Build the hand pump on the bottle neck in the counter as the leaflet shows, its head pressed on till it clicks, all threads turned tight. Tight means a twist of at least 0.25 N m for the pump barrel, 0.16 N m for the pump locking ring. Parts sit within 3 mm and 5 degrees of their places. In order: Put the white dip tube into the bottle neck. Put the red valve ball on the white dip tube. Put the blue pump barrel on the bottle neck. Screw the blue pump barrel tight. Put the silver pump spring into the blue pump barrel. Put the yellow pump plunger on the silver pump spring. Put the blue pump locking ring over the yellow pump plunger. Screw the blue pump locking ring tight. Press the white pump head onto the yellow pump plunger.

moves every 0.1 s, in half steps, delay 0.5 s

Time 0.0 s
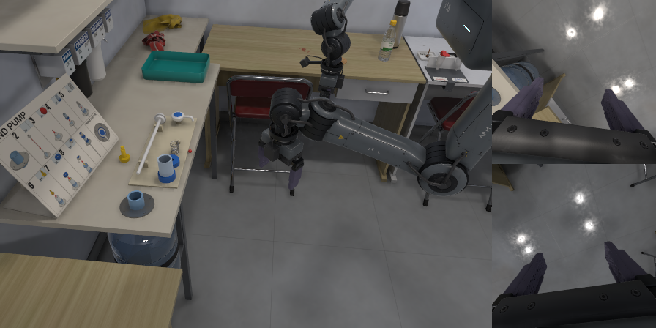C540 R574675528498600499529502596094e602581593 L529670438500600509569506427094e613635407

hold
B500499503
B502497510
B503495521
B505492532
B506489542
B508486550
B509485558
B510483565
B511482570
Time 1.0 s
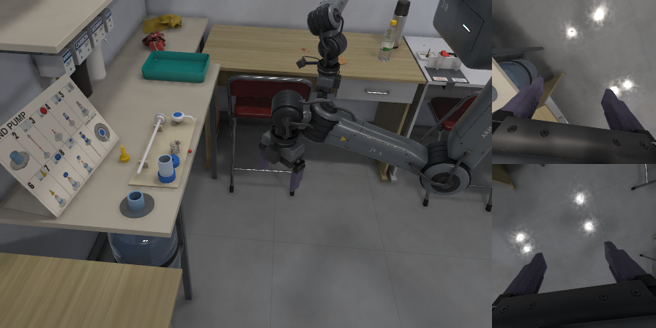C540 R569675526498600499523502597094e593581592 L530670433500600509573506432094e615635407

B512481574
B512480577
B513480579
B513480578
B512481577
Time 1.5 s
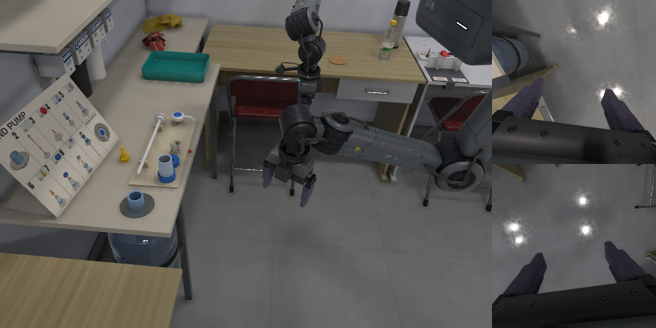C540 R551675516498600498501502600094e559581586 L534670417498600509586506450094e623635411

B512481574
B511482569
B510484563
B509486557
B507487549
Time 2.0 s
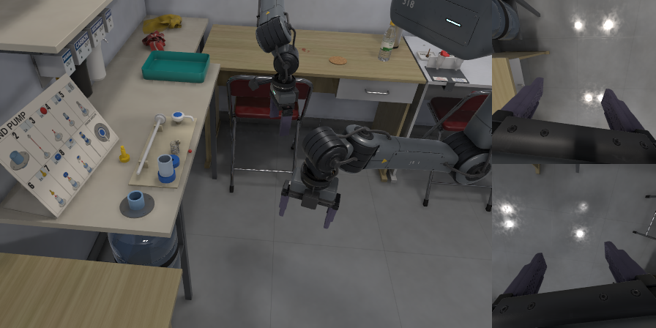C540 R531675497499600498471502596094e519581567 L545670397495600508597507478094e632635418

B506489540
B505492530
B503495520
B501498509
hold
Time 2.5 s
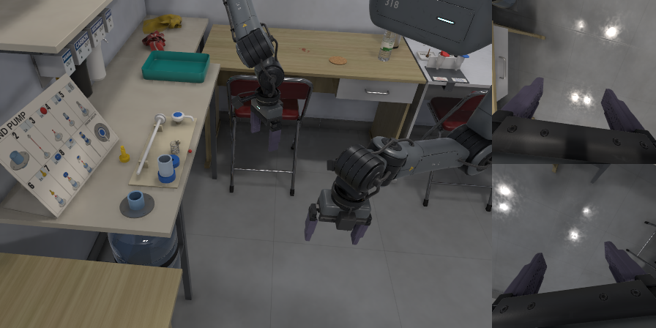C540 R521675479499600498450502586094e493581543 L557670385493600506600507501094e637635426

hold
hold
hold
E490498
E466494
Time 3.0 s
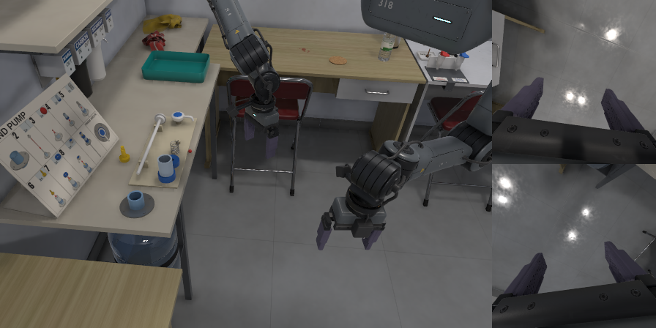C540 R519675474500600498444502583094e486581536 L561670382493600506600506507094e638635428

E434488
E402482
E376477
E361474
E358473
E369475
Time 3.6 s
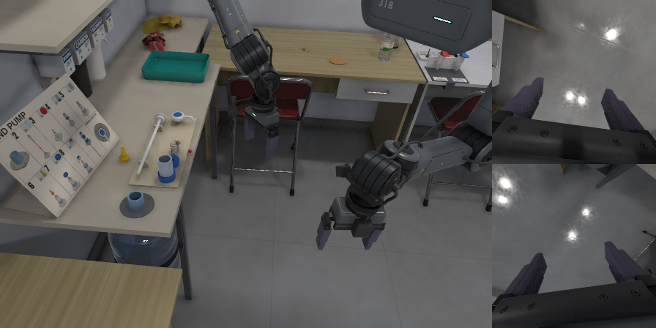C540 R519675474500600498444502583094e486581536 L561670382493600506600506507094e638635428

E391480
E422486
hold
hold
hold
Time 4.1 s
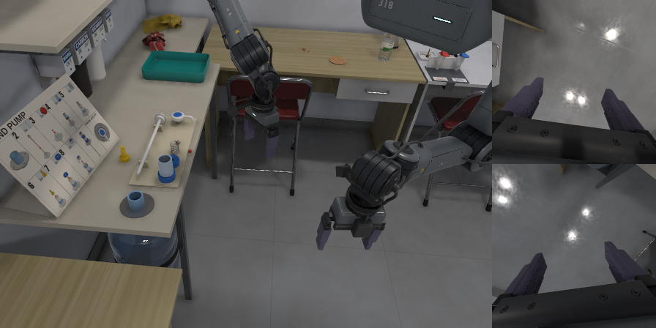C540 R519675474500600498444502583094e486581536 L561670382493600506600506507094e638635428

hold
hold
hold
hold
R489496515498508500500
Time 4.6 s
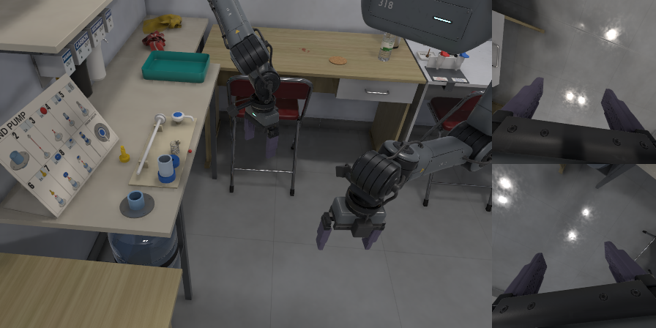C540 R519675474500600498444502583094e486581536 L561670382493600506600506507094e638635428

R474492532496518501460
R458488554495528503460
R447486569491536504460
R439484576488542503500
R436484581488544501460
R437486581488544501465
R436488581488544501500
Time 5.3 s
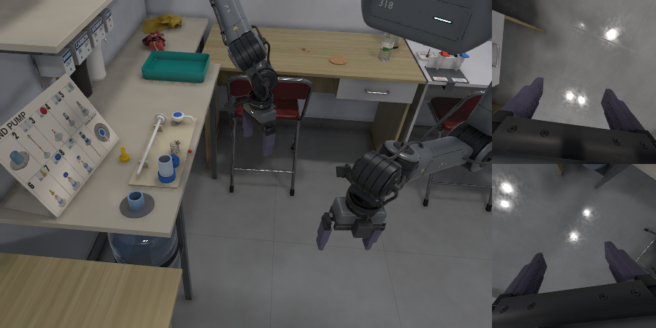C540 R515674478499600496452503588094e487576546 L561670382493600506600506507094e638635428

R434490582488544501500
R434492582486544501500
R436494581485542499500
R436494583485542497500e543456540
R434494582485544499500
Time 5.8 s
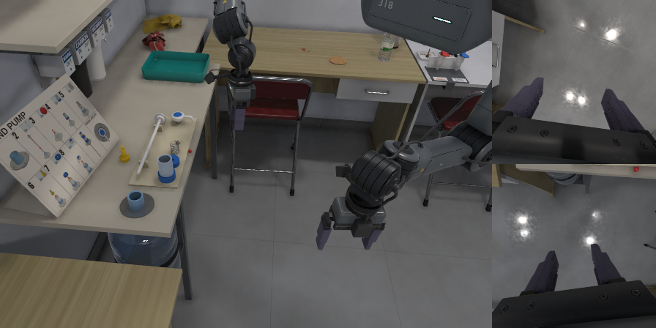C540 R498670500493599487490512599054e499558573 L561670382493600506600506507094e638635428

R434496582485544499500
R436498581483542497500
R436498583483542497500
R434498584485544497500
R434498582485544497500e515502511
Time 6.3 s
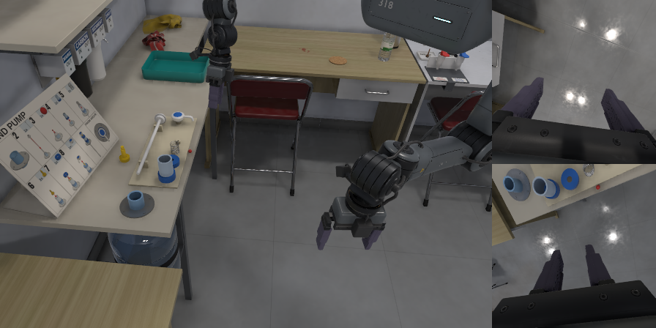C540 R480668522487597478531525592038e510545586 L561670382493600506600506507094e638635428

R434498582483542496500e508510507
R434500584483542496500
R434502584483542496500
R434502582483542496500
R436504581481540496500
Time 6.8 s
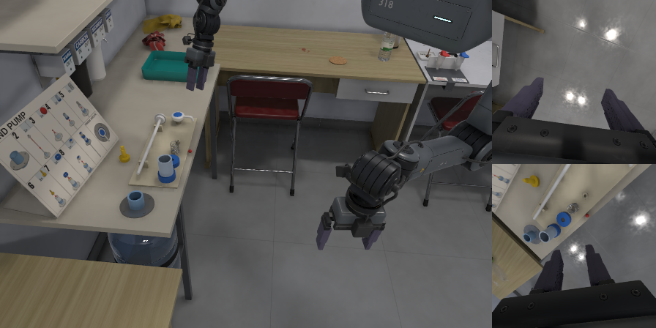C540 R462667545479593471565536567038e515541589 L561670382493600506600506507094e638635428

R436504581481540496500
R439506576482538494500
R443508569483534496500
R458506552487526497500
R474502532491516498500
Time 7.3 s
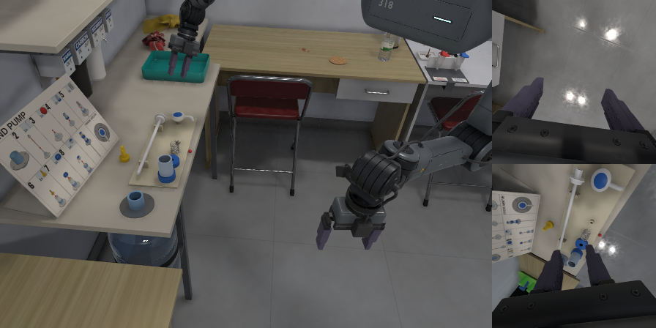C540 R443667568470589465587540529038e513547588 L561670382493600506600506507094e638635428

R487500515
hold
R500500502500502500500
hold
R500500500
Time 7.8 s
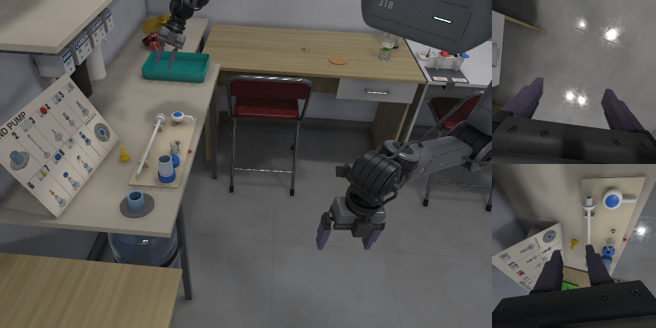C540 R429669586464585462593538496038e504559579 L561670382493600506600506507094e638635428

hold
R500502500
R500506500e500508498 L500506500e500506500
R500516500e500516500 L500516500e500516500
R500528500e500528502 L500528500e500530500
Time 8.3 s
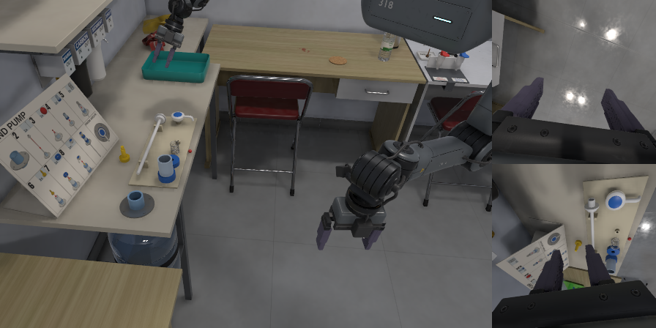C540 R428669587463585462593537494038e503559579 L561670382493600506600506507094e638635428

R500538500e500540498 L500538500e500538500
R498548500e492556490 L500546500e500542502
R498554500e488566482 L500552500e501542504
R502548500e494556491 L500546500e500542502
R500540500e500540500 L500540500e500542500
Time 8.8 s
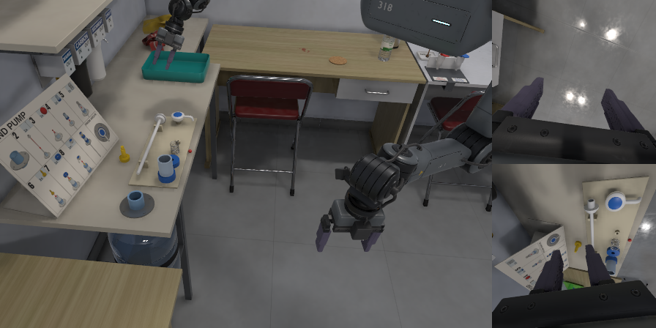C540 R428673587463585462593537494038e503563578 L561673382493600506600506507094e638638428

R498542502e500544498 L500542500e500542500
R500544500e499548496 L500544500e500542500
R502542500e500538502 L500540500e500540500
R500538500e500538502 L500538500e500540500
R500540502e500540500 L500540500e500540500
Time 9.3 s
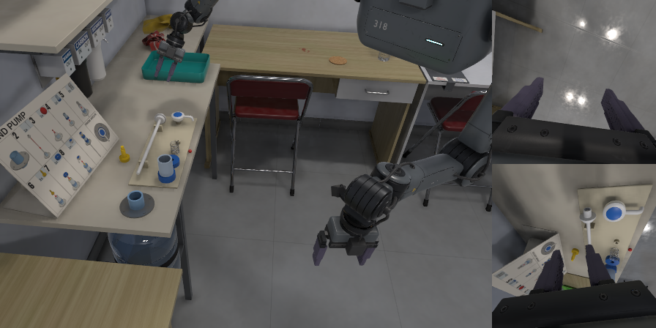C540 R428685587463585462593537494038e501577576 L561686382493600506600506507094e638650428

R500540498e500542498 L500540500e500540500
R500540500e500540500 L500540500e500540500
R498538500e500538502 L500538500e500540498
R500538502e500538502 L500538500e500540498
R500540500e500540500 L500540500e500540500
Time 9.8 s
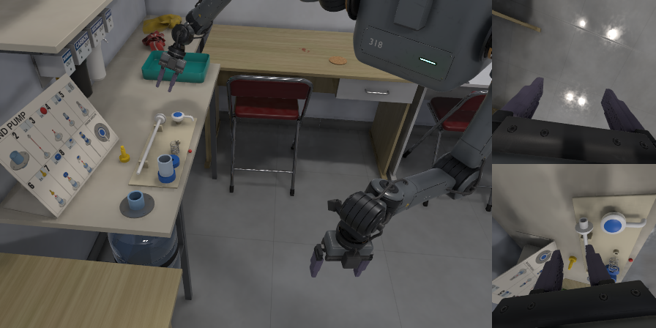C540 R428697587463585462593537494038e501589576 L561698382493600506600506507094e638661428

R500540500e500538502 L500538500e500540500
R500538500e503532503 L500536500e500540500
R500530500e509520512 L500530500e500540498
R500520500e512510516 L500520500e499532496
Re508506509 L500510500
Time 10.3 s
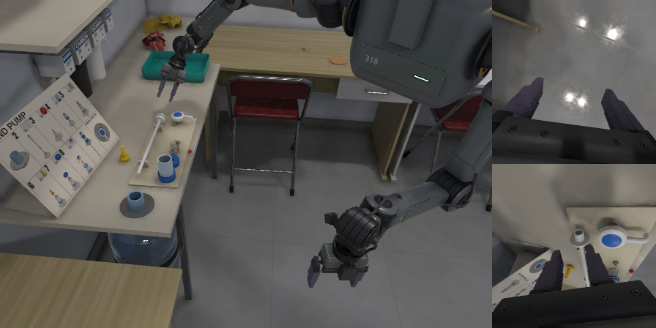C540 R428708587463585462593537494038e501600576 L561709382493600506600506507094e638672428

hold
hold
R500502498
hold
R498502500500500500492 L500500500
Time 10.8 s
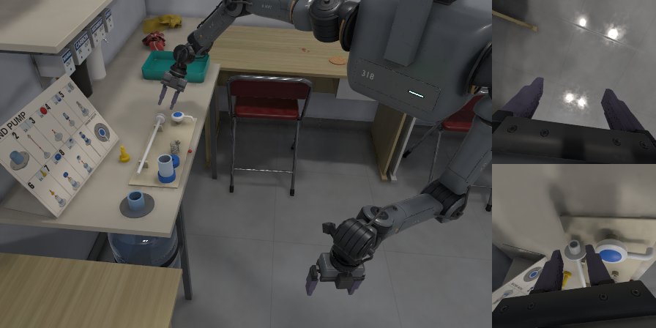C540 R428715587463585461593537494038e503605579 L561715382493600506600506507094e638681428

R491512496500500502500
R485528485
R485538477
R488536480
R489532486
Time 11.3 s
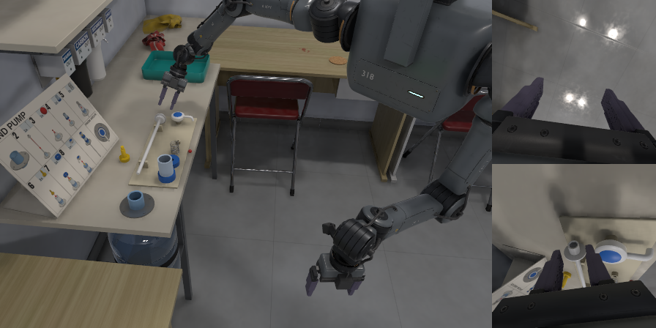C540 R428715587463585462593537494038e502606578 L561716382493600506600506507094e638681428

R488528490e509544494
R492518493
R498506498
hold
hold
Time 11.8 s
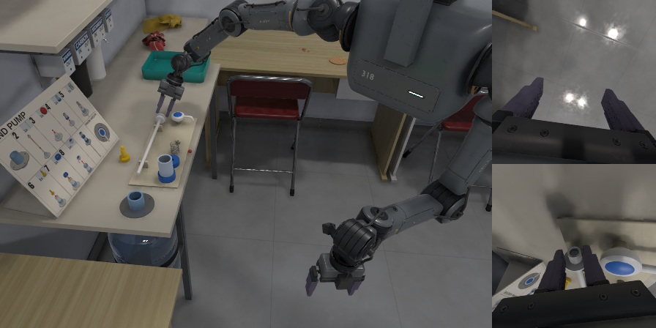C540 R424723582463585462592538494030e500620571 L561716382493600506600506507094e638681428

R500500500500500500470
hold
hold
hold
hold
hold
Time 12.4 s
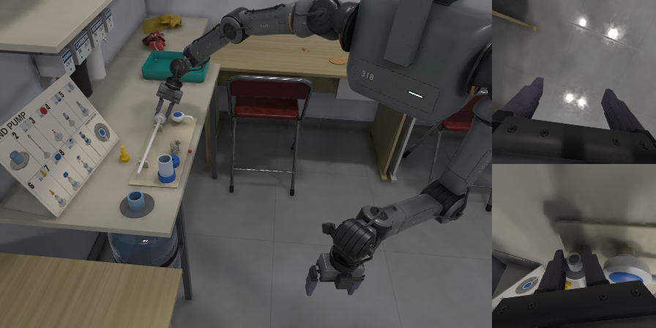C540 R423726582463585462592538494030e501623571 L561716382493600506600506507094e638681428

hold
R498484498
R498462500e492428518
R497446503502500502500e502404538
R501446496502498502500e520410545
R507452486502496502500e532428546
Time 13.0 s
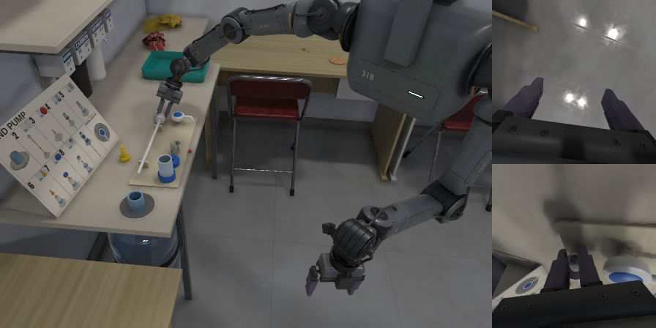C540 R423726582463585462592538494019e501623571 L561716382493600506600506507094e638681428

R509454484502496502500e538448545 Le500504498
R509446476507494505500e546454543
R514432458514488509500e552442542
R518422443519484512500
R519416437521482514500
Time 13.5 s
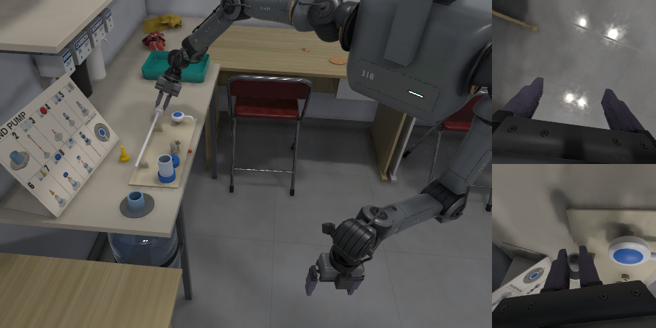C540 R423715581462585463592539495019e504602580 L561716382493600506600506507094e638681428

R517416435522482516500
R516418433520482516500
R514420434520480516500
R512420434522480516500
R512420432522482516500e522476506
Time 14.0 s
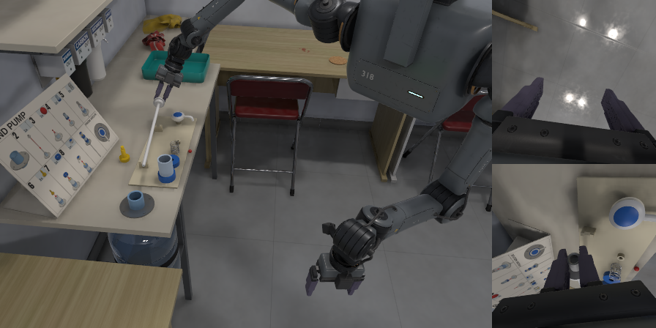C540 R427696570458585469588547509019e518587591 L561716382493600506600506507094e638681428

R512420430522482516500
R509422428522482518500
R507422429522480518500
R505424427522480518500
R503426426524480517500
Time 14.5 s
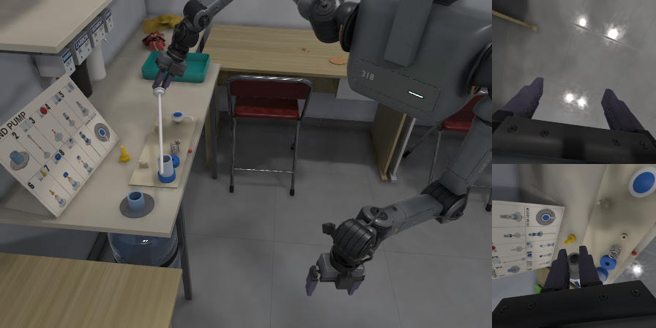C540 R431674552449583479576555535019e526576593 L561716382493600506600506507094e638681428

R500432424524480517500
R498436425525480519500
R496440425525480519500
R492444424524480517500
R490450424524480517500
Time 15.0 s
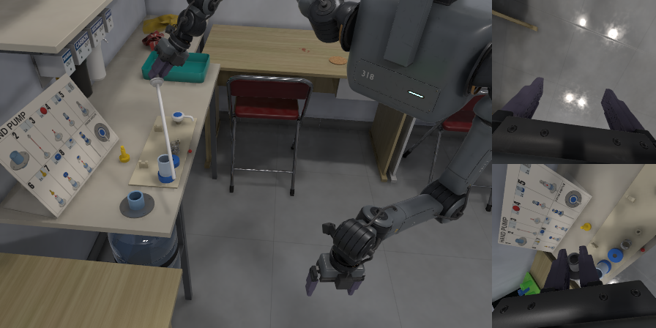C540 R433652533438578487557556560019e525572591 L561716382493600506600506507094e638681428

R488458425523480520500
R489468437520482516500
R492484463512490510500
R494494483505496505500
R497498488505496503500
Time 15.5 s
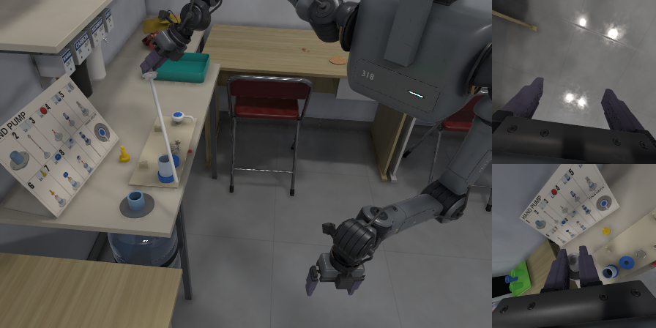C540 R432635512428568492534546582019e510580584 L561716382493600506600506507094e638681428

R497496488505496503500
R497496486503498503500
R495496487503498503500
R497498486505496503500
R497498488505496503500
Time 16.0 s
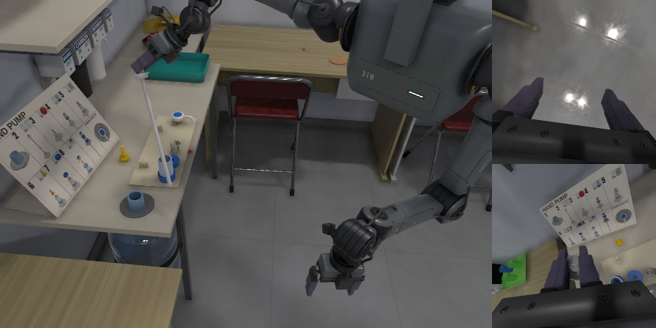C540 R430629500422562492520538590019e501592576 L561716382493600506600506507094e638681428

R497498488503496503500e494506491
R497498486503496503500e492504490
R497496486505496503500e489504488
R492494473510492508500e482508475
R486492452515488513500e476492464 Le500504500
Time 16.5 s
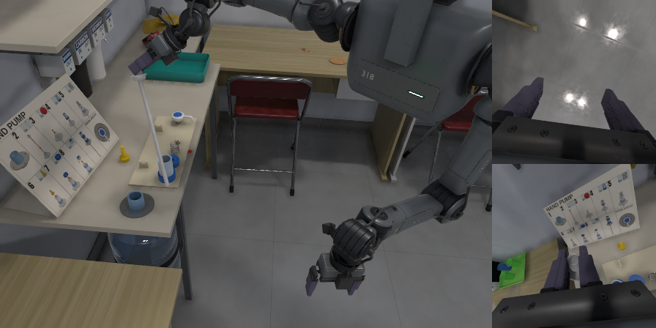C540 R429628497420559491516535593019e498597573 L561716382493600506600506507094e638681428

R482490436520484516500e470492453
R477488421527478519500
R476490415529476520500
R477500423525480519500
R482504436520482518500
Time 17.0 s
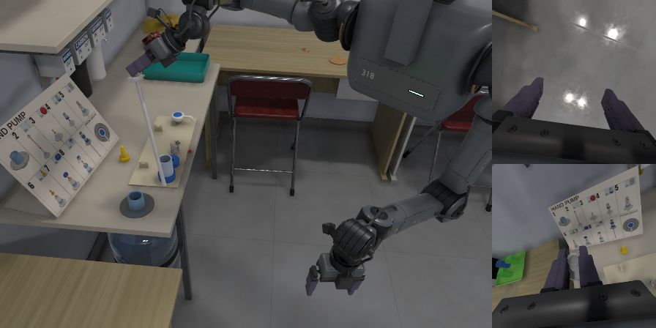C540 R428628491418556491509529595019e494598568 L561716382493600506600506507094e638680428

R486504452515486513500
R492502471510492508500
R497500486
hold
hold
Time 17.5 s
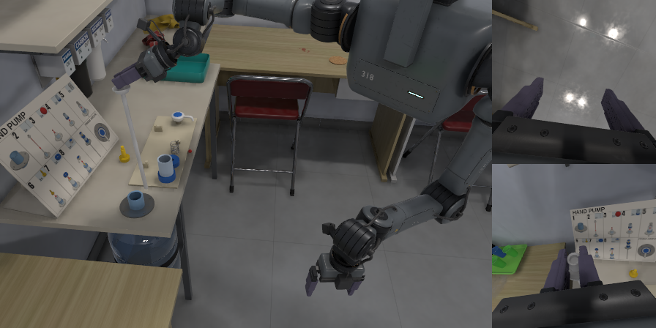C540 R422626471411544487488507599019e487600555 L561716382493600506600506507094e638681428

R498522502
R498544502
R500566502500498500500
R500580500
R500594500
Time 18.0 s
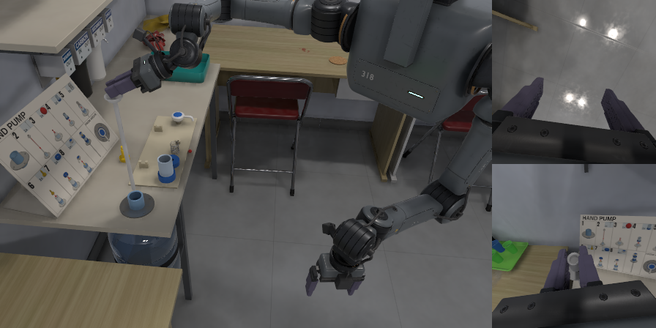C540 R421626466410540485483500599019e486600552 L561716382493600506600506507094e638681428

R500604498
R502608500e502514502
R502610500
R500608500
R500608500
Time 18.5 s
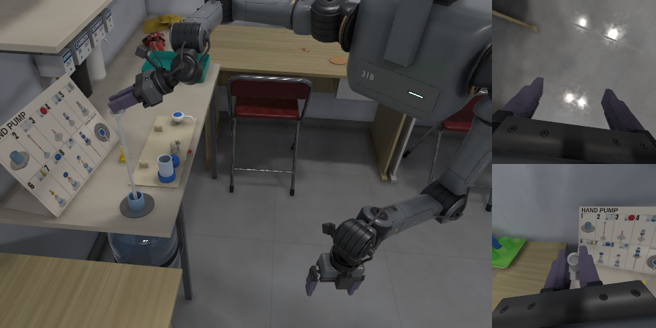C540 R420643466410540484483500599019e488604557 L561716382493600506600506507094e638681428

R500608500
R500608500
R502608500
R502606500e495542448
R502594500e498538451
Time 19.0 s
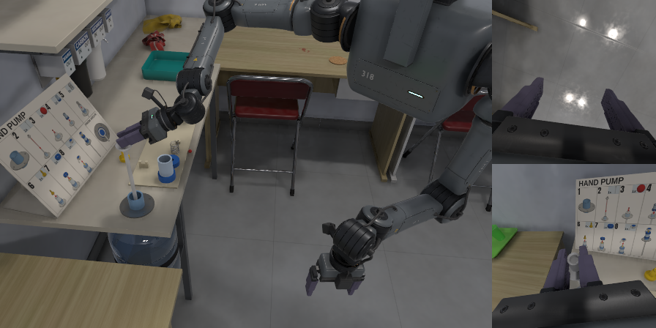C540 R420672466410541484483500599019e487610553 L561716382493600506600506507094e638681428

R500576500e502536461
R500554500e502526471
R500536500e502518481
R500528500
R500526500
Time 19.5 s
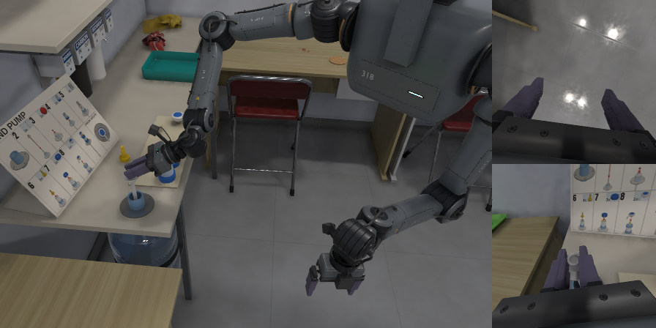C540 R420702466410540484482500598019e485621540 L561716382493600506600506507094e638681428

R502524500
R502522500
hold
R502512502
hold
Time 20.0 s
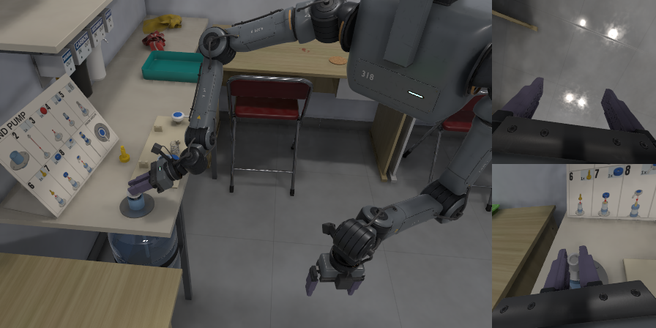C540 R420714466410540484482500598019e486627534 L561716382493600506600506507094e638681428

hold
R502508502
R502504502502500498517
R502502502
hold
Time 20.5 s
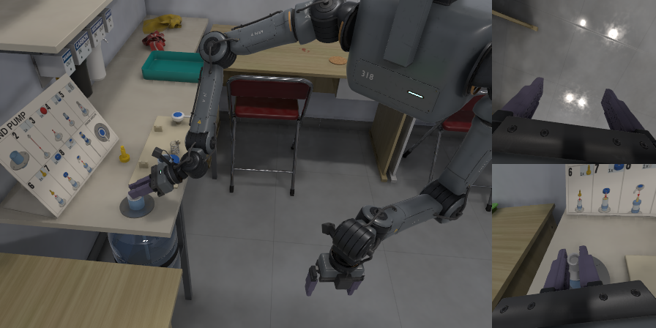C540 R420716466410540484483500599019e487629533 L561716382493600506600506507094e638681428

hold
hold
hold
R498496500
R501476504
R506454511500500498500
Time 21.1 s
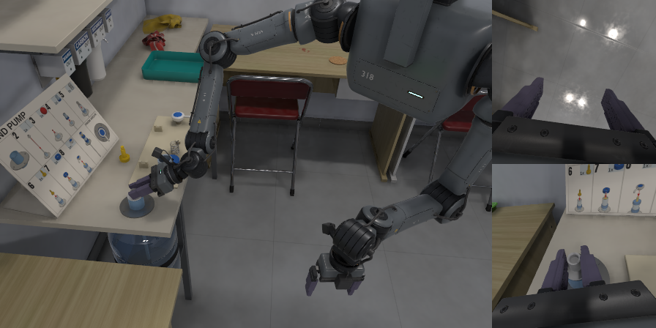C540 R420717466410540484483500599036e486629533 L561716382493600506600506507094e638681428

R520442535500502490500
R534442562501506484500
R546452580500508480500
R551466587500508480500
R554480591502506479500
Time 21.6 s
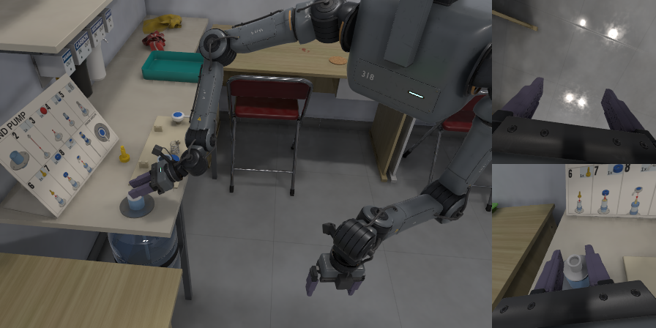C540 R421712467410541484483500599036e486625537 L561716382493600506600506507094e638681428

R557490594501506477500
R557498596501508477500
R555504597502510479500
R555514597502510479500
R557526594501508477500
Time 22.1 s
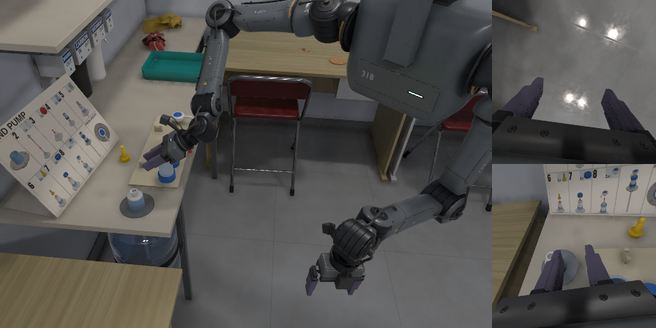C540 R433700488418557490489502599036e492611562 L561716382493600506600506507094e638681428

R556538590501508477500
R553548587501508477500
R548558580502510479500
R541564569502508481500
R533556550503506485500
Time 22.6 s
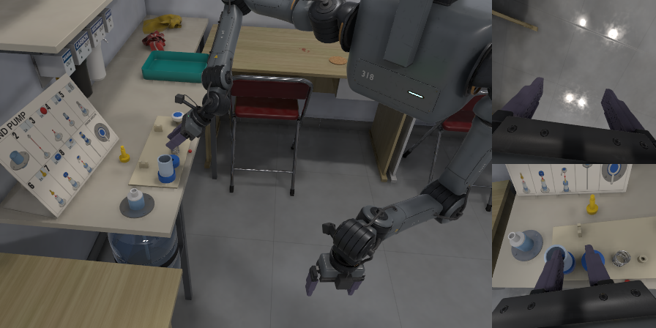C540 R449702514431572496497502600036e503600579 L561716382493600506600506507094e638681428

R521540532502504489500
R509520514501502494500
hold
R500500500
hold
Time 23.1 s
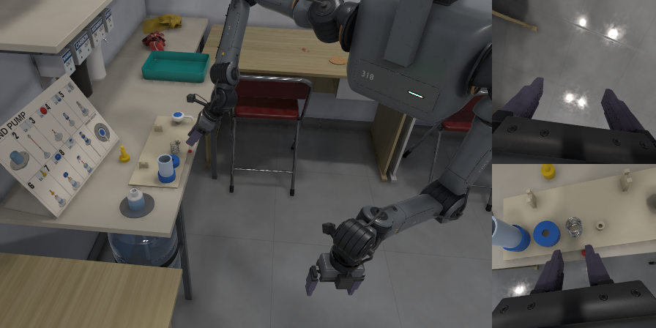C540 R461717534445583502505500600036e506597582 L561716382493600506600506507094e638681428

R498502500500500500493
R489516498
R481530498500502500500
R479534498
R482532500
R484528501
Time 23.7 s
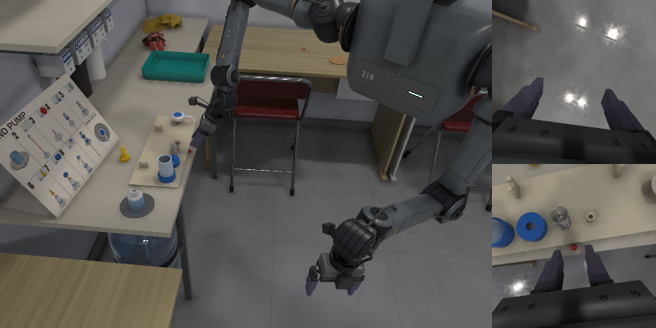C540 R462720536447585503506500600036e506598582 L561716382493600506600506507094e638681428

R486522501
R492512502
R498504500
hold
hold
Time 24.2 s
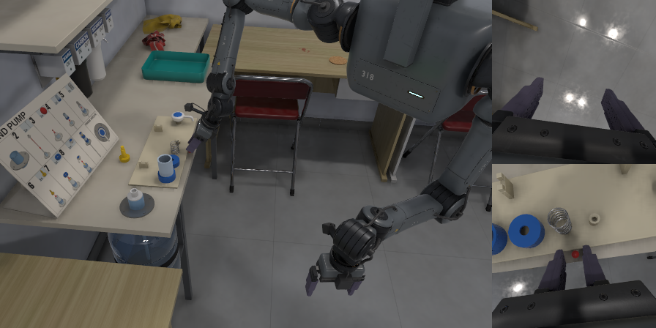C540 R457728535447585503507500600029e501604577 L561716382493600506600506507094e638681428

R500500500500500500481
hold
hold
hold
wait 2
R500488498
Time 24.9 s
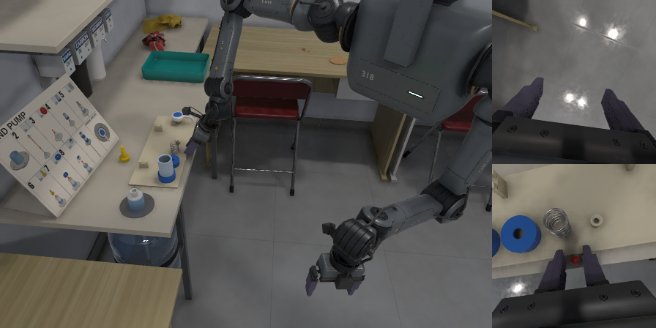C540 R456730536447585503507500600029e501605576 L561716382493600506600506507094e638681428

R500466498500500500497
R494442489500496498500
R484424473501492496500
R479414458503488493500e523476524
R475414450503486493500
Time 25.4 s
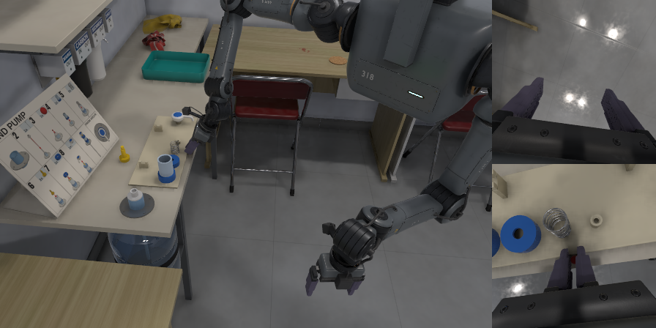C540 R456730536447585503507500600013e501604577 L561716382493600506600506507094e638681428

R472422445503484493500
R468432435502484491500
R461446422502484491500
R457462415503484493500
R457476411501484494500
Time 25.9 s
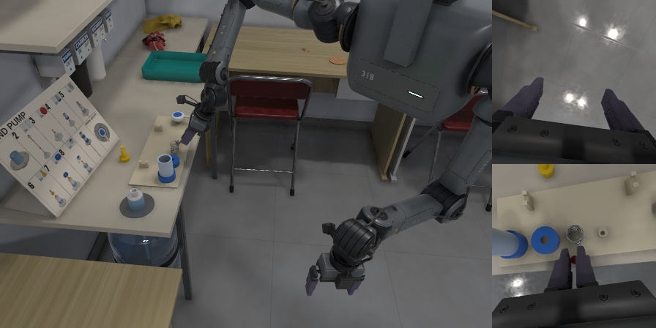C540 R452711529450587501500499600013e506597582 L561716382493600506600506507094e638681428

R454488410501484494500
R454500408501484494500
R453508406501484494500e452518418
R454516410501484494500e457516413
R455520412501484496500e465524413
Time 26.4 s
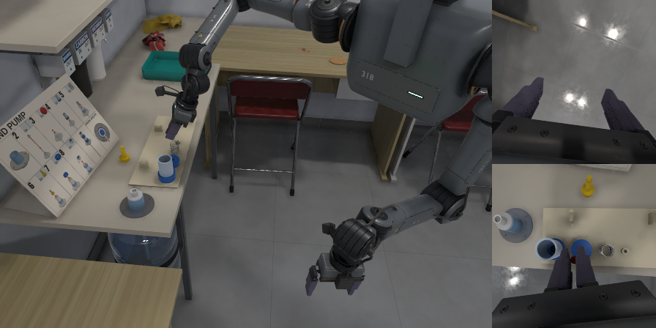C540 R443696509456590495484498599013e498601573 L561716382493600506600506507094e638681428

R460534417501486494500e471528410
R461542420499486494500
R465540434499486496500
R478532456500490498500
R489522476
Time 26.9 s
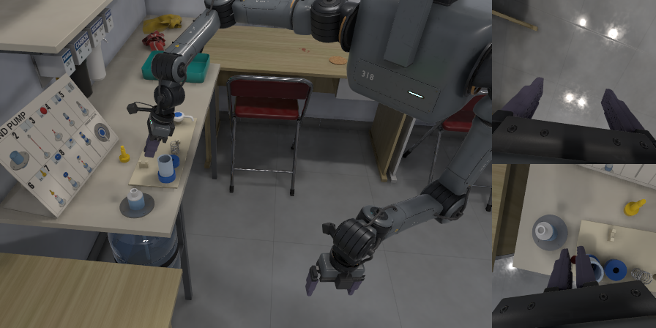C540 R430697483464593489469499595013e486608550 L561716382493600506600506507094e638680428

R496510493500498500500
hold
hold
hold
R498512500
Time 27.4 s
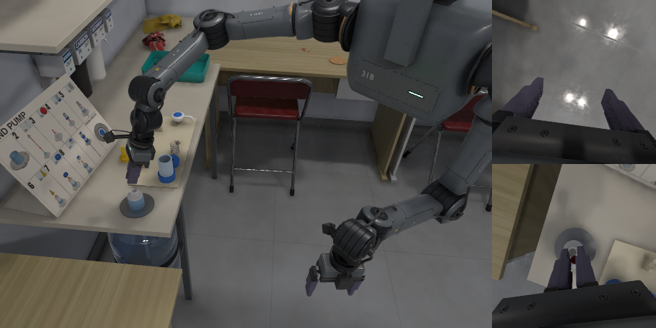C540 R421707466469594485458500591013e482614532 L561716382493600506600506507094e638681428

R498524500
R500528502
R500524502
R500514500
hold
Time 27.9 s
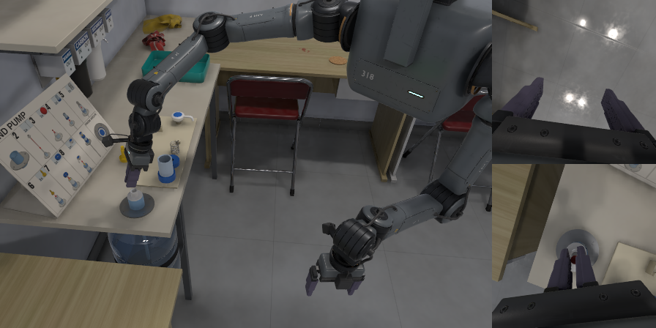C540 R421708465469594485458500591013e482614531 L561716382493600506600506507094e638681428

hold
R500500500
R500500500500500500515
hold
hold
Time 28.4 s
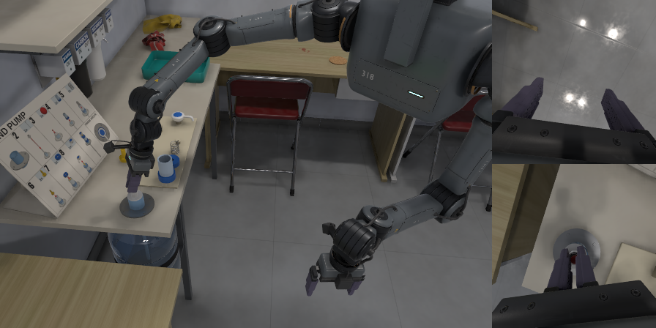C540 R421713466469594485458500591013e482616530 L561716382493600506600506507094e638681428

hold
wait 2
R500496502
R503478503502498500500
R506458509504492499540
R515448523509480494540
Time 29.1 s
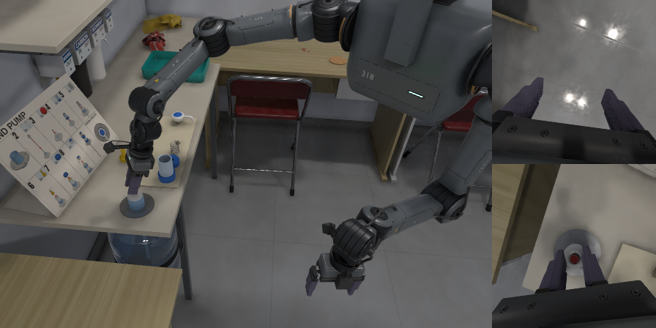C540 R421713466469594485458500591028e482616530 L561716382493600506600506507094e638681428

R525448542514468489540
R539456559519456486540
R551466575521448483540
R555480584519446482537
R555490586517446482500
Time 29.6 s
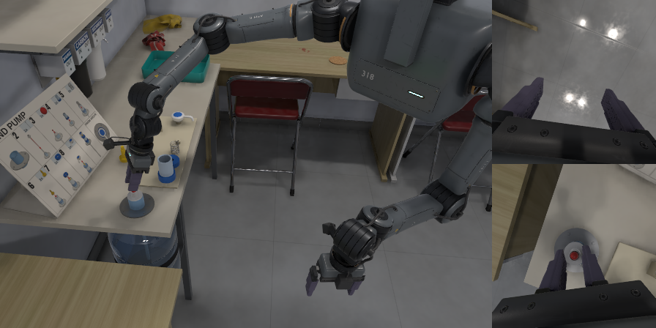C540 R422707467471595486453499588028e482612534 L561716382493600506600506507094e638681428

R549502575515454483500
R537508560511462485500
R527510539508474490500
R518510525505484493500
R509506512
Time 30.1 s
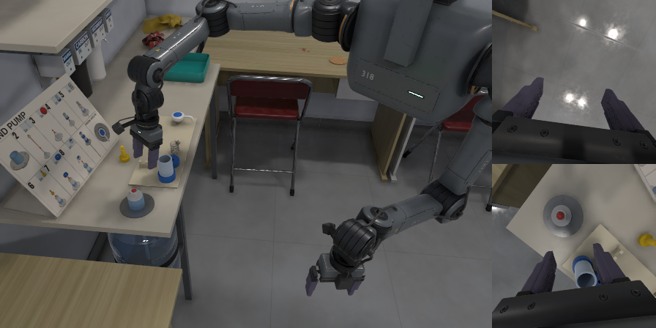C540 R434698486489599493419495559075e484605547 L561716382493600506600506507094e638681428

hold
R500500500500500500500
hold
R500504500500500500492
R498524500
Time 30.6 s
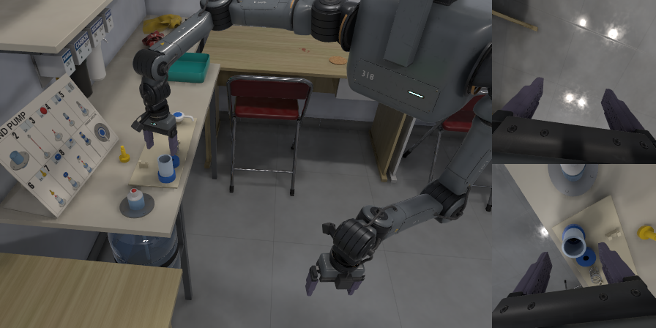C540 R442699498500600500406500535076e486605551 L561716382493600506600506507094e638681428

R500546500500498500500
R502554500
R500550502
R500542500
R498532500e495506487
R500516500
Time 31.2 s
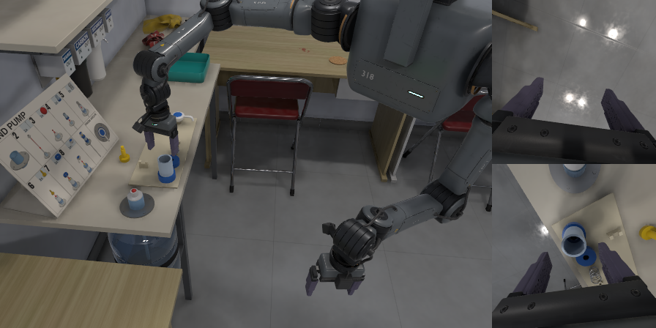C540 R442703498500600500406500534076e485607550 L561716382493600506600506507094e638681428

R500504500
hold
hold
R500500500500500500474
R500500500
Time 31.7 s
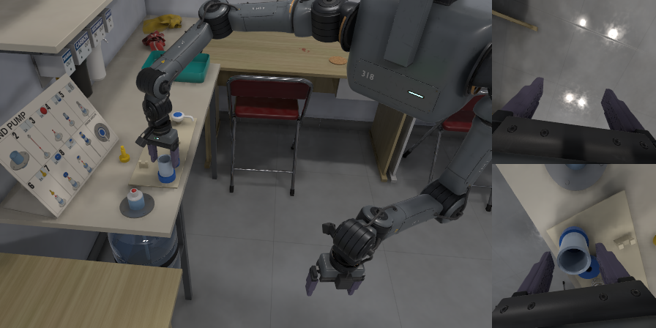C540 R442715498500600500406500534068e485609547 L561716382493600506600506507094e638681428

hold
hold
hold
hold
hold
hold
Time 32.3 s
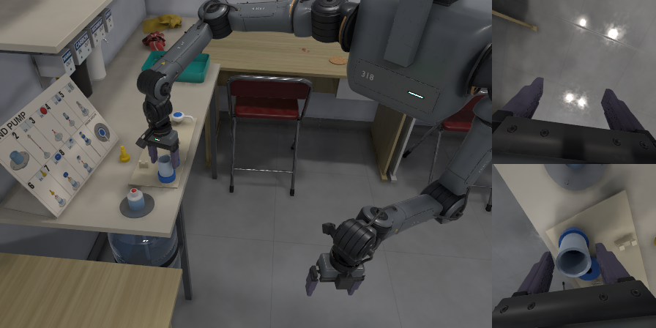C540 R442715498500600500406500534065e485609547 L561716382493600506600506507094e638681428

R500496500500500500493
R500476498500498500504
R497454495500494500500
R486436481500480500500
R476430464502466500500
R466434444502454500500
R458446427500448500500e477478421
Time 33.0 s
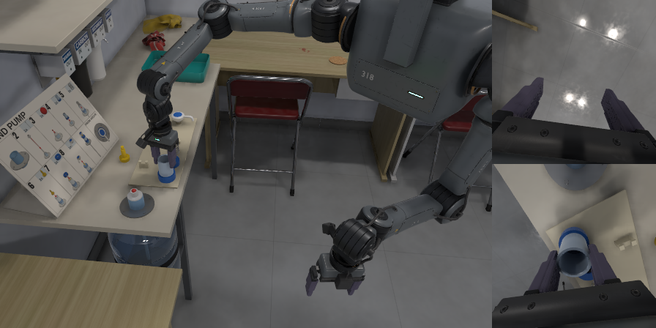C540 R442714498500600500406500534047e485609547 L561716382493600506600506507094e638681428

R454462418500446500500e479474400
R451476416500448500500e484472385
R453492424500454500500e495484382
R458502437500460502500
R472508457500472502500
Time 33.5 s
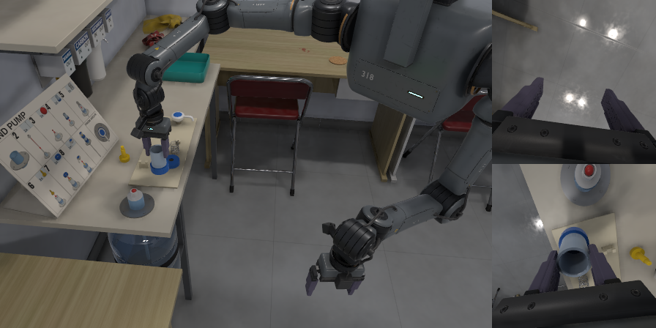C540 R436697489500600500400500505047e481603537 L561716382493600506600506507094e638681428

R484510473500482502500
R491506488
R497502497500498500500
hold
hold
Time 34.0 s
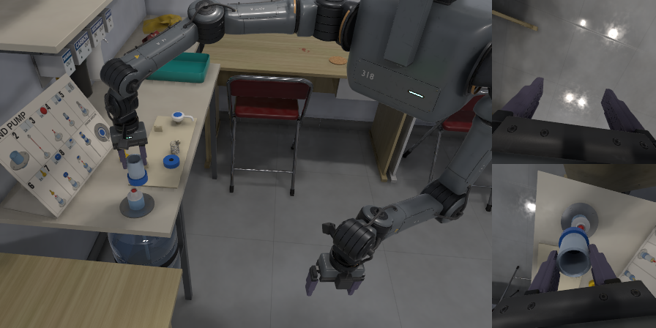C540 R424693469500600500407500462047e481601509 L561716382493600506600506507094e638680428

R500520502
R499540504
R500546502
R500540500
R498532500
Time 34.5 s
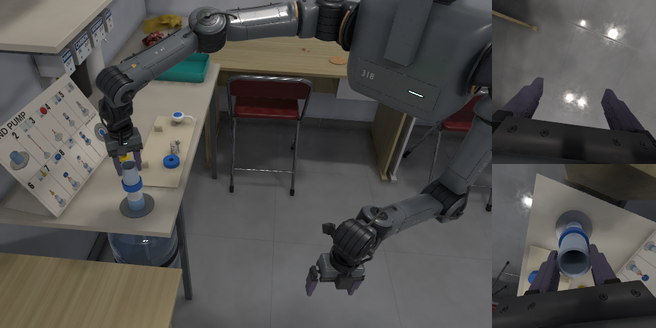C540 R423694466500600500410500457047e481602505 L561716382493600506600506507094e638680428

R500524500
R500516500
hold
hold
hold
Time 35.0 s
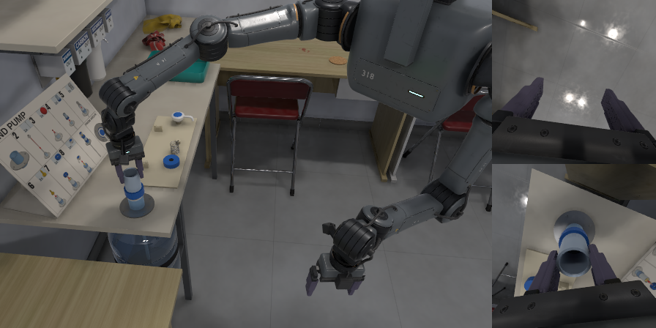C540 R423704467500600500410500457047e482608502 L561716382493600506600506507094e638680428

hold
R500502502500544500500
R500502502500588500500
R500502502500602500500
R500502500500604500500
R500502500500602500500
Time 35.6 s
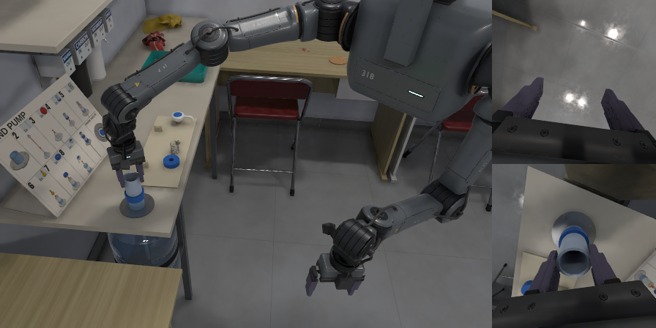C540 R423707467500600500410500457047e483609501 L561716382493600506600506507094e638680428

R500502502500602500500
R500502502500604500500e501510496
R498502502500604500500e502504498
R498502502500602500500e500500498
R498502502500602500500
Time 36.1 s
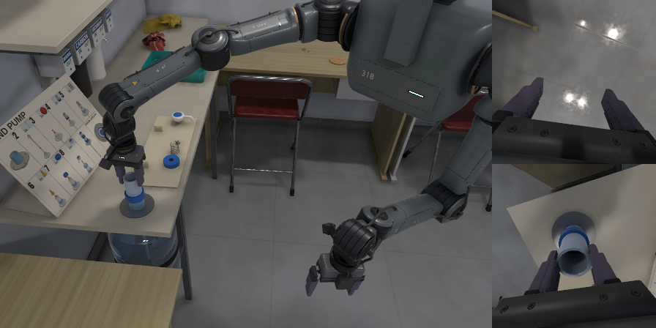C540 R423707467500600500407500536047e484613499 L561716382493600506600506507094e638680428

R498502502500604500500e500500500
R498502502500604500500
R498502502500602500500e500500500
R498502502500604500500
R498502502500604500500e500500502
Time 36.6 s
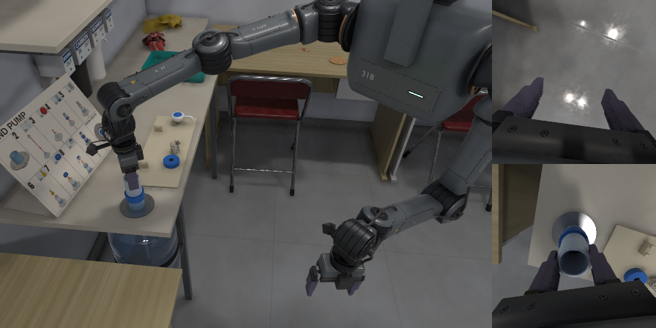C540 R423707467500600500478500597047e484614498 L561716382493600506600506507094e638681428

R498502502500604500500
R498502502500602500500e500500500
R498502502500602500500
R498502502500604500500e500500500
R500502502500604500500e497500505
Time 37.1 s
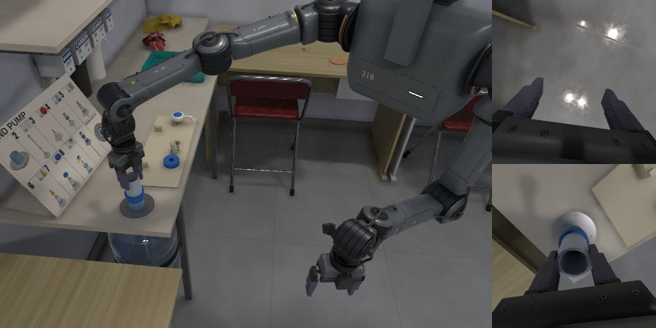C540 R423707466500600500569500572047e484614498 L561716382493600506600506507094e638681428

R500502502500602500500e497500503
R500502502500604500500e498502500
R500502502500604500500e500502498
R500502502500602500500e498502498
R500502502500602500500e498500498
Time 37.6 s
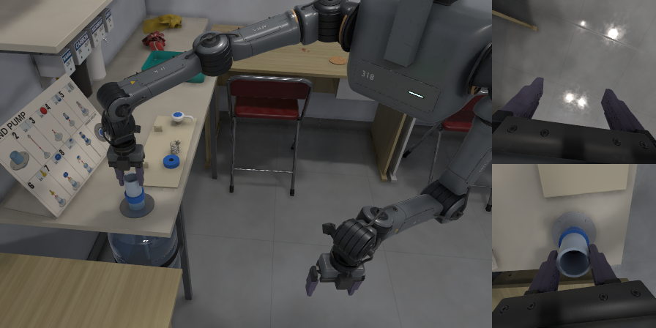C540 R423707466500600500599500483047e484614498 L561716382493600506600506507094e638681428

R500502502500596500510e498500498
R500502502500560500500
R500502502500522500500
hold
hold
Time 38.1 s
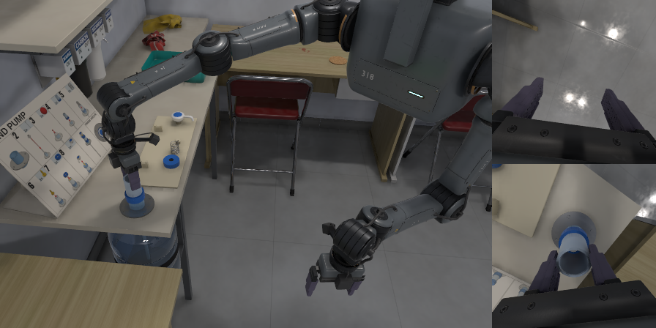C540 R423707466500600500541500409047e485615498 L561716382493600506600506507094e638681428

hold
hold
hold
R500500500500456500500
R500500500500414500500e493488508
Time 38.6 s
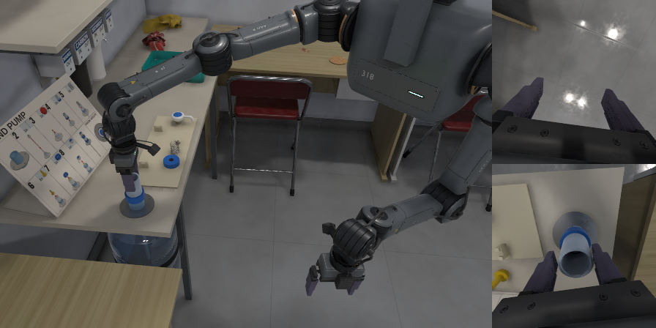C540 R423708467500600500505500400057e485615498 L561716382493600506600506507094e638681428

R500500500500400500500
R500500500500400500500
R500500500500398500500
R500500500500398500500
R500498500500400500500e493478506
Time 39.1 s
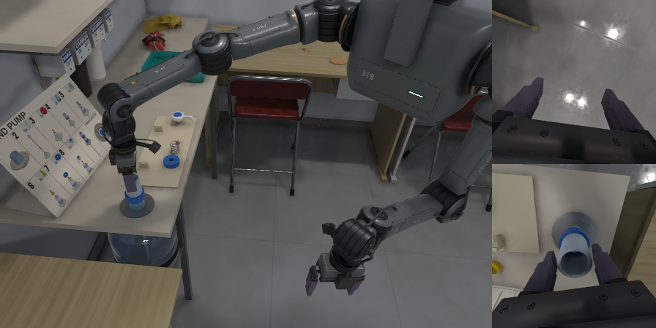C540 R423708467500600500537500407057e484614499 L561716382493600506600506507094e638681428

R500500500500400500500
R500500500500400500500
R500500500500400500500e500494500
R500500500500400500500
R500500500500400500500e502498502
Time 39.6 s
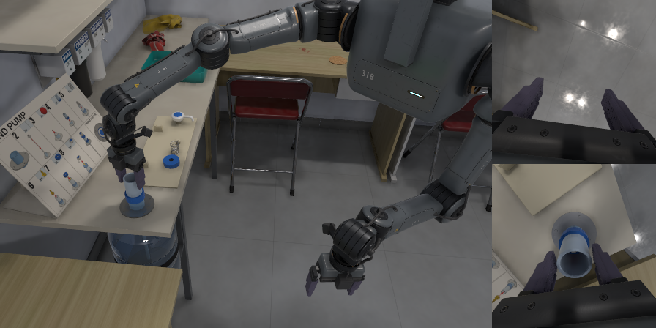C540 R423708467500600500597500477057e483609500 L561716382493600506600506507094e638681428

R500500500500398500500e502500502
R500500500500398500500e502504500
R500500500498400500500
R500500500500400500500e500498502
R498500500500398500500e502506498
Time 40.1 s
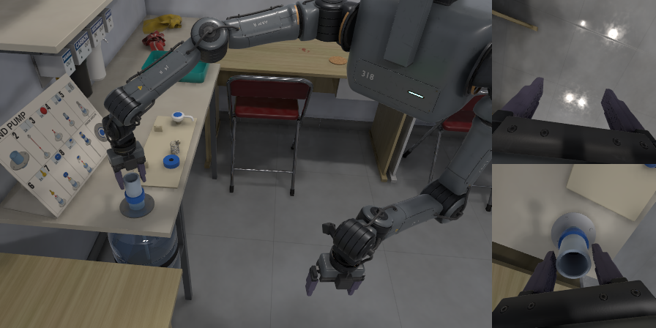C540 R423707467500600500575500566057e483607501 L561716382493600506600506507094e638681428

R500500498500398500500e502504498
R500500500500398500500e502498502
R500500500500400500500e502500502
R500500500500400500500
R500500500500398500500e500500502
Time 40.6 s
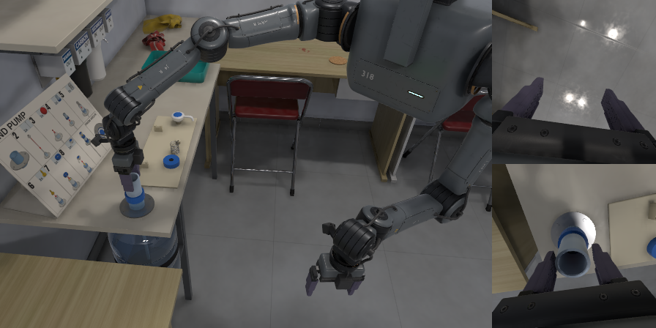C540 R423708467500600500489500599057e483607501 L561716382493600506600506507094e638681428

R500500500500398500500e500504502
R500502502500400500500e501504504
R500498500500400500500
R500500500500404498500e501498496
R500500500500440498500
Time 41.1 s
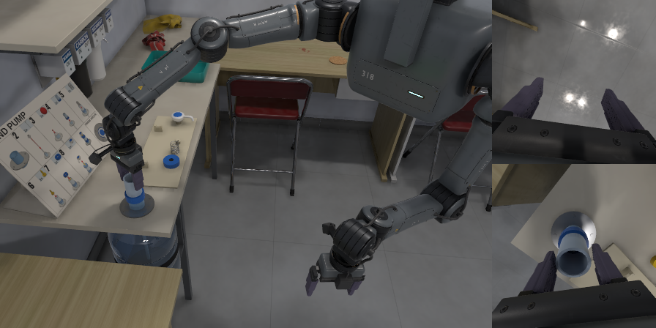C540 R423707467500600500412500547057e482607501 L561716382493600506600506507094e638681428

R500502500500480500500
hold
R500500500500500500485
hold
hold
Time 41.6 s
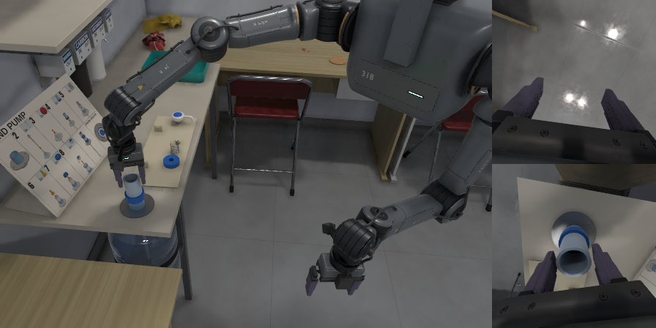C540 R423708467501600500405501467057e482607501 L561716382493600506600506507094e638681428

hold
hold
hold
R500500500500500500492
hold
hold
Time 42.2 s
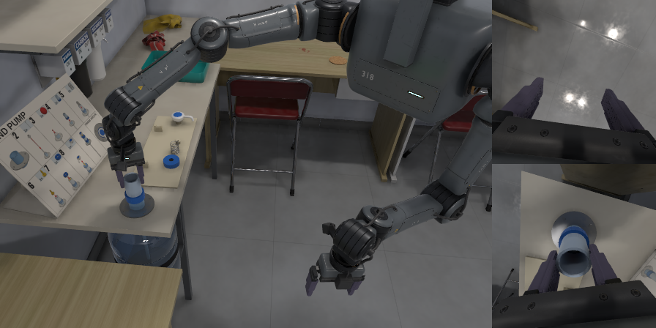C540 R423708467500600500406500466047e482607501 L561716382493600506600506507094e638681428

R500500500500544500500
R500500500500586500500
R500500500500600500500
R500500500500600500500
R500500500500600500500
R500500500500602500500
R498500500500602500500
R498500500500600500500
R498500500500602500500
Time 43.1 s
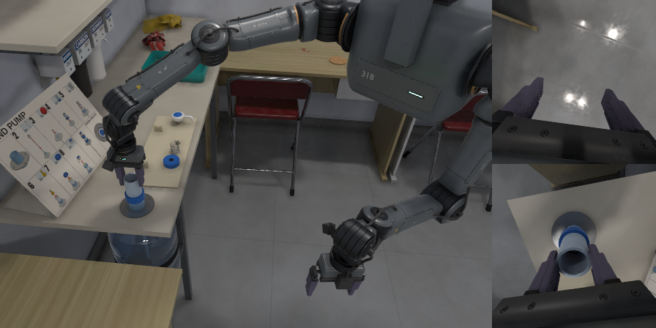C540 R423708467500600500403500526047e483610500 L561716382493600506600506507094e638681428

R498500500500602500500 L498500500
R498500502500600500500e501504494
R498500502500600500500e498500498
R498500502500602500500e498500498
R498500502500602500500e499502496
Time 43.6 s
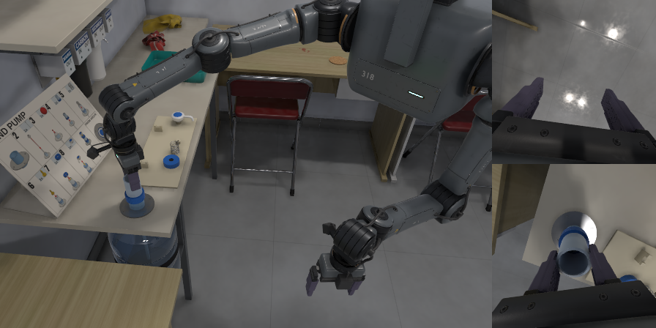C540 R423708467500600500466500594047e484614498 L561716382493600506600506507094e638681428

R498500502500602500500e499500496
R498500502500602500500e498500498
R499500504500600500500e498500498
R499500504500600500500e498500498
R499500504500602498500e500498498
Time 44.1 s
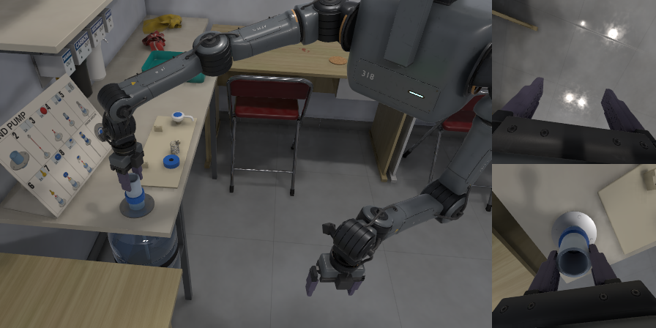C540 R423708466500600500558500582047e485615498 L561716382493600506600506507094e638680428

R499500504500602500500e497500503
R501500504500600500500e498502500
R501500504500600498500e500498500
R501500504500600498500e498498500
R501500504500602500500
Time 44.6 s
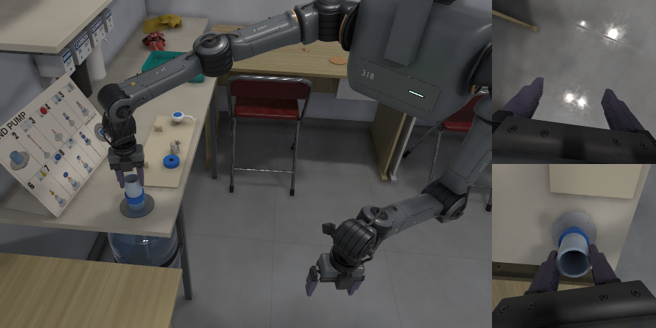C540 R423708466500600500600500499047e485615497 L561716382493600506600506507094e638680428

R501500504500602500500e498502500
R501500504500594498510e500496500
R502500502500558498500
R502500502500522500500
hold
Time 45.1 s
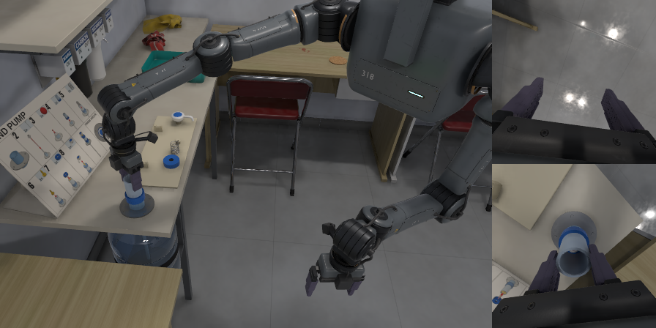C540 R422708466500600500557500418047e485616497 L561716382493600506600506507094e638681428

hold
hold
hold
hold
hold
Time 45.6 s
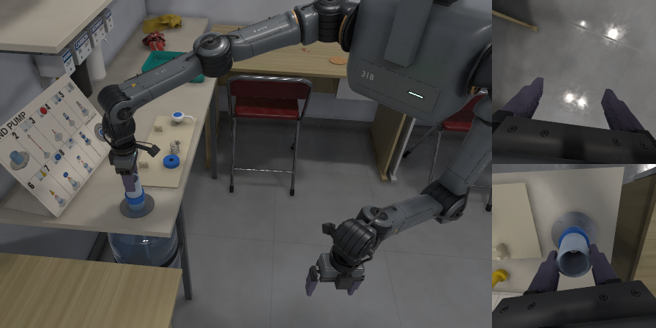C540 R422708467500600500505500400057e485615498 L561716382493600506600506507094e638681428

R500500500500456500500
R500500500500414500500
R498500500500400500500
R498500500500398500500
R500498500500398500500
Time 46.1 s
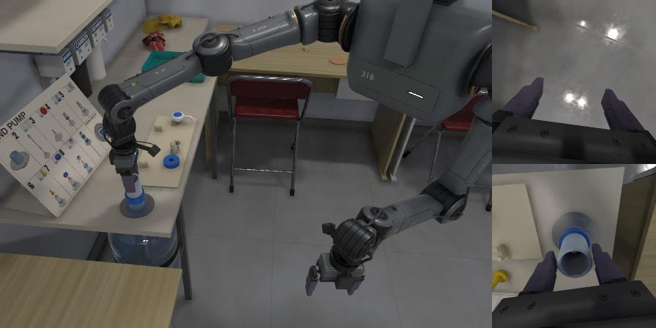C540 R423708467500600500505500400057e485615498 L561716382493600506600506507094e638681428

R500500502500400500500
R500500500500400500500e495478505
R500500500500400500500
R500500498500398500500
R500500500500398500500e498494500
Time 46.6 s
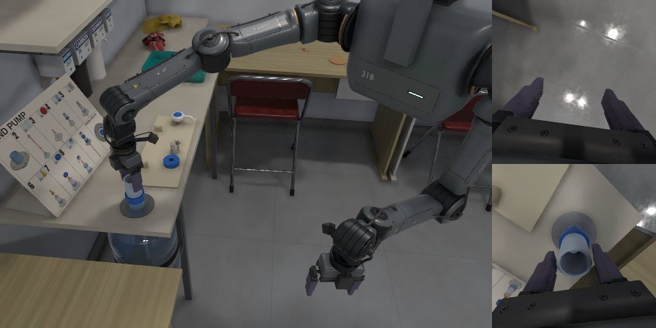C540 R423708467500600500581500442057e484612500 L561716382493600506600506507094e638681428

R502500500500400500500
R500500500500400500500e500500500
R498500500500398500500e502504498
R500500500500398500500e500502500
R500500500500398500500e500500500
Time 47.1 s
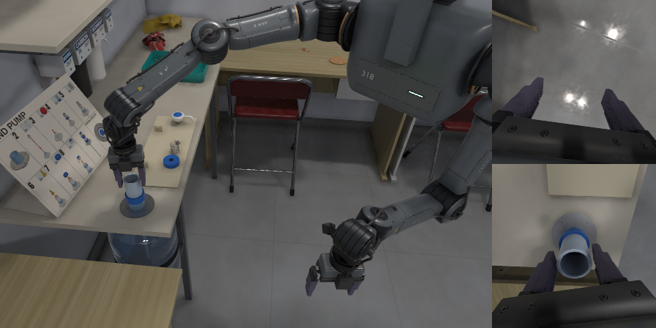C540 R423708467500600500594500533057e483608500 L561716382493600506600506507094e638681428

R500500500500400500500e500500500
R500500500500400500500e500502500
R500500500500398500500
R500500500500398500500e500498502
R500500500498400500500
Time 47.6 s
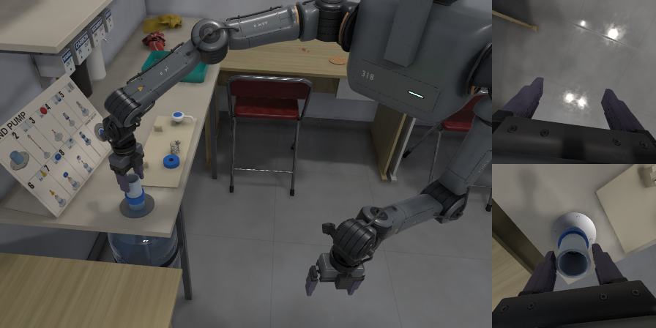C540 R423708467500600500527500596057e483608500 L561716382493600506600506507094e638681428

R500500500500400500500e500502502
R500498500500398500500e500508498
R500500500500398498500
R498500502500400500500e500500500
R500500500500398500500
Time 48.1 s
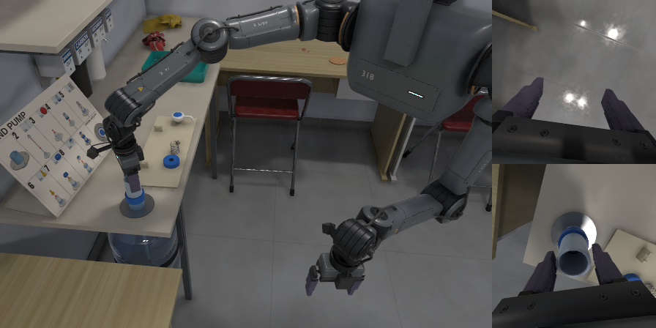C540 R423709467500600500436500577057e482607501 L561716382493600506600506507094e638681428

R500500500500406500500e500500500
R500500498500442500500
R500500500500480500500
hold
R500500500500500500485
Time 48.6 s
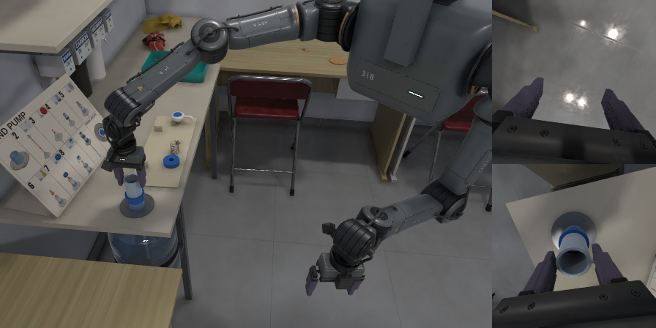C540 R423708467500600500400500492057e483607501 L561716382493600506600506507094e638681428

hold
hold
hold
hold
hold
R500500502500500500493
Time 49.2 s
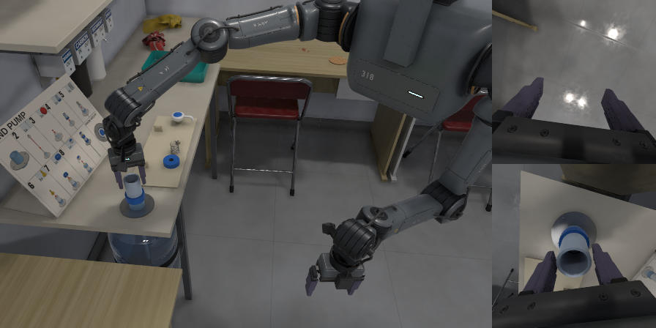C540 R423708467500600500406500466057e483607501 L561716382493600506600506507094e638681428

R500500502500500500504
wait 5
R500500500500544500500
R500500500500586500500
R500500500500600500500
R500500500500600500500
R500500500500600500500
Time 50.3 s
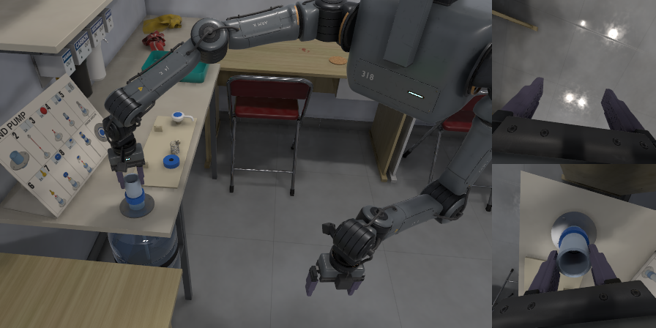C540 R423708467500600500406500466047e483607501 L561716382493600506600506507094e638681428

R500500500500602500500
R498500500500602500500
R498500500500600500500
R498500502500600500500
R498500502500600500500
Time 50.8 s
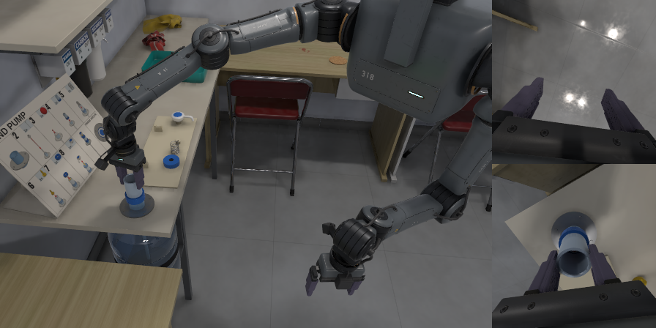C540 R423709467500600500415500552047e484612499 L561716382493600506600506507094e638681428

R498500502500602500500e501504496
R498500502500602500500e500500500
R498500502500602500500e500500500
R498500502500600500500e498500498
R498500502500600500500e498500498
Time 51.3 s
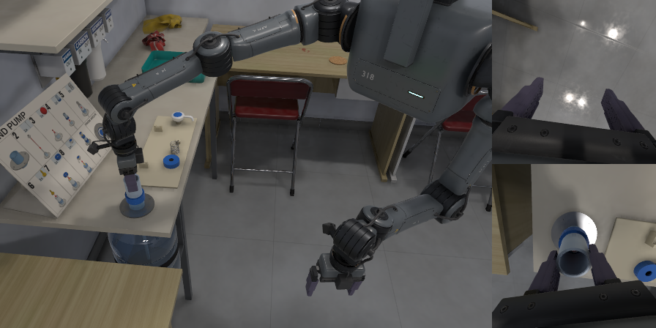C540 R423709467500600500494500600047e485616497 L561716382493600506600506507094e638681428

R498500502500602500500e500500500
R498500502500602500500e500500498
R498500502500602500500e500500498
R501500504500600500500e498500500
R501500504500600500500e498500500
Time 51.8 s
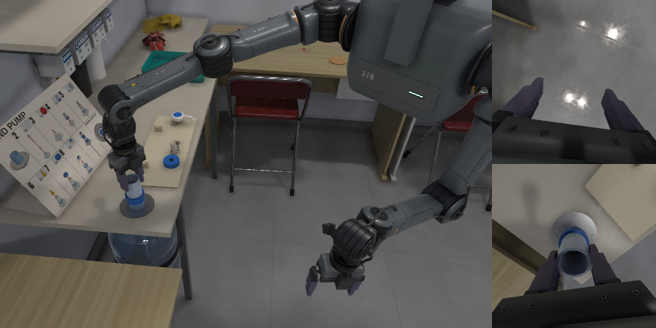C540 R423709466500600500578500562047e485616497 L561716382493600506600506507094e638681428

R501500504500602500500e498500500
R500500502500602500500e496500501
R500500502500602500500e497500503
R500500502500600500500e498498502
R500500502500600500500e498498502
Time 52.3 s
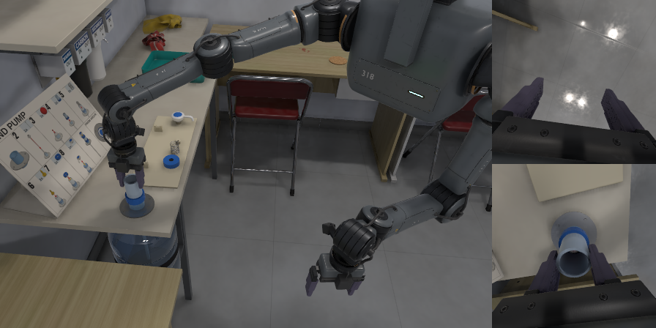C540 R423709466500600500596500471047e485616496 L561715382493600506600506507094e638680428

R500500502500594500510e500500502
R500500502500560500500
hold
hold
R500500500500500500500
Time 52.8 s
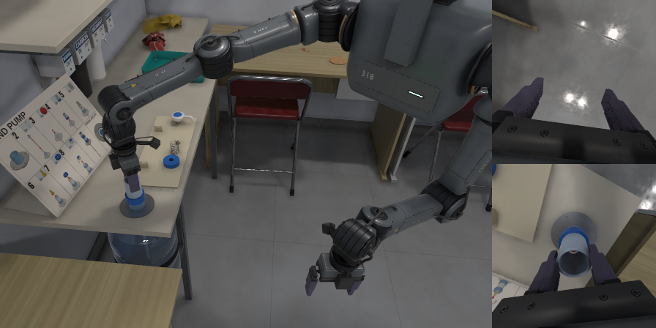C540 R422709466500600500532500405047e485616496 L561716382493600506600506507094e638681428

hold
hold
hold
hold
R500500500500456500500
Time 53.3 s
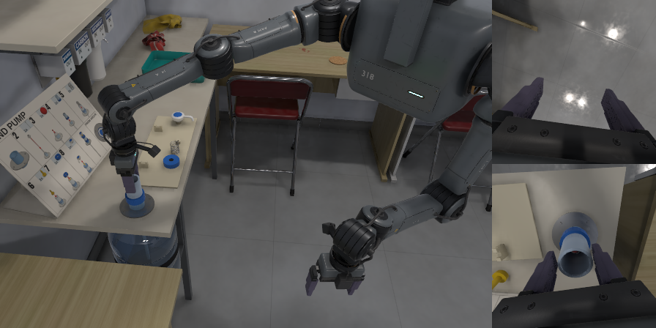C540 R423709467500600500505500400057e486616496 L561716382493600506600506507094e638681428

R500500500500414500500
R500500500500400500500e491484516
R500500500500400500500
R500500500500400498500
R500500500500400498500
R500500500500398500500
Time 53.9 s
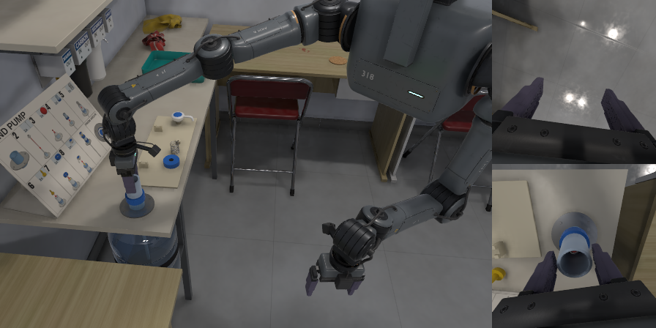C540 R423709467500600500528500404057e485615497 L561716382493600506600506507094e638681428

R500500500498398500500
R500500500500400500500
R500498500500400500500
R500500500500400500500e499490504
R498500500500400500500e500498502
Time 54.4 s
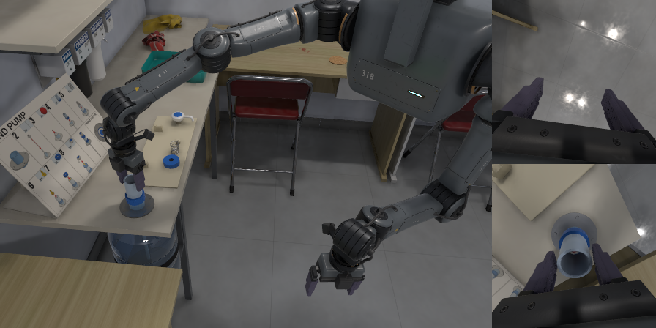C540 R423709467501600500594500467057e484611499 L561716382493600506600506507094e638680428

R500500500500400500500e500502500
R500500500498398500500e499500504
R500500500498398500500e499502504
R500500500500398500500
R500500500500398500500e500498498
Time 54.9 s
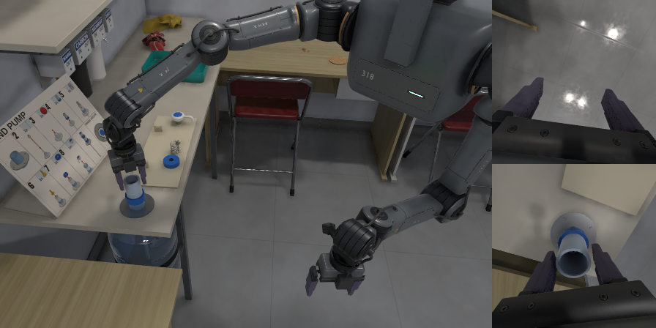C540 R423709467500600500581499559057e483608500 L561716382493600506600506507094e638681428

R500500498500400500500e502502498
R500500500500400500500e502502500
R500500500500398500500e500500500
R500500500500398500500e500500500
R500500500500400500500e500500500
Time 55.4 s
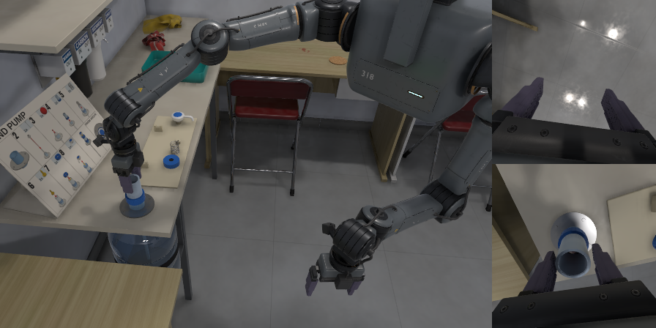C540 R423709467500600500498500600057e483608500 L561716382493600506600506507094e638681428

R500500500498400500500e499500504
R500500500500398500500e500502500
R500500500500398500500
R500500500500406500500e498498500
R500500502500442500500
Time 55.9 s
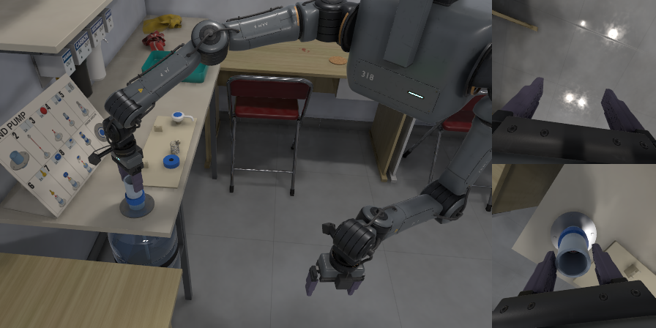C540 R423709467500600500417500556057e483608500 L561716382493600506600506507094e638681428

R500500500500480500500
hold
R500500500500500500485
hold
hold
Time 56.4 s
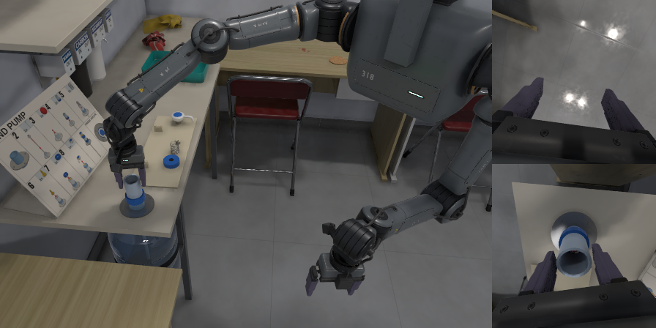C540 R423709467500600500405500470057e483608500 L561716382493600506600506507094e638681428

hold
hold
hold
hold
R500500500500500500493
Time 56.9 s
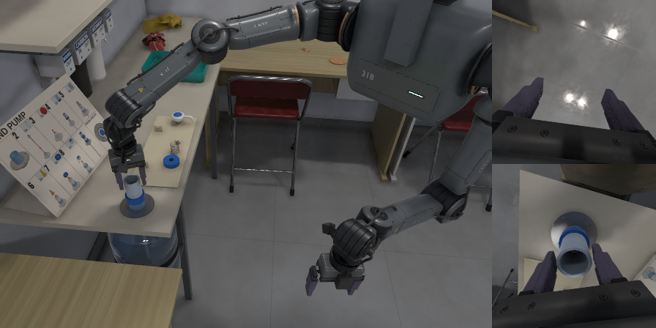C540 R423709467500600500406500466051e483608500 L561716382493600506600506507094e638681428

R500500500500500500504
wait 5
R500500500500544500500
R500500500500588500500
R500500500500604500500
R500500500500604500500
R500500500500604500500
R498500500500604500500
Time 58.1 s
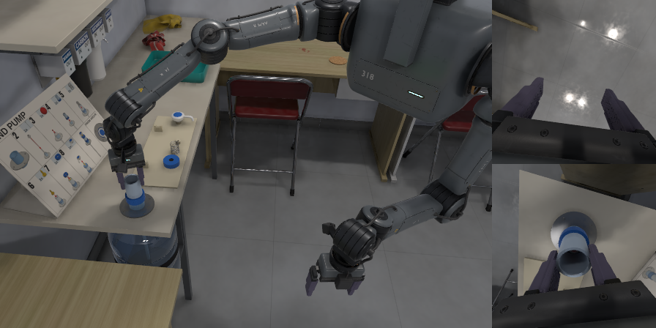C540 R423709467500600500402500479047e483609500 L561716382493600506600506507094e638681428

R498500500500604500500
R498500500500604500500
R498500500500604500500
R498500500500604500500e505506493
R498500502500604500500e502502498
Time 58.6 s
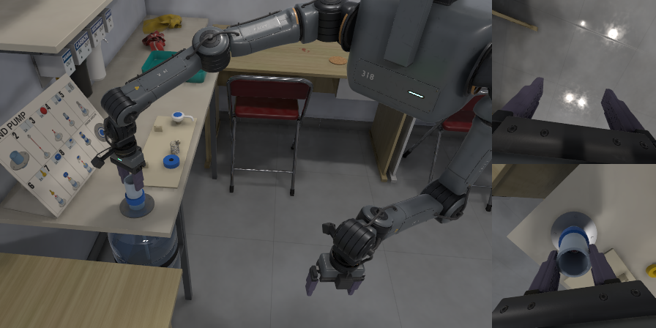C540 R423709467500600500429500570047e484614498 L561716382493600506600506507094e638681428

R498500502500602500500e502502500
R498500502500604500500e500500500
R498500502500604500500e500500502
R498500502500604500500e500500500
R498500502500604500500e498498502
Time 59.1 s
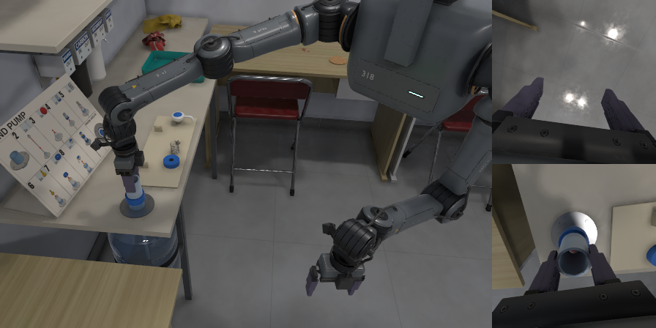C540 R423710466500600500519500598047e486616496 L561716382493600506600506507094e638681428

R499500504500604500500e498500500
R499500504500604500500e500502500
R499500504500604500500e499498504
R499500504500604500500e498498502
R501500504500604500500e497500503
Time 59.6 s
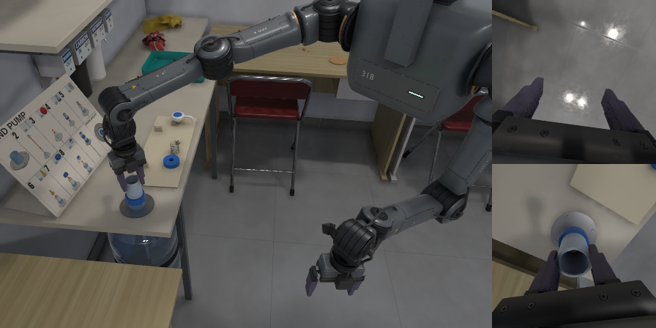C540 R423710466500600500592500538047e486616495 L561716382493600506600506507094e638681428

R501500504500604500500e498502502
R501500504500602500500e498502500
R498500502500592500500e498500500
R500500502500574498500e500498498
R498500502500556500500
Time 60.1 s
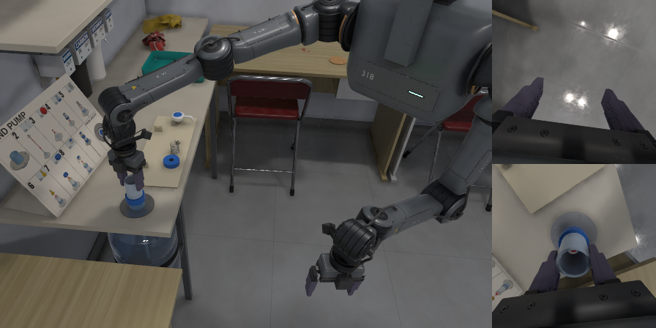C540 R423710466500600500584500446048e486616495 L561716382493600506600506507094e638681428

R498500502500532500500
hold
hold
R498500502500506500515
hold
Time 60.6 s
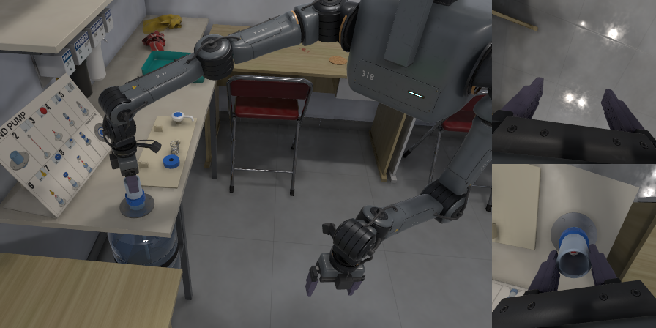C540 R423710467500600500527500404048e486616495 L561716382493600506600506507094e638681428

hold
hold
hold
hold
R502496498
R500478500
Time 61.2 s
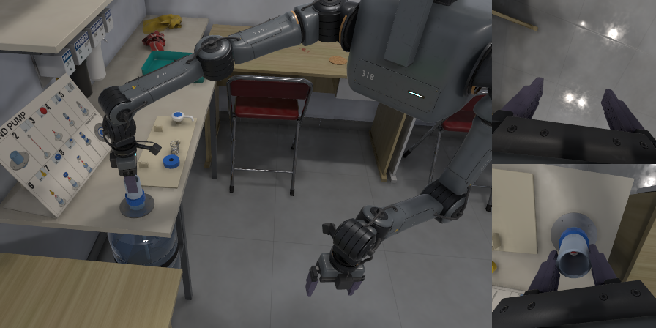C540 R423710467500600500522500402054e486617495 L561716382493600506600506507094e638681428

R501460506500500500496e478468552
R507454523501502504500
R515456542501506506500
R521458559500508508500
R528466572498508511500
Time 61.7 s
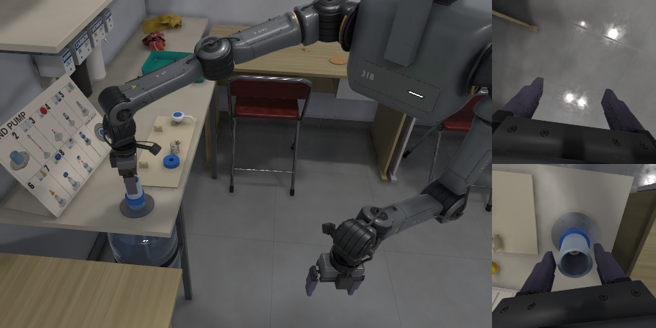C540 R423709467500600500520500402062e485615497 L561716382493600506600506507094e638681428

R532478585500508510500
R536486591500510510500
R535492589499510513500
R533498589499510513500
R535504589498510511500
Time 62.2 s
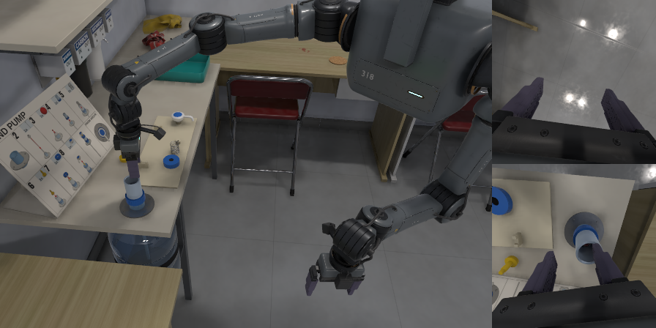C540 R426697477494600500515501401058e481608529 L561716382493600506600506507094e638681428

R535510589498510511500
R533518589499510513500
R531528587499510513500
R529540580499510513500
R526548572499510513500
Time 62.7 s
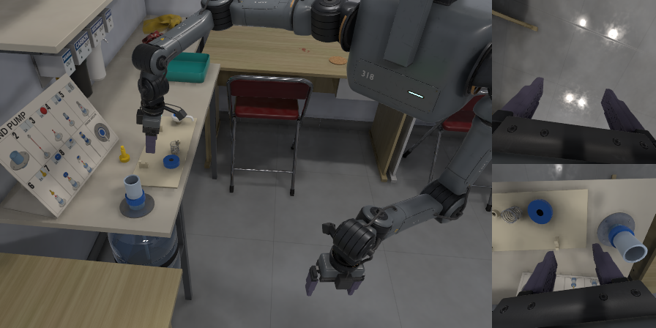C540 R435694502483598501505502400058e490604560 L561716382493600506600506507094e638681428

R521546559498508511500
R515538542500506508500
R509524525
R504510509
hold
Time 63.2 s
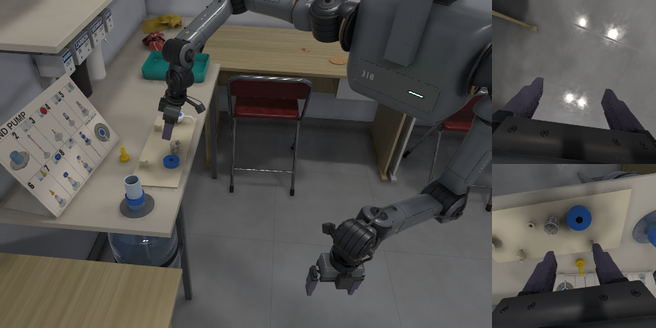C540 R444702525471596502495501400058e502599578 L561716382493600506600506507094e638681428

hold
hold
R493520497498500500492
R487538497
R485542497500502500500
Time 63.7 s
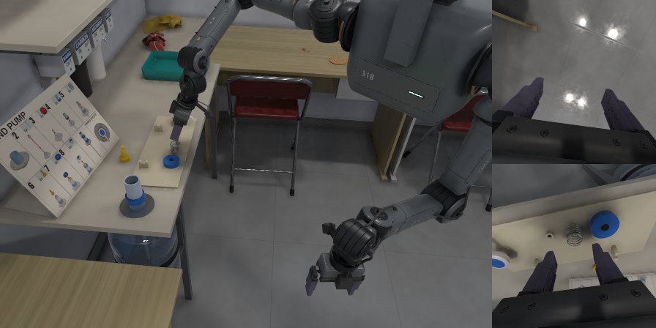C540 R447709534466594503492500400058e504598580 L561716382493600506600506507094e638681428

R485536499
R488532501
R492526502
R496516501
hold
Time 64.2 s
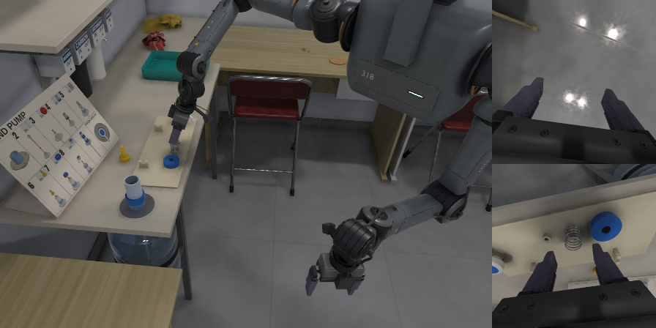C540 R444716533466594503491500400058e501600577 L561716382493600506600506507094e638681428

hold
hold
R500500500500500500478
hold
hold
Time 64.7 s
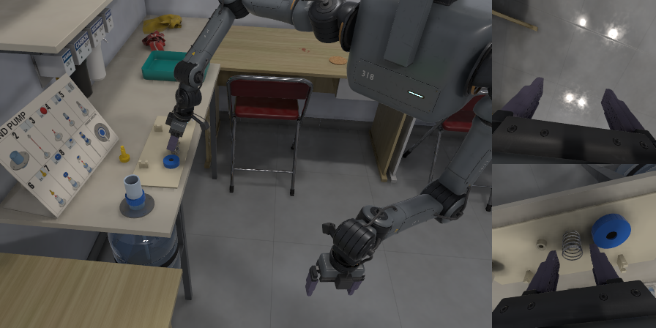C540 R442721533466594503491500400050e499603574 L561716382493600506600506507094e638681428

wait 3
R500488500
R500468500
R495446487500496500496
R489432466500488500500
R482428446500484500500
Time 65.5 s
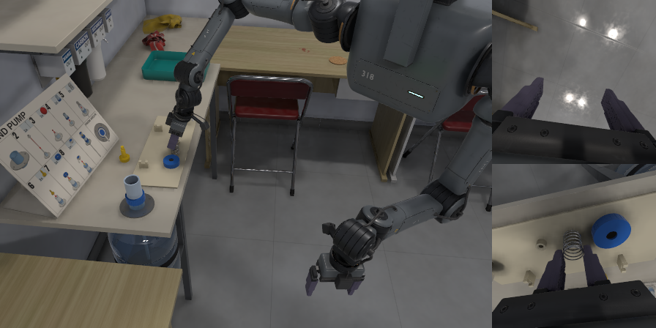C540 R442721533466594503491500400031e499603574 L561716382493600506600506507094e638681428

R478430435500482500500
R476438427500482498500
R475450420500480498500
R471460414500480500500
R471468410500482500500
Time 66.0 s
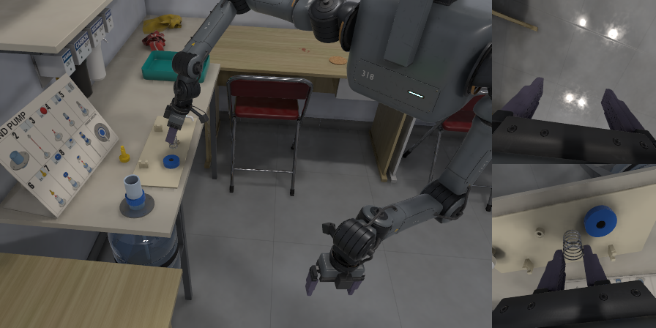C540 R441708528466594501497500400031e501600577 L561716382493600506600506507094e638681428

R470474408500482500500e460510439
R470480406500482502500
R468482407500480502500
R470490406500480500500
R470494406500482502500
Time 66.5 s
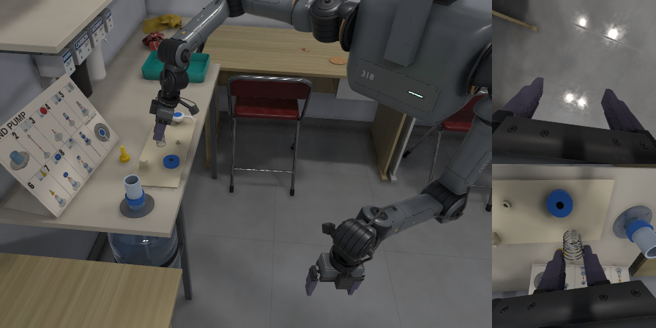C540 R434694507467594494515499401031e494603567 L561716382493600506600506507094e638681428

R473502412500484502500
R478506425500486502500
R482506446498488500500
R489504470
R496502489500498500500
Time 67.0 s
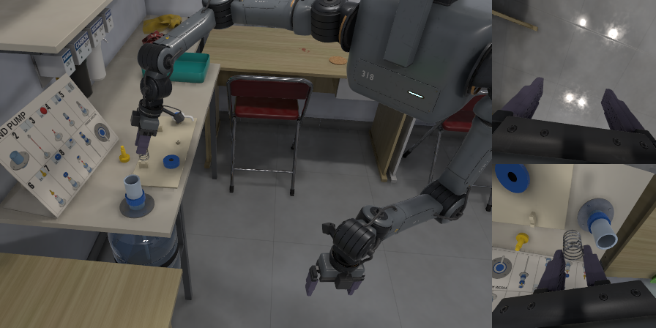C540 R425689481468594489532499405031e484606547 L561716382493600506600506507094e638681428

hold
hold
R500500502
hold
R500504500
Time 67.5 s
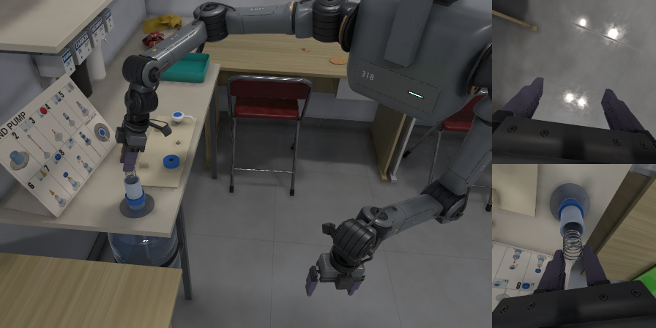C540 R421691466469594485542499409031e482608535 L561716382493600506600506507094e638681428

R502518502500500502500
R505536503
R505542503
R500540500
R498532500e501506494
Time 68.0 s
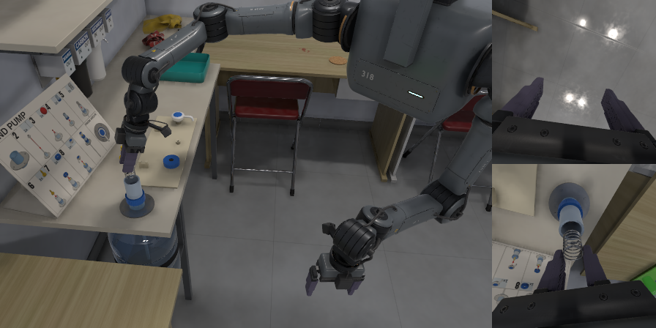C540 R421691466469594485542500409031e482608535 L561716382493600506600506507094e638681428

R500524500
hold
hold
R500500500
hold
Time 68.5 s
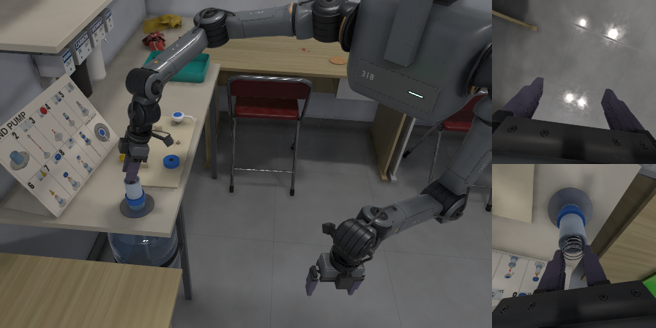C540 R421701466468594486542500409031e482612534 L561716382493600506600506507094e638681428

R500500500500500500515
hold
hold
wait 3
R498498502
R497486513500504500500
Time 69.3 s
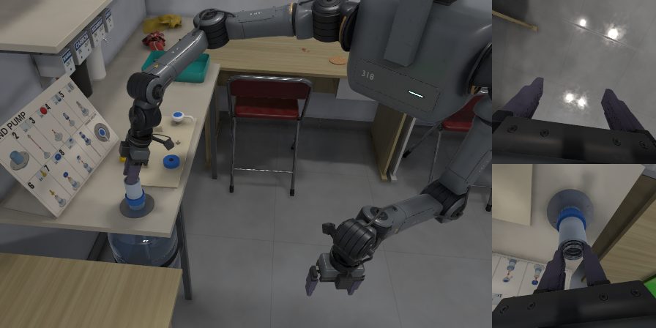C540 R421702466468594485542500409031e482612534 L561716382493600506600506507094e638681428

R492474528500508500496
R482478557500514500500
R473486584500520498500
R471496594500522498500
R469504596500524500500
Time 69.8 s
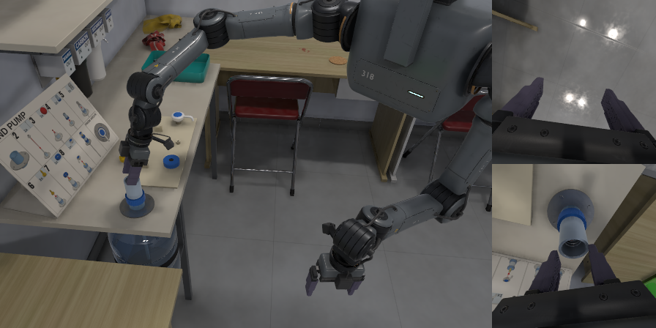C540 R421701467468594486541500409046e482612535 L561716382493600506600506507094e638681428

R471510596500524500500
R471512596500524500500
R469518595500524500500
R471524592500524500500e503498514
R474534587502524500500
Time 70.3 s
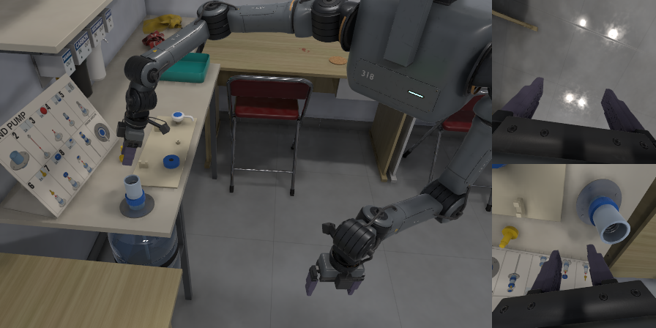C540 R414698488467594492524500403042e484609546 L561716382493600506600506507094e638681428

R475536577500522502500
R483534557500518502500
R489524537500512500500
R496514517
hold
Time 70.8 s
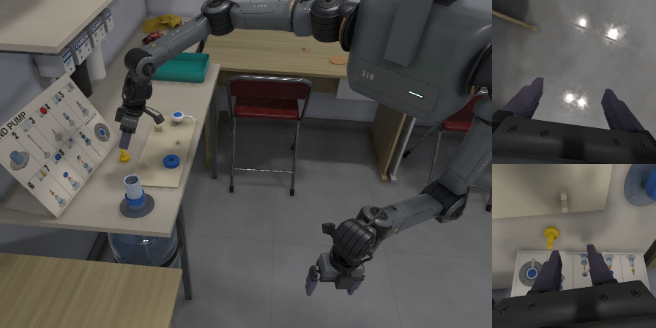C540 R406704514466594500501500400042e487609552 L561716382493600506600506507094e638681428

R500500500
hold
hold
hold
R492522500500500500492
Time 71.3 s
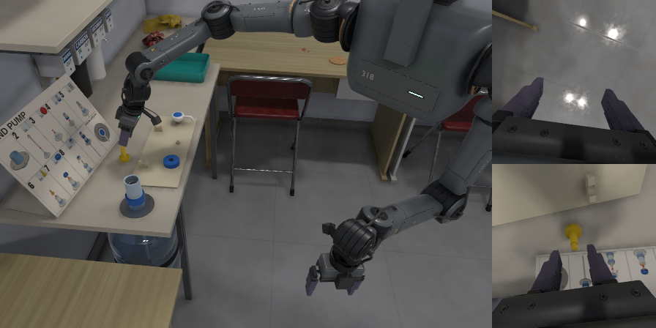C540 R404710523466594503492500400042e487612552 L561716382493600506600506507094e638681428

R484544501
R484550499
R484544499
R486538501
R488530501
R494518501
hold
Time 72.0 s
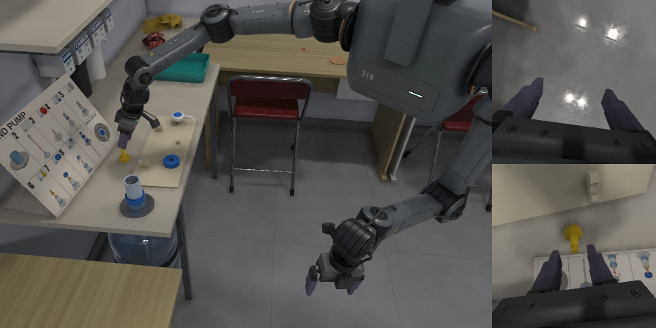C540 R401716523466594503492500400042e486617545 L561716382493600506600506507094e638681428

hold
hold
R500500500500500500466
hold
hold
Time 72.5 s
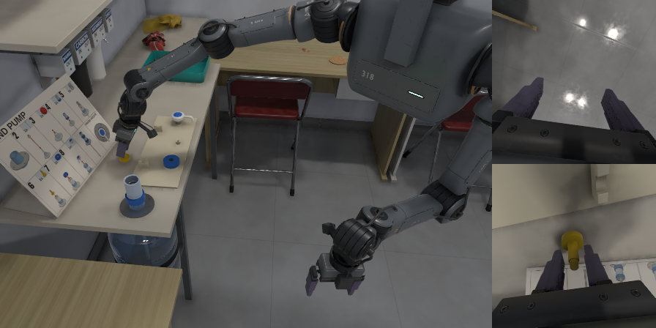C540 R398724523466594503492500400034e485622538 L561716382493600506600506507094e638681428

hold
hold
hold
R500496500
R502476498
R503454493
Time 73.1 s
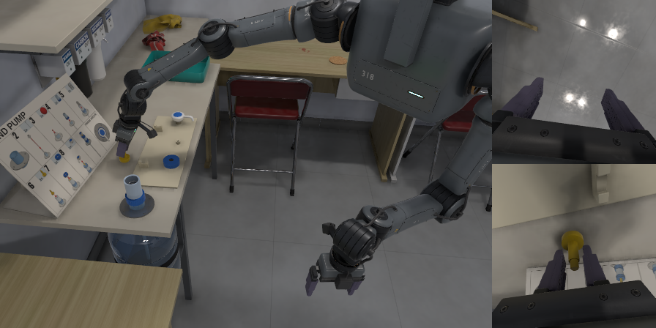C540 R398724523466594503492500400016e485622538 L561716382493600506600506507094e638681428

R508432478500492500500
R514422460500484500500
R521420444502480498500
R527426433502478498500e497460513
R530436422500478498500
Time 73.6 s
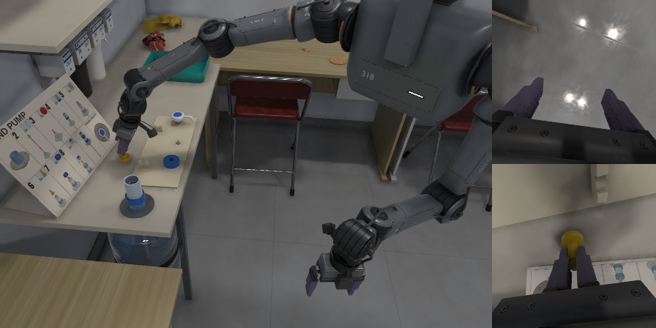C540 R399720523466594503491500400014e485618542 L561716382493600506600506507094e638681428

R533450417500478498500
R537462412500478500500
R537470406500478500500
R537478404500478500500
R537484404500478500500
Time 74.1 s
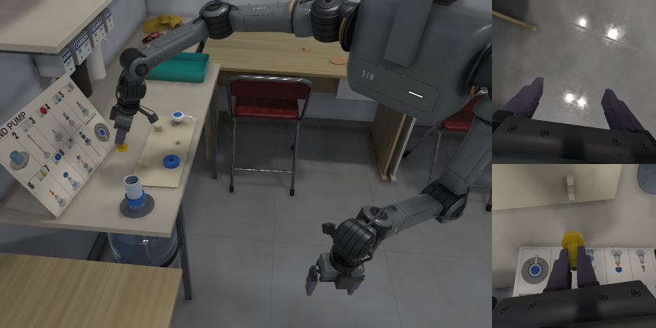C540 R404700509466594498508501400014e485608549 L561716382493600506600506507094e638681428

R538492408500478500500
R535500413500480500500e492500463
R529506433498486500500e493502469
R517508455498490500500e495502478
R508506480
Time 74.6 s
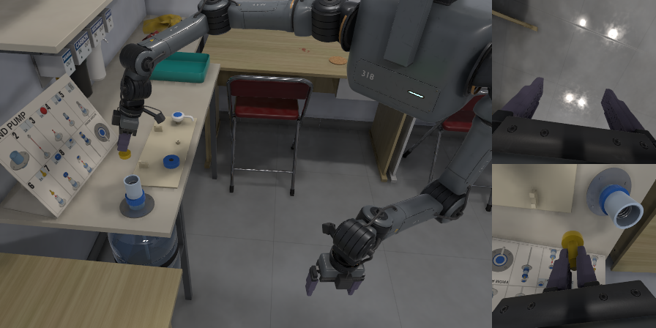C540 R414691484467594491529501404014e483607543 L561716382493600506600506507094e638681428

R503500493
hold
hold
R500516500
R500530502502500498500
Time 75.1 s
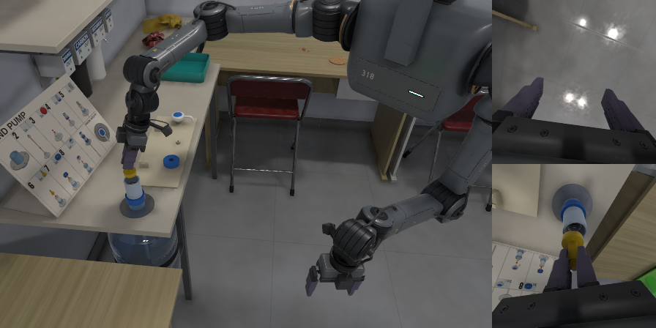C540 R421691466469594486542500409014e482607536 L561716382493600506600506507094e638681428

R500532502
R500524500
R500524500
R502528502
R502530502
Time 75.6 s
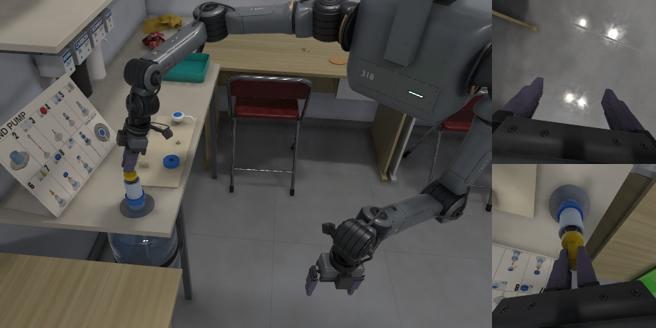C540 R422695466470594486542500409014e482609535 L561716382493600506600506507094e638681428

R504528501
R504522501
hold
hold
R502512502
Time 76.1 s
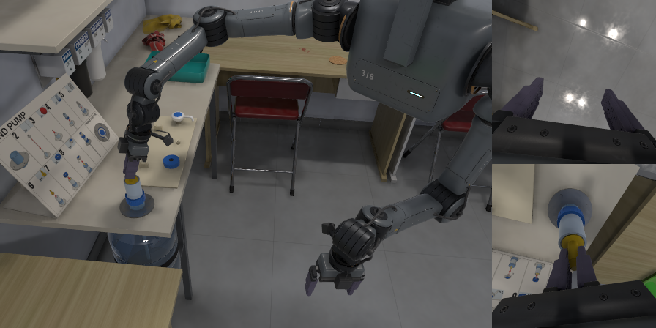C540 R421700466469594486542500409014e482611534 L561716382493600506600506507094e638681428

R500504502502500500516
R500502500
hold
hold
R500496502
R500476502
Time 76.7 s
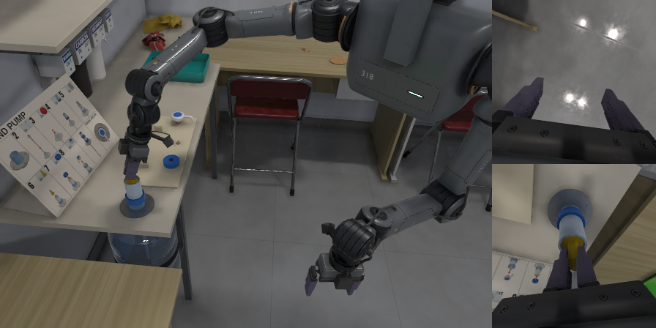C540 R421700466469594486542500409014e482611534 L561716382493600506600506507094e638681428

R501456504500498500540
R509452521506484499540
R517462543512470497537
R526484564516456497500
R533506577517444494500
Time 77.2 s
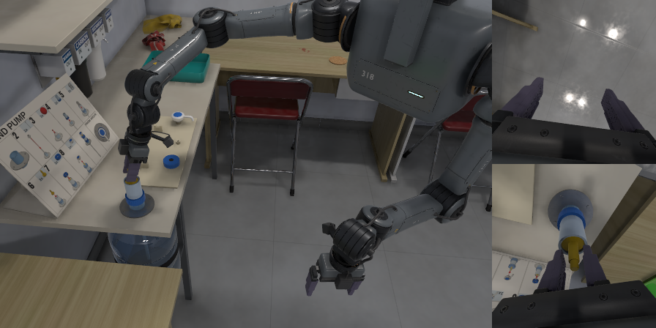C540 R421698466469594487542501409030e482610534 L561716382493600506600506507094e638681428

R536520582519438492500
R537526586519436492500
R537530586519434492500
R536534584517432492500
R533542577515432493500
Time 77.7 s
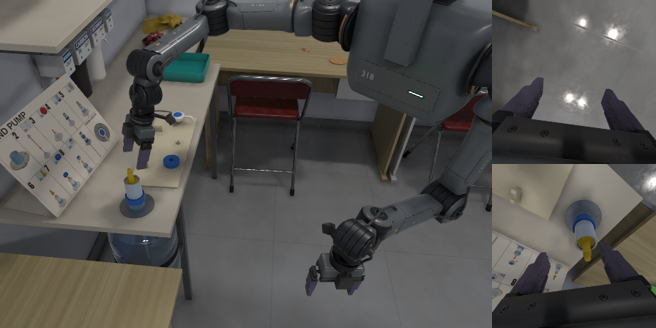C540 R427691479476596488569508428082e484605546 L561716382493600506600506507094e638681428

R531550571514434491500e511496522
R527556562512436491500
R521556553510440492500
R517552543509452492500
R513542532507462494500
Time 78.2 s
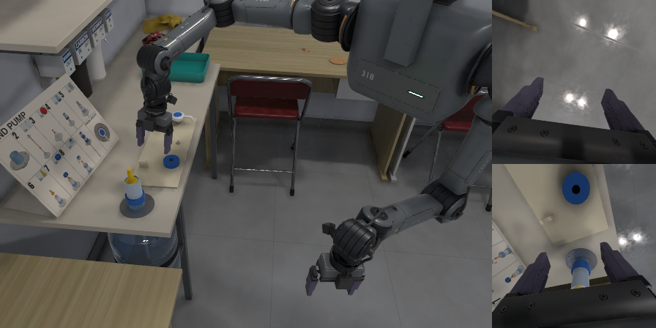C540 R437700502489599493598510485082e489604558 L561716382493600506600506507094e638681428

R509530521503472495500
R504520511502482498500
R503510505
R500502502
R498500500500500500500
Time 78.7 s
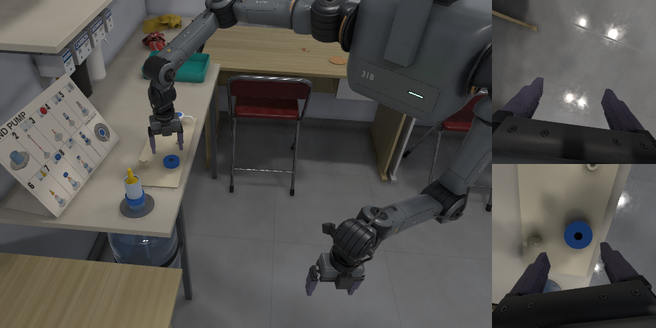C540 R442714516499600500594501535082e489606559 L561716382493600506600506507094e638681428

hold
R500502500500500500492
R502520500
R502538498
R502544498
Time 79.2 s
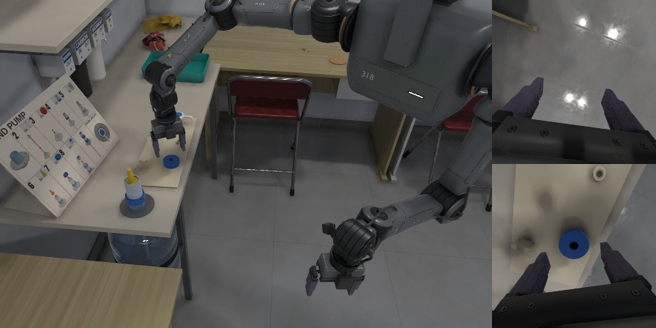C540 R443717517500600500591500542082e489607558 L561716382493600506600506507094e638681428

R500538498
R500534500
R500528500
R500516500
R500504500
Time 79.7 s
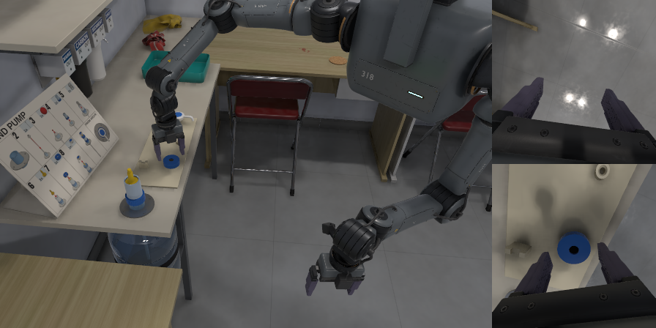C540 R443724517500600500591500542074e488610556 L561716382493600506600506507094e638681428

hold
hold
R500500500500500500481
hold
hold
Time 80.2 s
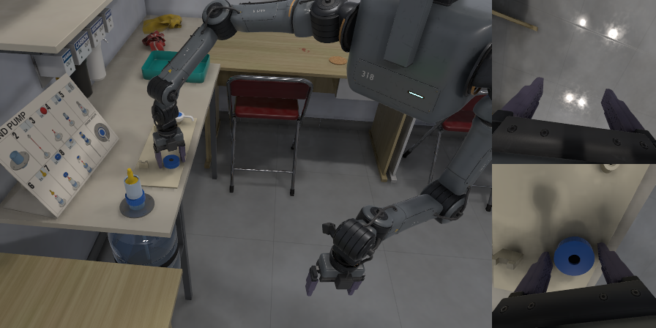C540 R443729517500600500591500542074e488613553 L561716382493600506600506507094e638681428

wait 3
R500496500500500500496
R500476500500498500500
R497454497500494502500
R491440488502480508500
R487432476503466512500
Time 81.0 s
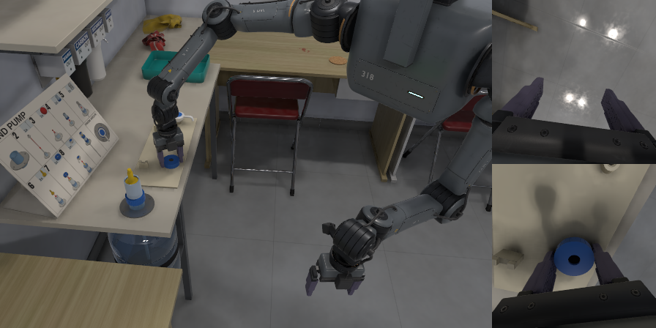C540 R443729517500600500591500542057e488613553 L561716382493600506600506507094e638681428

R483424467503452516500
R479418458504442520500
R472416447504436520500e499472504
R470424435506432517500
R467434423507432513500
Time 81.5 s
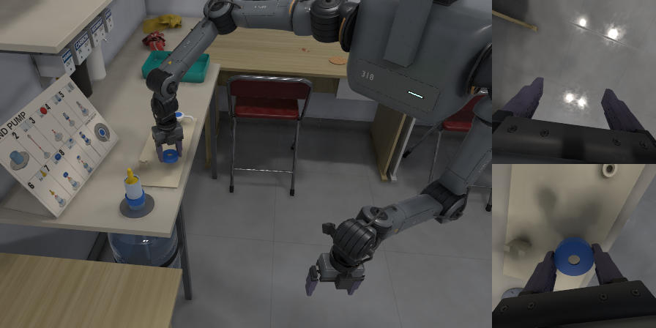C540 R442719515496600501585503552057e489607558 L561716382493600506600506507094e638681428

R466446415509434506500
R464458409511434502500
R464466407510436498500
R467478411510438492500
R470490418511442485500
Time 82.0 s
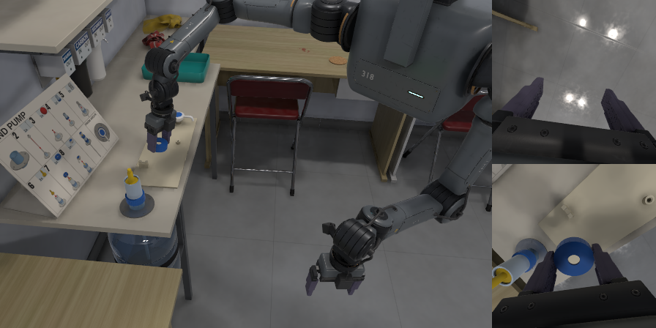C540 R435697501479598497541511590057e488601557 L561716382493600506600506507094e638681428

R478500435510454481500
R486504452510466479500e499492371
R491506469509478484500e507494390
R492502481504486491500e506500425
R496502493
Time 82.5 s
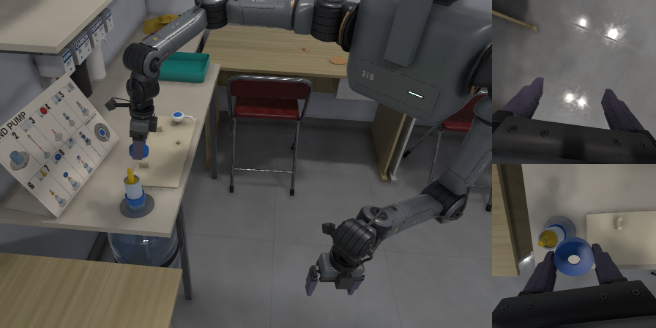C540 R426688477485599495482502598057e480600531 L561716382493600506600506507094e638681428

R498500500502498500500
R500502502
R500500500
R500502500
R498516502
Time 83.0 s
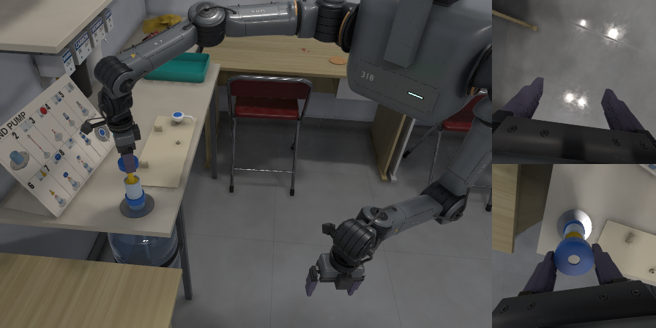C540 R423689466500600500458500591057e481599506 L561715382493600506600506507094e638680428

R501534504498500500500
R502546502
R500548502
R500542498
R500532498
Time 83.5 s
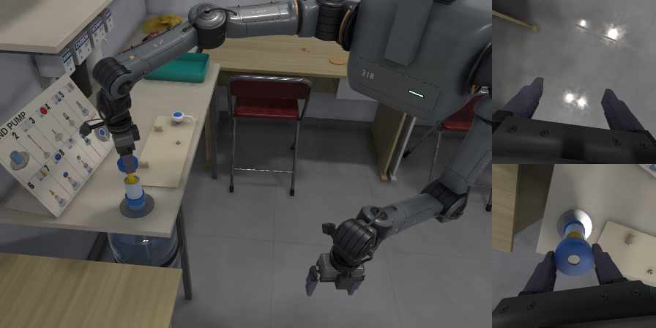C540 R423689466500600500458500591057e481600505 L561716382493600506600506507094e638680428

R500526500
R500522502
hold
R500504500
hold
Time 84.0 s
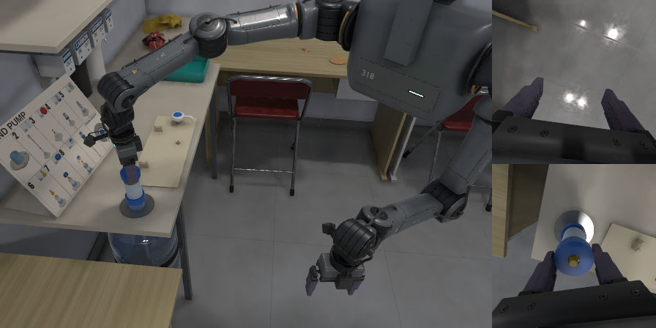C540 R423701466500600500458500591057e482606503 L561716382493600506600506507094e638680428

hold
R500504500500544500500
R500504500500588500500
R500504500500602500500
R500504500500604500500
R500504500500606500500
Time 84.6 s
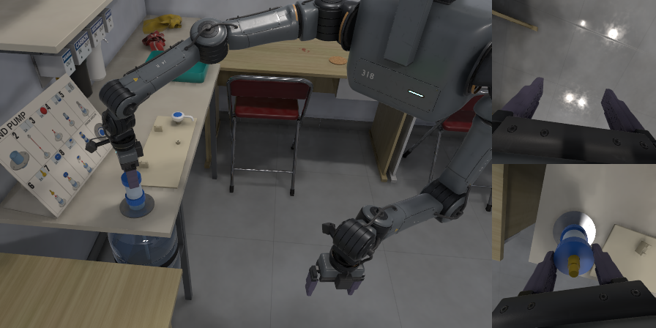C540 R423704467500600500458500591057e482608502 L561716382493600506600506507094e638680428

R500504500500606498500e505508493
R500504500500606498500
R500504500500604500500e499506496
R500504502500604500500e498504498
R500504502500606500500e500502498
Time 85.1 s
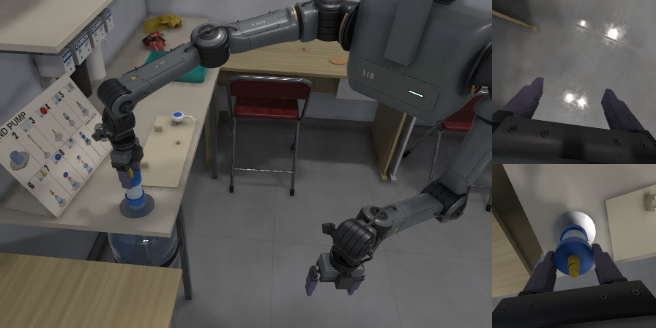C540 R423704466500600500536500593057e483612501 L561716382493600506600506507094e638680428

R500504502500606500500e499504496
R500504502500606498500e499502496
R500504500500606498500
R500504502500606500500e499504496
R500504502500606500500e498502500
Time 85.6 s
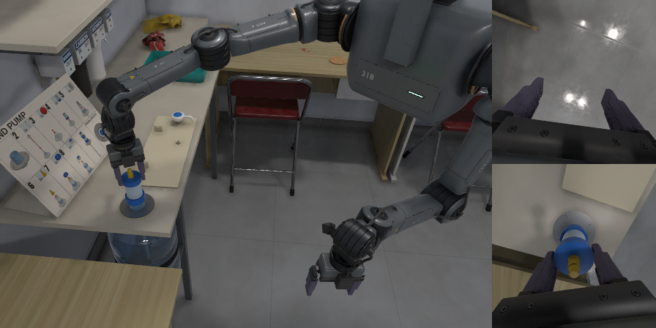C540 R423704466500600499598500521057e483612501 L561716382493600506600506507094e638680428

R502504502500604498500e498500498
R502504500500604500500
R502504500500606500500e500504498
R502504500500606498500
R502504500500596498510
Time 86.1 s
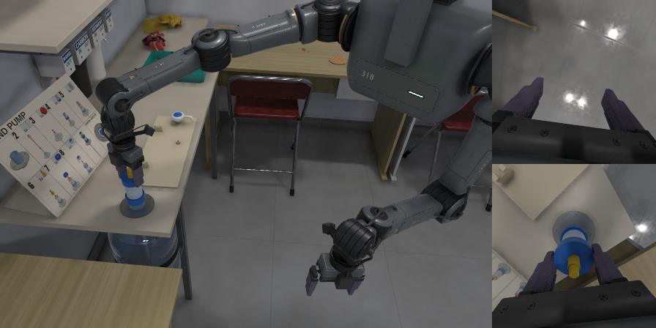C540 R422704466500600500571500430057e484613500 L561715382493600506600506507094e638680428

R502504500500560500500
R502504500500522500500
hold
R500498500500492500500
R498498500500454500500
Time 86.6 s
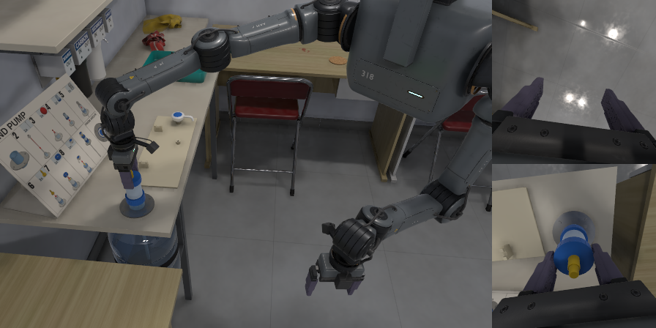C540 R422705467500600500481500402057e484614498 L561716382493600506600506507094e638681428

R498498500500412500500
R500500498498394500500e493484516
R500500500500392500500
R500500502500392500500
R502500498500392500500
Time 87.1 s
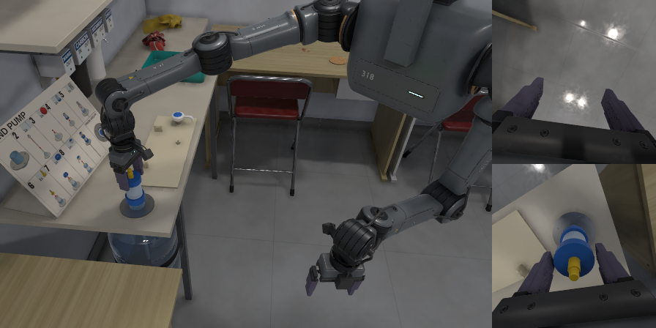C540 R423705467500600500471500404067e484614498 L561716382493600506600506507094e638681428

R500500500500390500500
R500500500500390500500
R500500500498390500500
R500500500498392500500
R500500502500392502500
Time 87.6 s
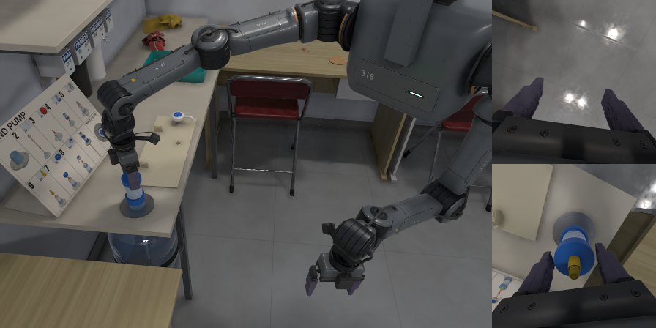C540 R423705466500600500564500423067e483611500 L561716382493600506600506507094e638681428

R500500500500392502500
R500500500500390500500e500494498
R500500498500390500500
R500500498500392500500e502500498
R500500500500392500500e502504500
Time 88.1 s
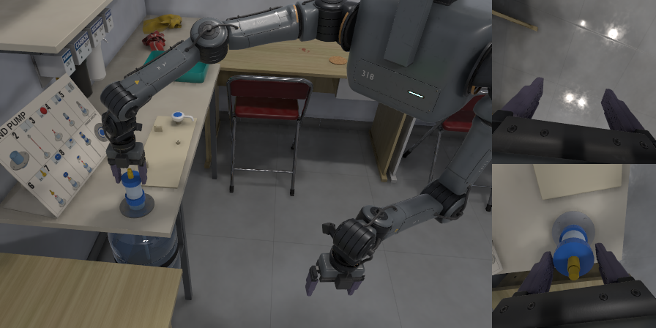C540 R423705467500600499599500517067e482606502 L561716382493600506600506507094e638681428

R500500502500392500500e500504500
R498498500498390500500e498500502
R498500500500390500500e500502500
R500500500500390502500
R502500500500390500500e502496502
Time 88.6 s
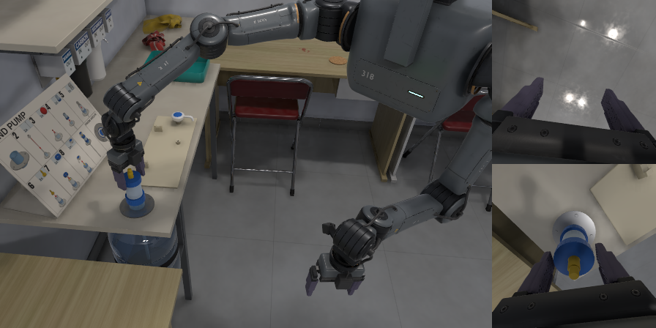C540 R423705466500600500536500593067e482605502 L561716382493600506600506507094e638681428

R500500502500392500500e500506498
R500502500500392500500
R500500500500390500500e500502498
R500498498500390500500
R500502500500398500500e500498500
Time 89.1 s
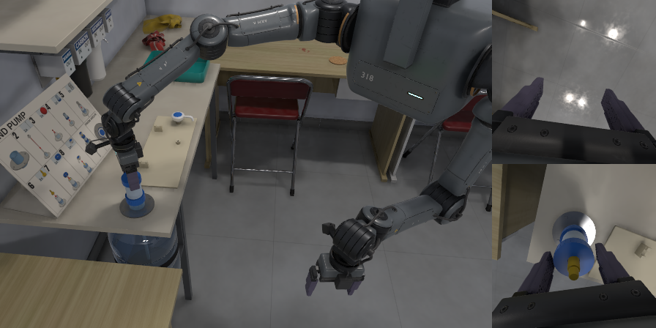C540 R423705466500600500437500578067e482605502 L561716382493600506600506507094e638681428

R500500500500436500500
R500500502500478500500
hold
R500500500
R500500500500500500487
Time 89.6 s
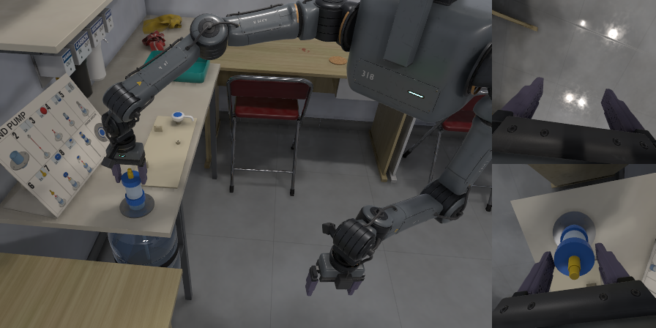C540 R423705466500600500401500487067e482604502 L561716382493600506600506507094e638681428

hold
R500500500
hold
hold
hold
R500500500500508500500
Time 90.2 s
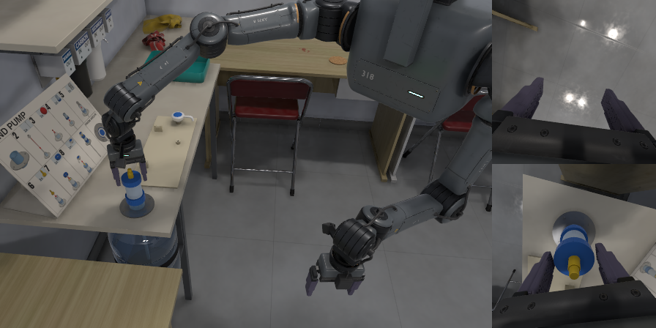C540 R423705467500600500405500468067e482604502 L561716382493600506600506507094e638681428

R500500500500546500500
R500500500500588500495
R500502500500606500500
R500502500500608500500
R500502498500610500500
R500502500500610500500
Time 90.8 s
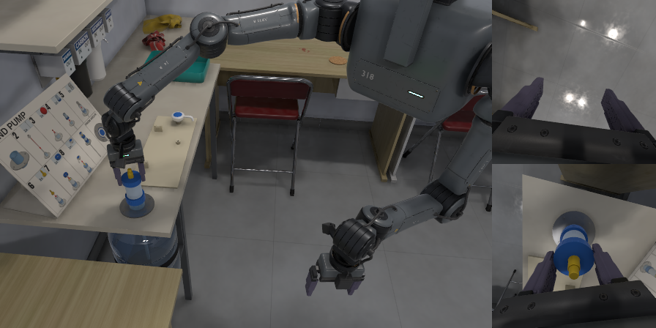C540 R423705467500600500403500475058e482605502 L561716382493600506600506507094e638681428

R500500500498610500500
R500500500500608500500
R500502500500608500500
R500502500500610500500
R500502500500610500500e502502498
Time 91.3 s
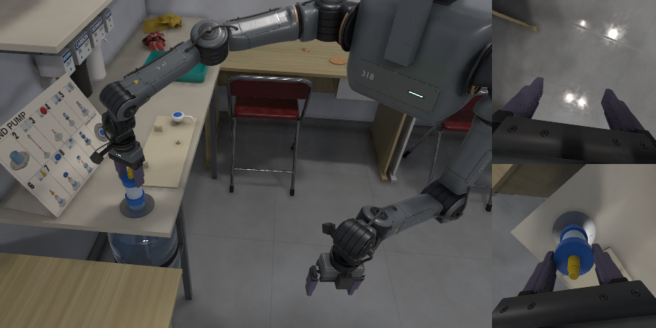C540 R423705467500600500427500568057e483610501 L561716382493600506600506507094e638681428

R500502500500610500500e501496504
R500502500500608500500
R500502500500608500500e502502498
R500502500500610500500
R500502500500610500500e501498504
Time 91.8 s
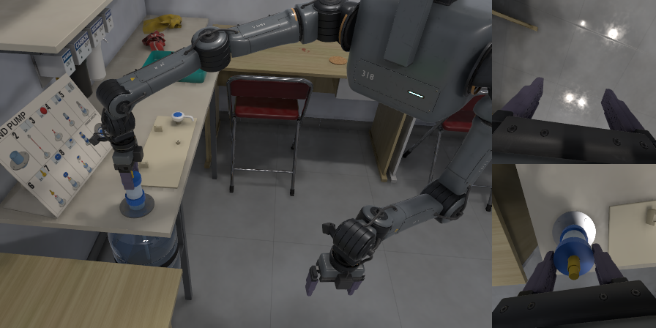C540 R423705466500600500522500598057e484613500 L561716382493600506600506507094e638680428

R500502500500610500500
R500502502500610500500e500500502
R500502502500610500500
R500502502500608500500e498500502
R500502500500608500500
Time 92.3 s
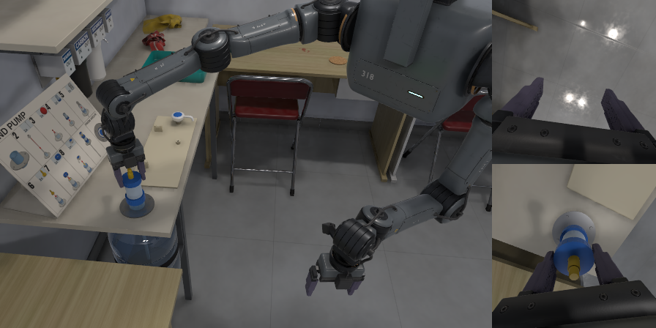C540 R423705466500600500595500531057e484613499 L561716382493600506600506507094e638681428

R500502500500610500500e500500502
R502502500500610500500
R502502502500610500500e498504502
R502502500500610500500e500500500
R502502500500602500510
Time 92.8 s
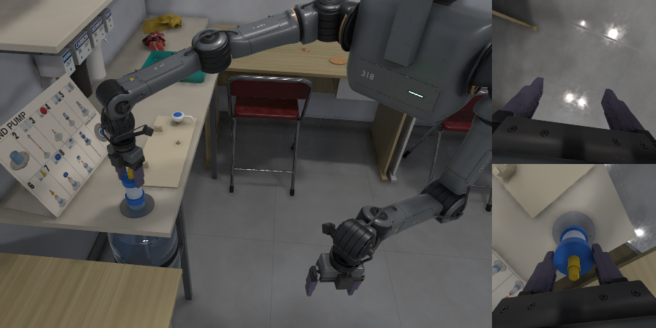C540 R423705466500600500575500434057e484614499 L561716382493600506600506507094e638681428

R502500500500562500500
R502500500500522500500
hold
R500500500
hold
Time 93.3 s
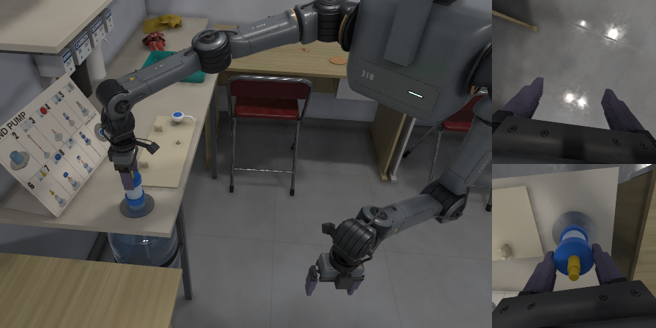C540 R422705467500600500482500402057e484614499 L561716382493600506600506507094e638681428

hold
hold
hold
R500500500500454500500
R500500500500408500500
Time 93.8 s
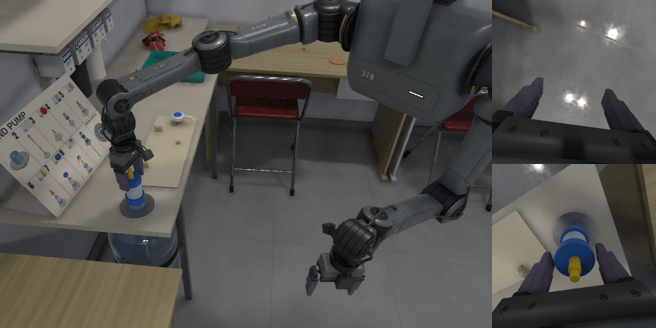C540 R423706467500600500464500407067e484614499 L561716382493600506600506507094e638681428

R500500500500392500500
R500500500500392500500
R500500500500390500500e495482507
R500500500500390500500
R500500502500392500500
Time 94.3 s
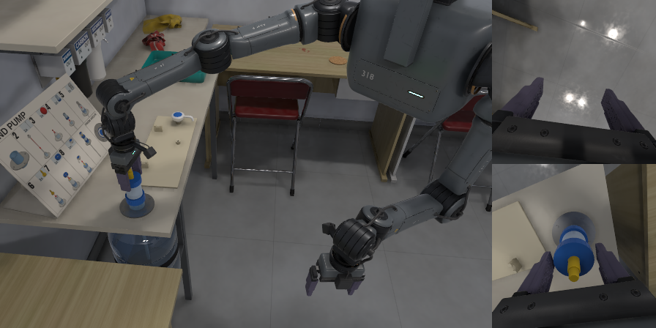C540 R423705466500600500498500400067e484613500 L561716382493600506600506507094e638681428

R500500502500392500500
R500500500500392500500
R500500498500392500500
R500500498500390500500
R500500500500390500500e499490504
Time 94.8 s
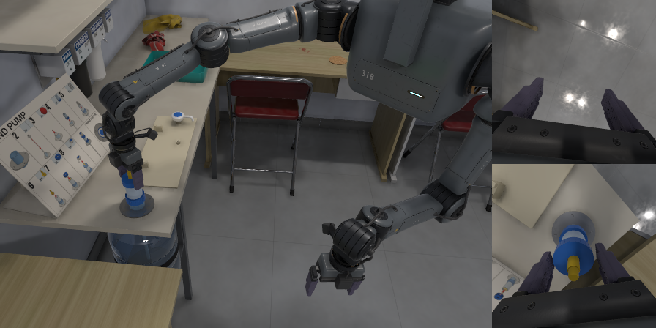C540 R423706466500600500585500447067e483610501 L561716382493600506600506507094e638681428

R500500502498392502500e497498507 Le500500500
R500500502498392500500
R498498500500392500500e502498498
R500502498500390502500e498508498
R500500500500390502500
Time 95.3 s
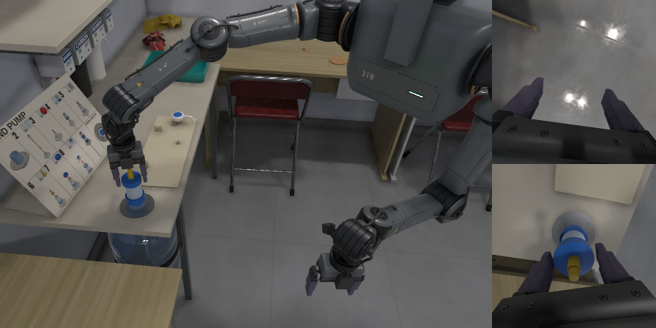C540 R423706466501600500589499546067e482606501 L561716382493600506600506507094e638681428

R500500502500390500500e500496500
R500500500500390500500e500504500
R500500500500392500500
R500500500500392500500e500500498
R500500498500390500500e502504498
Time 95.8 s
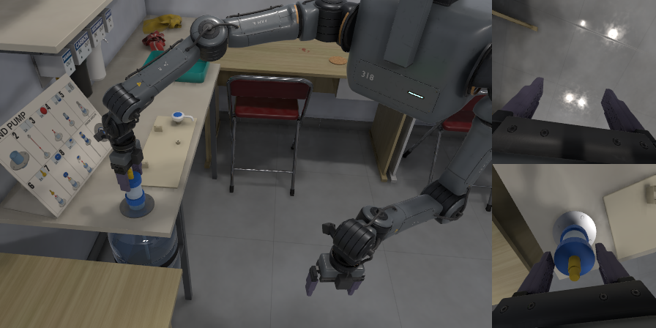C540 R423706467500600500505500600067e482605502 L561715382493600506600506507094e638681428

R500500500500390500500e502504502
R500500500500390500500
R500500502500392500500e500500502
R500500500500400500500
R500500500500436500500
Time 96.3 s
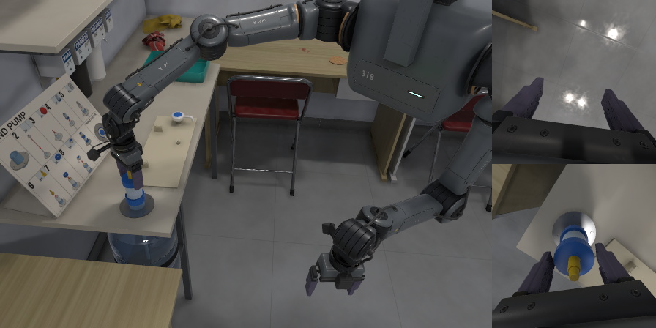C540 R423706466500600500417500555067e482606502 L561716382493600506600506507094e638681428

R500500500
hold
R500500500500500500487
hold
hold
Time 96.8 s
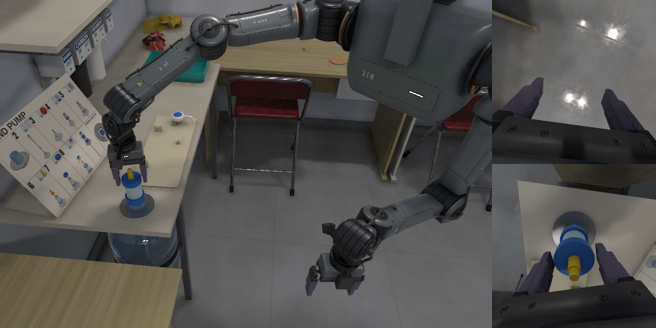C540 R423706466500600500405500470067e482605502 L561716382493600506600506507094e638680428

hold
hold
hold
hold
R500500500500500500496
hold
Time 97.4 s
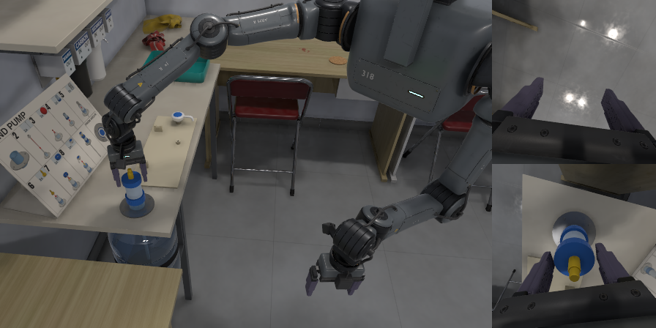C540 R423706466500600500405500468057e482605502 L561716382493600506600506507094e638680428

hold
R500500500500546500500
R500500500500594500500
R500500500500610500500
R500500500500608500500
R500500500500608500500
R500500500500608500500
R500500500500608500500
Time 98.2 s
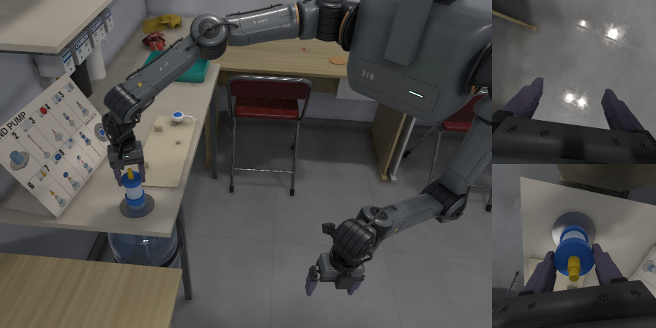C540 R423706466500600500400500492057e482607501 L561716382493600506600506507094e638680428

R500500500500610500500
R500500500500610500500
R500500500500608500500e502504502
R500500500500608500500
R500500500500610500500e502502502
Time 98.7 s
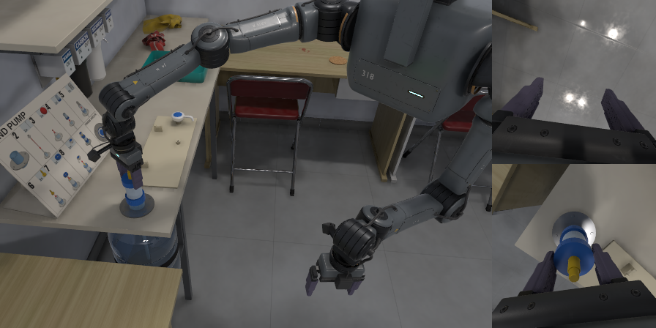C540 R423706466500600500442500581057e483612500 L561716382493600506600506507094e638680428

R500500500500610500500
R500500500500608500500e501498504
R500500500500610500500
R500500500500610500500e498498502
R500500500500610500500
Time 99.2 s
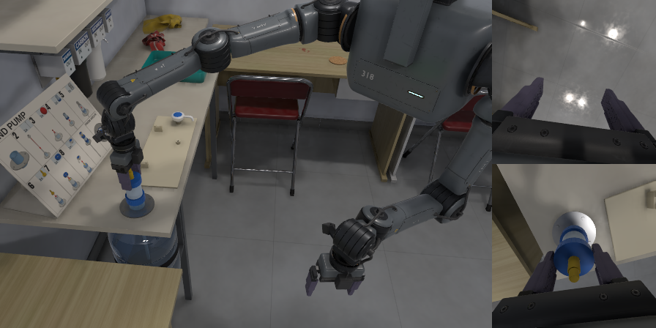C540 R423706467500600500541500591057e484614499 L561716382493600506600506507094e638681428

R500500500500610500500e500498502
R500500500500610500500
R500500500500608500500e500500502
R500500500500608500500
R500500500500610500500e500498502
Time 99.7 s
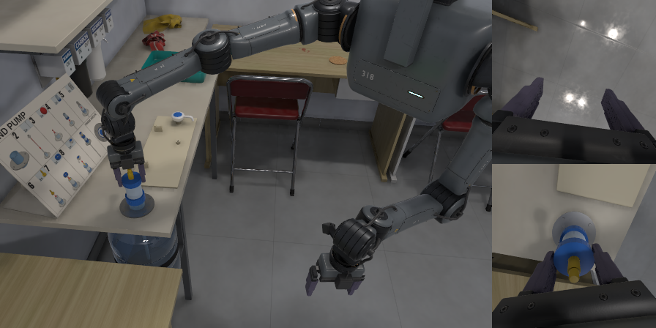C540 R423706467500600500599500511057e484614499 L561716382493600506600506507094e638681428

R500500500500610500500
R500500500500610500500e500500500
R500500500500610500500
R500500500500602500510
R500500500500564500500
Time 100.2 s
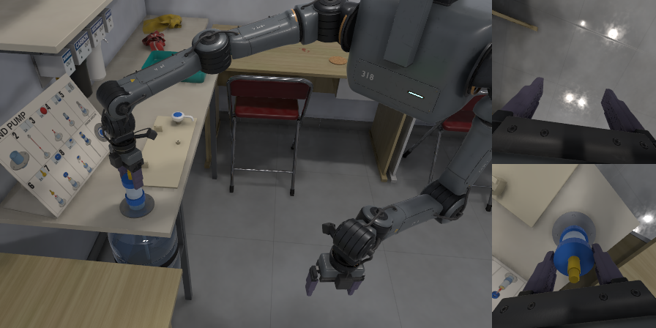C540 R423706467500600500560500420057e484614499 L561716382493600506600506507094e638681428

hold
hold
hold
hold
R500500500500454500500
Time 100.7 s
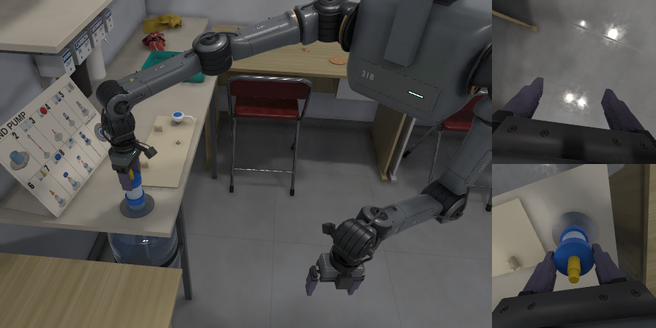C540 R423706466500600500468500405057e485615498 L561716382493600506600506507094e638681428

R500500500500408500500
R500500500500392500500
R500500500500390500500
R500500500500392500500e494482511
R500500500500392500500
R500500500500390500500
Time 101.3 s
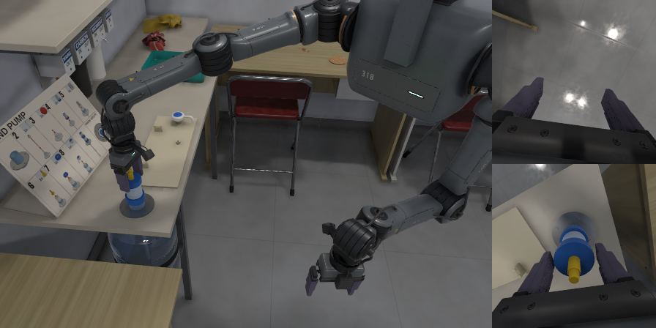C540 R423706467500600500487500401067e484615498 L561716382493600506600506507094e638681428

R500500500500390500500
R500500500500392500500
R500498500500392500500
R500500500500392500500
R498500500498392500500
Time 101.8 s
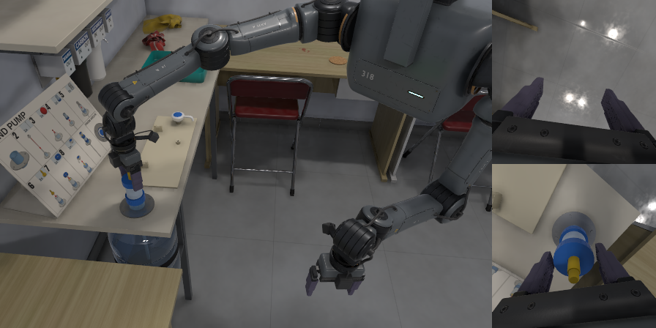C540 R423706466500600500579500439067e483611500 L561716382493600506600506507094e638681428

R500500500498392500500e497496505
R500500500500390500500
R500502500500390500500e502496498
R500498498500390500500e502500500
R500500500500392502500e498504502
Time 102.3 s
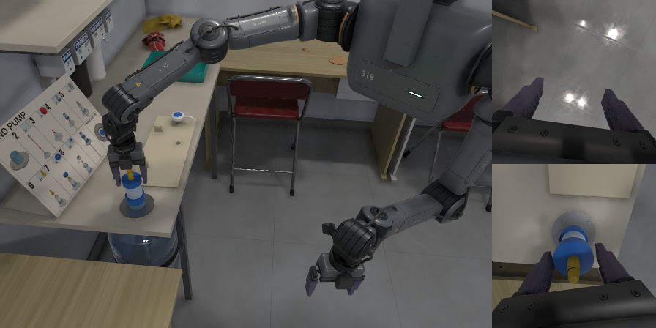C540 R423706466500600500593500537067e482606501 L561716382493600506600506507094e638681428

R500500500500392502500e501502504
R500500500500390500500
R500500500500390500500e500500502
R500500500500392500500e500506502
R500500502500392500500
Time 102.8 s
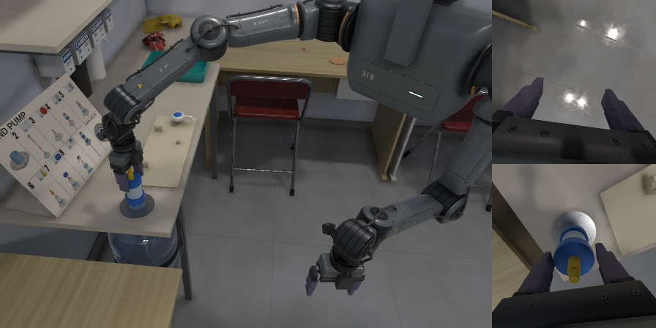C540 R423706466500600500516500599067e482606501 L561716382493600506600506507094e638681428

R500500500500390500500e500498500
R500500500500390500500e500508498
R500500500500390500500
R500500500500398500500
R500500500500436500500
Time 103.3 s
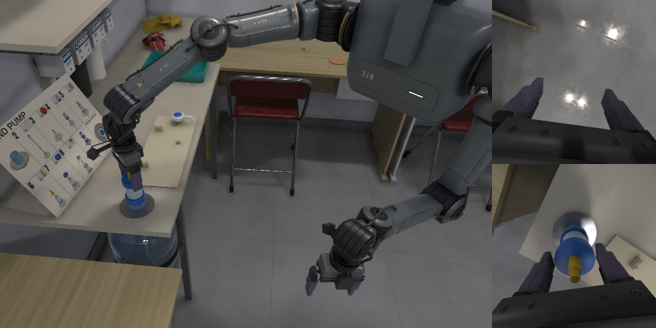C540 R423706467500600500423500564067e482606502 L561716382493600506600506507094e638681428

R500500500
hold
R500500500500500500487
R500500500
hold
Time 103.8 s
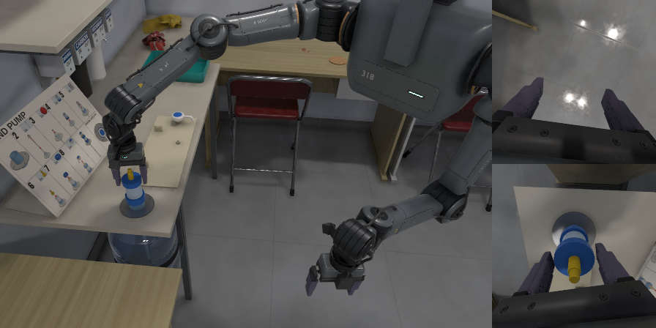C540 R423706467500600500404500472067e482604502 L561716382493600506600506507094e638681428

hold
hold
hold
hold
hold
R500500500500544500496
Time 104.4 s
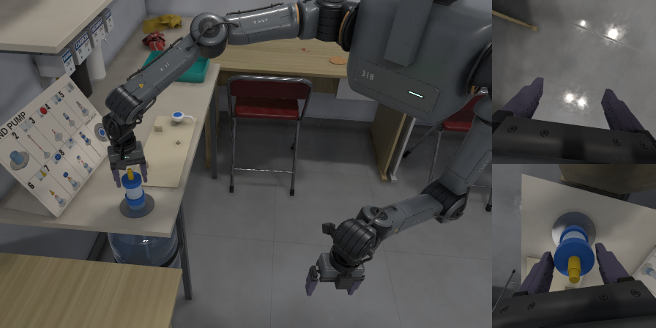C540 R423706466500600500405500468066e482604502 L561716382493600506600506507094e638681428

R500500500500588500500
R500500500500602500500
R500500500500602498500
R500500500500604498500
R500500500500604500500
R500500500500602500500
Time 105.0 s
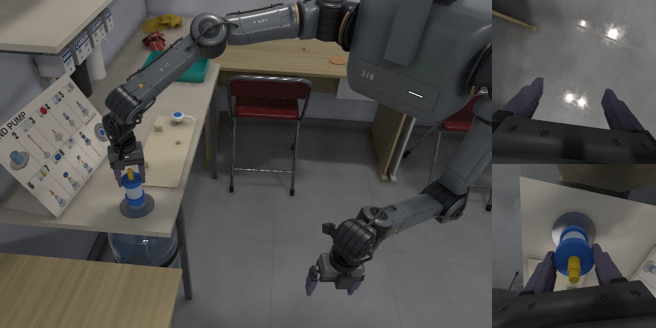C540 R423706466500600500400500491057e482606502 L561716382493600506600506507094e638681428

R500500500500602500500
R500500500500602500500
R500500500500602500500
R500500500500604500500
R500500500500604500500e502500502
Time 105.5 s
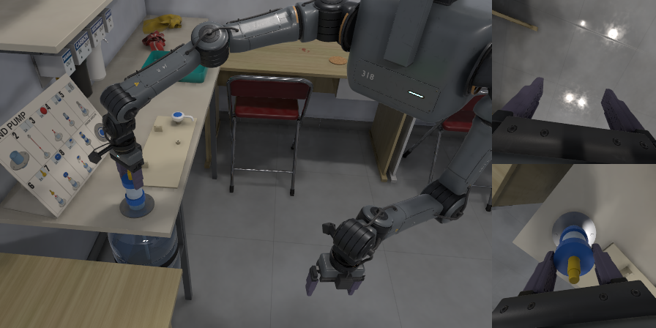C540 R423706466500600500437500577057e483611500 L561716382493600506600506507094e638681428

R500500500500602500500
R500500500500602500500e500498502
R500500500500604500500
R500500500498604500500e497502505
R500500500500602500500e499496506
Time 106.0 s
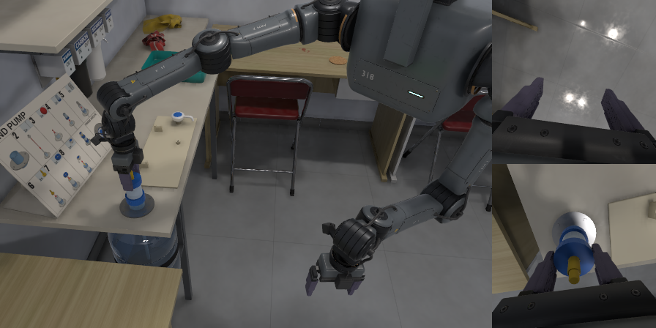C540 R423707467500600500529500596057e484614498 L561716382493600506600506507094e638681428

R500500500500602500500
R500500500500604500500e500498502
R500500500500604500500
R500500500500602500500e500500502
R500500500500604500500
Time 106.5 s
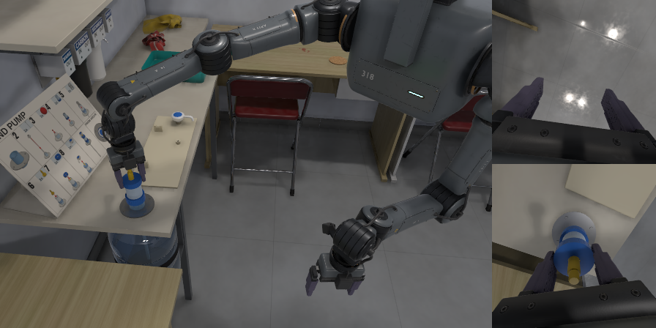C540 R423707467500600500596500529057e484614498 L561716382493600506600506507094e638681428

R500500500500604500500e500500502
R500500500500606500500
R500500500500602498500e502498498
R502500502500590498507
R502500500500574500504
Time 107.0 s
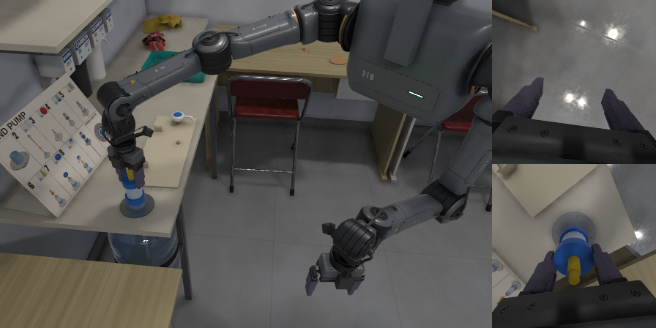C540 R423707467500600500578500438057e484614498 L561716382493600506600506507094e638681428

R500502500500558500500
R500502500500534500507
R498500500500514500504
hold
hold
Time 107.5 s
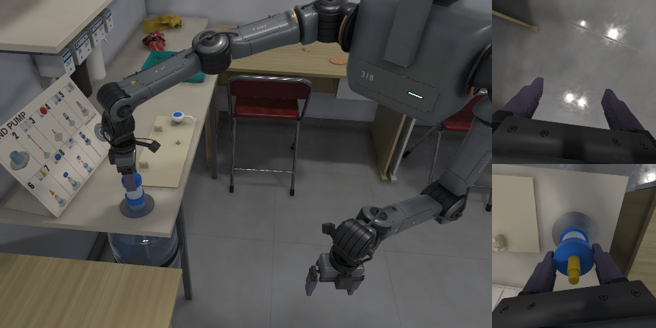C540 R423707467500600500503500400057e484614498 L561716382493600506600506507094e638681428

hold
hold
hold
R500500500500504500515
hold
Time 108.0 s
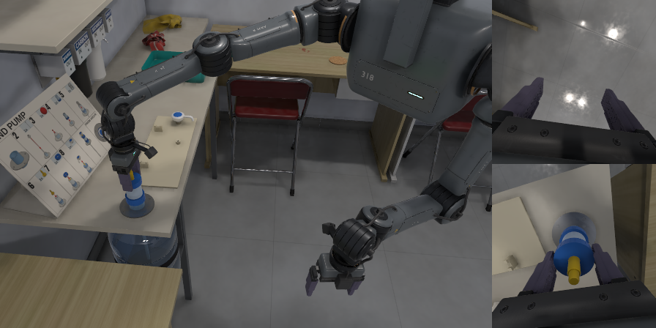C540 R423707466501600500485500401057e485615497 L561716382493600506600506507094e638681428

hold
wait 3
R500488500
R500466500
R500442510500500502500
R501424524498498502500e478448587
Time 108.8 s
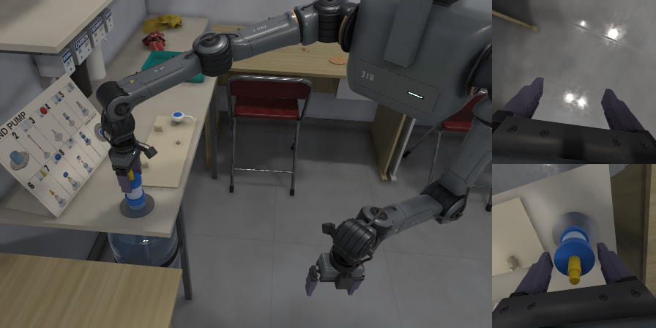C540 R423707467501600500483500401072e485615497 L561716382493600506600506507094e638681428

R507432552499496504506e481442610
R517462580499494506500e491458633
R523488597499494506500e506478636
R523498599499492506500
R521500598500492508500
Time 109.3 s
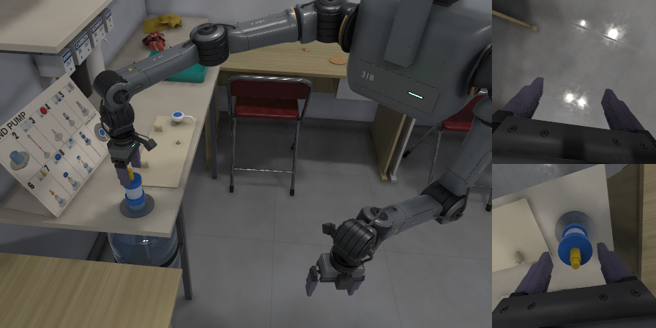C540 R423695469499600500484499401072e481608509 L561716382493600506600506507094e638681428

R521504598500492508500
R521506600500492508500
R519508600500492508500
R520510602499494506500
R519510600499494506500
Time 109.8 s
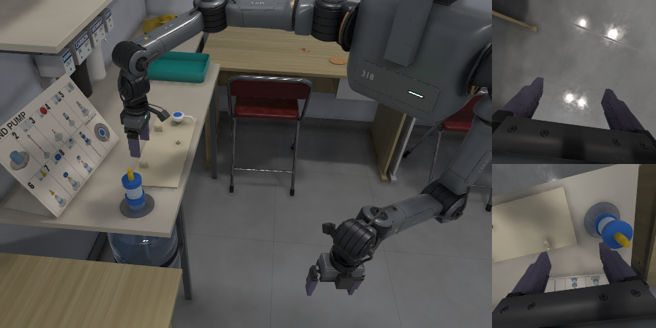C540 R428690494492600499490498401078e483601544 L561716382493600506600506507094e638681428

R519510600500492508500
R519512598500492508500
R519516598500492508500
R519518598500492508500
R521522598500494510500
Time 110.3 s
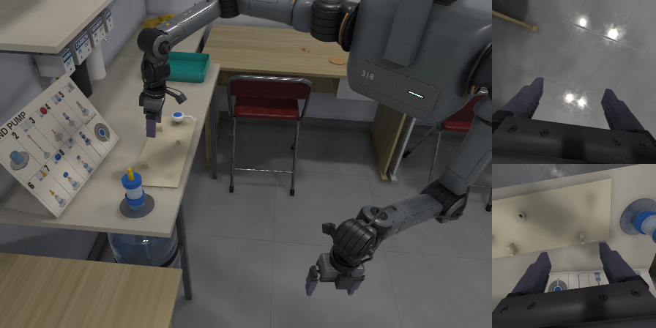C540 R433692522485599498497497400078e495600570 L561716382493600506600506507094e638681428

R518526596500494510500e555490546
R518532596502492508500e551494538
R518536592502492508500
R519540590500494508500
R516542586500494508500
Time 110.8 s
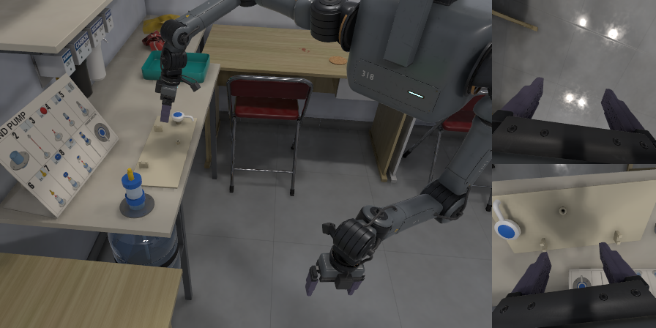C540 R439697549476597496505497400078e511596587 L561716382493600506600506507094e638681428

R513538573502494508500
R510530549501496506500
R506518527501498504500
R501508512
hold
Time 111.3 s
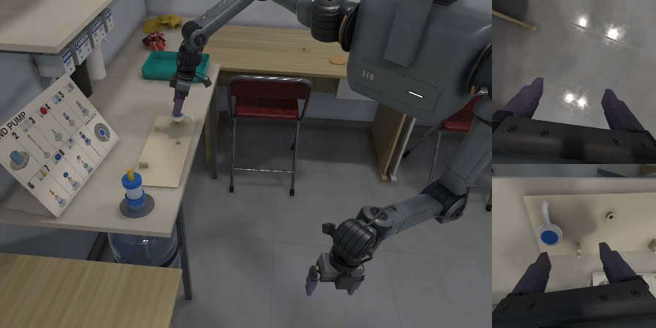C540 R444707574469595495512499401078e522594594 L561716382493600506600506507094e638681428

hold
hold
R493518497500500500492
R485538497
R481544496
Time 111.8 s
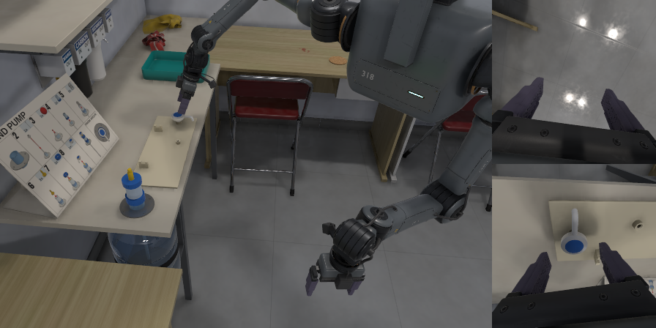C540 R445712582466594495514500401078e523595594 L561716382493600506600506507094e638681428

R483538497
R487532499
R491526498
R496516499
hold
hold
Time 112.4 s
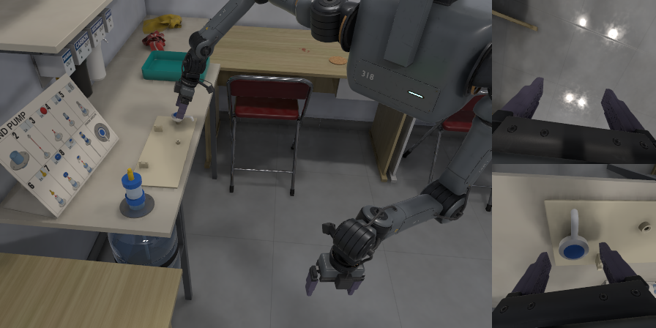C540 R442719581467594495514500401072e515598590 L561716382493600506600506507094e638681428

R500500500
R500500498500500500460
R500500500500500500460
R500500500500498500460
hold
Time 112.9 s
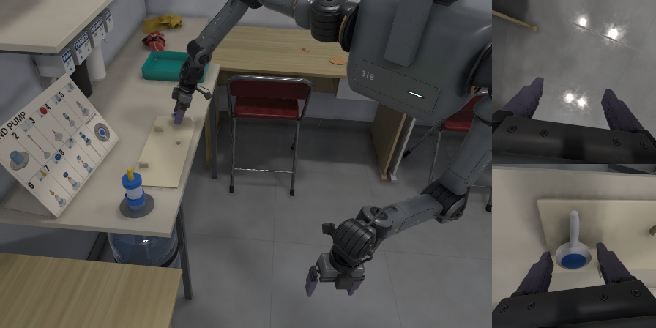C540 R440724581466594495514500401070e512600587 L561716382493600506600506507094e638681428

R500500500500500500460
R500500500500502500490
R500496500500500500490
R500478498500500500490
R498456492
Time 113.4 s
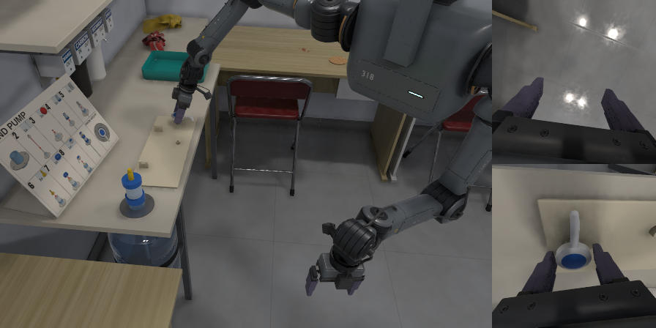C540 R440724581467594495515500401051e512600587 L561716382493600506600506507094e638681428

R496440470
R491432447
R487430431
R488434427
R487440421
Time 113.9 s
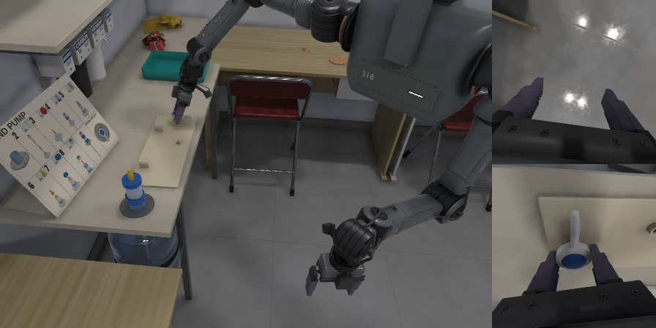C540 R440719580466594495514500401050e515598589 L561716382493600506600506507094e638681428

R486448415
R485456411
R485462409
R484468407
R483472403500502500500
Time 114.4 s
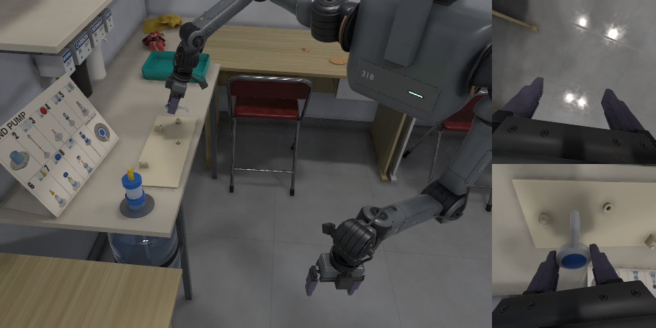C540 R437701562466594495514500401050e518595592 L561716382493600506600506507094e638681428

R483476403
R483478403
R485482403
R483484401
R483486401
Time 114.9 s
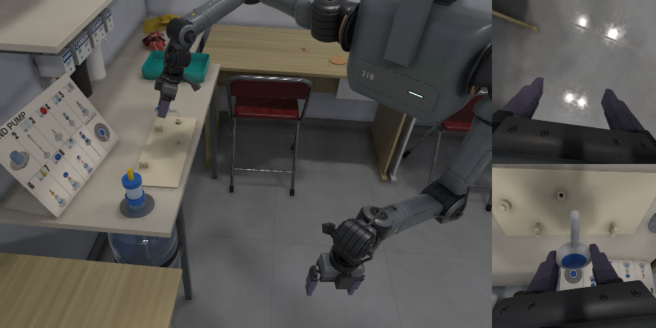C540 R433691537466594495513500401050e509597584 L561716382493600506600506507094e638681428

R483488401
R485490401
R485492401e457500423
R485494401e462498418
R483494401
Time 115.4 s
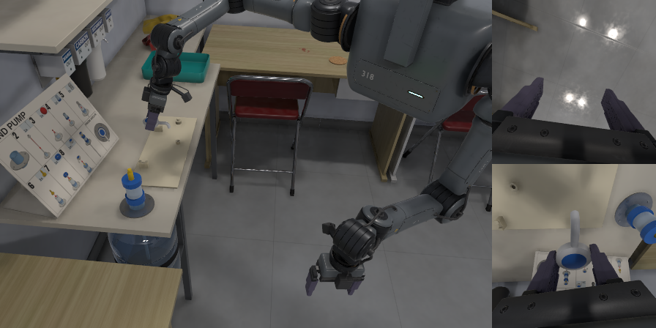C540 R429686510466594496513500401050e495600569 L561716382493600506600506507094e638681428

R486504405
R485506411
R489504431
R492504455498502502500
R496504480
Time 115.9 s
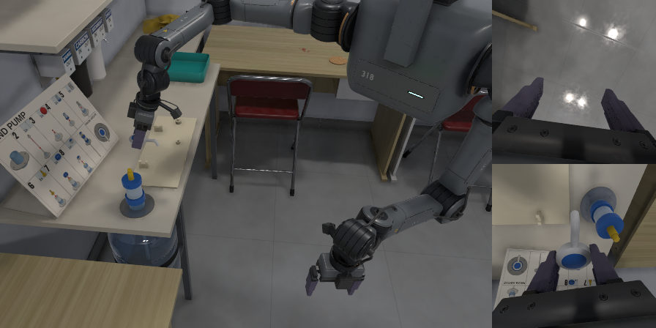C540 R424684482466594496513500401050e484601547 L561716382493600506600506507094e638681428

R499502494500500500500
hold
hold
R500512502
R500524502
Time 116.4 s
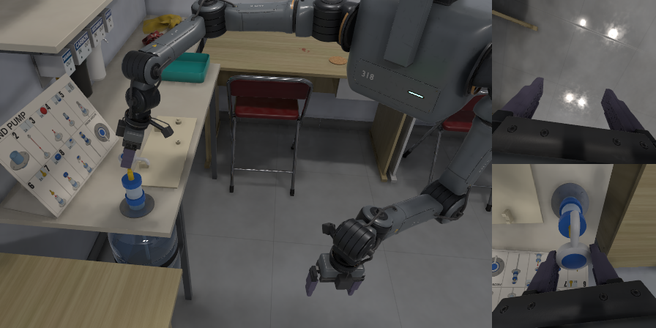C540 R422685466466594496512500401050e481603532 L561716382493600506600506507094e638681428

R500528502
R500524500
R500520500
R502520500
R504526501502500498500
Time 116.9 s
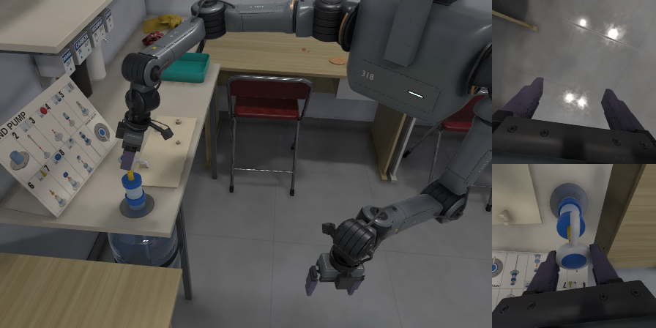C540 R422688466466594496512500401050e481604531 L561716382493600506600506507094e638681428

R504530501
R507534503
R509538502
hold
hold
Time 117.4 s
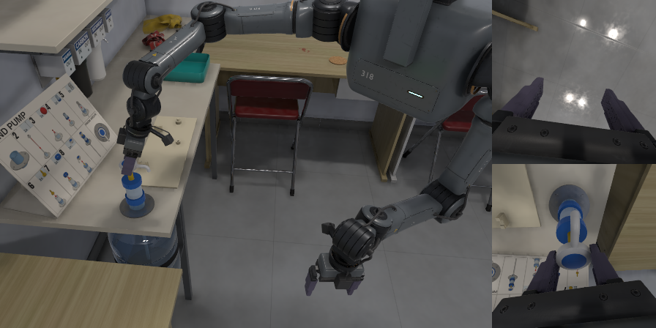C540 R421691466466594496512500401050e481606530 L561716382493600506600506507094e638681428

hold
R505516503
R502504502500500498516
R502500502
hold
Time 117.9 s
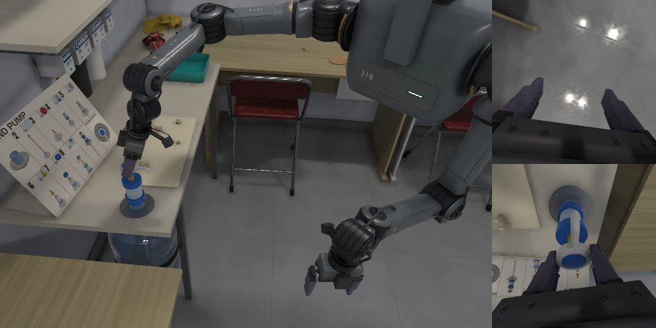C540 R421693466466594496512500401050e481607530 L560716382493600506600507507094e638681428

hold
hold
hold
R500496500
R500480500
R507462503e500480510
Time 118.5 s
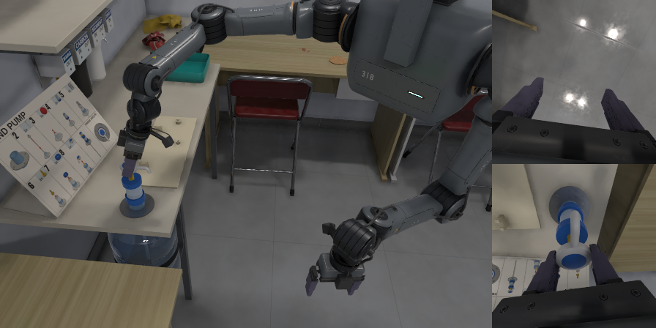C540 R422693466466594496512500401057e481607530 L561716382493600506600506507094e638681428

R527450511e502472526 Le500500500
R551448520
R572458530
R578464530
R578472530
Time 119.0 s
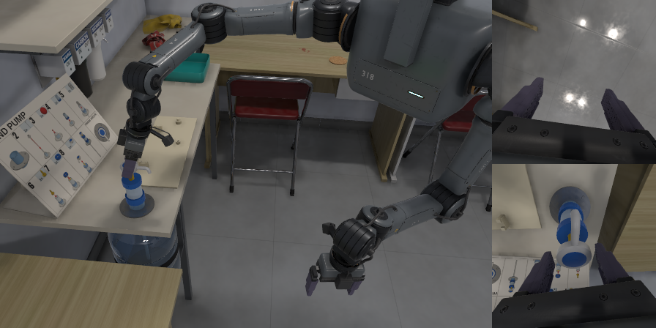C540 R422690467466594496512500401066e481605531 L561716382493600506600506507094e638680428

R573474527
R558480522
R538488514
R518494506
hold
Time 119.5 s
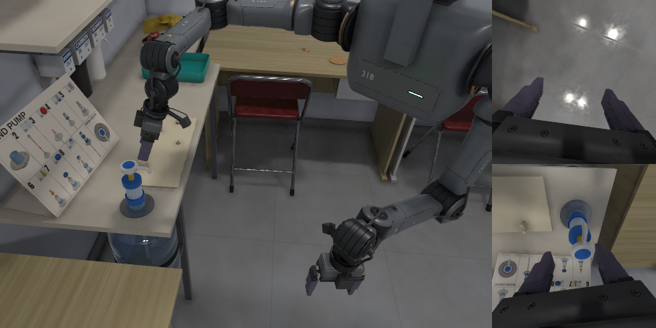C540 R438678473466594496512500401066e483600545 L561716382493600506600506507094e638681428

hold
hold
hold
hold
hold
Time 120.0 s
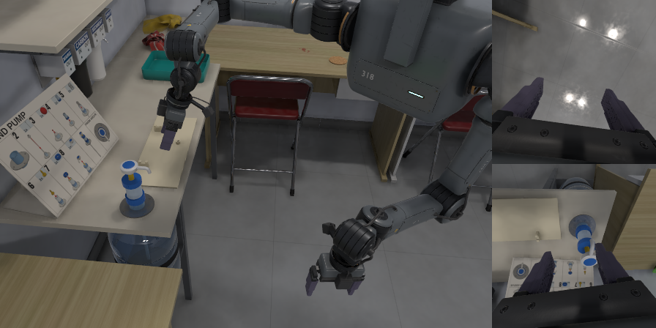C540 R450674477466594496512500401066e485600551 L561716382493600506600506507094e638681428

hold
hold
hold
hold
hold
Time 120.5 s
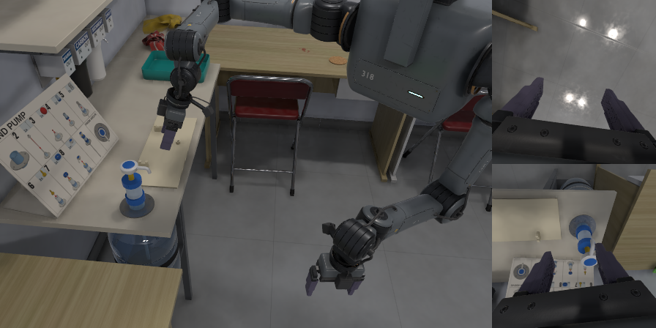C540 R450674477466594496512500401066e485600550 L561716382493600506600506507094e638681428

hold
hold
hold
hold
hold
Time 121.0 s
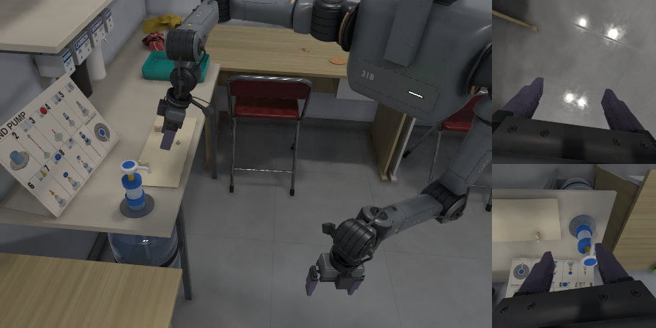C540 R450674477466594496512500401066e485600550 L561716382493600506600506507094e638681428

done
